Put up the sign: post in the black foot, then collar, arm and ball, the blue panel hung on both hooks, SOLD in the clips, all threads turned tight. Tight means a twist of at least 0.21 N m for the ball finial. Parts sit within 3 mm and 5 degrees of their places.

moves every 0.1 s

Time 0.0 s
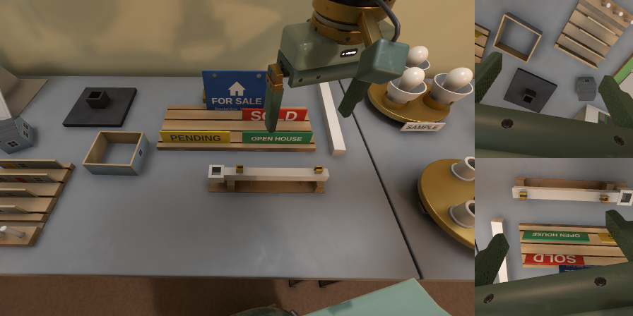C554 R525560310500600500403500475110e596519310 L409536307500600500403500474110e379500243 E485555

R500500499500500500460 L500499499
R501501501500502500460
R503502504500505500467
R507505510500511500500
R511509515500517500500
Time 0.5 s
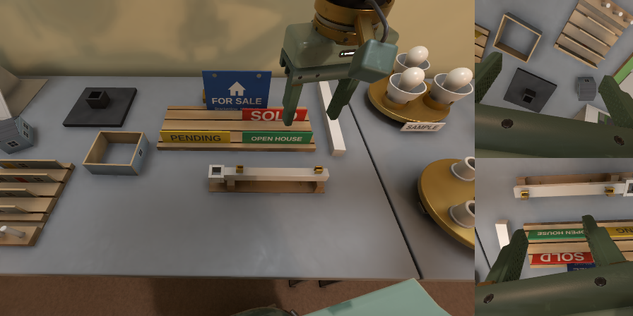C554 R527562313500600499401500486062e597521310 L409536307500600500403500474110e380500243 E485555

R514512519500522500500
R515513523500526500500
R516513524500529500500
R515512524501530500500
R515510523501529500500
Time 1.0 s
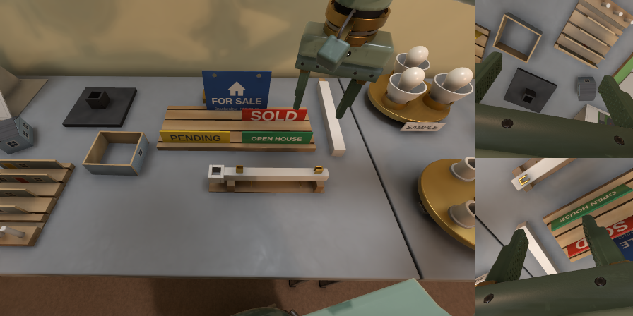C554 R535569326500600499407500536062e603526307 L409536307500600500403500474110e379500243 E485555

R514509523500529500500
R513508522500529500500
R513507522501529500500
R513506521501529500500
R513506520501529499500
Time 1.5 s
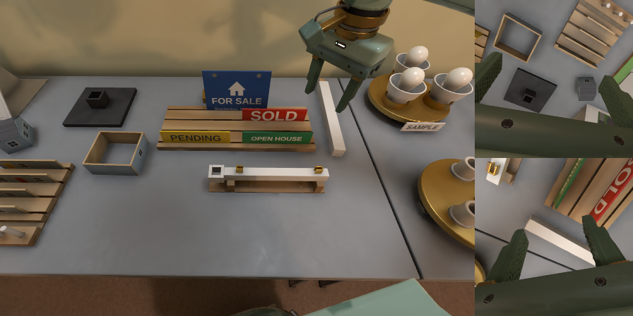C554 R542573337500600499439500579062e606530305 L409536307500600500403500474110e379500243 E485555

R512506520500529499500
R511505520500529500500 L500500500
R511505520501529500500
R511505520501529500500
R510506519500529500500
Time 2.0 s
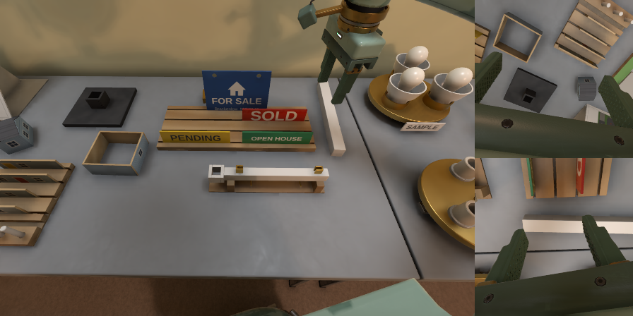C554 R549577348500600499488501599062e606532306 L409536307500600500403500474110e379500243 E485555

R510506518500529500500
R510506518501529500500
R510507518501529500500
R510507518500529500500
R509507518500529500500
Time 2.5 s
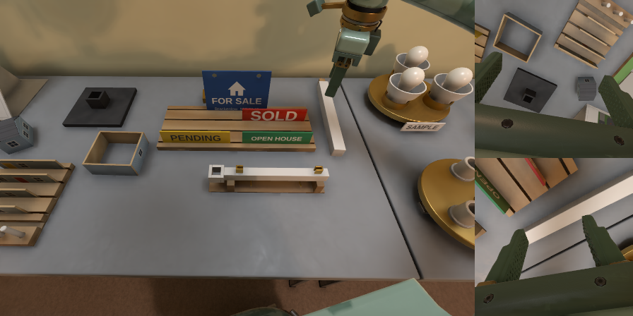C554 R553580357500600499536501593062e604536307 L409536307500600500403500474110e379500243 E485555

R509508518501529500500
R509509517501529500500
R509510516500529500500
R509510517500529500500
R509512517500529500500
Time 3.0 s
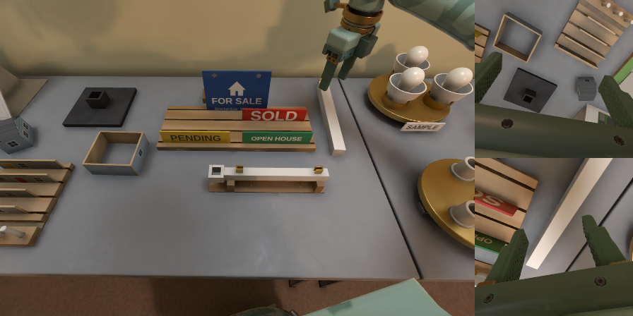C554 R558585367500600499579501561062e601539309 L409536307500600500403500474110e379500243 E485555

R509513517501529500500e492513504
R508514516501529500500
R508516516500529500500
R507516515500527499500
R506515513500524499500
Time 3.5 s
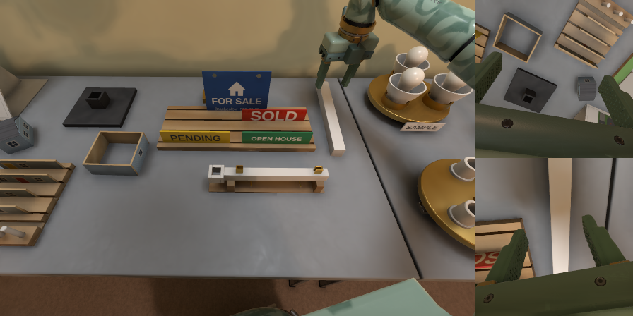C554 R563595376500600499600500508062e596545312 L409536307500600500403500474110e379500243 E485555

R505511510501518500500
R504507506501512500500
R502503503501506500500
R501501501500502500500
hold
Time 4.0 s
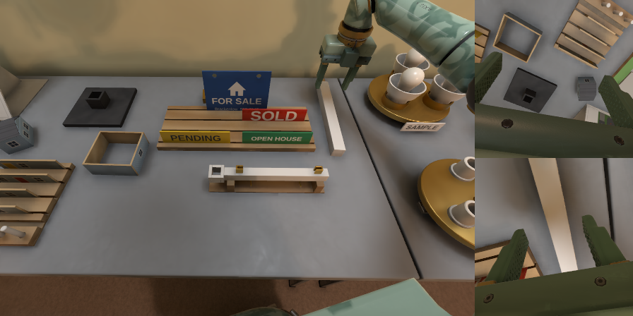C554 R564598379500600499600500492062e593547313 L409536307500600500403500474110e379500243 E485555

R500499500500500500500
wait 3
R500499499
hold
R500498499
hold
hold
R501500499
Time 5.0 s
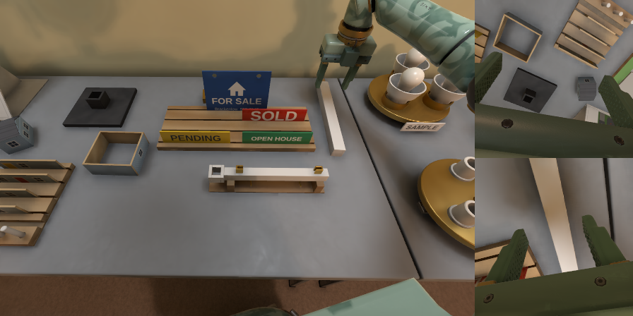C554 R564597379500600500600500492062e593547313 L409536307500600500403500474110e379500243 E485555

R501504499
R502509499
R502517498
R503523498
R502524499
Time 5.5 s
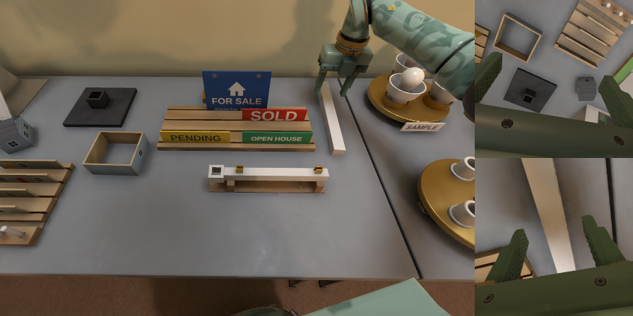C554 R565604378500600499600500492062e594550312 L409536307500600500403500474110e379500243 E485555

R501522499
R500515499
R500508500
hold
hold
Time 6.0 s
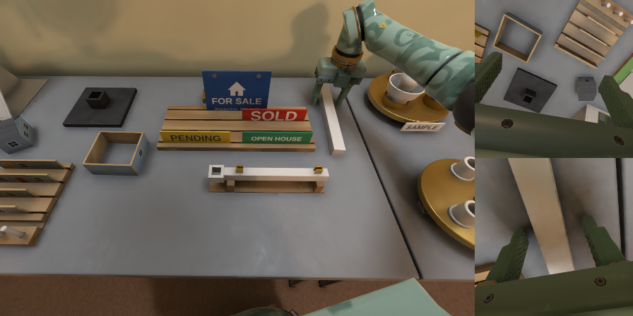C554 R565611378500600499600500492062e593554312 L409536307500600500403500474110e379500243 E485555

R500499499501500500460
R500499499500500500460
R501499499500500500460
R501499500500500500473
hold
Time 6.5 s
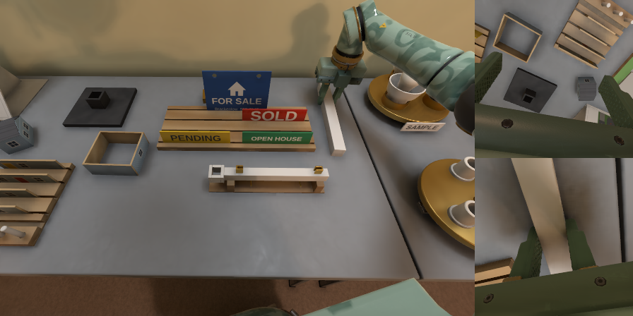C554 R566611378500600500600500492027e593554311 L409536307500600500403500474110e379500243 E485555

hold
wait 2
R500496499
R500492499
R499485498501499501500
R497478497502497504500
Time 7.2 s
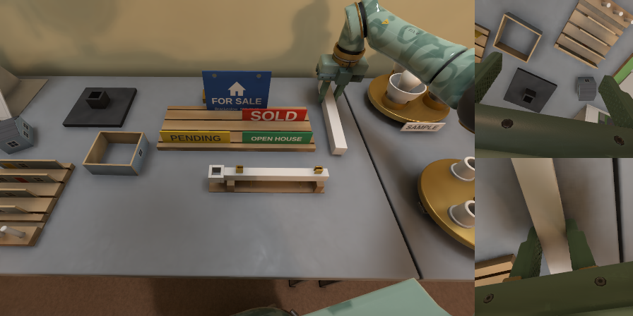C554 R566609378500600500600500492027e594553311 L409536307500600500403500474110e379500243 E485555

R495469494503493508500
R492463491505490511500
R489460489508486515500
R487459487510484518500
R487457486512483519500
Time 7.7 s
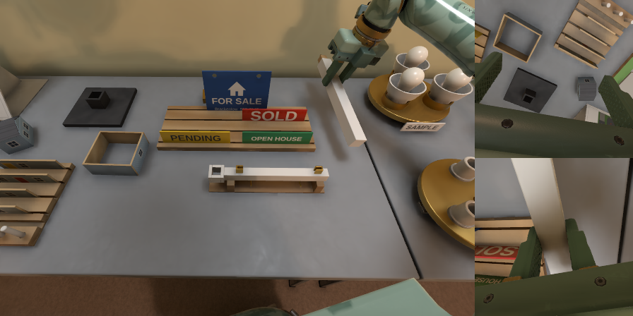C554 R561590374476597510597522514027e606549305 L409536307500600500403500474110e379500243 E485555

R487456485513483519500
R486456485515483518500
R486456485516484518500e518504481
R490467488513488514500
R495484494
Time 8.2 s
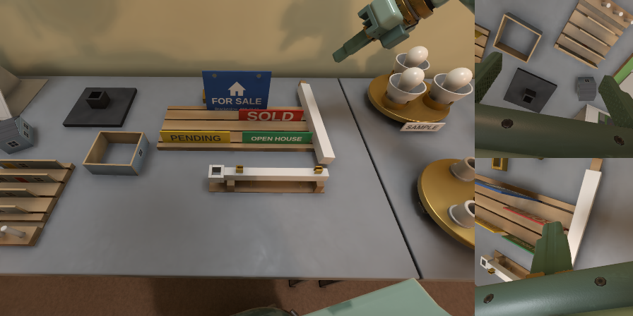C554 R554568367445580522578541547000e616549295 L409536307500600500403500474110e379500243 E485555

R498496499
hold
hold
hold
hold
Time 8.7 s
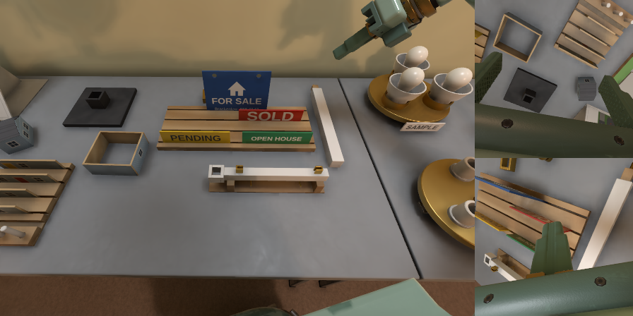C554 R553567367443579523577541549000e616550295 L409536307500600500403500474110e379500243 E485555

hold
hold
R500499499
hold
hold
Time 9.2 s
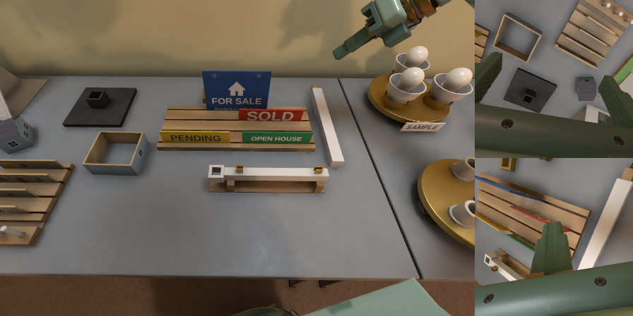C554 R553567366443579522577541549000e616550295 L409536307500600500403500474110e379500243 E485555

R501503500499501498540
R502508501496503496540
R503516502493506492526
R504523503490509488500
R505530503488512485500
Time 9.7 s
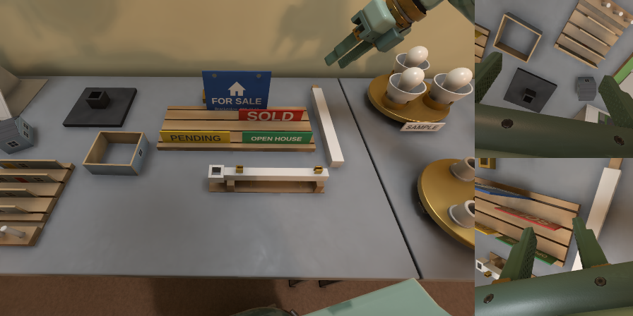C554 R555574367454587519585537538042e613549298 L409536307500600500403500474110e379500243 E485555

R507534504487515482500
R508536504487516481500
R507534504488516481500
R506530503490514482500
R506525502492512485500
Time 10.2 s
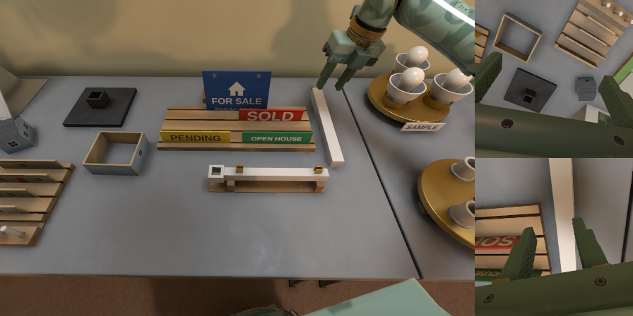C554 R558591369485599507599514509042e603549306 L409536307500600500403500474110e379500243 E485555

R505517501495509489500
R503511501497505493500
R501504500499502496500
hold
R500499500500500500500
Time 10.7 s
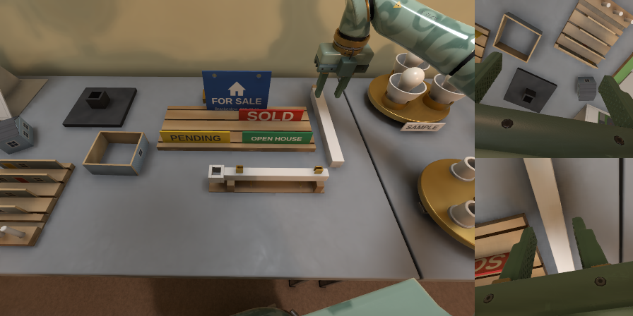C554 R560598370501600500600499497042e599549310 L409536307500600500403500474110e380500243 E485555

hold
hold
R500504499
R500509499
R500517499
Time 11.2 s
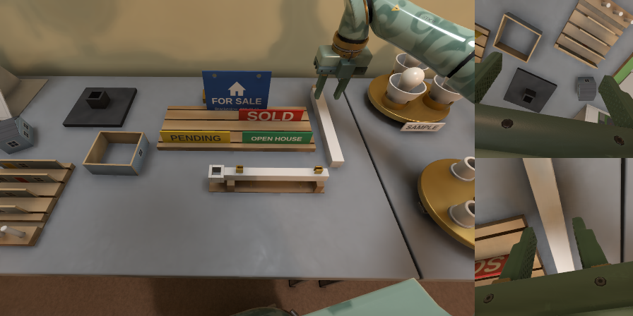C554 R560599370501600500600499497042e598550309 L409536307500600500403500474110e379500243 E485555

R500523499
R500524499
R500521500
R500514500
R500508499
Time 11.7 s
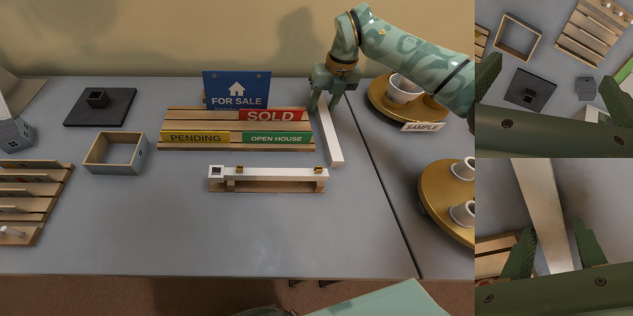C554 R560611370501600500600499497042e597555309 L409536307500600500403500474110e379500243 E485555

hold
hold
hold
R500500500500500500460
R500500500500500500460
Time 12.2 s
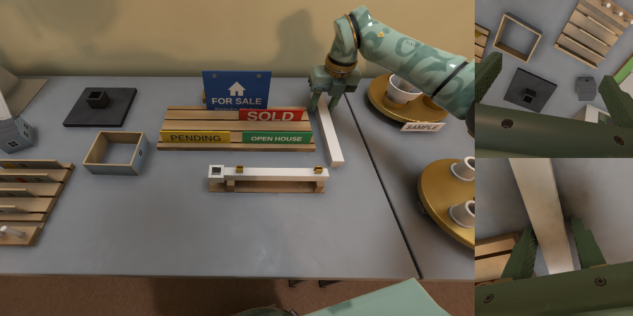C554 R560612370501600500600499497027e597556309 L409536307500600500403500474110e379500243 E485555

R500499499500500500460
hold
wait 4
R500496500
R500492500
R500485499501499502500
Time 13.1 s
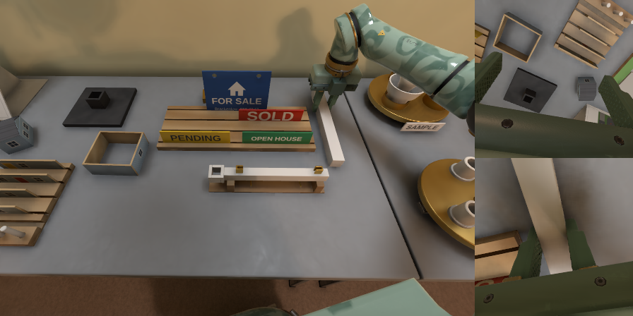C554 R560611370501600500600499497027e598555309 L409536307500600500403500474110e379500243 E485555

R499478497502497504500
R496469495503494507500
R493464494505490511500
R492461492508487515500
R491458491510485518500
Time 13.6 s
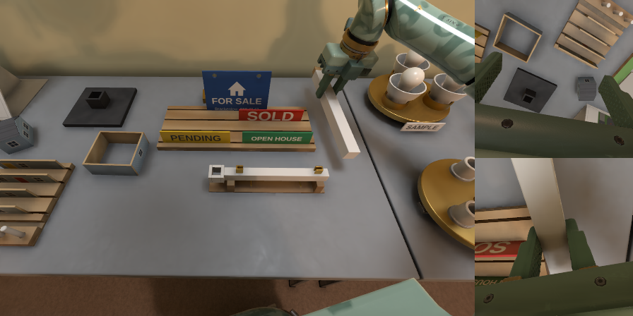C554 R557594368484598508598515512027e606551304 L409536307500600500403500474110e380500243 E485555

R490457489511483519500
R489456489513483519500
R489456489515484518500
R489456489516485518500e517502481
R490455489516486518500
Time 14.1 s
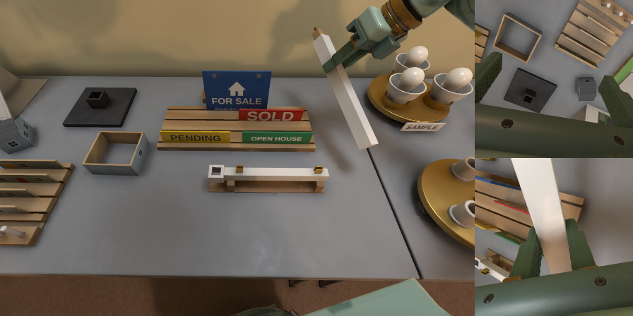C554 R551572363449583521581537546027e617550294 L409536307500600500403500474110e379500243 E485555

R490456490517486517500
R491460491516488515500
R493466491514491512500
R496476494510494509500
R497485496507496506500
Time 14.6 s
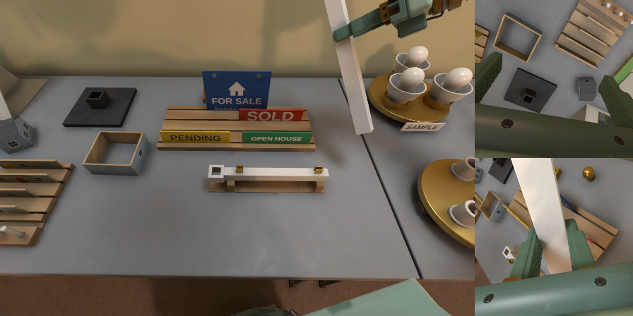C554 R547553358427561529560539570027e622549287 L409536307500600500403500474110e379500243 E485555

R498493498
hold
R500499499
hold
hold
B502503502
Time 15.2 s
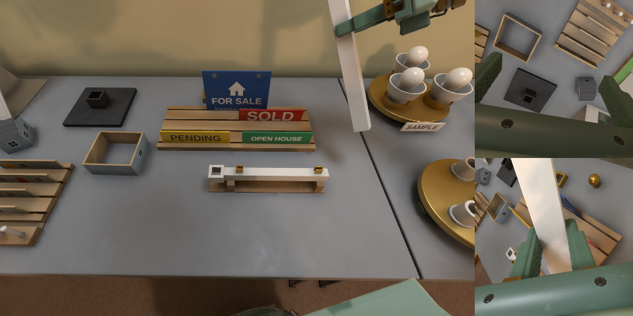C554 R546551358425559529558538572027e623549286 L409536307500600500403500474110e379500243 E485555

B504508505
B507513509
B510519513
B513524517
B515529520
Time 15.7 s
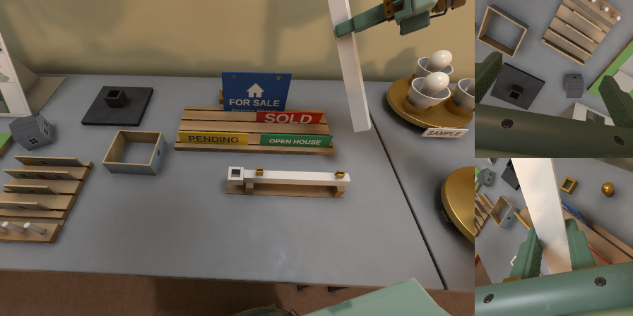C554 R546551358425559529558538572027e622549286 L409536307500600500403500474110e379500243 E485555

B517533523
B519537525
B520540527
B521542529
B522544530
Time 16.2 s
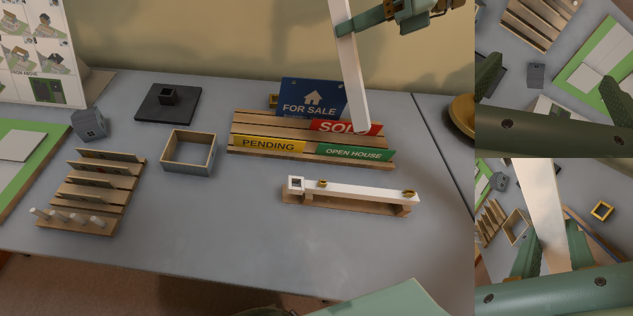C554 R546551358425559529558538572027e623549286 L409536307500600500403500474110e379500243 E485555

B523545531
B523545531
B522544530
B522543529
B521541528
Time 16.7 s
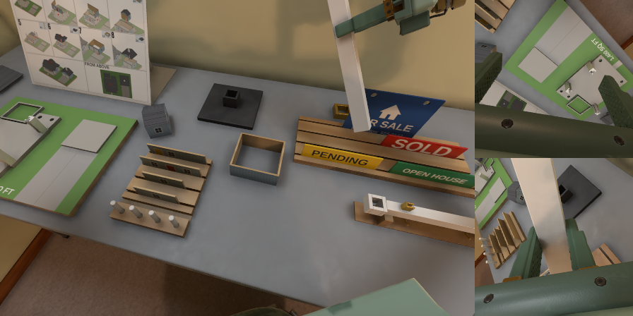C554 R546551358425559529558538572027e623549286 L409536307500600500403500474110e379500243 E485555

B519538526
B517534523
B516530521
B514526518
B511521515
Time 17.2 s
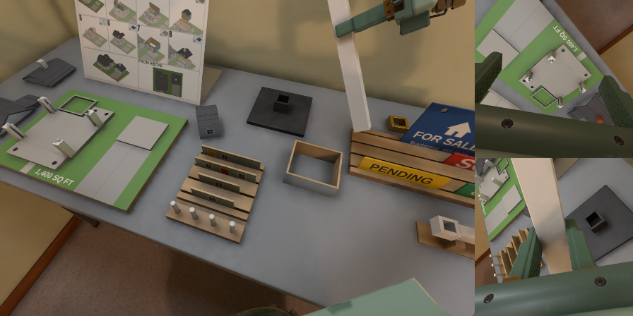C554 R547551358425559529558538572027e621549287 L409536307500600500403500474110e378500243 E485555

B508516511
B505510507
hold
hold
hold
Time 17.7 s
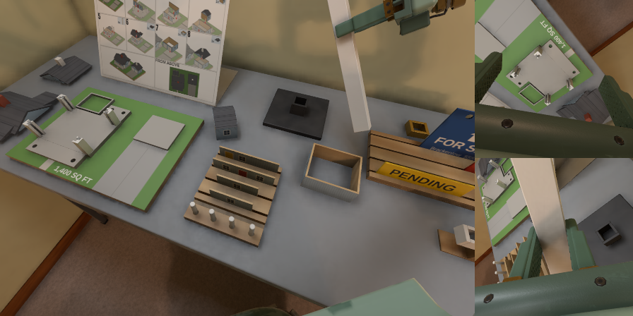C554 R546551358425559529558538572027e623549286 L409536307500600500403500474110e379500243 E485555

hold
hold
hold
hold
hold
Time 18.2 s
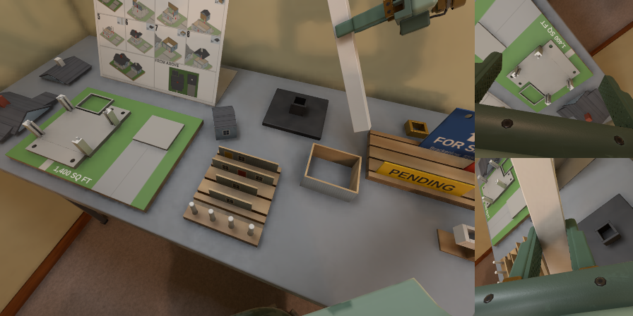C554 R547551358425559529558538572027e623549286 L409536307500600500403500474110e379500243 E485555

B498507500
B495520501
B492531501
B492533501
B494527501
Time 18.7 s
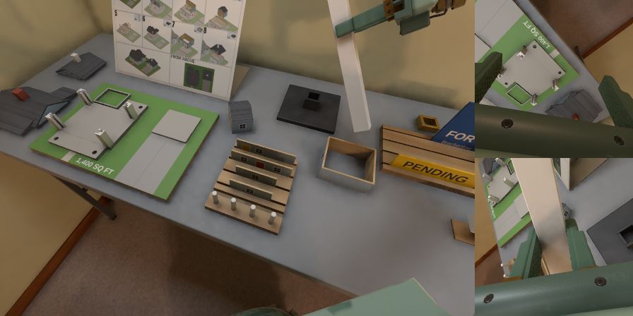C554 R547551358425559529558538572027e625549287 L409536307500600500403500474110e382500245 E485555

B497514500
hold
hold
hold
hold
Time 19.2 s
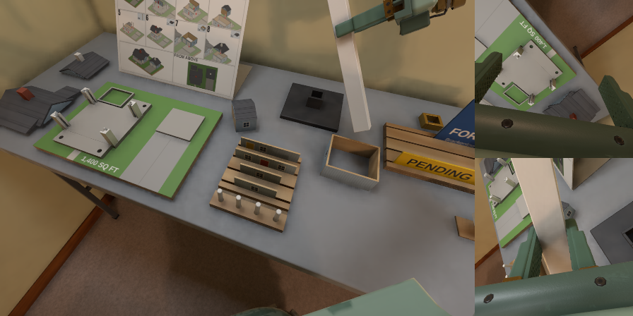C554 R546551358425559529558538572027e622549286 L409536307500600500403500474110e379500243 E485555

hold
hold
R502498501502499502500
R502496504505498504500
R504493508510497506500
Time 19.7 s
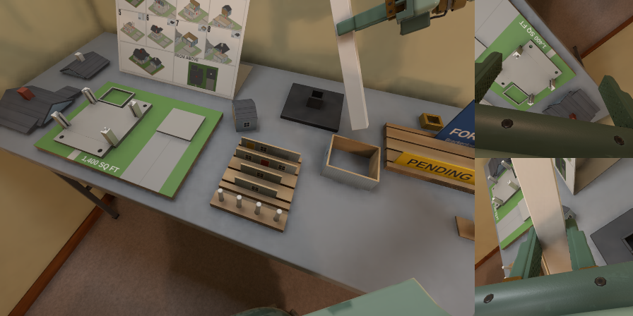C554 R547550359422554531555537575027e623550286 L409536307500600500403500474110e379500243 E485555

R505491512514495509500
R507489516518494512500
R508488520521494514500
R508490522522495515500
R508494523522496514500
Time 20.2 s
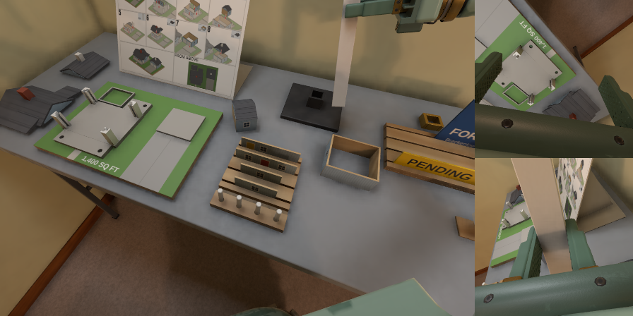C554 R551545369409523536540518590027e621558285 L409536307500600500403500474110e379500243 E485555

R508499521521497513500
R507503517518498511500
R505504512513499507500
R504503508508500504500
hold
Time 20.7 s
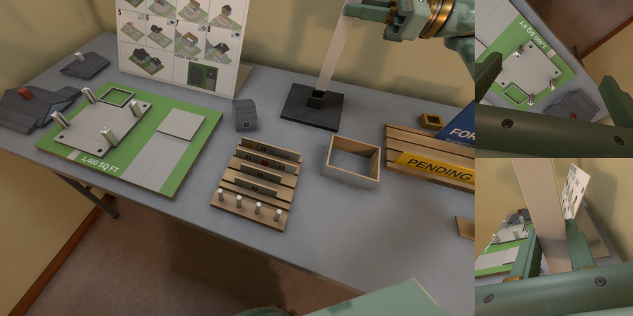C554 R554547377407500536536500593027e613569289 L409536307500600500403500474110e379500243 E485555

R500500500501500501500
hold
hold
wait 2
R500500499
R500502499
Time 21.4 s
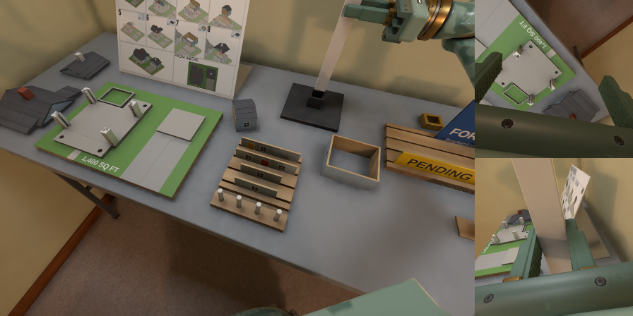C554 R554547377407500536536500593027e613570289 L409536307500600500403500474110e379500243 E485555

R500503499
R500504500
R500505500
R499505499
R499505499
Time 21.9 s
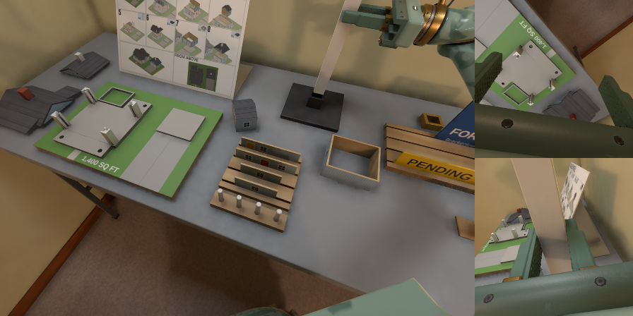C554 R554550377407500536536500593027e612571288 L409536307500600500403500474110e379500243 E485555

R499505499500500499500
R500505499
R500504499
R500504499
R500504499
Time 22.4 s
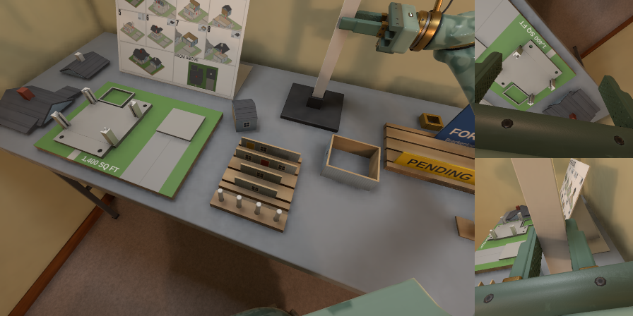C554 R553553377407501536536500593027e612572288 L409536307500600500403500474110e379500243 E485555

R500505499
R500506500
R501505500
R501504499
R500504499
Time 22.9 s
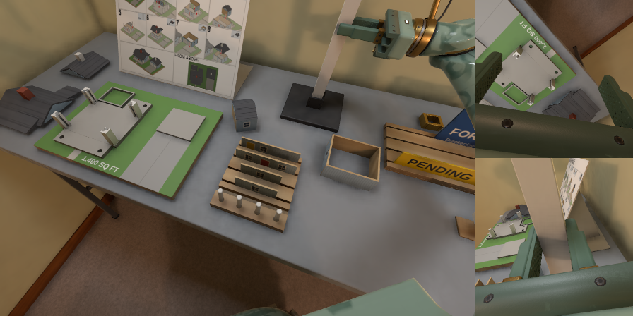C554 R554556377407500536536500593027e612573287 L409536307500600500403500474110e379500243 E485555

R500505499
R500505499
R500505500
R500505500
R501505499
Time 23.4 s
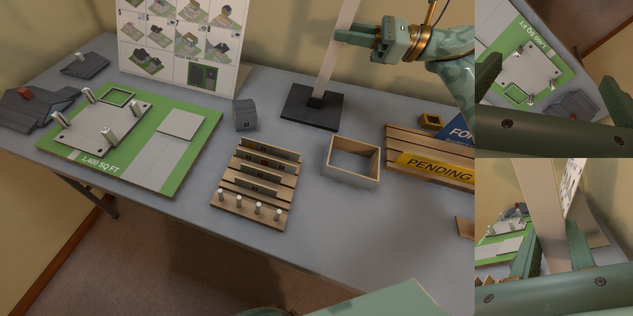C554 R553559377407501536536500593027e611574287 L409536307500600500403500474110e379500243 E485555

R501505499
R500505500
R500504500
R500502499
R500501499
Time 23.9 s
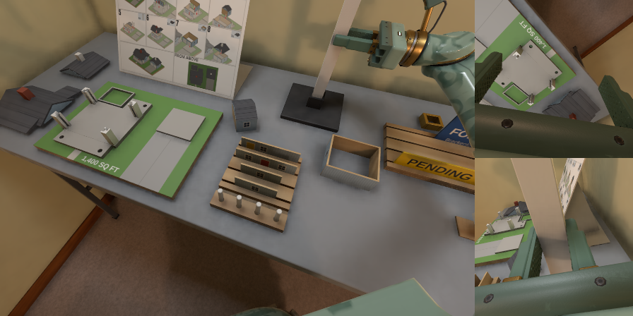C554 R553562377407501536536500593027e611575286 L409536307500600500403500474110e379500243 E485555

hold
hold
E496491
E485468
E471438
E461418
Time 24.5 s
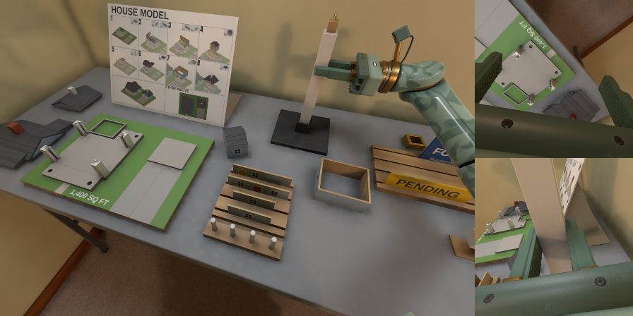C546 R543564378404501529529500596027e607578292 L404539298500600500405500468110e379502233 E481546

E461418
E472440
hold
R501500500
hold
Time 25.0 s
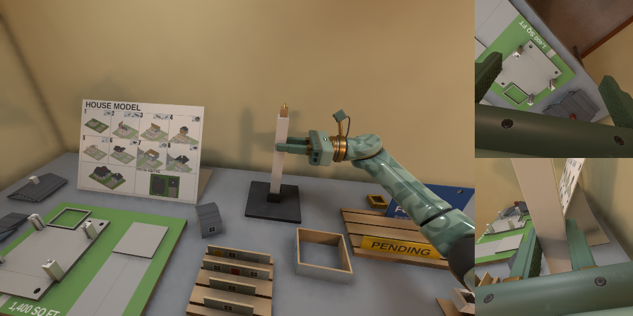C531 R525570380402501517517500599027e599583303 L396544284500600500410500456110e380508216 E474532

hold
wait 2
R500500500501500500525
hold
hold
R500499499
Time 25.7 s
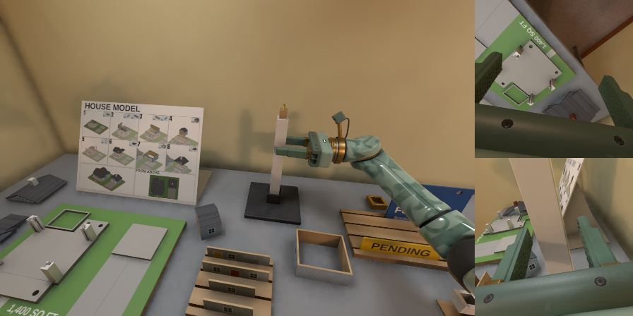C531 R524570380401500517517500599052e598584303 L396544284500600500410500456110e380508215 E474531

hold
R504499498
R508499498
R516500497500500499500
R523502496499500498516
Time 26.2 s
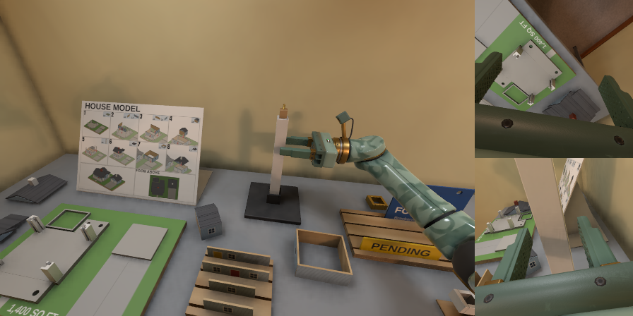C531 R528570380402501517517500598052e601583302 L396544284500600500410500456110e380508215 E474531

R528504496499500494500
R530508497499501488500
R530512498499501481500
R528517499498501476500
R528518501497501473500
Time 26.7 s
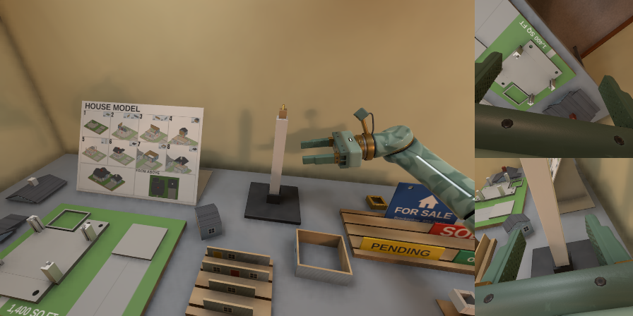C531 R542574379404522518518498598068e611571299 L396544284500600500410500456110e380508215 E474531

R528518502497501471500
R529517502497501470500
R530516501497501470500
R530515501497501471500
R529515501497501471500
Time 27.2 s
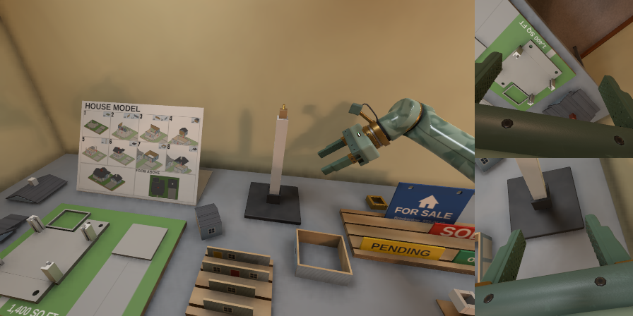C531 R557584380429568517517493598068e613558301 L396544284500600500410500456110e380508215 E474531

R528514500496501471500
R528514500496500470500
R528514500496500470500
R528514500496500471500
R528514499495499471500
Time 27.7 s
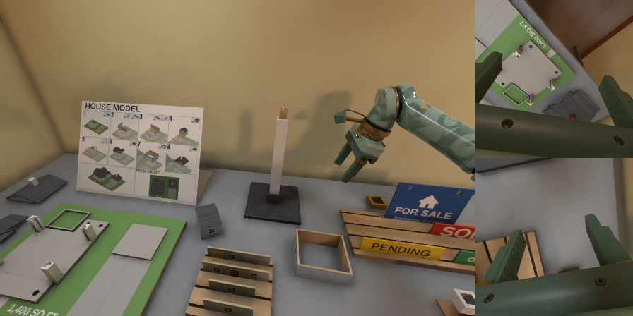C531 R573591380473596512514492599068e609554307 L396544284500600500410500456110e380508215 E474531

R527514499495499471500
R526515499495499471500
R525516499495499470500e486494512
R525516498494499470500e485491513
R524516498494500471500e484491512
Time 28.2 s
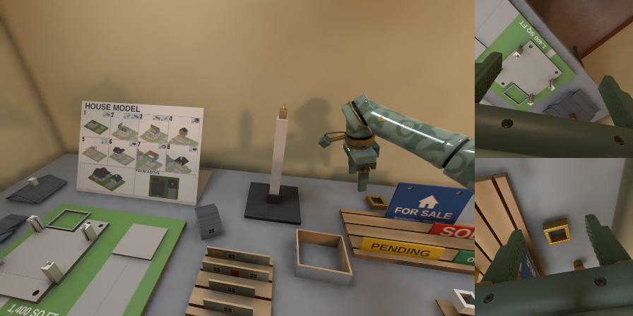C531 R587599380526597503510495599068e602551313 L396544284500600500410500456110e380508215 E474531

R521516498495500474500e483493513
R519514498495500477500e484496510
R514510498496500483500e486499509
R508506498498500489500e490499507
R504503498499500494500
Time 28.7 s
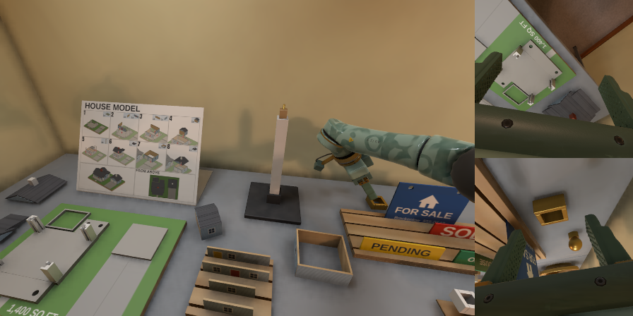C531 R597606379563578495509500600068e595548318 L396544284500600500410500456110e380508215 E474531

hold
hold
R500500500
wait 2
R502502499
R505505499
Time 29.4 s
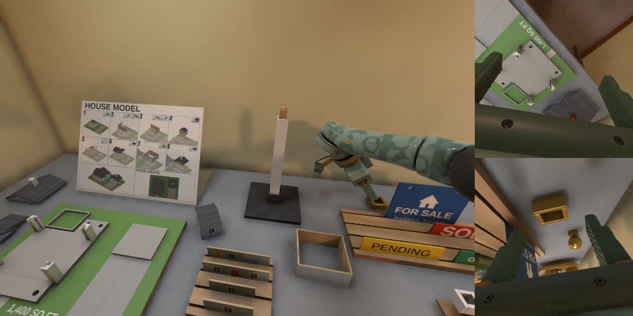C531 R598607379564576495508500600068e594549318 L396544284500600500410500456110e380508215 E474531

R511511498e503501498
R516516498e504501497
R517517498e504502497
R515517498e503503498
R511512498e502502500
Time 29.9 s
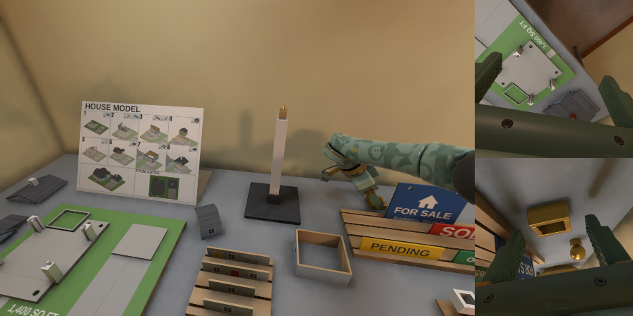C531 R605615378564576495509500600068e595550318 L396544284500600500410500456110e380508215 E474531

R507507499e501500500
hold
hold
R500499499
R500499499500501500460
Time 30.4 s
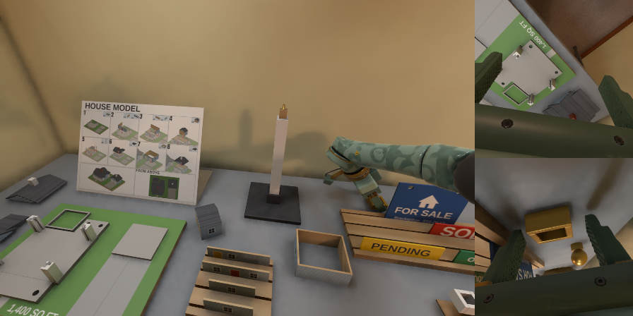C531 R607617378564576495509500600068e596550317 L396544284500600500410500456110e380508215 E474531

R500499499500501500460
R500500500500500500460
R500500500500500500490
R500500500500500500490
R501500500500500500490
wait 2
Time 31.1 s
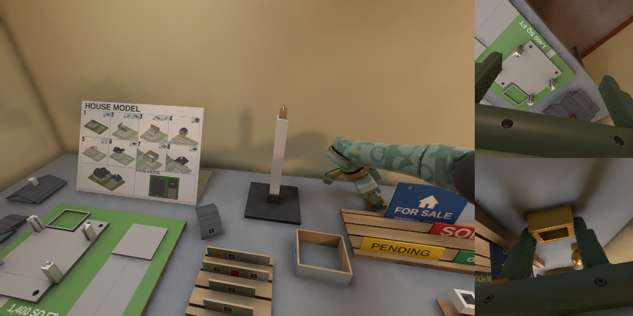C531 R607617378564576494509500600043e596550318 L396544284500600500410500456110e380508215 E474531

R500499499
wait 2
R500496500
R500492500
R498485500502502502500e503489499
R496479500505506503500e504486498
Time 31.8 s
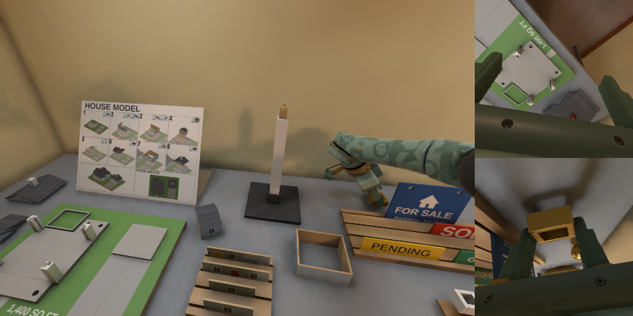C531 R606613378563578494511498599043e596548317 L396544284500600500410500456110e380508215 E474531

R492473501509511505500
R488470501512515507500
R485468501514519509500
R482468501515522510500
R481468501514524510500
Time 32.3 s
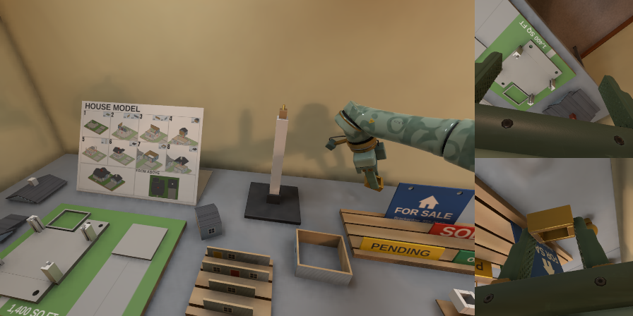C531 R598597379549587496544479587043e600541315 L396544284500600500410500456110e380508215 E474531

R481467501514524510500
R480466500513524510500e502486497
R479466499512524511500e501485498
R477466498511525511500
R477466498509525511500
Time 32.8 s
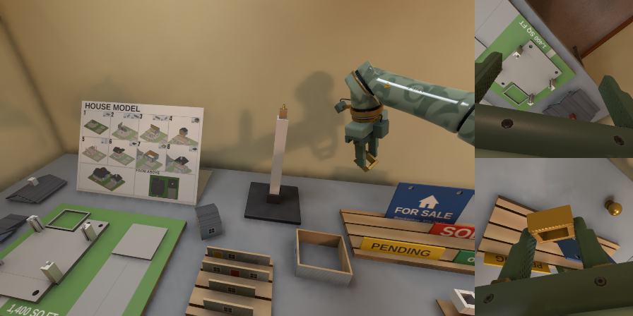C531 R588581379531595499578475557043e601534314 L396544284500600500410500456110e380508215 E474531

R477465498508526511500e497486499
R477465497507526512500e497485500
R476466496507526512500e496487499
R476467496505526512500e497489498
R475467496504527512500e496489499
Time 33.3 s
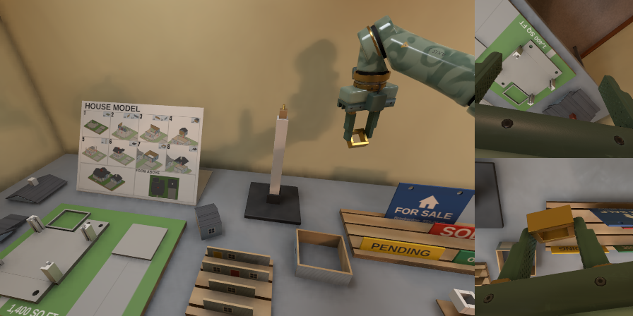C531 R574561377508600502600492505043e599528313 L396544284500600500410500456110e380508215 E474531

R475468496503527512500
R475469496501526512500
R474470496500526512500e493491501
R474472495499527513500e495491500
R474472496499527513500e494494502
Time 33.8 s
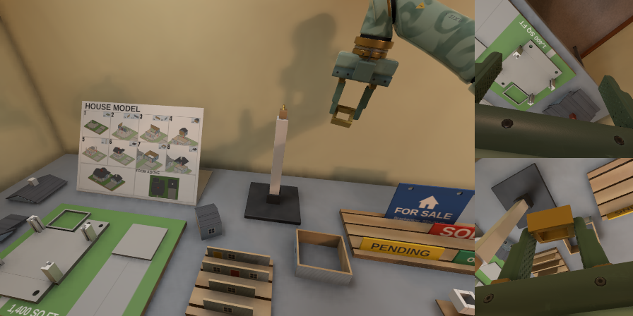C531 R560546376487599504589514457043e596523314 L396544284500600500410500456110e380508215 E474531

R475474497497526513500
R475477498496526513500
R474479498495526513500
R475481498494526514500
R475484499493525514500
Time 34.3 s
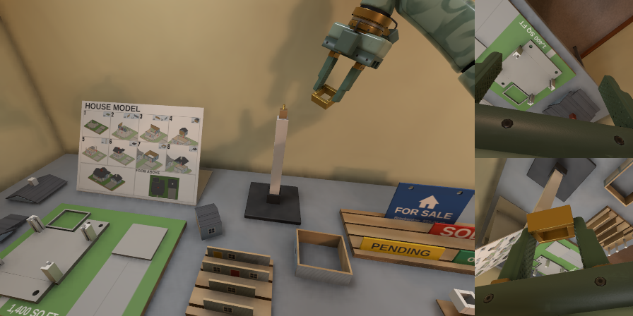C531 R547534375466594508553526420043e592522316 L396544284500600500410500456110e380508215 E474531

R476487500491525514500
R477490502490524514500
R477494503490524514500
R478498505489523514500
R479501506488522515500
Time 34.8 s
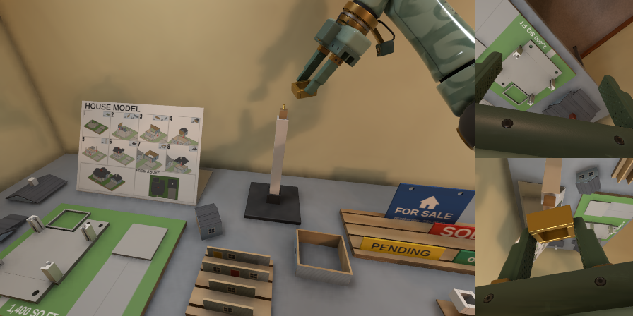C531 R535531376449586509512518402043e588528320 L396544284500600500410500456110e380508215 E474531

R482504507488520514500
R486505506489517511500
R490504504492512508500
R494503503495508505500
hold
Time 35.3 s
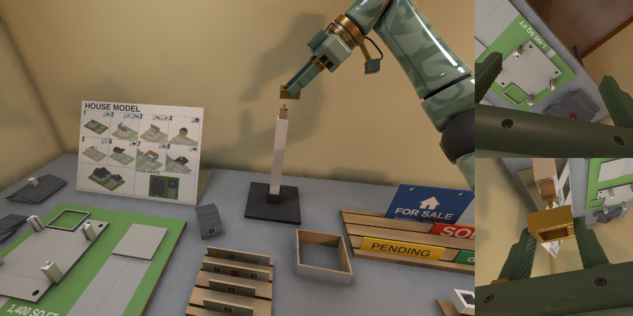C531 R528534380437577511483500402043e587535322 L396544284500600500410500456110e380508215 E474531

R499500500499501501500
R500499499
hold
hold
hold
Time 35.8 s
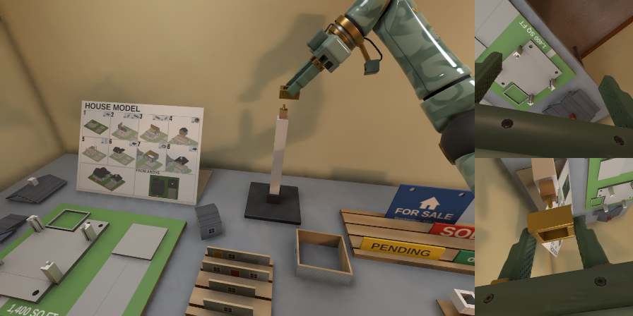C531 R528534379437577511482500402043e587535322 L396544284500600500410500456110e380508215 E474531

hold
hold
hold
hold
hold
hold
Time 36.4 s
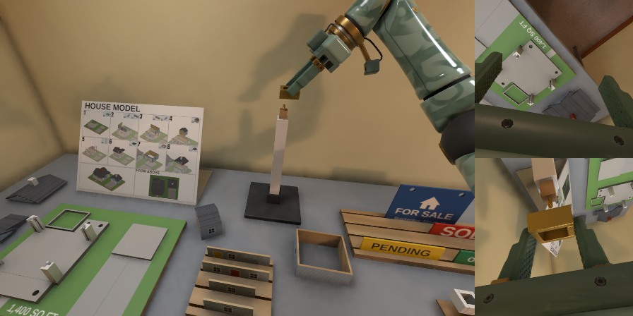C531 R528534379437577511482500402043e587535322 L396544284500600500410500456110e380508215 E474531

R499501499
R499503500
R498507500500499499500
R497510500
R496513500
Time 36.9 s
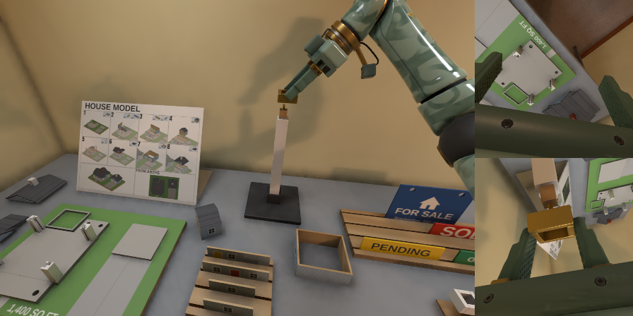C531 R527537380437577511483500401043e587537322 L396544284500600500410500456110e380508215 E474531

R497515500
R499517499
R500517499
R500517500
R500517500
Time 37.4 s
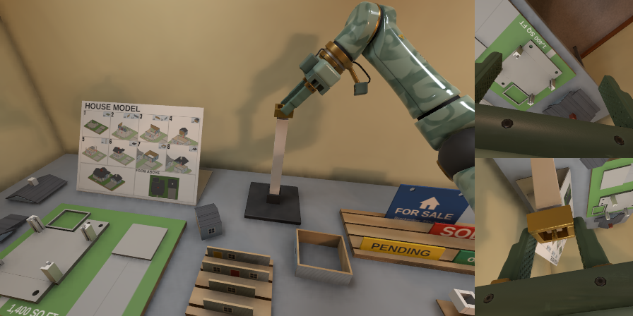C531 R526545380437577511483500401043e589543321 L396544284500600500410500456110e380508215 E474531

R500524499
R500533499
R500543500
R500550500
R501554500
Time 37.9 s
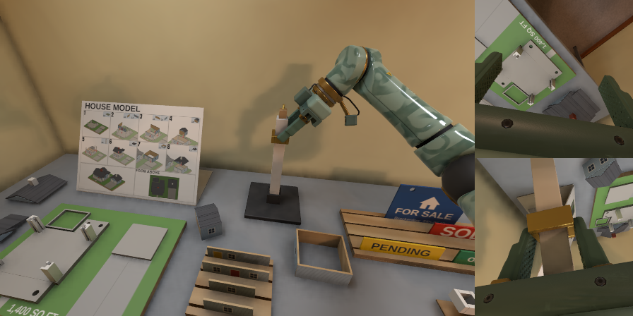C531 R526562380437577511483500401043e594553318 L396544284500600500410500456110e380508215 E474531

R501555500
R500555500
R500554500
R500549499
R500542500
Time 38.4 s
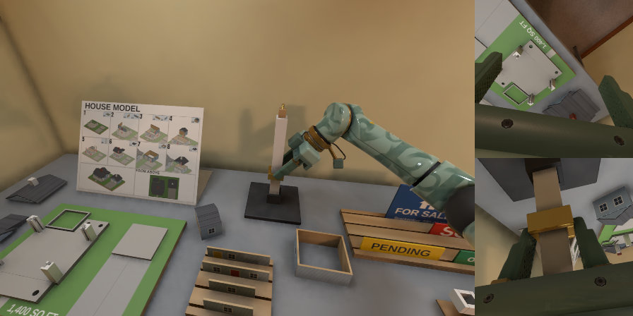C531 R526594380437577510484500401043e597566313 L396544284500600500410500456110e380508215 E474531

R500531500
R500521500
R500513500
R500507500
R500502501500500500500
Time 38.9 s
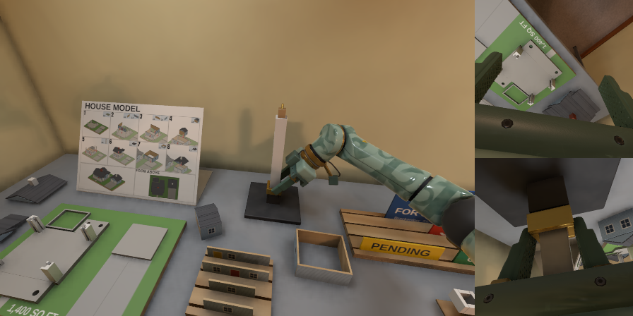C531 R526605380438577510484500401043e597570312 L396544284500600500410500456110e380508215 E474531

hold
hold
hold
R500500500500500500500
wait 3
R500500500500500500519
hold
hold
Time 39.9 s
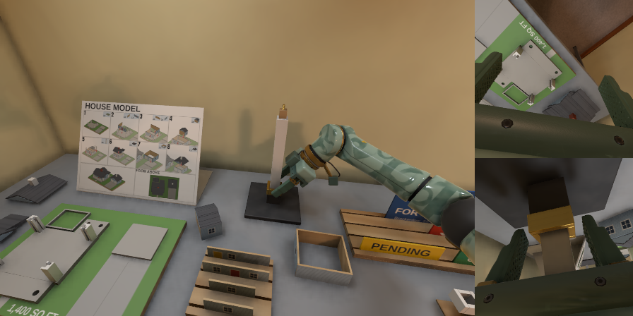C531 R526606380438578510483499401062e596570312 L396544284500600500410500456110e380508215 E474531

hold
R501497499
R503495499
R507491499
R511486497
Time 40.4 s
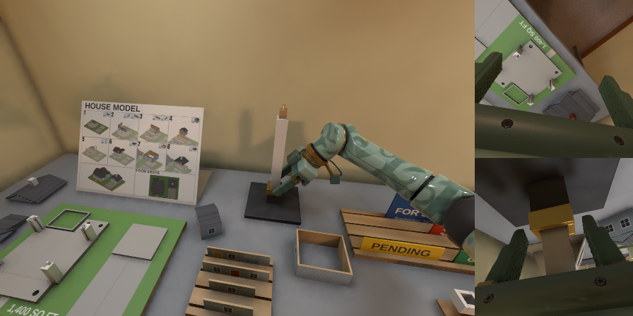C531 R527604380438578510483499401062e597569312 L396544284500600500410500456110e380508215 E474531

R516483492501498499500
R520482485501495496500
R520484476501491493490
R517489466502486491500
R512495460502483490500
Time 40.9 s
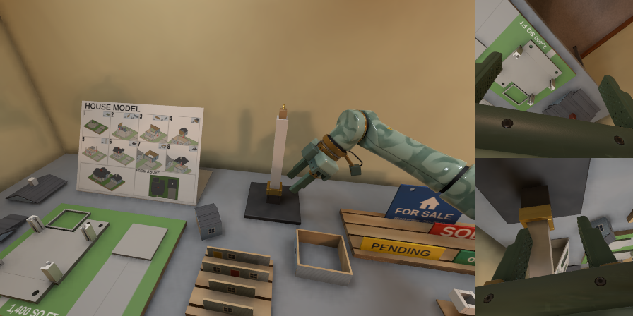C531 R536596372443582506493502400052e606562308 L396544284500600500410500456110e380508215 E474531

R506500460502483490500
R502503465501485491500
R500504475500489494500
R499503485500493496500
R500501493
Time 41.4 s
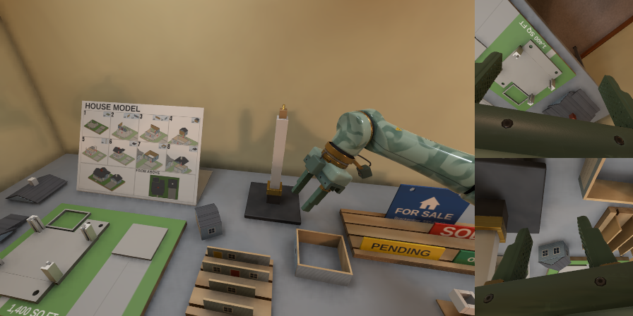C531 R538597355455589495519504402052e610558305 L396544284500600500410500456110e380508215 E474531

hold
hold
hold
B500499495
B500498484
B500497470
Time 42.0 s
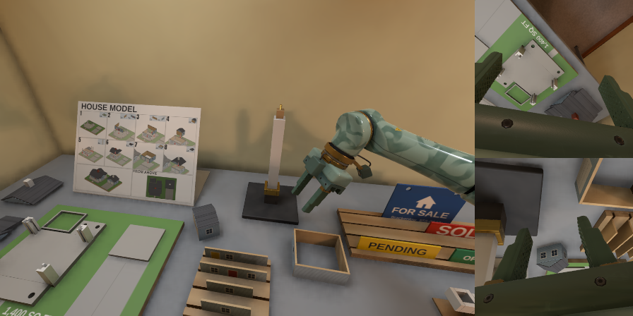C531 R538597355456590495520504402052e612558304 L396544284500600500410500456110e380508217 E474531

R501500500 B500496458
B500494447
B500493437
B500492430
B500491425
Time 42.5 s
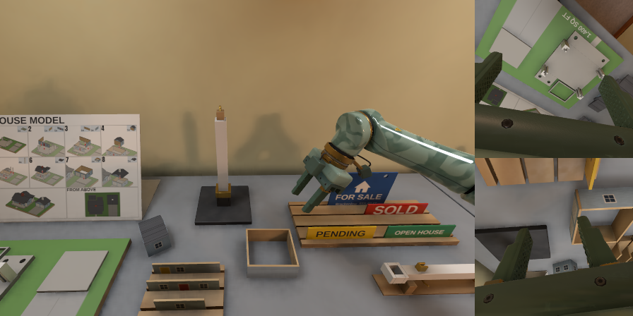C531 R538597355456590495520504402052e611558304 L396544284500600500410500456110e380508215 E474531

B500491423
B499491423
B499492426
B500493432
B500493440
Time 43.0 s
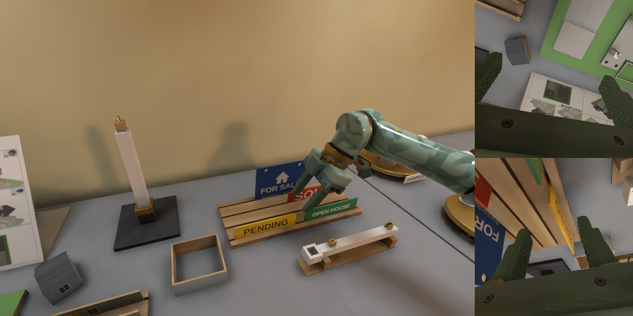C531 R538597355456589495520504402052e610558305 L396544284500600500410500456110e380508215 E474531

B500494449
B500495460
B500497473
B500499487
hold
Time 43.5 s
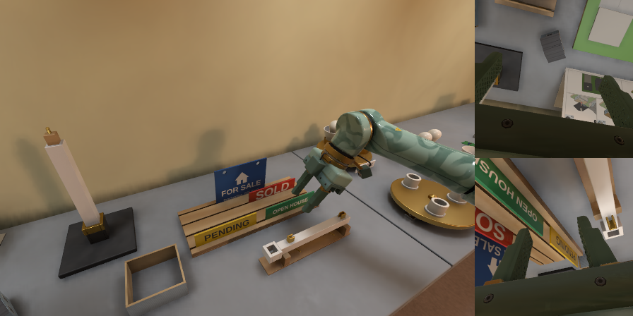C531 R538597355456589495520504402052e610558304 L396544284500600500410500456110e380508215 E474531

hold
hold
hold
R501500496500498499500
R502500490500496498500
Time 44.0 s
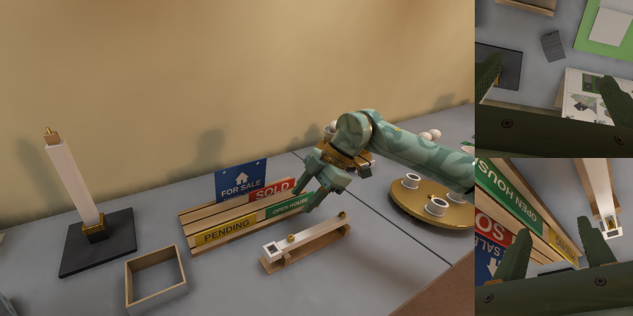C531 R538597354456590494521504402052e610558304 L396544284500600500410500456110e380508215 E474531

R505500483500492496500
R507500478500489495500
R508500476500488494500
R507500476500488494500
R505500481499491496500
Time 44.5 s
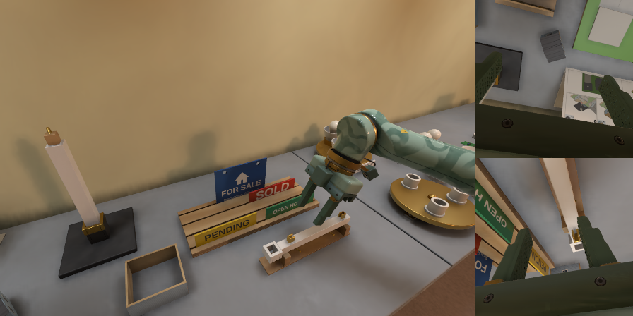C531 R541597343466593488539502408052e613555302 L396544284500600500410500456110e380508215 E474531

R504500487499494497500
R502500493
hold
hold
hold
R498503499
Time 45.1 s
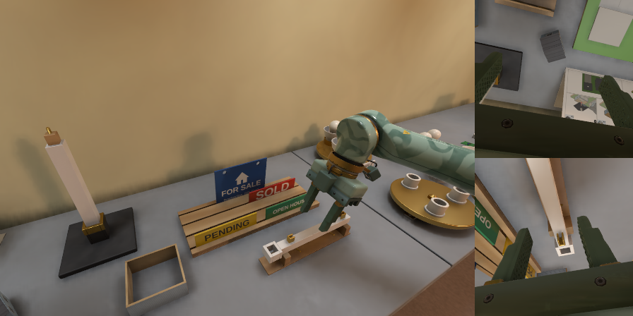C531 R542597340469594485544500410052e614554302 L396544284500600500410500456110e380508215 E474531

R496508497
R494515495
R492520495
R492522495
R493520496
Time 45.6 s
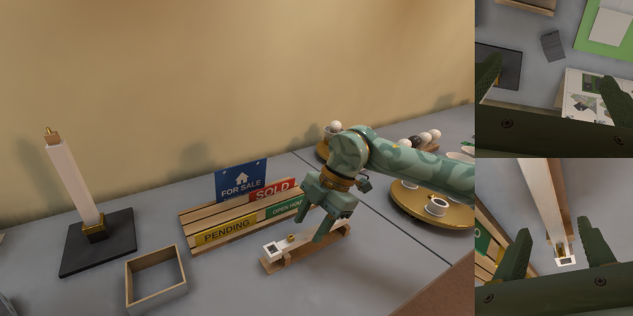C531 R539606338469594485544500410052e613557302 L396544284500600500410500456110e380508215 E474531

R495514497
R497507498
R499503499
hold
hold
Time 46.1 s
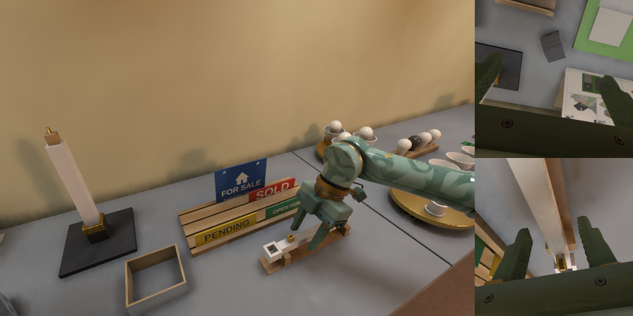C531 R537610337469594485544500410052e612559302 L396544284500600500410500456110e380508215 E474531

R500499500500500500460
R500499500500500500460
R501499500500500500460
hold
R500499499
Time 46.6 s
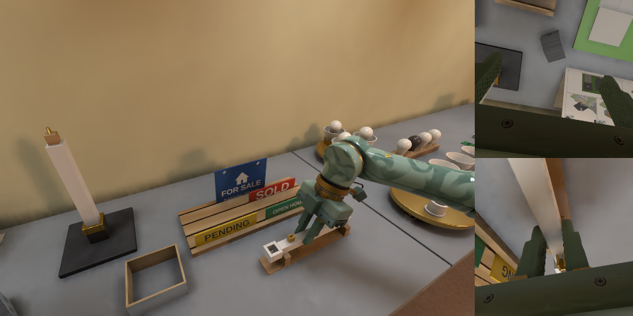C531 R538610337470594485544500410019e612559302 L396544284500600500410500456110e380508215 E474531

hold
hold
hold
R500496500
R500491500
R501483501
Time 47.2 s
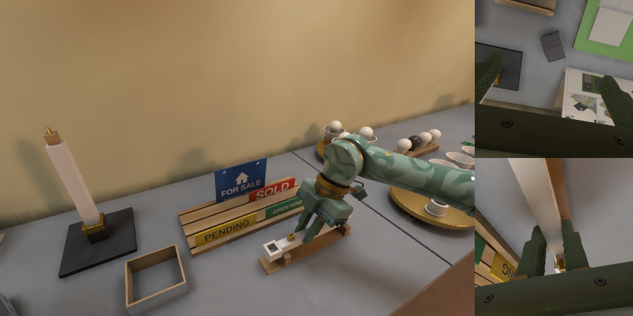C531 R537608337469594485544500410019e612559303 L396544284500600500410500456110e380508215 E474531

R501476503500502500500
R500466508500505500500
R499458512500507500500
R499457514500509499500
R500462514500510499500
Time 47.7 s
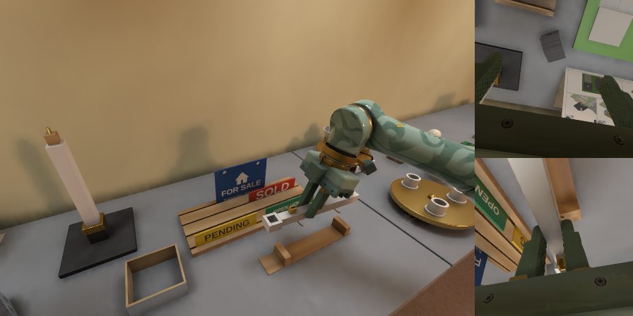C531 R537590342469594488534500406019e610555306 L396544284500600500410500456110e380508215 E474531

R499471512501507500500
R500481508501504500500
R500491503500502500500
hold
hold
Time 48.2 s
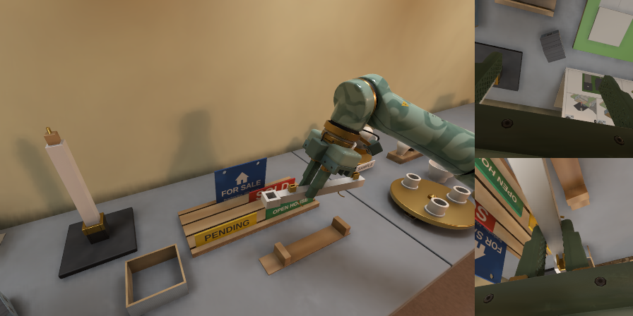C531 R537582346468594491527500404019e608553308 L396544284500600500410500456110e380508215 E474531

hold
hold
B500500503
B501500512
B502499525
B504499539
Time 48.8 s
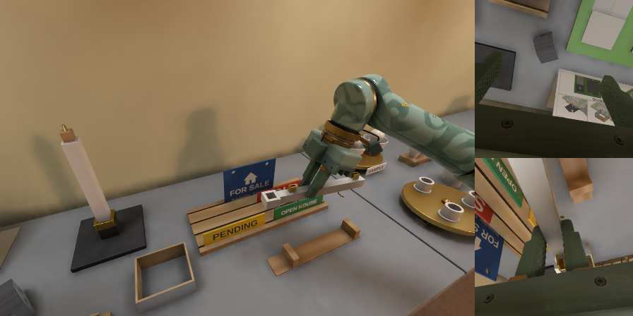C531 R537582346468594491527500404019e609553306 L396544284500600500410500456110e380508217 E474531

R499500499500500499500 B505498551
B506498561
R500499499 B506498568
B506498573
B507498576
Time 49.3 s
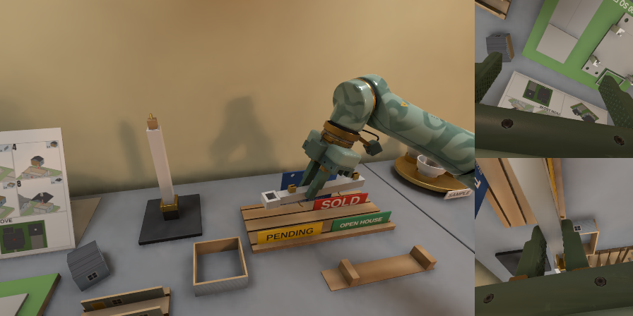C531 R537582346469594491527500404019e611553305 L396544284500600500410500456110e380508219 E474531

B507498577
B507498575
B506498570
B505498561
B505499552
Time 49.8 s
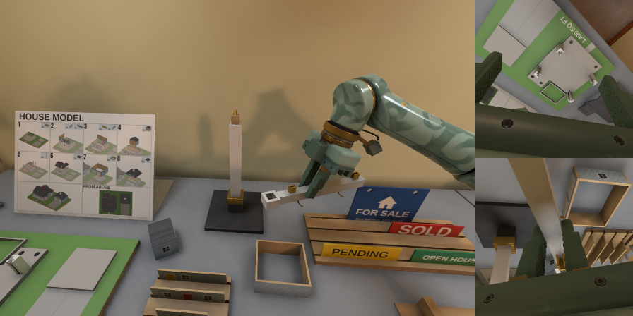C531 R537582346469595491527500404019e608553308 L396544284500600500410500456110e380508215 E474531

B504499541
B503499529
B501499515
R501499500
hold
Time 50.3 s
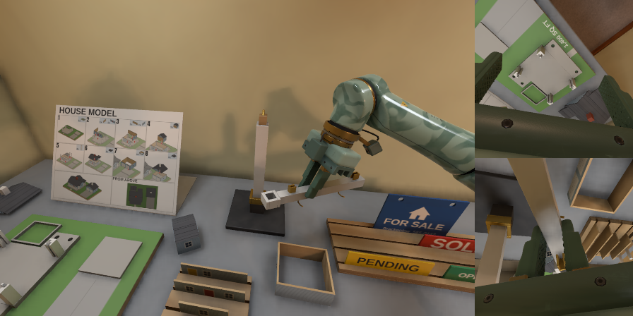C531 R537582346469594491527500404019e607553308 L396544284500600500410500456110e380508215 E474531

hold
hold
hold
hold
R500494501500501500500
R500486503500502500500
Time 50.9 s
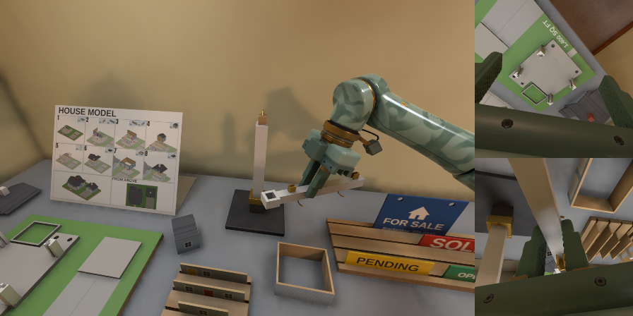C531 R537581346468594491526500404019e607553309 L396544284500600500410500456110e380508215 E474531

R500475506500504500500
R501465508500506500500
R501455509501508500500
R501448509501509500500
R501445509500510500500
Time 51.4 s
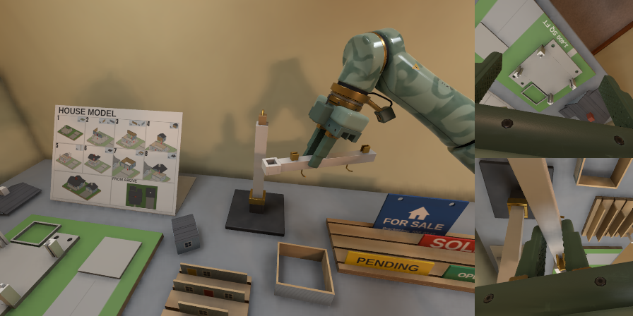C531 R537561351468594495515500401019e602546313 L396544284500600500410500456110e380508215 E474531

R501446510500510500500
R499449514500511500500e484466508
R497455519501513501500e484464506
R495466522501513501500e485470504
R494478522501511501500e486478504
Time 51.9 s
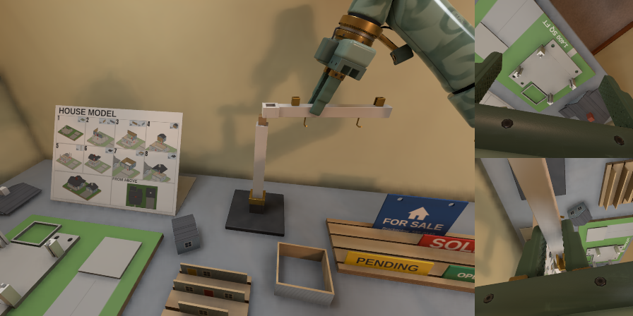C531 R536538359467594501495500400019e594530317 L396544284500600500410500456110e380508215 E474531

R495490519501508501500e489487504
R496498514501506501500e493496503
R498500507e496500502
Re499501501
hold
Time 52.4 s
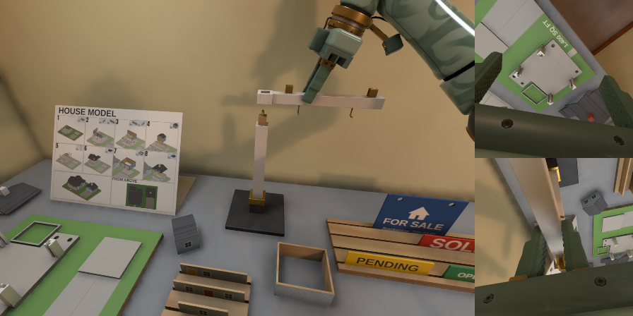C531 R534535366466594506484500401019e590526318 L396544284500600500410500456110e380508215 E474531

R500500499
hold
hold
hold
R500500500
R500502500
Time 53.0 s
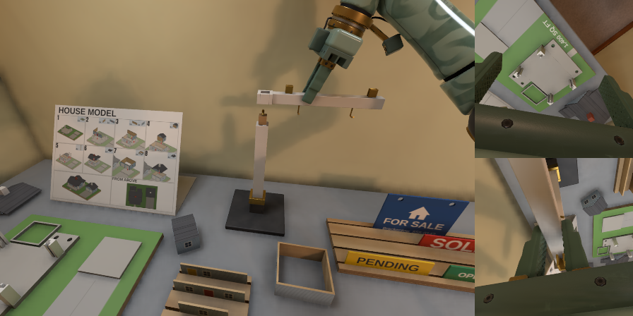C531 R534535366466594506484500401019e590526318 L396544284500600500410500456110e380508215 E474531

R500503500501501499500
R500504500
R500505501501501500500
R500505501500501500500
R500505500500501500500
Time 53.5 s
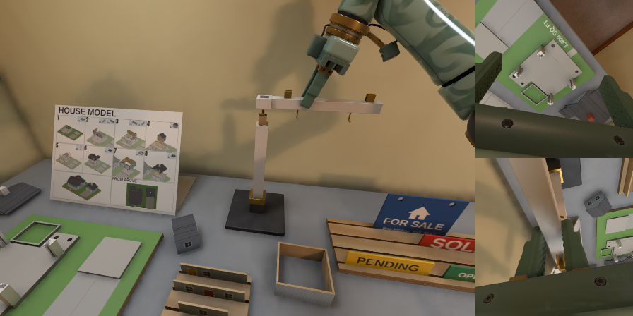C531 R534538366467594507483501402019e591528318 L396544284500600500410500456110e380508215 E474531

R499505499
R500505499
R500505499
R500505499
R500505500
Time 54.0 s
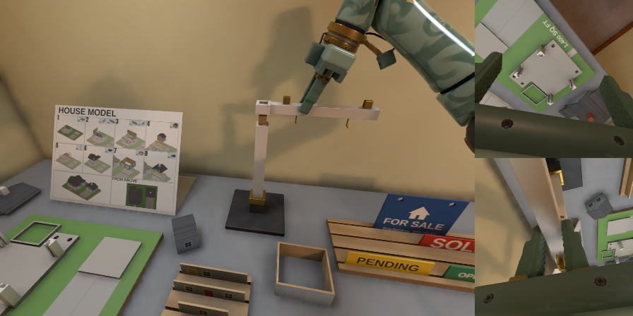C531 R534541366467594508482502402019e592530318 L396544284500600500410500456110e380508215 E474531

R501505500
R501505499
R500505499
R500505499
R500505499
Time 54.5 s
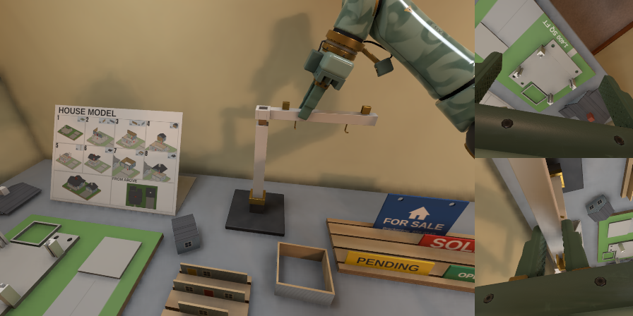C531 R534544366467594508482502402019e593532318 L396544284500600500410500456110e380508215 E474531

R500505500
R500505500
R501505499
R501504499
R500503499
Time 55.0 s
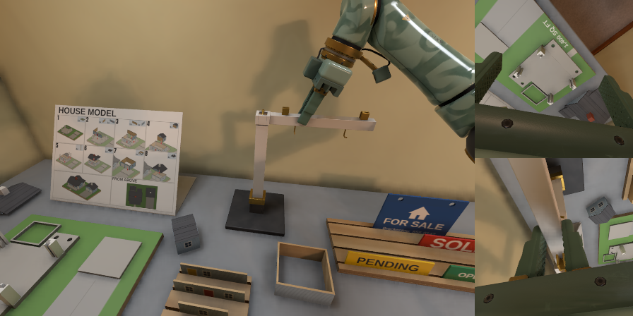C531 R534547367467594508482502402019e594534318 L396544284500600500410500456110e380508215 E474531

R500502499
R500501499
hold
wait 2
R501500500500500499523
hold
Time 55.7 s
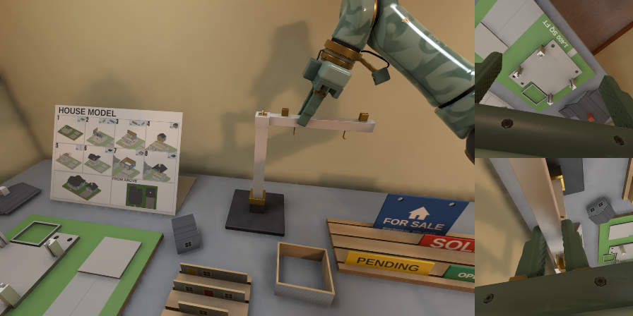C531 R534547366467594508482502402019e594535318 L396544284500600500410500456110e380508215 E474531

hold
hold
hold
R501495499
R503491499
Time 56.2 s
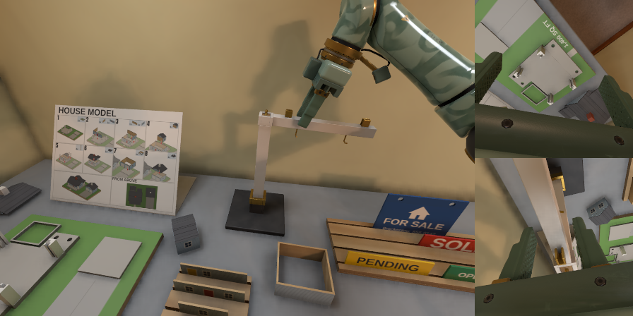C531 R534547366467594508482502402042e594534318 L396544284500600500410500456110e380508215 E474531

R509485500
R516481503501498499516
R526479510501496497500
R534481515501493495500
R543488518501491493500
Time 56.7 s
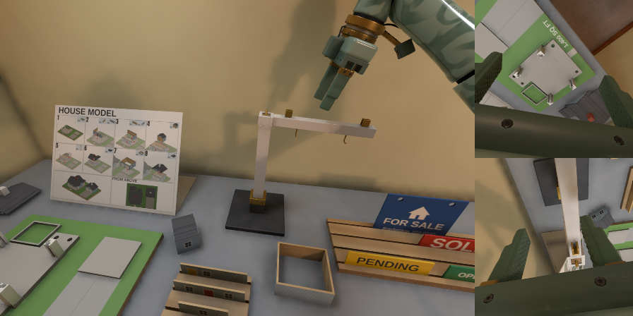C531 R547537371471596506490503401058e593526317 L396544284500600500410500456110e380508215 E474531

R549497519502490492500e502478491
R553506516502489492500e506483490
R554513511502489492500
R553522505501490492500
R551528501500490492500
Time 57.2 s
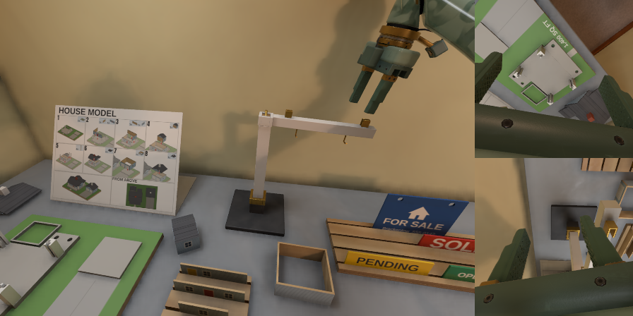C531 R574544377484599504510505401058e597520312 L396544284500600500410500456110e380508215 E474531

R548533498500491493500
R545536495500492494500
R542538493500493495500
R540539493500494495500
R538541493500494496500
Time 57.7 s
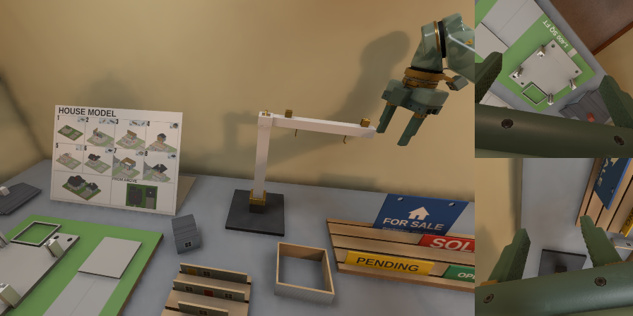C531 R597564375493600502524503403058e608530306 L396544284500600500410500456110e380508215 E474531

R537542493500495496500
R537543494500495497500
R535543495500496497500
R535544496500497498500
R534544497500497498500
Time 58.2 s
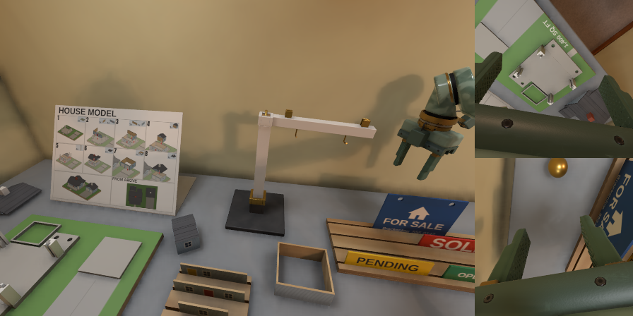C531 R614586372497600501532501405058e616539300 L396544284500600500410500456110e380508215 E474531

R530539498500497498500
R526533499500498498500
R518523500500499499500
R511514500
R505506499
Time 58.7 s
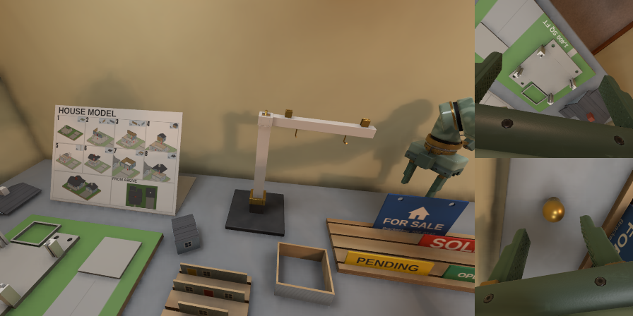C531 R626602372500600500535500406058e615543301 L396544284500600500410500456110e380508215 E474531

R502501499
hold
hold
R500504500
R500509500
R500517499
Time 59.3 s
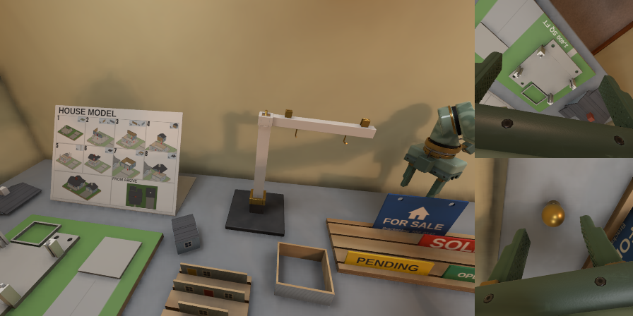C531 R627604372500600500535500406058e615544301 L396544284500600500410500456110e380508215 E474531

R500523499
R500525499
R500521500
R500514500
R500508500
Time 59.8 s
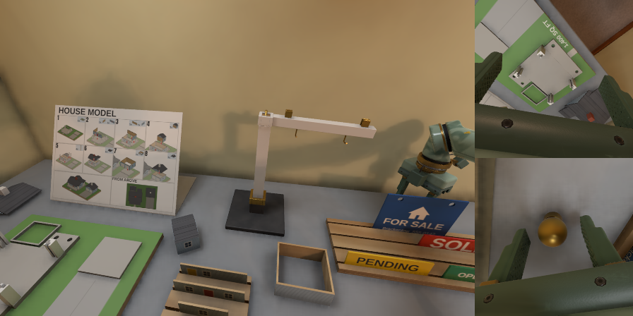C531 R627615372500600500535500406058e614546302 L396544284500600500410500456110e380508215 E474531

hold
R500500499
hold
R500499499500500500460
R500499500500500500460
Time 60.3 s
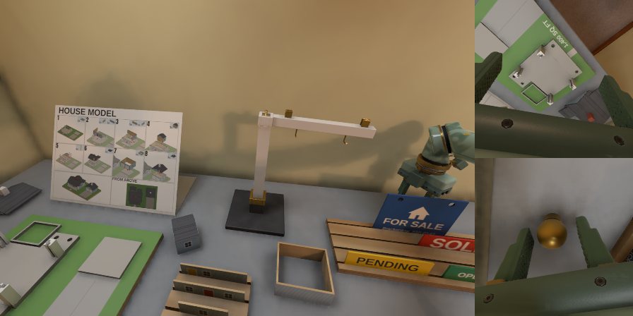C531 R627616372500600500535500406034e614546302 L396544284500600500410500456110e380508215 E474531

R500499500500500500460
R500500500500500500490
R500500499500500500490
R500500499500500500490
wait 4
R500496500
R500492499500499500500
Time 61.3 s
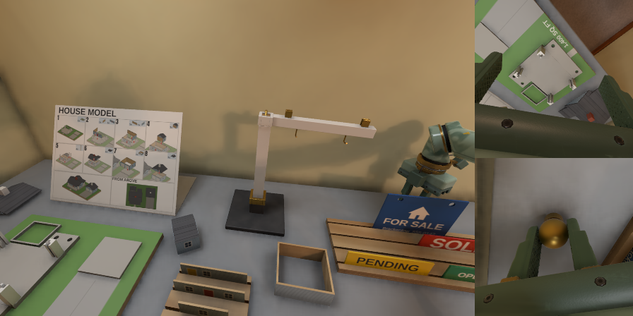C531 R627615372500600500535500406030e614546302 L396544284500600500410500456110e380508215 E474531

R497484497500496500500
R494476494500492500500
R489467490500486500500
R483462487500480500500
R479458486500475500500
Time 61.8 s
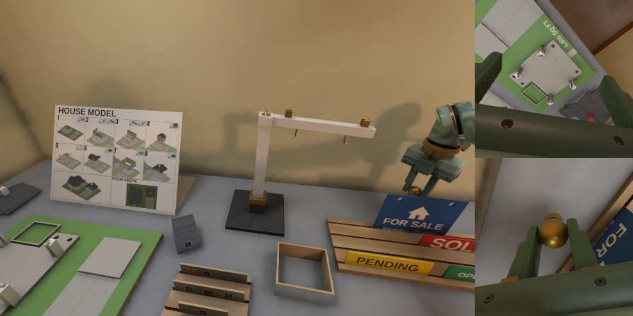C531 R621600367500600500557500418030e619544296 L396544284500600500410500456110e380508215 E474531

R476456486500472500500
R474455489500471500500
R473454492500470500500
R473454495500470500500
R472454498500470500500
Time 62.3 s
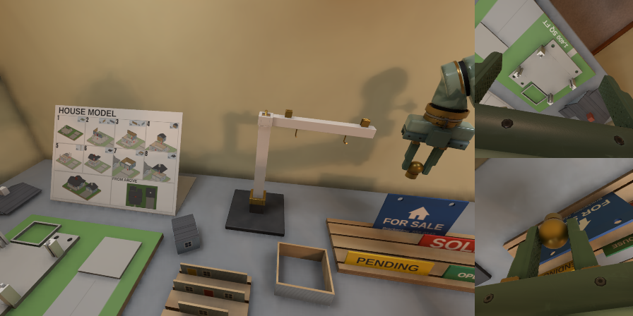C531 R607576363500600501591501458030e620542294 L396544284500600500410500456110e380508215 E474531

R470455500499470500500
R469456502499471500500e486479516 Le500500499
R468458504500471501500e484472514
R468458505501470501500e482467514
R467461505501470500500e480467513
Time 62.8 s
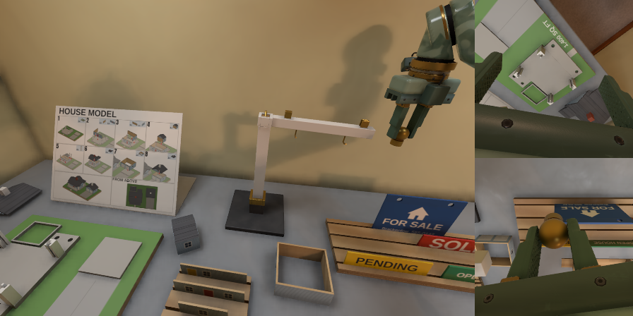C531 R592556365499600500600501506030e613530302 L396544284500600500410500456110e380508216 E474531

R466463506501471500500e478468511
R465466506500471500500e475470512
R464468506501471500500
R462472506501471500500
R460475505501471500500
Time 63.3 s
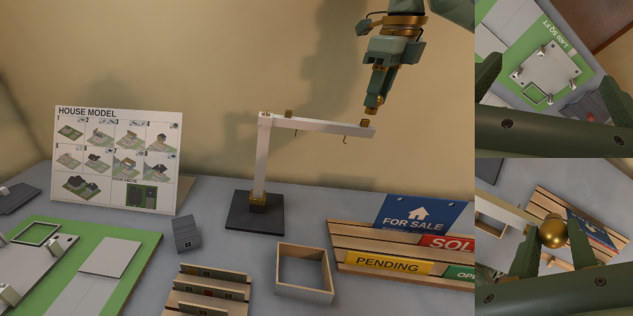C531 R571537369499600500579501561030e599514308 L396544284500600500410500456110e380508215 E474531

R459479505501471500500
R458482504501470500500
R456486503501470500500
R455489502501471500500
R453493500501471501500
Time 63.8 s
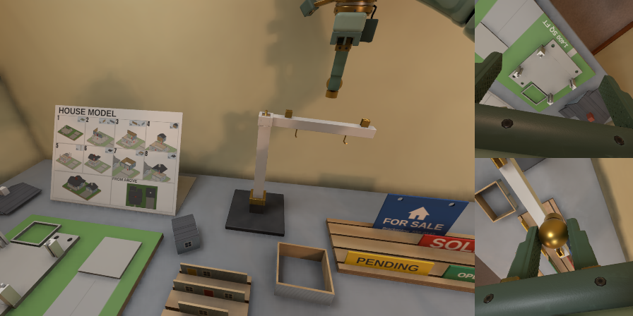C531 R547529371499600501536500593030e582505313 L396544284500600500410500456110e380508215 E474531

R452497499500471501500
R451500498501471500500
R450503496501472500500
R454506495501474500500
R461506495501478501500
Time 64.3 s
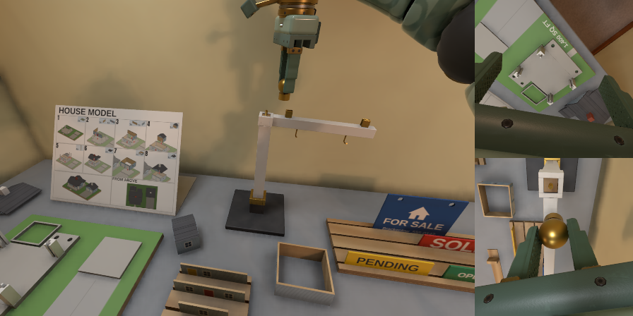C531 R522531369498600501486499599030e566503316 L396544284500600500410500456110e380508215 E474531

R472505496500484501500
R483503497500490501500
R492502499
R498500499
R501499499500500500500
hold
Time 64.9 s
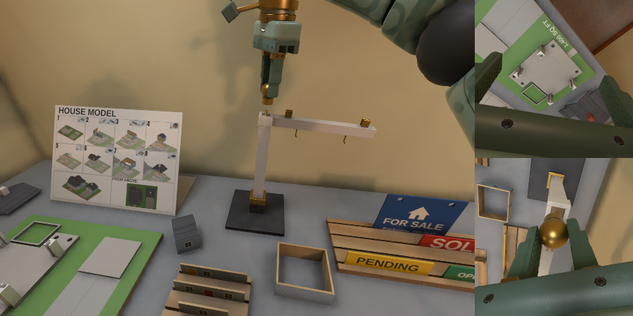C531 R515533368497600501473499596030e561504317 L396544284500600500410500456110e380508215 E474531

hold
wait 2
R500500500
R500502501
R500504501499500500500
R500504501
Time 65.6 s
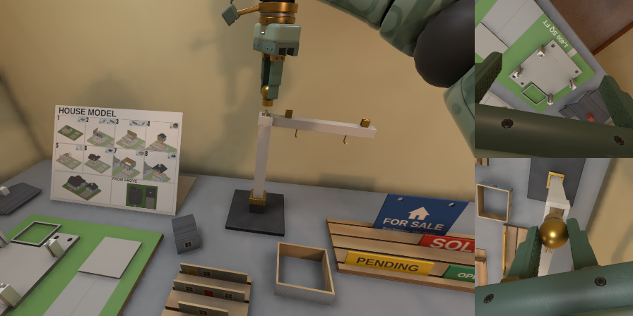C531 R515534369497600500473500596030e561504318 L396544284500600500410500456110e380508215 E474531

R500504501499500500500
R500505501
R500505501499500499500
R500505501
R500504500500500500500
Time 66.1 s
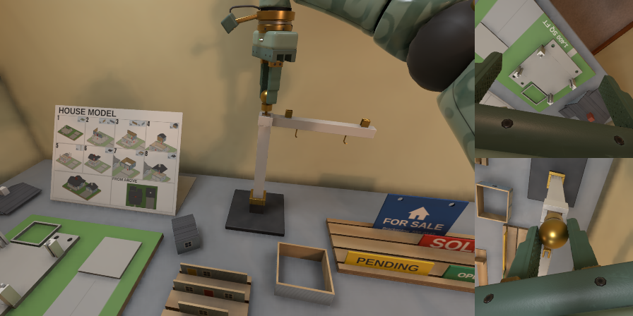C531 R515537370498600498473501596030e560506319 L396544284500600500410500456110e380508215 E474531

R501504499
R501504499
R500504499
hold
hold
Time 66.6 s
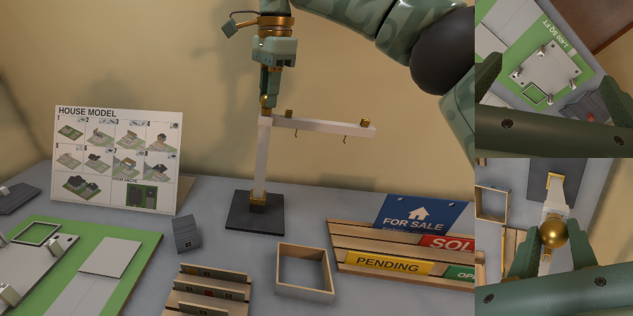C531 R515539370498600499473500596030e562507319 L396544284500600500410500456110e380508215 E474531

R501499500
hold
R500499499
hold
hold
hold
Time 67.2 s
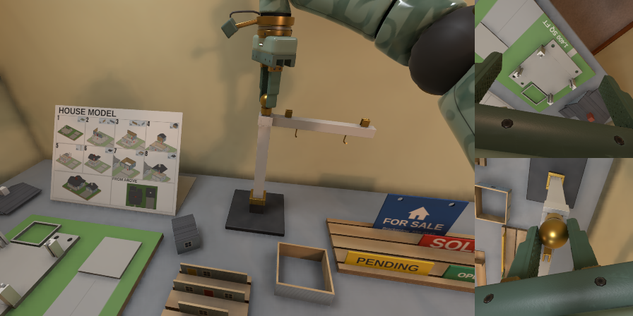C531 R515538370498600499473501596030e561507319 L396544284500600500410500456110e380508215 E474531

R501499499499511500500
R501499499499524500500
R500499499499537499500
R500499499498547499500
R500499499498553499500
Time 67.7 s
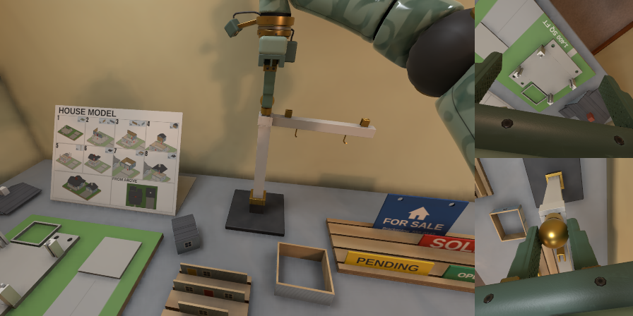C531 R515538370498600499514502599030e561508320 L396544284500600500410500456110e380508215 E474531

R501499499499551499500
R501499498499539499500
R501499499499526499500
R500499499500519499500
R500499499500518499500
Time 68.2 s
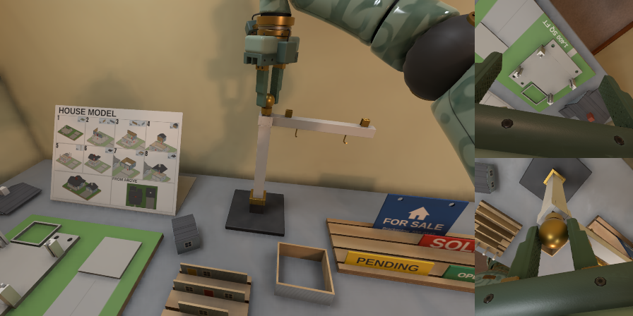C531 R515539370498600498577503563030e561509320 L396544284500600500410500456110e380508215 E474531

R501499499500518500500
R501499499500520499500
R501499499500532499500
R501499500499545499500
R501499500499552499500
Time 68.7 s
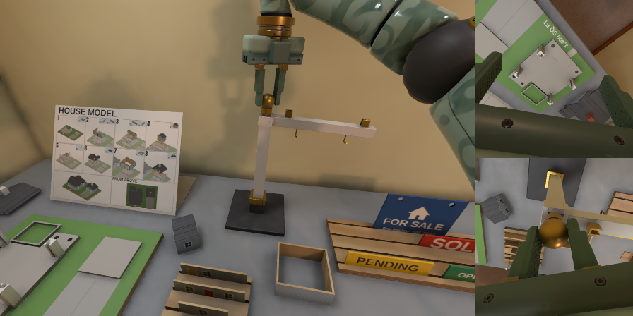C531 R515539370497600498599503515030e562510321 L396544284500600500410500456110e380508215 E474531

R501499499499554498500
R501499499499554498500
R501499499499554498500
R501499498499554498500e499497499
R501499498498554498500
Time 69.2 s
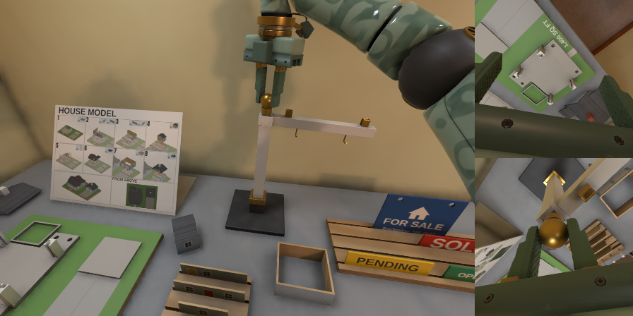C531 R515539370497600500567502426030e562512321 L396544284500600500410500456110e380508215 E474531

R501499498498554498500e497498499
R501499498498554499500
R501499498498554499500e499497498
R501499498498551499500
R500499498498539499500
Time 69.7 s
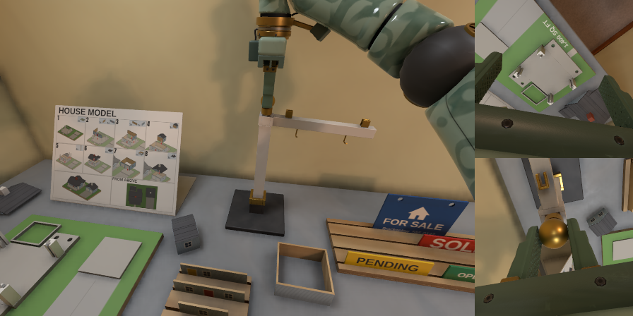C531 R515539370499600500476500403030e562512321 L396544284500600500410500456110e380508215 E474531

R500499499498526500500e498499499
R501499499499519500500
R501499498499518500500
R501499498499518500500
R500499499499520500500
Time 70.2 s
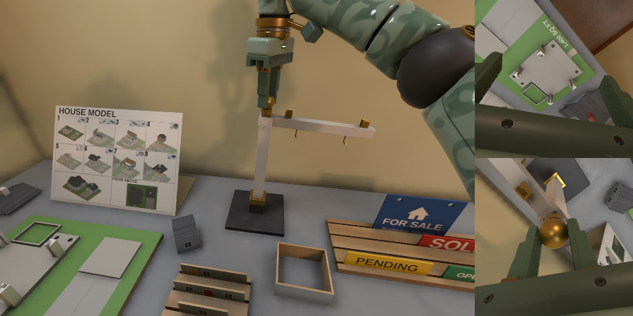C531 R515539370499600500440499420030e561512322 L396544284500600500410500456110e380508215 E474531

R501499499499532500500e501499498
R501499499499544500500
R501499499499541500500
R500499499499529500500
R500499499500506500500
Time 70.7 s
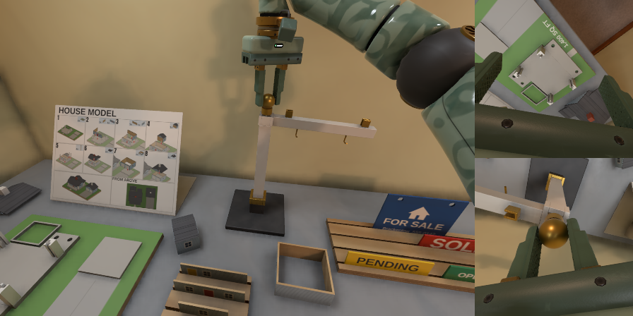C531 R515539370499600499404498471030e561512322 L396544284500600500410500456110e380508215 E474531

R500500499500483501512
R501500499501462501500
R501499499501450501500
R500499499501445501500
R500499499502444501500
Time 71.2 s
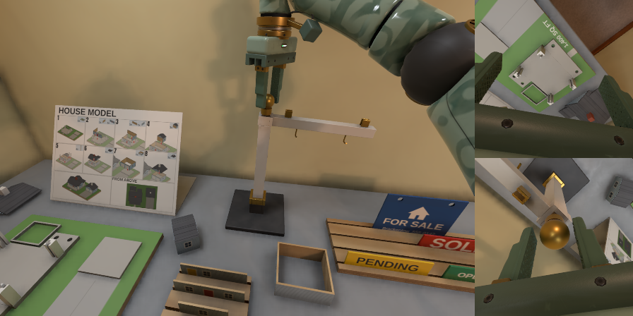C531 R515539370498600499435498424042e561510321 L396544284500600500410500456110e380508215 E474531

R500499500502444501500
R501499500501445500500
R500500499501444500500
R500499499502444501500
R500499499502444501500
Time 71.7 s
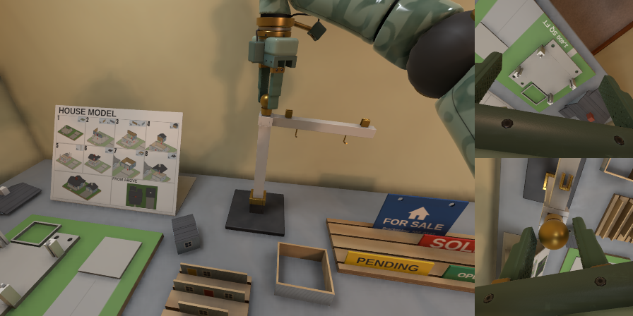C531 R515539370498600499541500409042e562508320 L396544284500600500410500456110e380508215 E474531

R501499499502444501500
R500499499501444500500
R500500500501444500500
R500499500502444501500
R501499499502444501500
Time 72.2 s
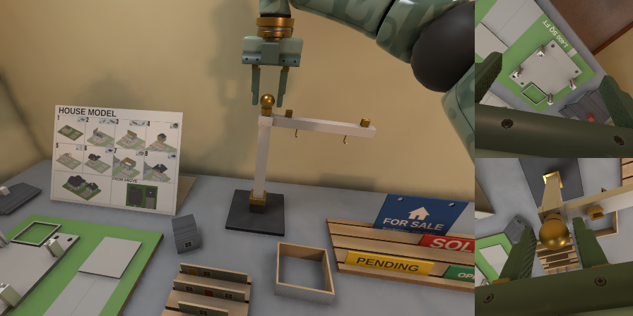C531 R515539370498600499599502488042e561506318 L396544284500600500410500456110e380508215 E474531

R501499499501444501500
R500499499501444500500
R500499500502444501500
R500499499502445501500
R501499499501445501500
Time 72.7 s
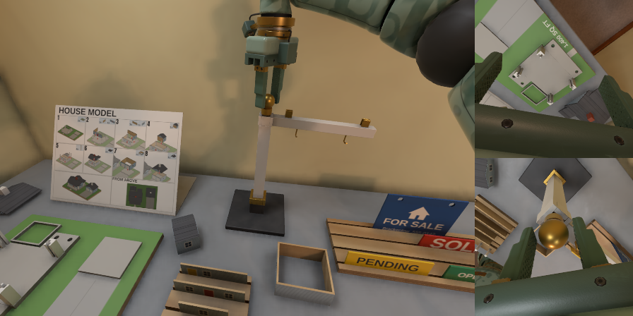C531 R515539370498600499562502578042e561504317 L396544284500600500410500456110e380508215 E474531

R500499499501444500500
R500500500501444500500
R500500499501444501500
R501499499501444501500
R501499499502444501500
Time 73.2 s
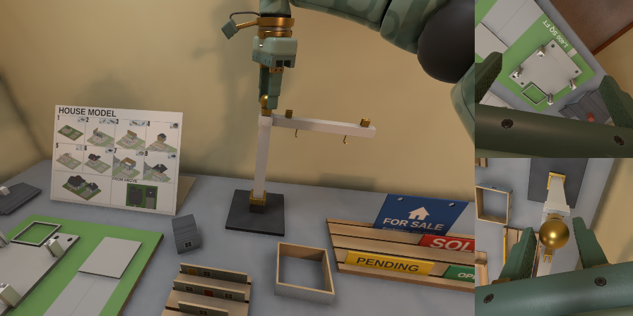C531 R515539370498600498465501594042e560502317 L396544284500600500410500456110e380508215 E474531

R500499500502444501500
R500500500501446500500
R500499499501456500500
R501499499501468500500
R501499499500482500500
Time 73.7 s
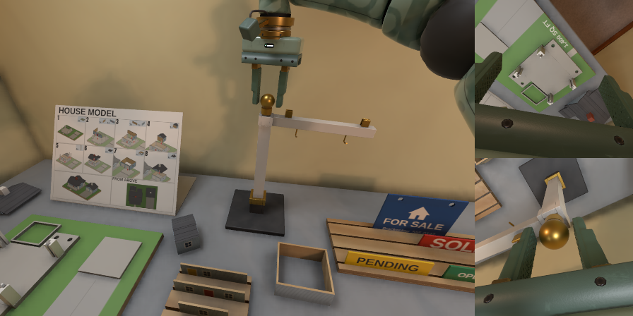C531 R515539370498600499406499534042e560501316 L396544284500600500410500456110e380508215 E474531

hold
R500500500
hold
hold
hold
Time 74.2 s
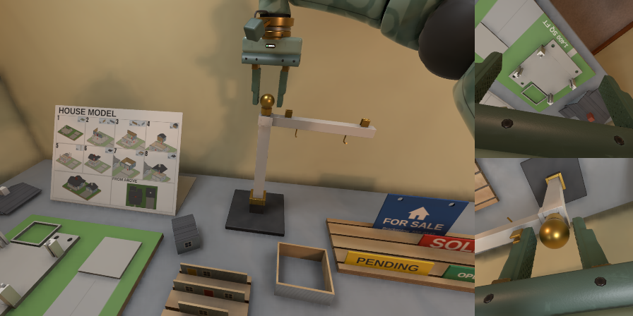C531 R515539370499600498404499529042e560502316 L396544284500600500410500456110e380508215 E474531

R500499499500511500460
R500499499500525500460
R501499499499539500463
R501500500499549500500
R501500500499554499500
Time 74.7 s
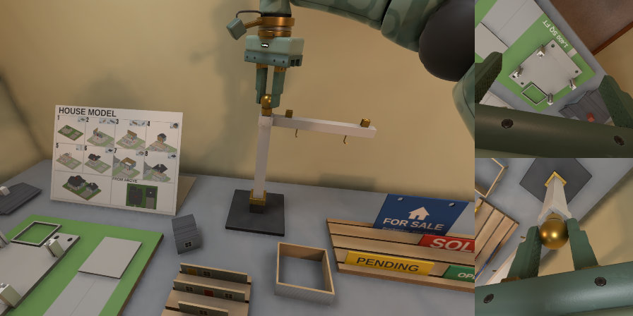C531 R515539370498600498439500579030e560502316 L396544284500600500410500456110e380508215 E474531

R500500499499556499500
R500500499499556499500
R501500499499553499500
R501500499499541499500
R501500500499527499500
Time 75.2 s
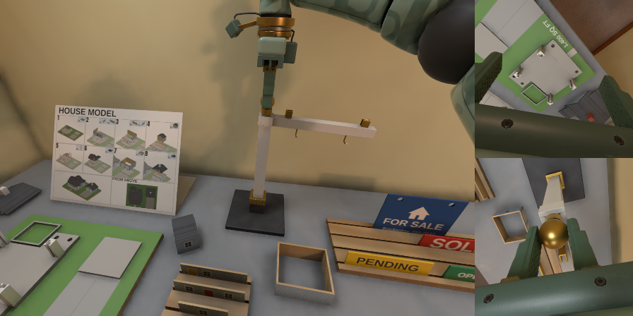C531 R515539370498600498522502597030e561503317 L396544284500600500410500456110e380508215 E474531

R501500500499520500500
R500500499500518500500
R500500499500518499500
R501500499499521499500
R501500500499533499500
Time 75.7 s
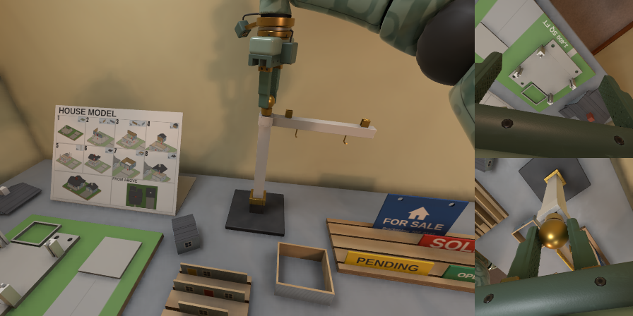C531 R515539370498600498552503585030e561503317 L396544284500600500410500456110e380508215 E474531

R501500500499547499500
R501500499499554499500
R501500499499553499500
R501500499499540499500
R501500500499527499500
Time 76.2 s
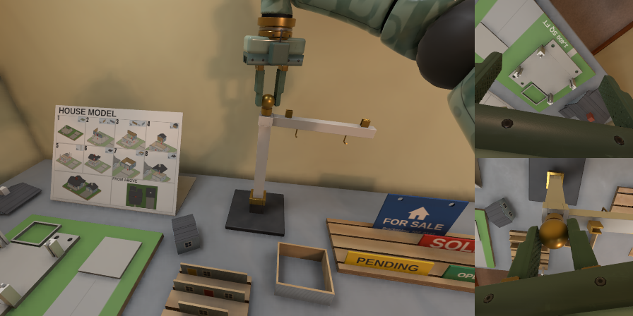C531 R515539370496600499599504513030e562505318 L396544284500600500410500456110e380508215 E474531

R501500500499520498500
R501500499500518498500
R501500499500518498500
R501500499499521498500
R501500499499534498500
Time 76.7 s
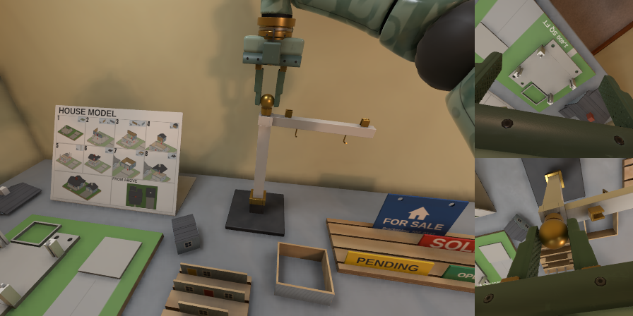C531 R515539370496600499598503480030e562505318 L396544284500600500410500456110e380508215 E474531

R501500499498547498500e499506503
R501500499498553498500
R501500499498553498500
R501500498498540498500
R501500498498527499500
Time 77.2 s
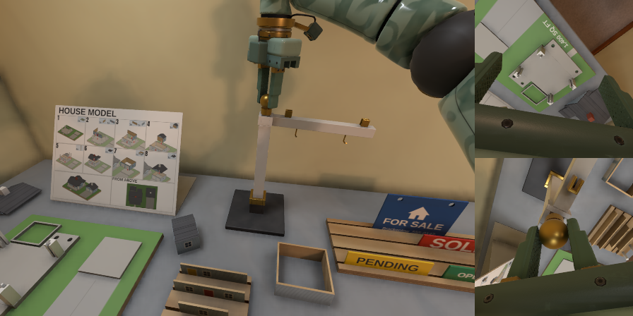C531 R515539370497600500546502411030e562508320 L396544284500600500410500456110e380508215 E474531

R501500498498520499500
R501500498498518499500
R501500498498518499500
R501500498498521499500
R501500498498533499500
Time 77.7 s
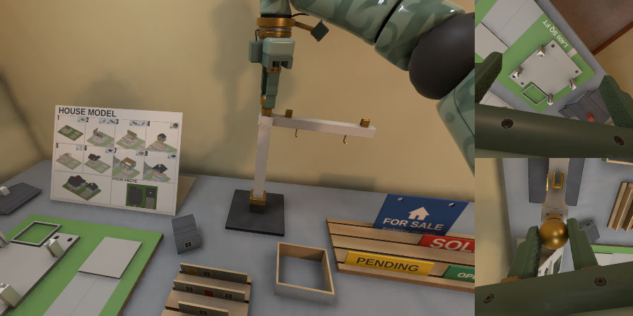C531 R515539370498600500508501400030e562508320 L396544284500600500410500456110e380508215 E474531

R501500498497547500500
R501500498497554500500
R500500498497555500500
R500500498497555500500
R500500498497554500500
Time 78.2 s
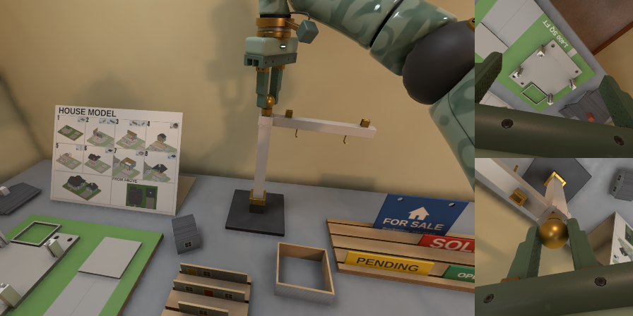C531 R515539370499600500422499438030e562510321 L396544284500600500410500456110e380508215 E474531

R500500499498544500500
R500500499499530501500
R501500499500506501500
R501500499500483501512
R500500500500463501500
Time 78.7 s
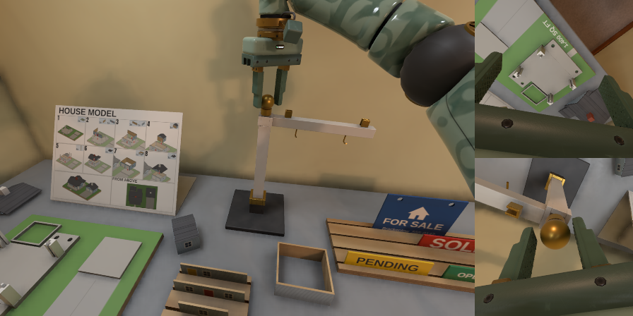C531 R515539370499600499413498451042e562511321 L396544284500600500410500456110e380508215 E474531

R500499500501450501500
R500498499502445501500
R501499499501444501500
R501500499501444500500
R500499500502444501500
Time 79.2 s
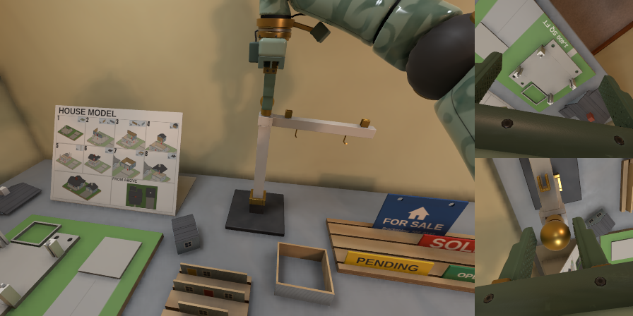C531 R515539370498600499495499400042e562509320 L396544284500600500410500456110e380508215 E474531

R500499499502444501500
R500499499501444501500
R500499500501445500500
R500499500502445500500
R500499499502444501500
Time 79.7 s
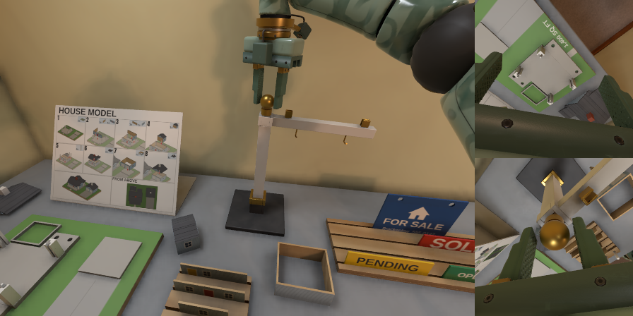C531 R515539370498600499583501444042e561506319 L396544284500600500410500456110e380508215 E474531

R501499499501444501500
R501499499501444501500
R500500499502444501500
R500500500502444501500
R501499500501445500500
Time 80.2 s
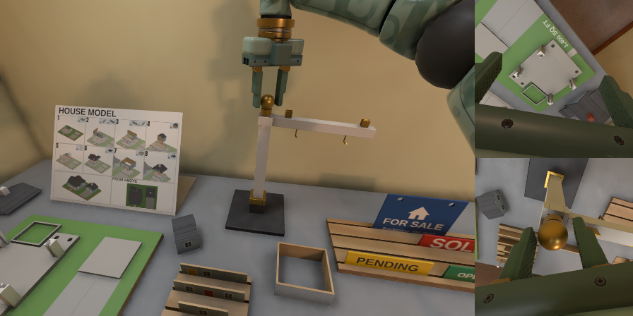C531 R515539370498600498591503542042e561505318 L396544284500600500410500456110e380508215 E474531

R500499499501444500500
R500499499502444501500
R500499499502444501500
R501499500501445501500
R500500500501444501500
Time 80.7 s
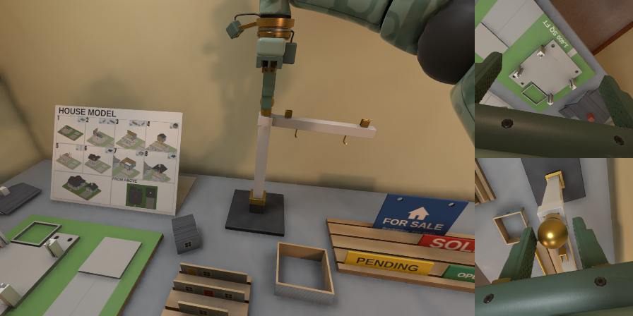C531 R515539370498600498511502599042e561503317 L396544284500600500410500456110e380508215 E474531

R500500499501444501500
R501499499501444500500
R501499499502444500500
R500499499501444501500
R500499499501446501500
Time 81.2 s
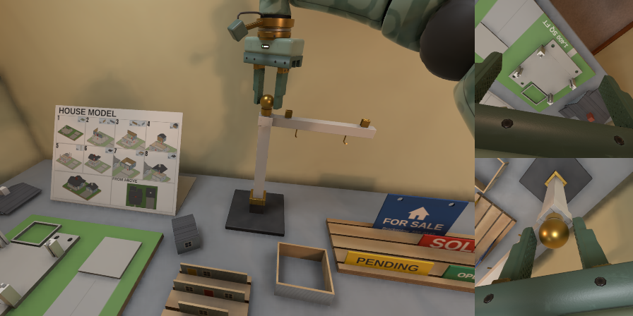C531 R515539370498600498421500561042e561502316 L396544284500600500410500456110e380508215 E474531

R500499500501456501500
R501500500501468500500
R501500499500483500500
R500499499500494500500
hold
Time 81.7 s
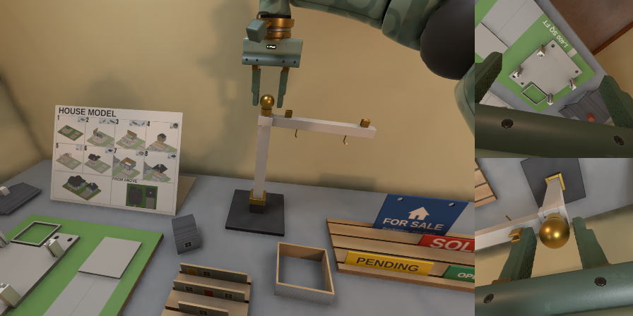C531 R515539370498600499403499525042e560501316 L396544284500600500410500456110e380508215 E474531

hold
R501500499500512500460
R501500499500525500460
R500500500499539500470
R500500500499550499500
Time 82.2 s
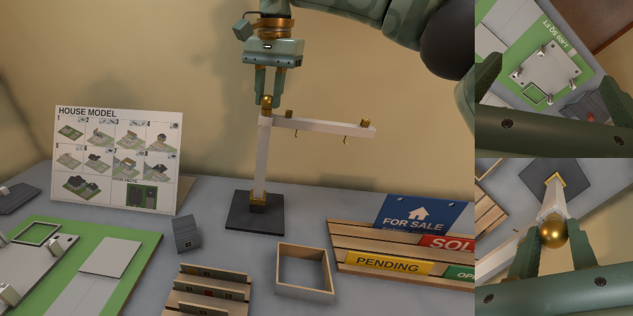C531 R515539370498600498422499563030e561502316 L396544284500600500410500456110e380508215 E474531

R500500499499554499500
R501500499499556499500
R501500499498556500500
R501500499498556499500
R500500499498556499500
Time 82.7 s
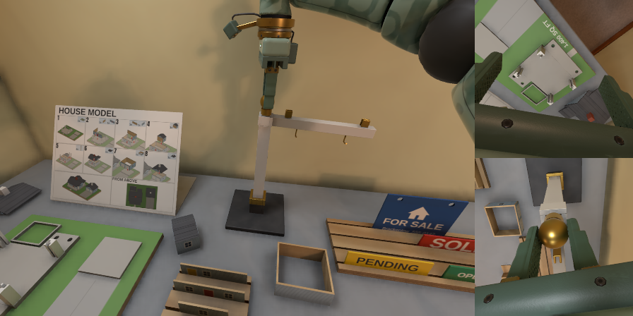C531 R515539370498600498513502599030e561503317 L396544284500600500410500456110e380508215 E474531

R500500499499556499500
R500500499499556499500
R501500500499556500500
R501500500499556499500
R501500500499553499500
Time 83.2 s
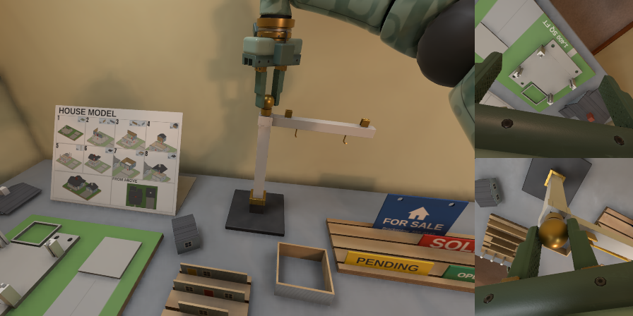C531 R515539370497600498591503541030e561504317 L396544284500600500410500456110e380508215 E474531

R501500500499541499500e500505503
R501500500500527499500
R501500500500520499500
R501500499500518499500
R501500499499518499500
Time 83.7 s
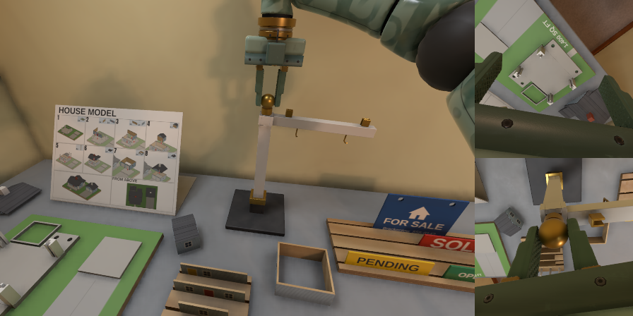C531 R515539370496600499600503494030e562505318 L396544284500600500410500456110e380508215 E474531

R500500499499521498500
R500500499499534498500
R501500499499547498500
R502500499498554498500
R501500499498553499500
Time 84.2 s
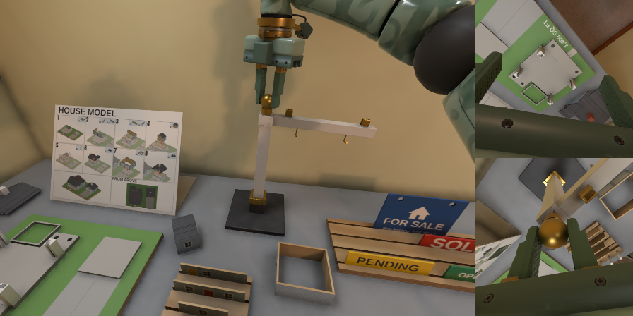C531 R515539370497600500569502427030e562506319 L396544284500600500410500456110e380508215 E474531

R501500498498541499500
R501500498498527499500
R501500498498520499500
R501500498498518499500
R501500498498518499500
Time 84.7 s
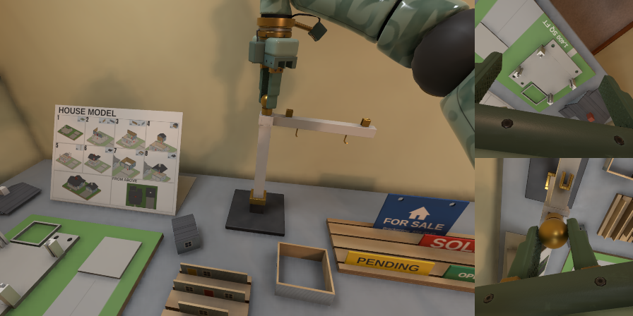C531 R515539370497600500531501405030e563507319 L396544284500600500410500456110e380508215 E474531

R501500498498521499500
R501500498498534500500
R501500498497547500500
R501500499497554500500
R501500499497556500500
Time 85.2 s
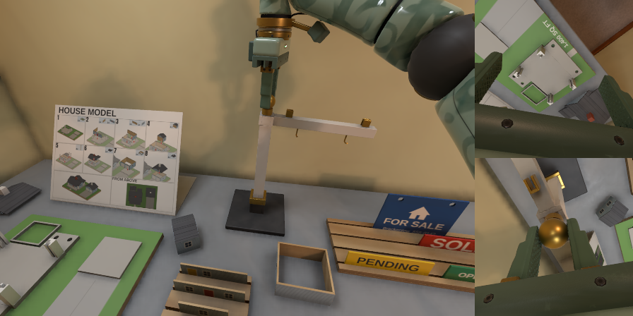C531 R515539370498600500463499407030e562509320 L396544284500600500410500456110e380508215 E474531

R500500498498555500500
R500500498498553500500
R501500499498537500500
R501500499499520500500
R501500499499511500500
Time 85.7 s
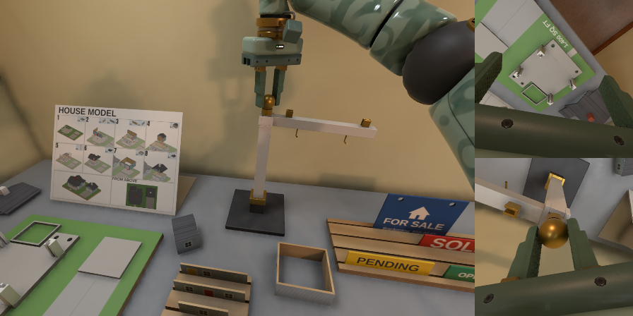C531 R515539370499600499409498458030e562510321 L396544284500600500410500456110e380508215 E474531

R501500499499509500500
R500500499500509500500
R500500499500506500500
R501500500500494501500
R501500500501478501512
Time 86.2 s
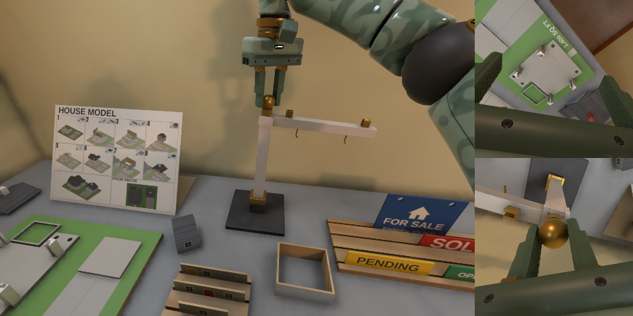C531 R515539370499600499406498465030e562510321 L396544284500600500410500456110e380508215 E474531

R501500500501462501500
R500499500501450501500
R500499499501445501500
R500499499501444501500
R500499499502444501500
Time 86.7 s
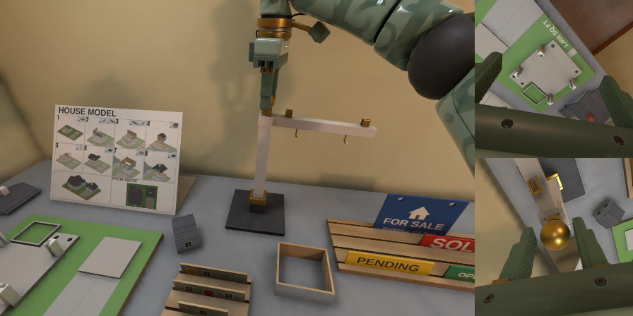C531 R515539370498600499476498403042e562508320 L396544284500600500410500456110e380508215 E474531

R500499499502444500500
R500499499502445500500
R500499500501444501500
R500500499501444501500
R501499499502444500500
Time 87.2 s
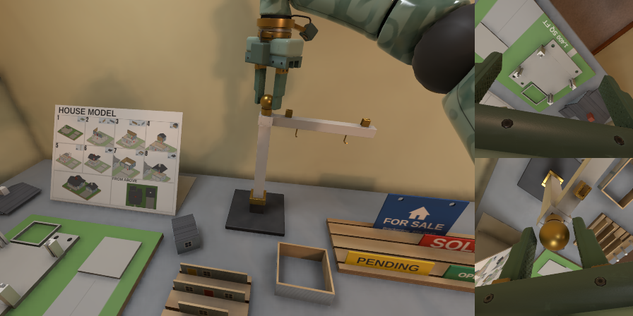C531 R515539370498600499571501429042e562506319 L396544284500600500410500456110e380508215 E474531

R501499499502444500500
R500499499501444501500
R500500500501445501500
R500499500501445501500
R500499499502444501500
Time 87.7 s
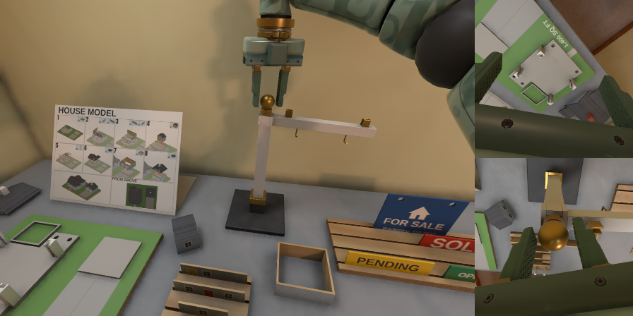C531 R515539370498600498599503513042e561504318 L396544284500600500410500456110e380508215 E474531

R501499499502444501500
R501499500501444501500
R500499500501444500500
R500500499502444500500
R500500499502444501500
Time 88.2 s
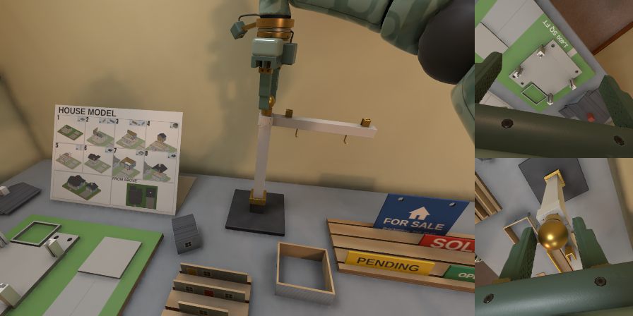C531 R515539370498600499530502595042e561503317 L396544284500600500410500456110e380508215 E474531

R501499499501444501500
R500499499501444501500
R500499499501444501500
R501499500501444500500
R501499500502445500500
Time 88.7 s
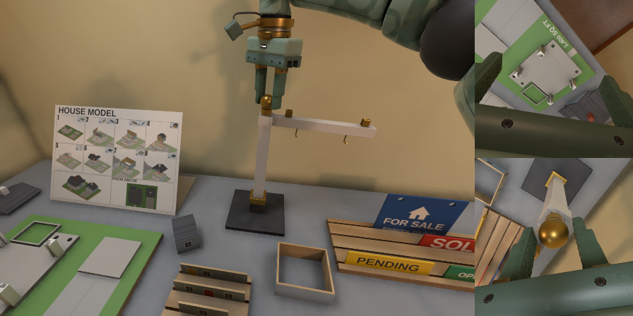C531 R515539370499600498434500575042e560502316 L396544284500600500410500456110e380508215 E474531

R500500499501446501500
R500500499501456501500
R500499500501468500500
R501499500500482500500
R500499499
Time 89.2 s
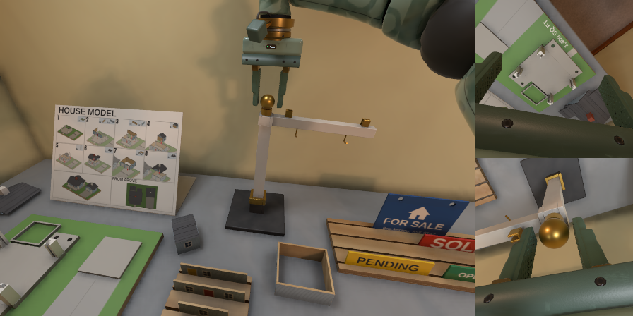C531 R515539370498600498403499524042e560501316 L396544284500600500410500456110e380508215 E474531

hold
hold
R501499499500512500460
R501499499500525500460
R501499499500539500469
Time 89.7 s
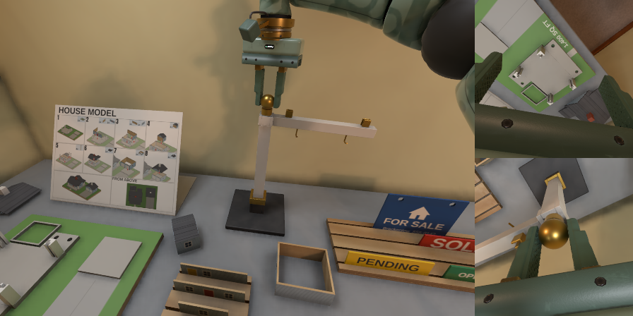C531 R515539370498600499412499547030e561501316 L396544284500600500410500456110e380508215 E474531

R500499500499550499500
R500499500499555499500
R500499499499556499500
R501499499499556499500
R501499499499556500500
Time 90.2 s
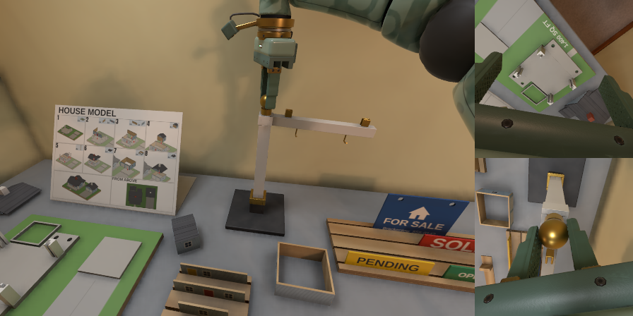C531 R515539370498600499492501600030e561502316 L396544284500600500410500456110e380508215 E474531

R501499499499556500500
R500499499498555499500
R500500499498556499500
R500500499499556499500
R501500499499556499500
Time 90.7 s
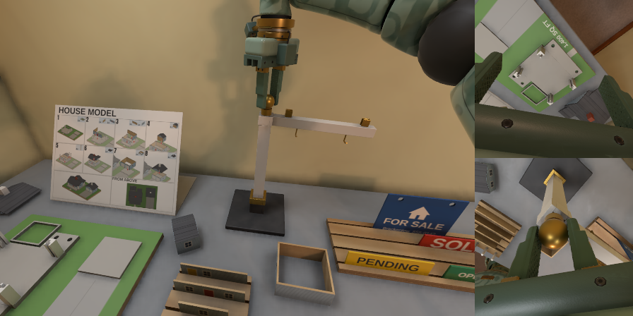C531 R515539370497600499581503559030e561503317 L396544284500600500410500456110e380508215 E474531

R501500500499556499500e502506503
R501500500499556499500
R501500499499556499500
R501500499498556498500
R501500499498556498500
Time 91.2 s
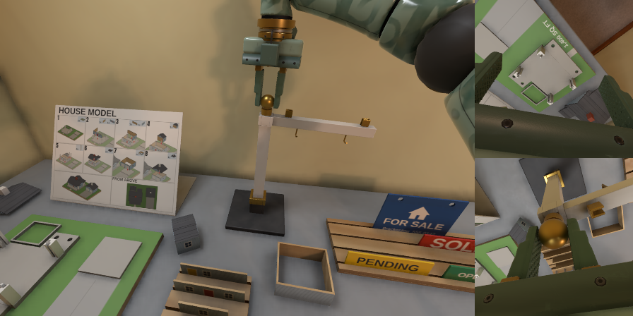C531 R515539370496600499592503461030e562506319 L396544284500600500410500456110e380508215 E474531

R501500499498556498500
R501500499498556498500
R501500499498556498500
R501500498498556498500
R501500498497556499500
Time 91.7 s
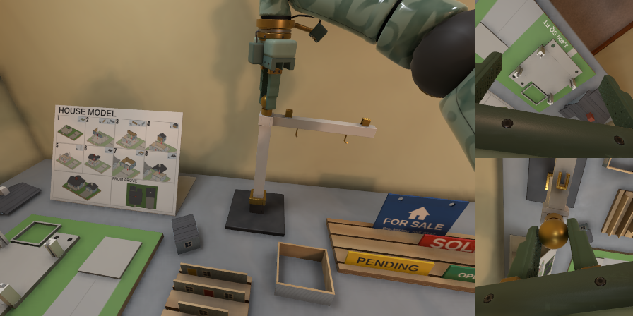C531 R515539370498600500515501401030e563508319 L396544284500600500410500456110e380508215 E474531

R501500498497556500500
R501500498497556500500
R501500498497556500500
R501500498497556500500
R500500499498554500500
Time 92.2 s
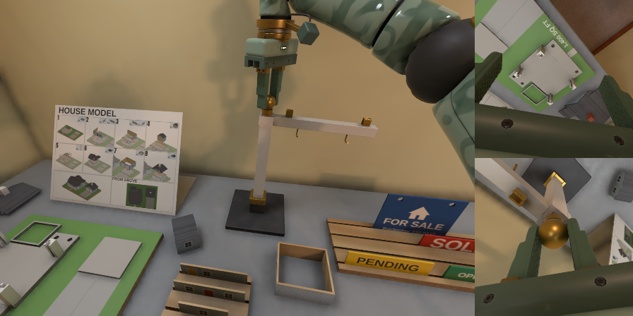C531 R515540370498600500423499436030e562510320 L396544284500600500410500456110e380508215 E474531

R500500499498545500500
R500500499499532500500
hold
R501500499500499501500
R501500499500492501500
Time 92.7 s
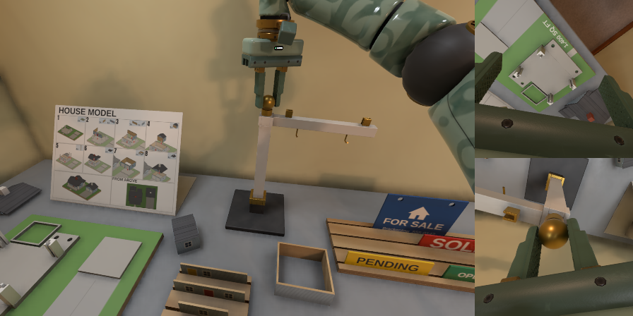C531 R515540370498600499406498466030e562511321 L396544284500600500410500456110e380508215 E474531

R500500499500490500500
R500500499500490500500
R501500500500488501512
R501500500500473501500
R500499499501456501500
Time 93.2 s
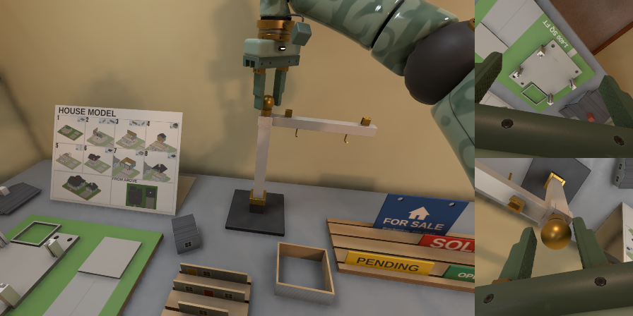C531 R515540370498600499423498436042e562510321 L396544284500600500410500456110e380508215 E474531

R500498499501447500500
R500499499501446500500
R500499499501446501500
R500500499501446501500
R501499499501446501500
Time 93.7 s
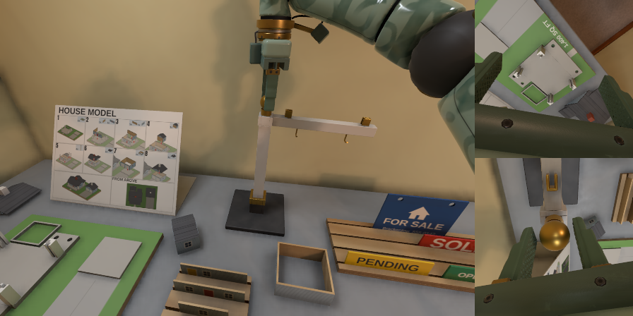C531 R515540370498600498512499401042e562508320 L396544284500600500410500456110e380508215 E474531

R500499500502447501500
R500499500502446501500
R500500499502446500500
R501499499501446500500
R500499499501446501500
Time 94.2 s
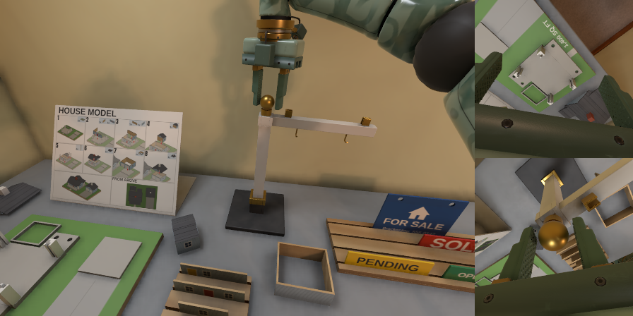C531 R515540370498600498590501456042e562506318 L396544284500600500410500456110e380508215 E474531

R500499500502446501500
R501500500502446501500
R501499499501446500500
R500499499501446500500
R500499499501447501500
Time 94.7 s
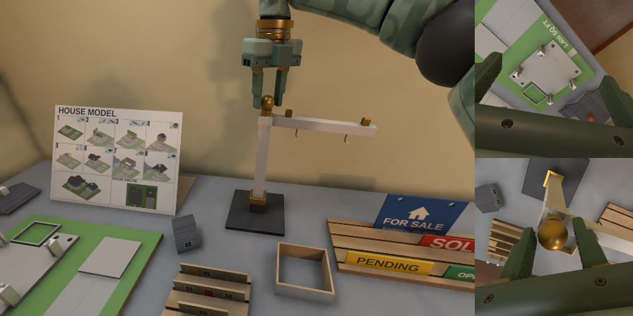C531 R515540370498600498586502550042e561504318 L396544284500600500410500456110e380508215 E474531

R500499499501447501500
R501499500501446501500
R500499500501446501500
R500500499502446501500
R500500499502446501500
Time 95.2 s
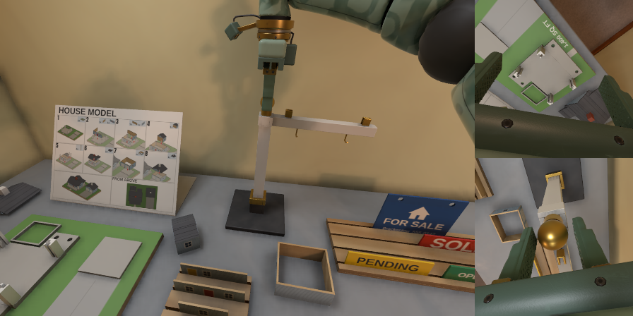C531 R515540370498600499505501600042e561503317 L396544284500600500410500456110e380508215 E474531

R501499499501446501500
R501499500501448500500
R500499500501457500500
R500499499501469501500
R501499499500483501500
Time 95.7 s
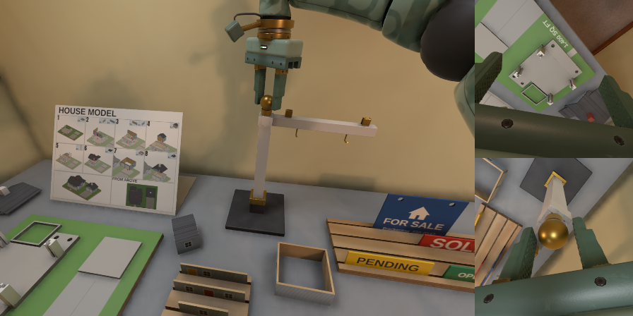C531 R515540370498600499435500576042e561502316 L396544284500600500410500456110e380508215 E474531

R501500499500494500500
hold
hold
R500499500500511500460
R501499500499522500460
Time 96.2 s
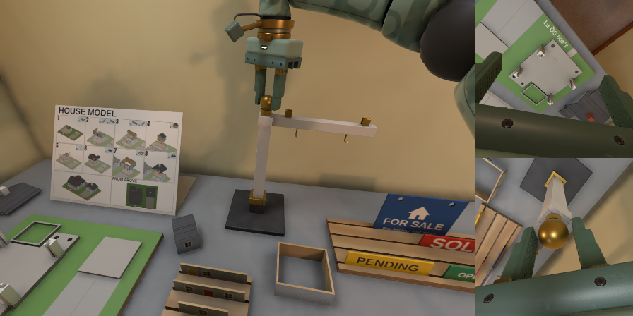C531 R515540370498600499438500578040e561502316 L396544284500600500410500456110e380508215 E474531

R500499499499535500460
R500499499499544499500
R500499499499548499500
R501499499499550499500
R501500499499550499500
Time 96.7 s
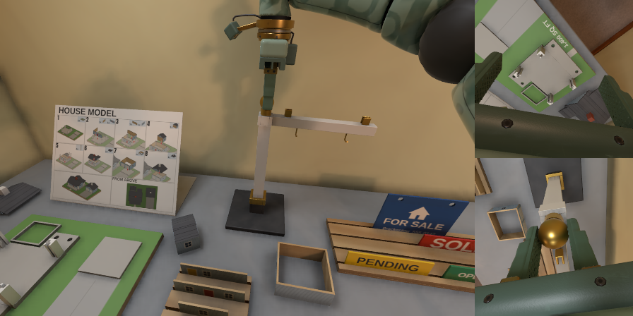C531 R515540370498600499519502598030e561503317 L396544284500600500410500456110e380508215 E474531

R501500499499550499500
R500500499499549499500
R501500499499549499500
R501500500499550499500
R501500500499550499500
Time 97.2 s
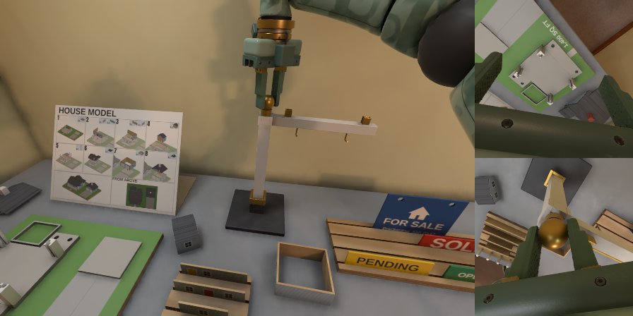C531 R515540370497600498585503553030e562504317 L396544284500600500410500456110e380508215 E474531

R501500500499550499500
R501500499499548499500
R501500499499540498500
R501500499499530498500e499504502
R501500499499524498500
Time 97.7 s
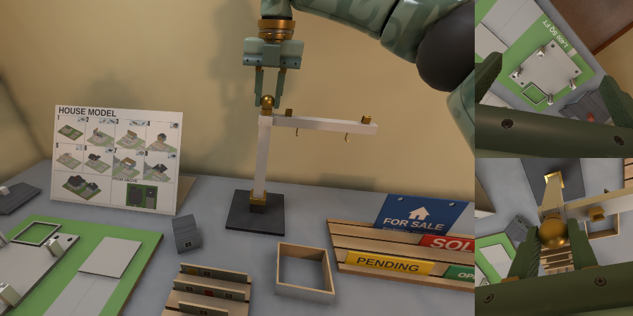C531 R515540370497600499597503475030e563506318 L396544284500600500410500456110e380508215 E474531

R501500499499521498500
R501500499499520498500
R501500499499520498500
R501500499499520498500
R502500498499520499500
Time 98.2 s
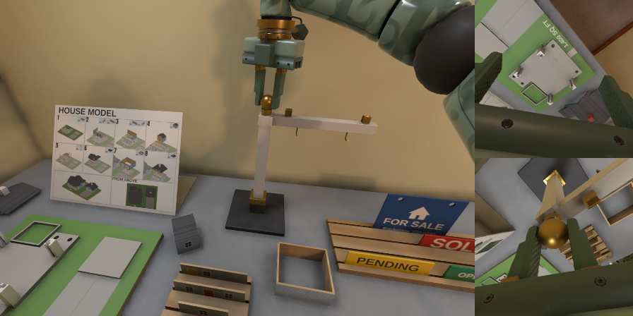C531 R515540370497600499583502444030e563506319 L396544284500600500410500456110e380508215 E474531

R502500498499520499500
R501500499498520498500
R501500499498520498500
R501500498498520499500
R502500498498521499500
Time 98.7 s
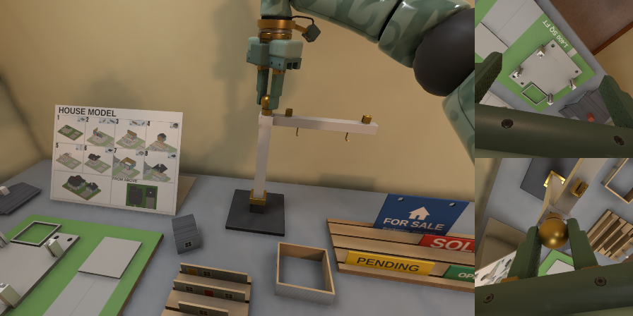C531 R515540370497600500557502418030e563507319 L396544284500600500410500456110e380508215 E474531

R501500498498521499500
R501499498498520499500
R501499498498520499500
R501499498498520499500
R501499498498520499500
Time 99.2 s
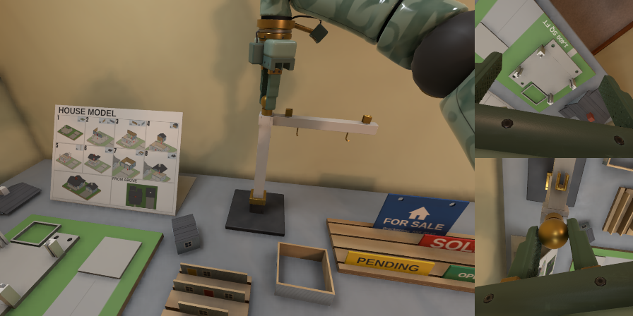C531 R515540370497600500519501402030e563508319 L396544284500600500410500456110e380508215 E474531

R501499498498520499500
R500499499500498500500
hold
hold
R501499499
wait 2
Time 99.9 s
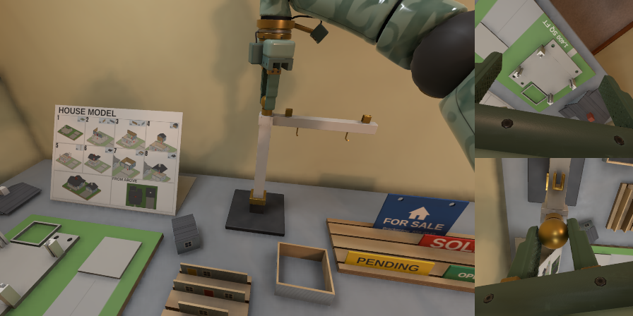C531 R515540370497600500516500401030e563508319 L396544284500600500410500456110e380508215 E474531

R501499499500505500500
R501499499500511500500
R500499499500515500500
R500499499499515500500
R501499499500510500500
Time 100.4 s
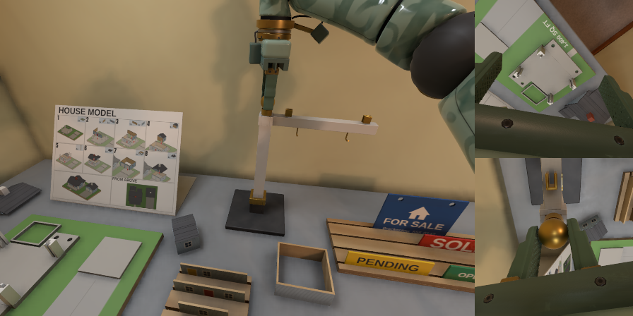C531 R515540370498600500499500400030e563508320 L396544284500600500410500456110e380508215 E474531

R501499499
hold
hold
R500499500500501500520
hold
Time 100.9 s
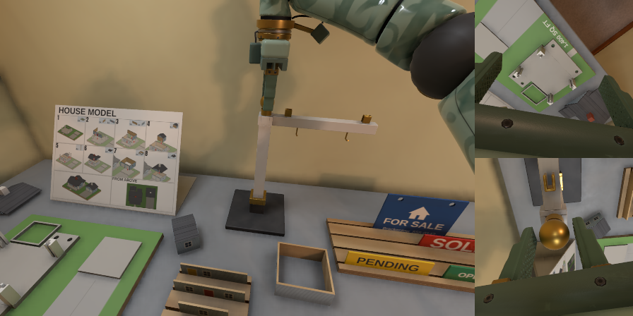C531 R515540370497600500496500400050e563508320 L396544284500600500410500456110e380508215 E474531

hold
hold
R501499499
R501496499
R501492499
R502485499500500501500
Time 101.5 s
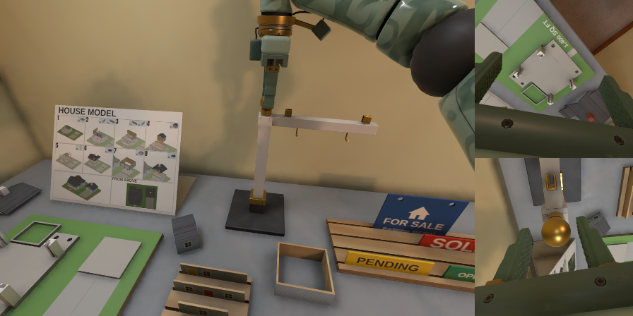C531 R515538370497600500496500400050e562507319 L396544284500600500410500456110e380508215 E474531

R505479498500500503480
R513478497499500507500
R522481497499499512500
R528488497499499516500
R529495497499499516500
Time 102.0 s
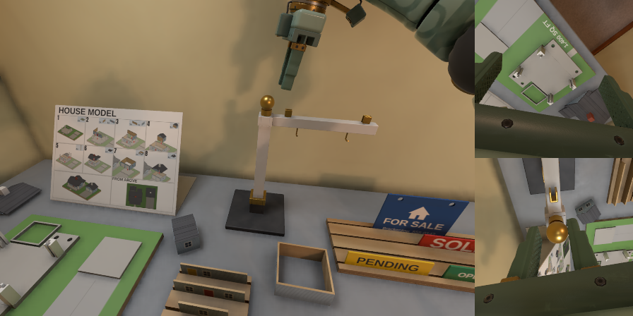C531 R525529369478598499497498400030e572506317 L396544284500600500410500456110e380508215 E474531

R523499497499499513500
R515500497500499509500
R507500498500500505500
hold
hold
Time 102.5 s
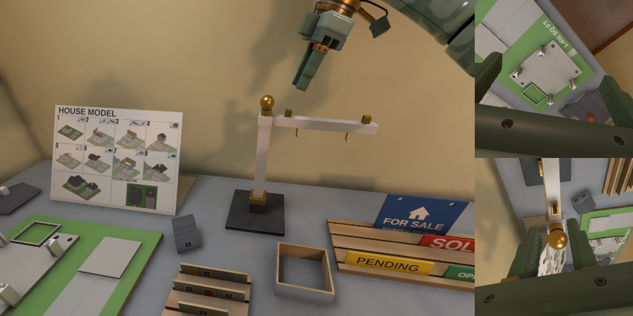C531 R530529369467594498498497400030e583512316 L396544284500600500410500456110e380508215 E474531

R500500499
hold
B499498498
B495492493
B490482486
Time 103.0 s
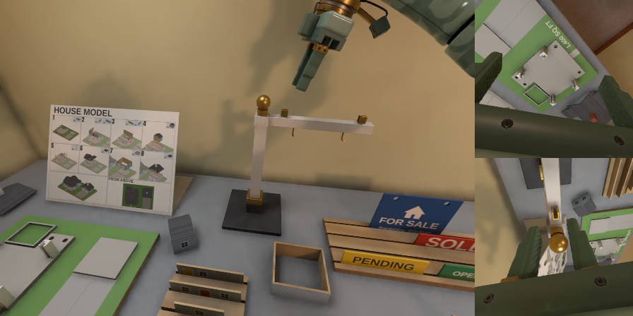C531 R530529368467595498498497400030e584511316 L396544284500600500410500456110e381508215 E474531

B484473478
B479465472
B476460468
R501499499 B475458467
B475459467
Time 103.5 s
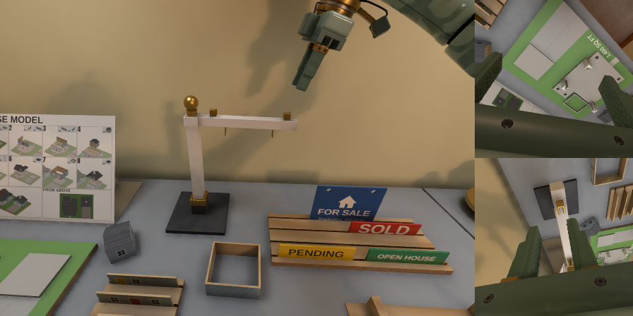C531 R530529368467594498498497400030e583511316 L396544284500600500410500456110e380508215 E474531

B477462469
B480468473
B485475479
B491485488
hold
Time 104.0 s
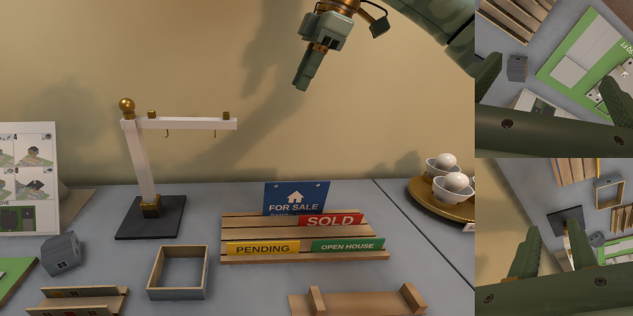C531 R530529369467594498498497400030e582512316 L396543284500600500410500456110e379508215 E474531

hold
hold
hold
hold
hold
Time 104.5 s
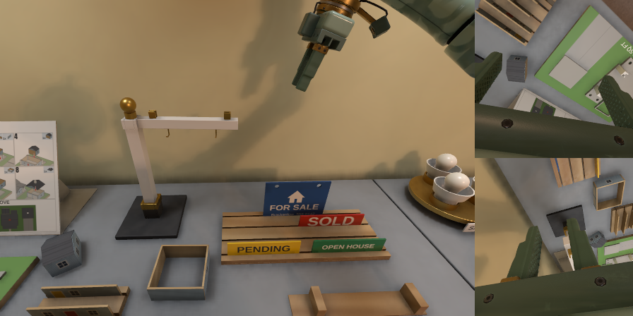C531 R530529368467594498498497400030e583512316 L396544284500600500410500456110e380508215 E474531

hold
R503504499500500501500
R507510499500500503500
R512519498500499506500
R516526497500499509500
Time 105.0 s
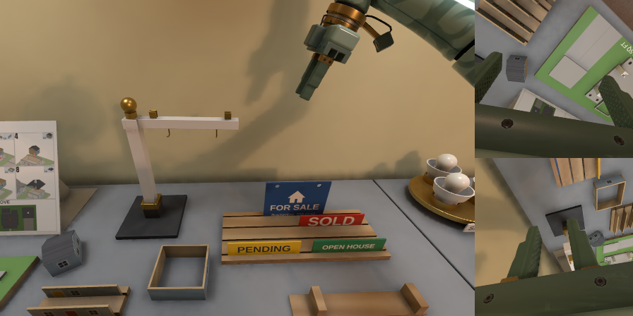C531 R534535368462592498499497400030e588516316 L396544284500600500410500456110e380508215 E474531

R522534496500499512500
R526539496500499514500
R527542496500499516500
R527542496501499516500
R527542495501499516500
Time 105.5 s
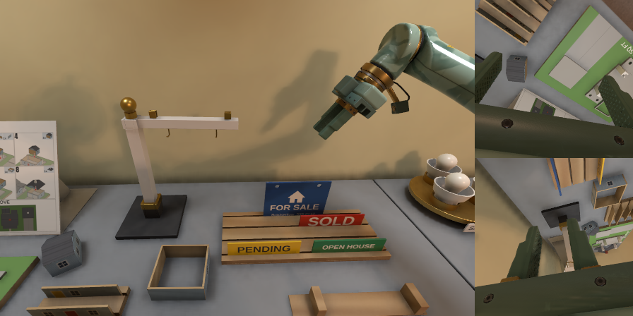C531 R547557366439579498501498400030e609535307 L396544284500600500410500456110e380508215 E474531

R526541495501499516500
R525542496500499515500
R525543496500499514500
R524544496501499514500
R523543497501500513500
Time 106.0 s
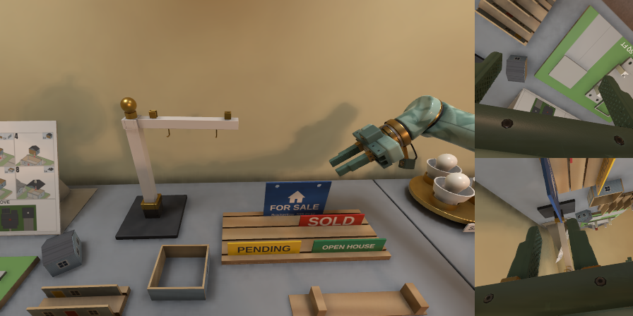C531 R559578364421562497503499400030e619544295 L396544284500600500410500456110e380508215 E474531

R520539497500500510500
R516533497500500508500
R511523498501500506500
R507514499501500503500
R503506499500500501500
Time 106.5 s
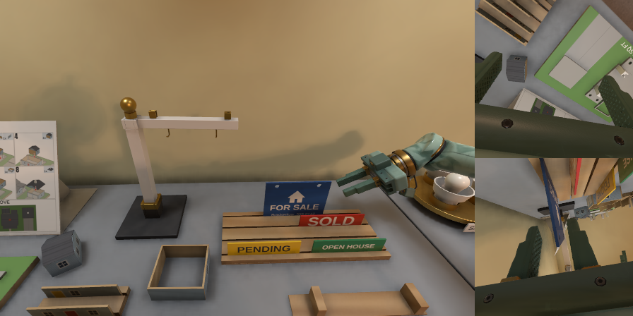C531 R567593363414550498503501400030e620547295 L396544284500600500410500456110e380508215 E474531

hold
hold
hold
R496502500
R492505500
R485509500
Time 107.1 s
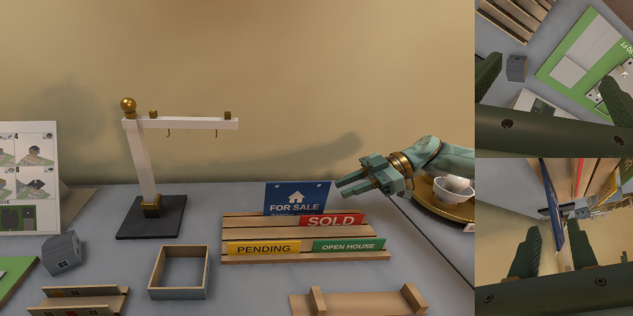C531 R565595363414550498503501400030e620547295 L396544284500600500410500456110e380508215 E474531

R479511500
R478512499
R481511499
R487507499
R493504499
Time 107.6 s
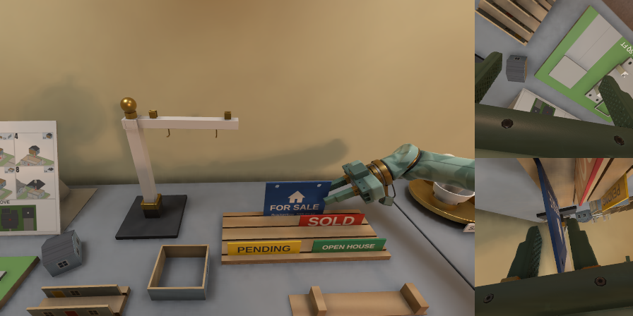C531 R555600363413550498503500400030e618549298 L396544284500600500410500456110e380508215 E474531

hold
hold
R500499500500500500470
hold
hold
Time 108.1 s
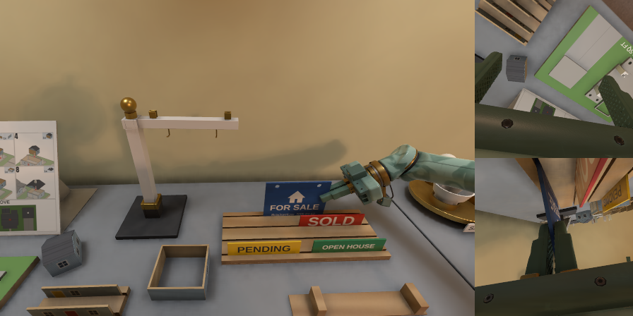C531 R555601363414550498503501400003e617549298 L396544284500600500410500456110e380508215 E474531

hold
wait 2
R500497499
R500493499
R499486499
R497480499
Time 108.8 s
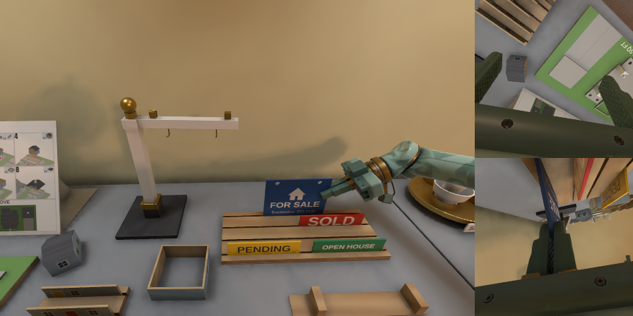C531 R554597363414550498503500400003e618548297 L396544284500600500410500456110e380508215 E474531

R490473499
R483469497
R473467494500500501500
R465468491
R459471488
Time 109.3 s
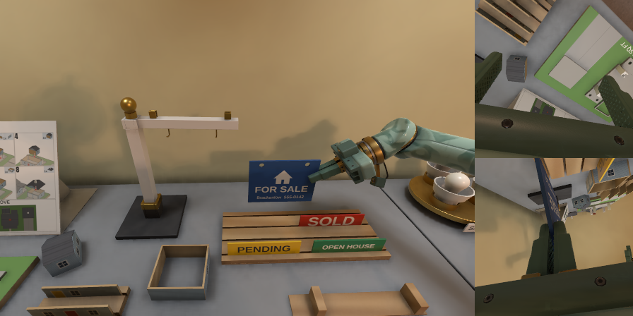C531 R541581361413550498503500400003e619546296 L396544284500600500410500456110e380508215 E474531

R456475486500500501500
R453480486500500502500e494495510
R452484487
R450485490
R449488494
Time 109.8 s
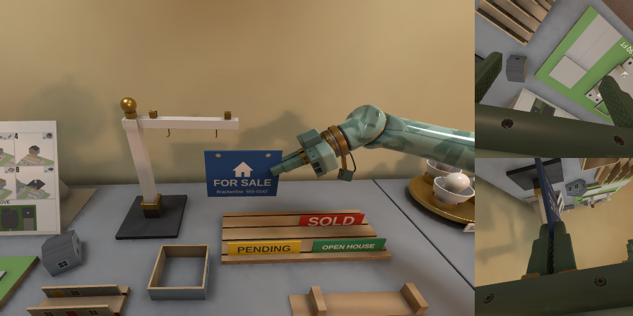C531 R515572354413549498503500400003e614544302 L396544284500600500410500456110e380508215 E474531

R449488499500500501500
R450487504
R456488507
R463490507500501501500
R474493506
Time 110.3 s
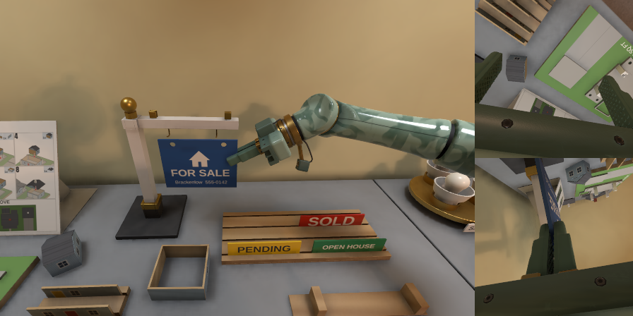C531 R493567356412548498503500400003e600542315 L396544284500600500410500456110e380508215 E474531

R485495504
R493497502
hold
hold
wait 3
R501499501
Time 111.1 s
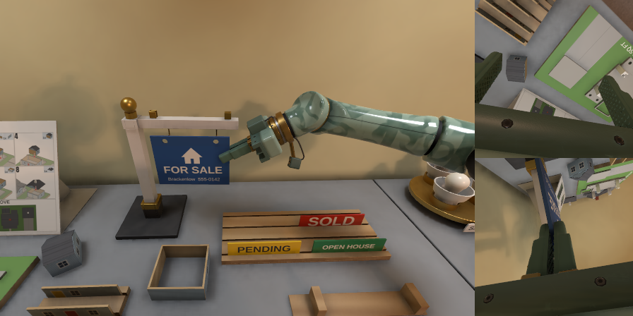C531 R489566358412548498502500400003e597542317 L396544284500600500410500456110e380508215 E474531

R500499502
R499499503
R499499504499500500500
R499498505e496496502
R500498505
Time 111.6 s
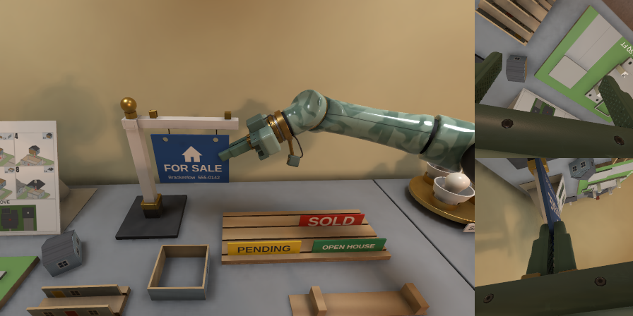C531 R489566360412548498502499400003e595541318 L396544284500600500410500456110e380508215 E474531

R500499505
R500500505
R500499505
R500500505
R500501505
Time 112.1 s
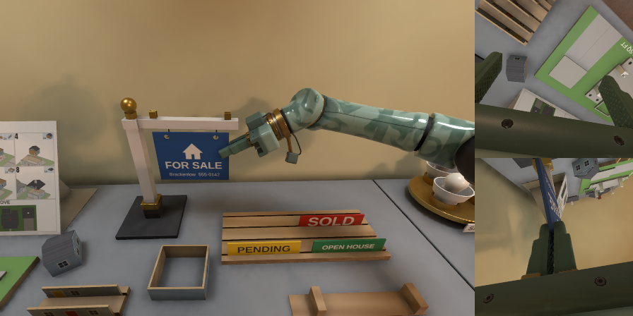C531 R488566363412548498502499400003e593541319 L396544284500600500410500456110e380508215 E474531

R500501504
R500501505
R500501505
R500501504
R500501503
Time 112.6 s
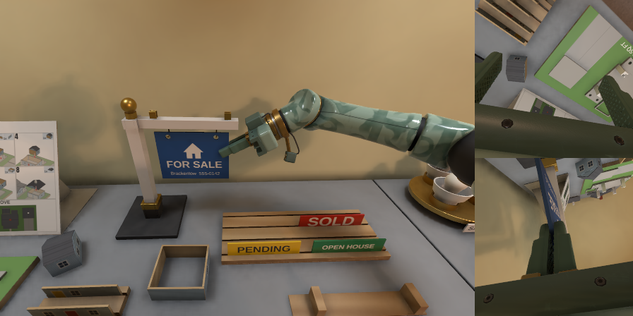C531 R488567366412548498502499400003e592542320 L396544284500600500410500456110e380508215 E474531

R500501502
R500502500
hold
hold
hold
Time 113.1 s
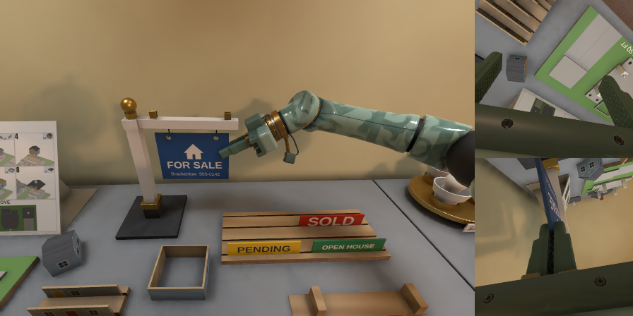C531 R488568366412548498502499400003e591543320 L396544284500600500410500456110e380508215 E474531

R501499499500500500521
hold
hold
hold
R502498500
R505496500
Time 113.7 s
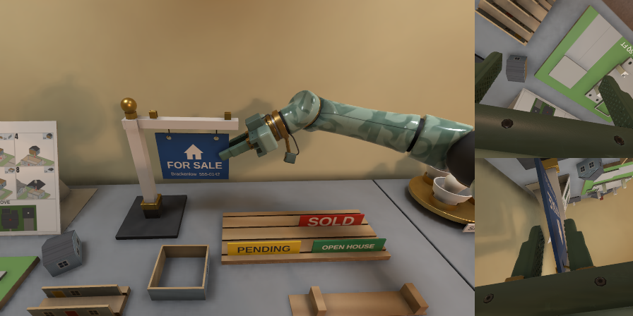C531 R489568366412548498502499400024e592542320 L396544284500600500410500456110e380508215 E474531

R513494499
R522493498
R531496498500500499500
R539503496500500498500
R546512494500499496500
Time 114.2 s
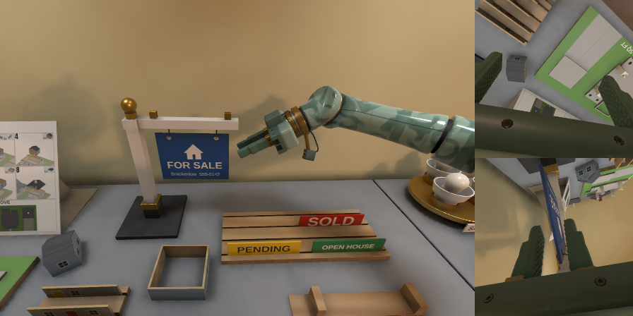C531 R502567366413549498502499400024e600542315 L396544284500600500410500456110e380508215 E474531

R550520493500499495500
R551525492500499494500
R552527491500500494500
R552527491500500494500
R553527491499499494500
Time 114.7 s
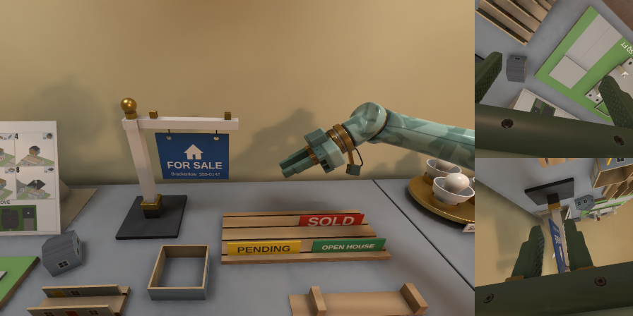C531 R529579362418557498502500400024e614545302 L396544284500600500410500456110e380508215 E474531

R552527491499499494500
R553527491500500494500
R552527491500500494500
R552527491500499494500
R549525493500499494500
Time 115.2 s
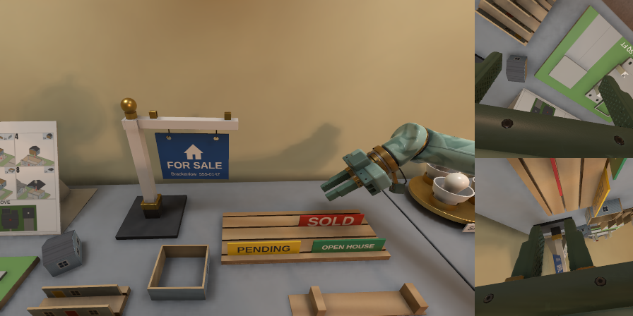C531 R554592357424565497503499400024e622546291 L396544284500600500410500456110e380508215 E474531

R544522493500500494500
R534517494500500495500
R523511496
R513506498
hold
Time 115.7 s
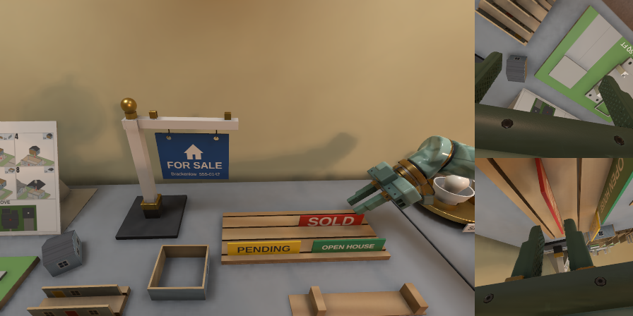C531 R573602354429570497503499400024e624545287 L396544284500600500410500456110e380508215 E474531

R501500500500500499500
hold
hold
R495502499501500500500
R490505498502500500500
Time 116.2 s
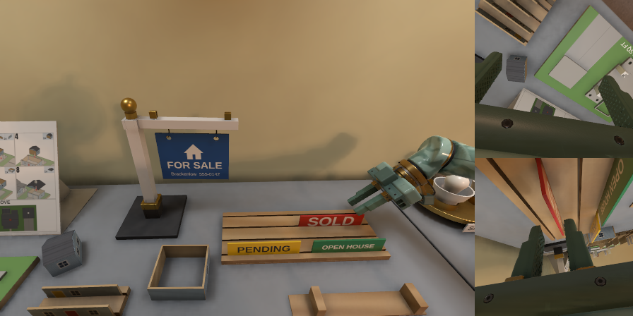C531 R573602354429571497503499400024e624545287 L396544284500600500410500456110e380508215 E474531

R484510498502500500500
R480515498502500500500
R478518498
R482517499501500500500
R488511499
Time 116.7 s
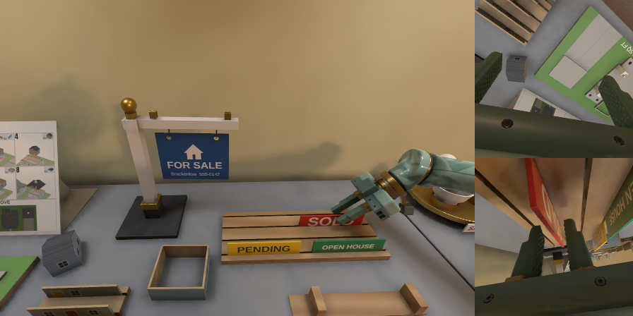C531 R563610354429571499503502400024e623546290 L396544284500600500410500456110e380508215 E474531

R493506499
hold
hold
R500500500500500500476
hold
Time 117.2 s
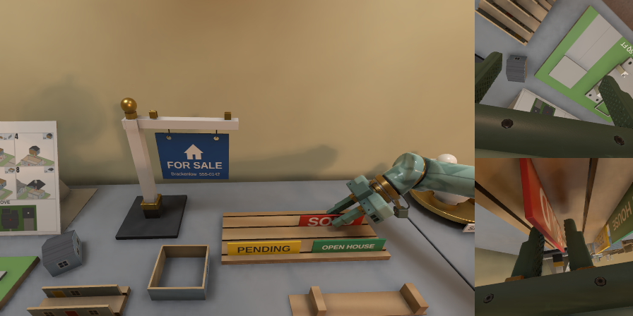C531 R561612354429571499503502400022e622547291 L396544284500600500410500456110e380508215 E474531

hold
hold
hold
hold
R501496500
R500492500
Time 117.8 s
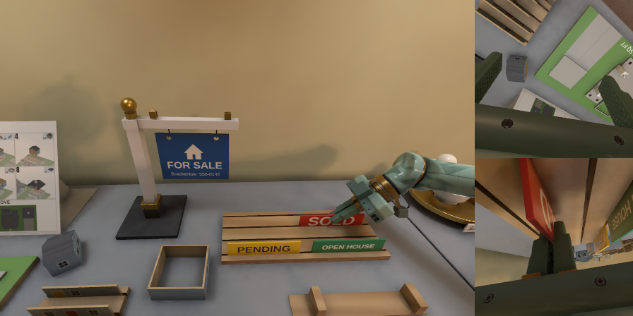C531 R561611354430571499503502400003e622547291 L396544284500600500410500456110e380508215 E474531

R499485500
R497479500
R492471502
R485466503
R477461505
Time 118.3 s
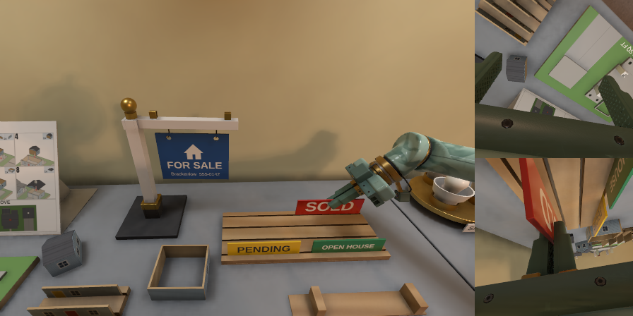C531 R556597355430571499503502400003e623545290 L396544284500600500410500456110e380508215 E474531

R472459506500500501500
R469457507
R467456506
R467456504
R467456503499500501500
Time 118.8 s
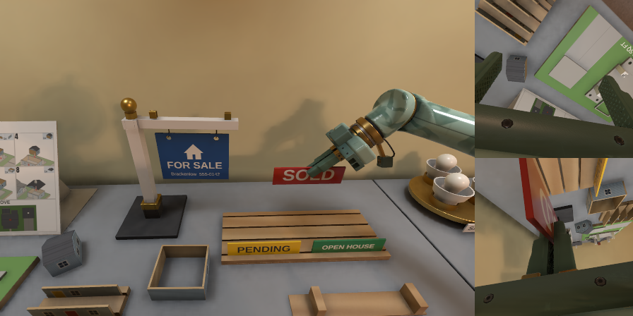C531 R541577358429571499503502400003e618544297 L396544284500600500410500456110e380508215 E474531

R467456501
R466456500
R465457498e481486520
R465458497
R464458496
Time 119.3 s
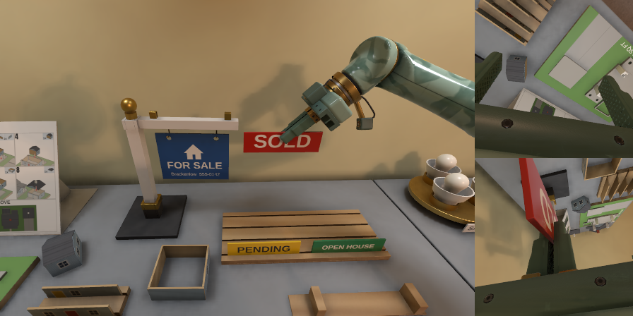C531 R521552358429570499503501400003e608539308 L396544284500600500410500456110e380508215 E474531

R462460495
R460462496
R459465497
R456470499500501501500
R454474502
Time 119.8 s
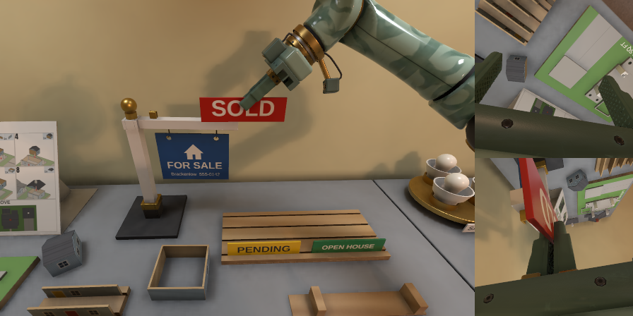C531 R498534357428570499502501400003e591530319 L396544284500600500410500456110e380508215 E474531

R452480508500500501500
R452486513500500501500
R457493515
R465497515
R476499513
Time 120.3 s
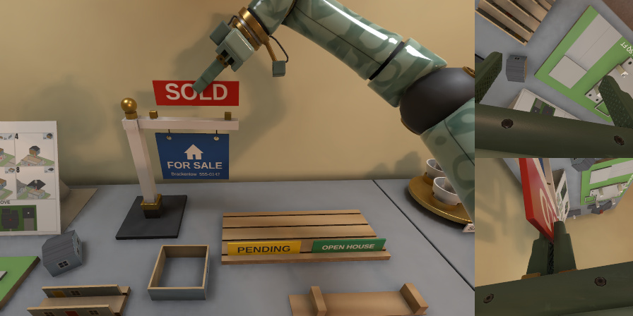C531 R476529364428569498503500400003e568523325 L396544284500600500410500456110e380508215 E474531

R485500509
R494501504
hold
R501499500500500501500
R501499500
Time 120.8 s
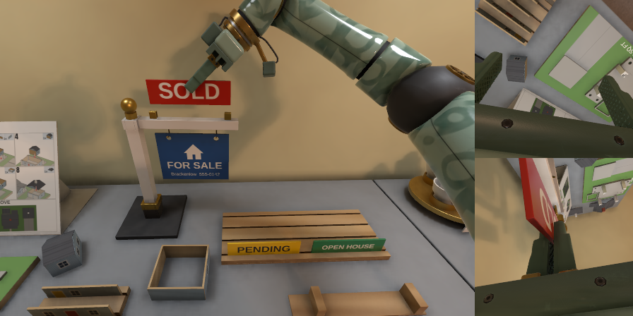C531 R473529366427569499502500400003e564523325 L396544284500600500410500456110e380508215 E474531

hold
R500500500
R500501500
R500502500499500500500
R499503500
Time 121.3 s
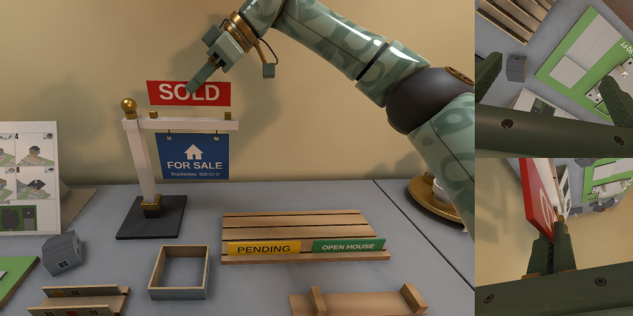C531 R473530366427569498502500400003e564523326 L396544284500600500410500456110e380508215 E474531

R499504500499500500500
R499505500
R499505500
R499505499499501500500
R500505499
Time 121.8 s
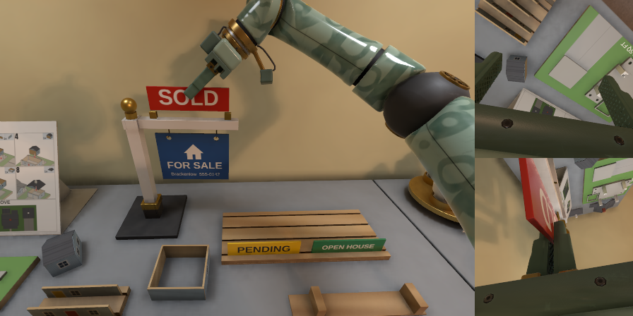C531 R472533366427569498501498400003e563525326 L396544284500600500410500456110e380508215 E474531

R501505500500500500500
R501505500
R500505499
R500505499
R500506499
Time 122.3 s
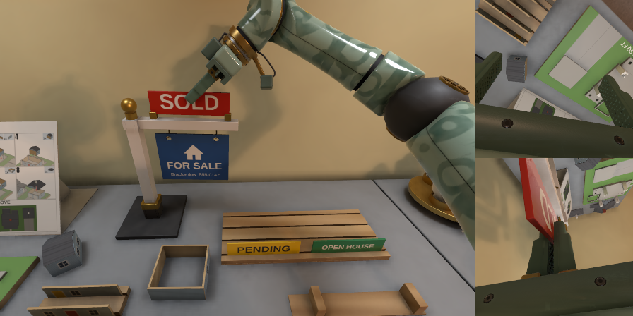C531 R473535366427568498502499400003e564526326 L396544284500600500410500456110e380508216 E474531

R499507500
R499508500
R499508500
R499508500
R499508500
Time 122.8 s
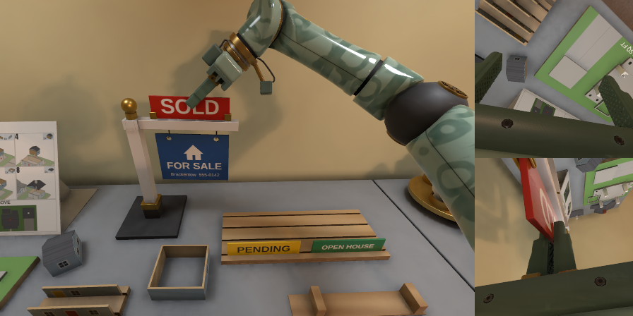C531 R473538366427568498502499400003e565528327 L396544284500600500410500456110e380508216 E474531

R499508499
R499508499
R498508500
hold
R499500500500500500500
R499500500500500499500
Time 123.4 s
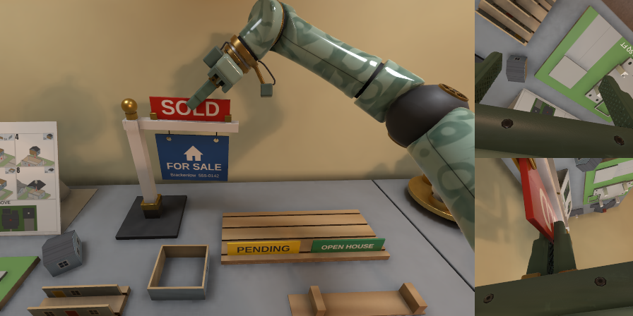C531 R473538366426567498502499400003e566529327 L396544284500600500410500456110e380508216 E474531

hold
hold
hold
R499502500
R500500500
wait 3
R500499499
hold
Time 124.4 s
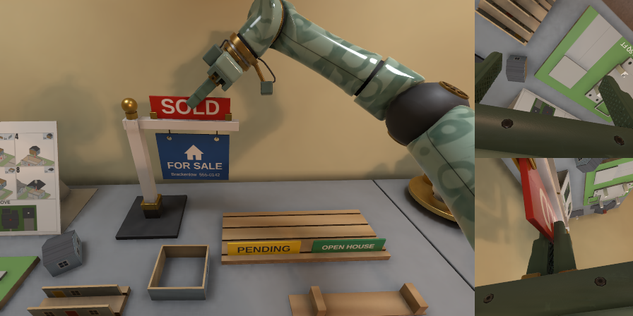C531 R473538366427568498502499400003e566528327 L396544284500600500410500456110e380508215 E474531

hold
hold
R501500500500500500521
hold
hold
R501498499
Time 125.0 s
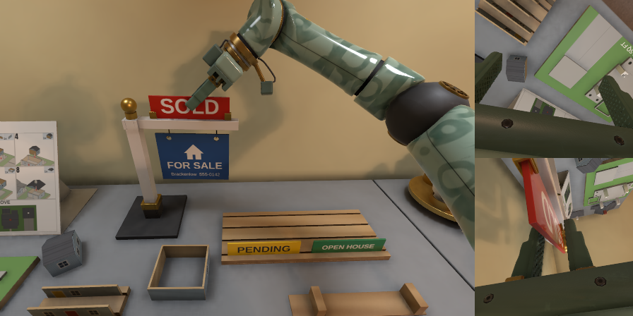C531 R473538366427568498502499400024e566528327 L396544284500600500410500456110e380508215 E474531

R502498499
R506494499
R511488498
R515481494
R518475489
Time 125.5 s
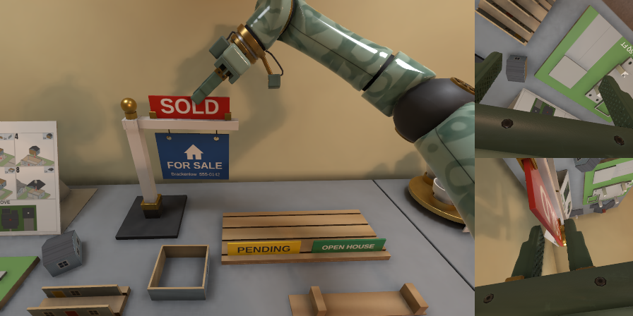C531 R477533365427568498502499400024e569526326 L396544284500600500410500456110e380508215 E474531

R517474485
R513476483
R509482485
R506488489
R504494493
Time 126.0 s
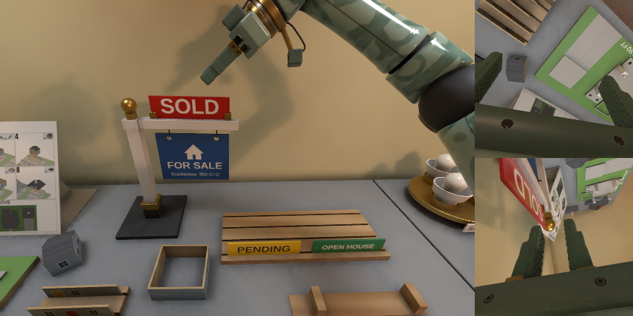C531 R483523359427568498501499400024e574522323 L396544284500600500410500456110e380508215 E474531

hold
hold
hold
hold
hold
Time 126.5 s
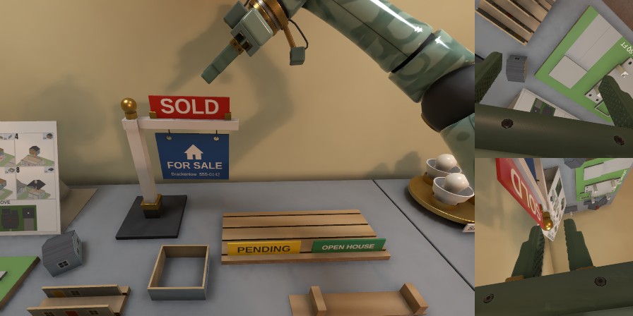C531 R484522358427568498502499400024e575522323 L396544284500600500410500456110e380508215 E474531

hold
hold
hold
hold
hold
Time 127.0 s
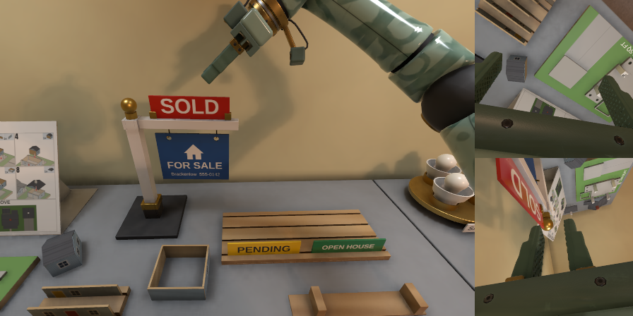C531 R484522358427568498502499400024e575522323 L396544284500600500410500456110e380508215 E474531

done
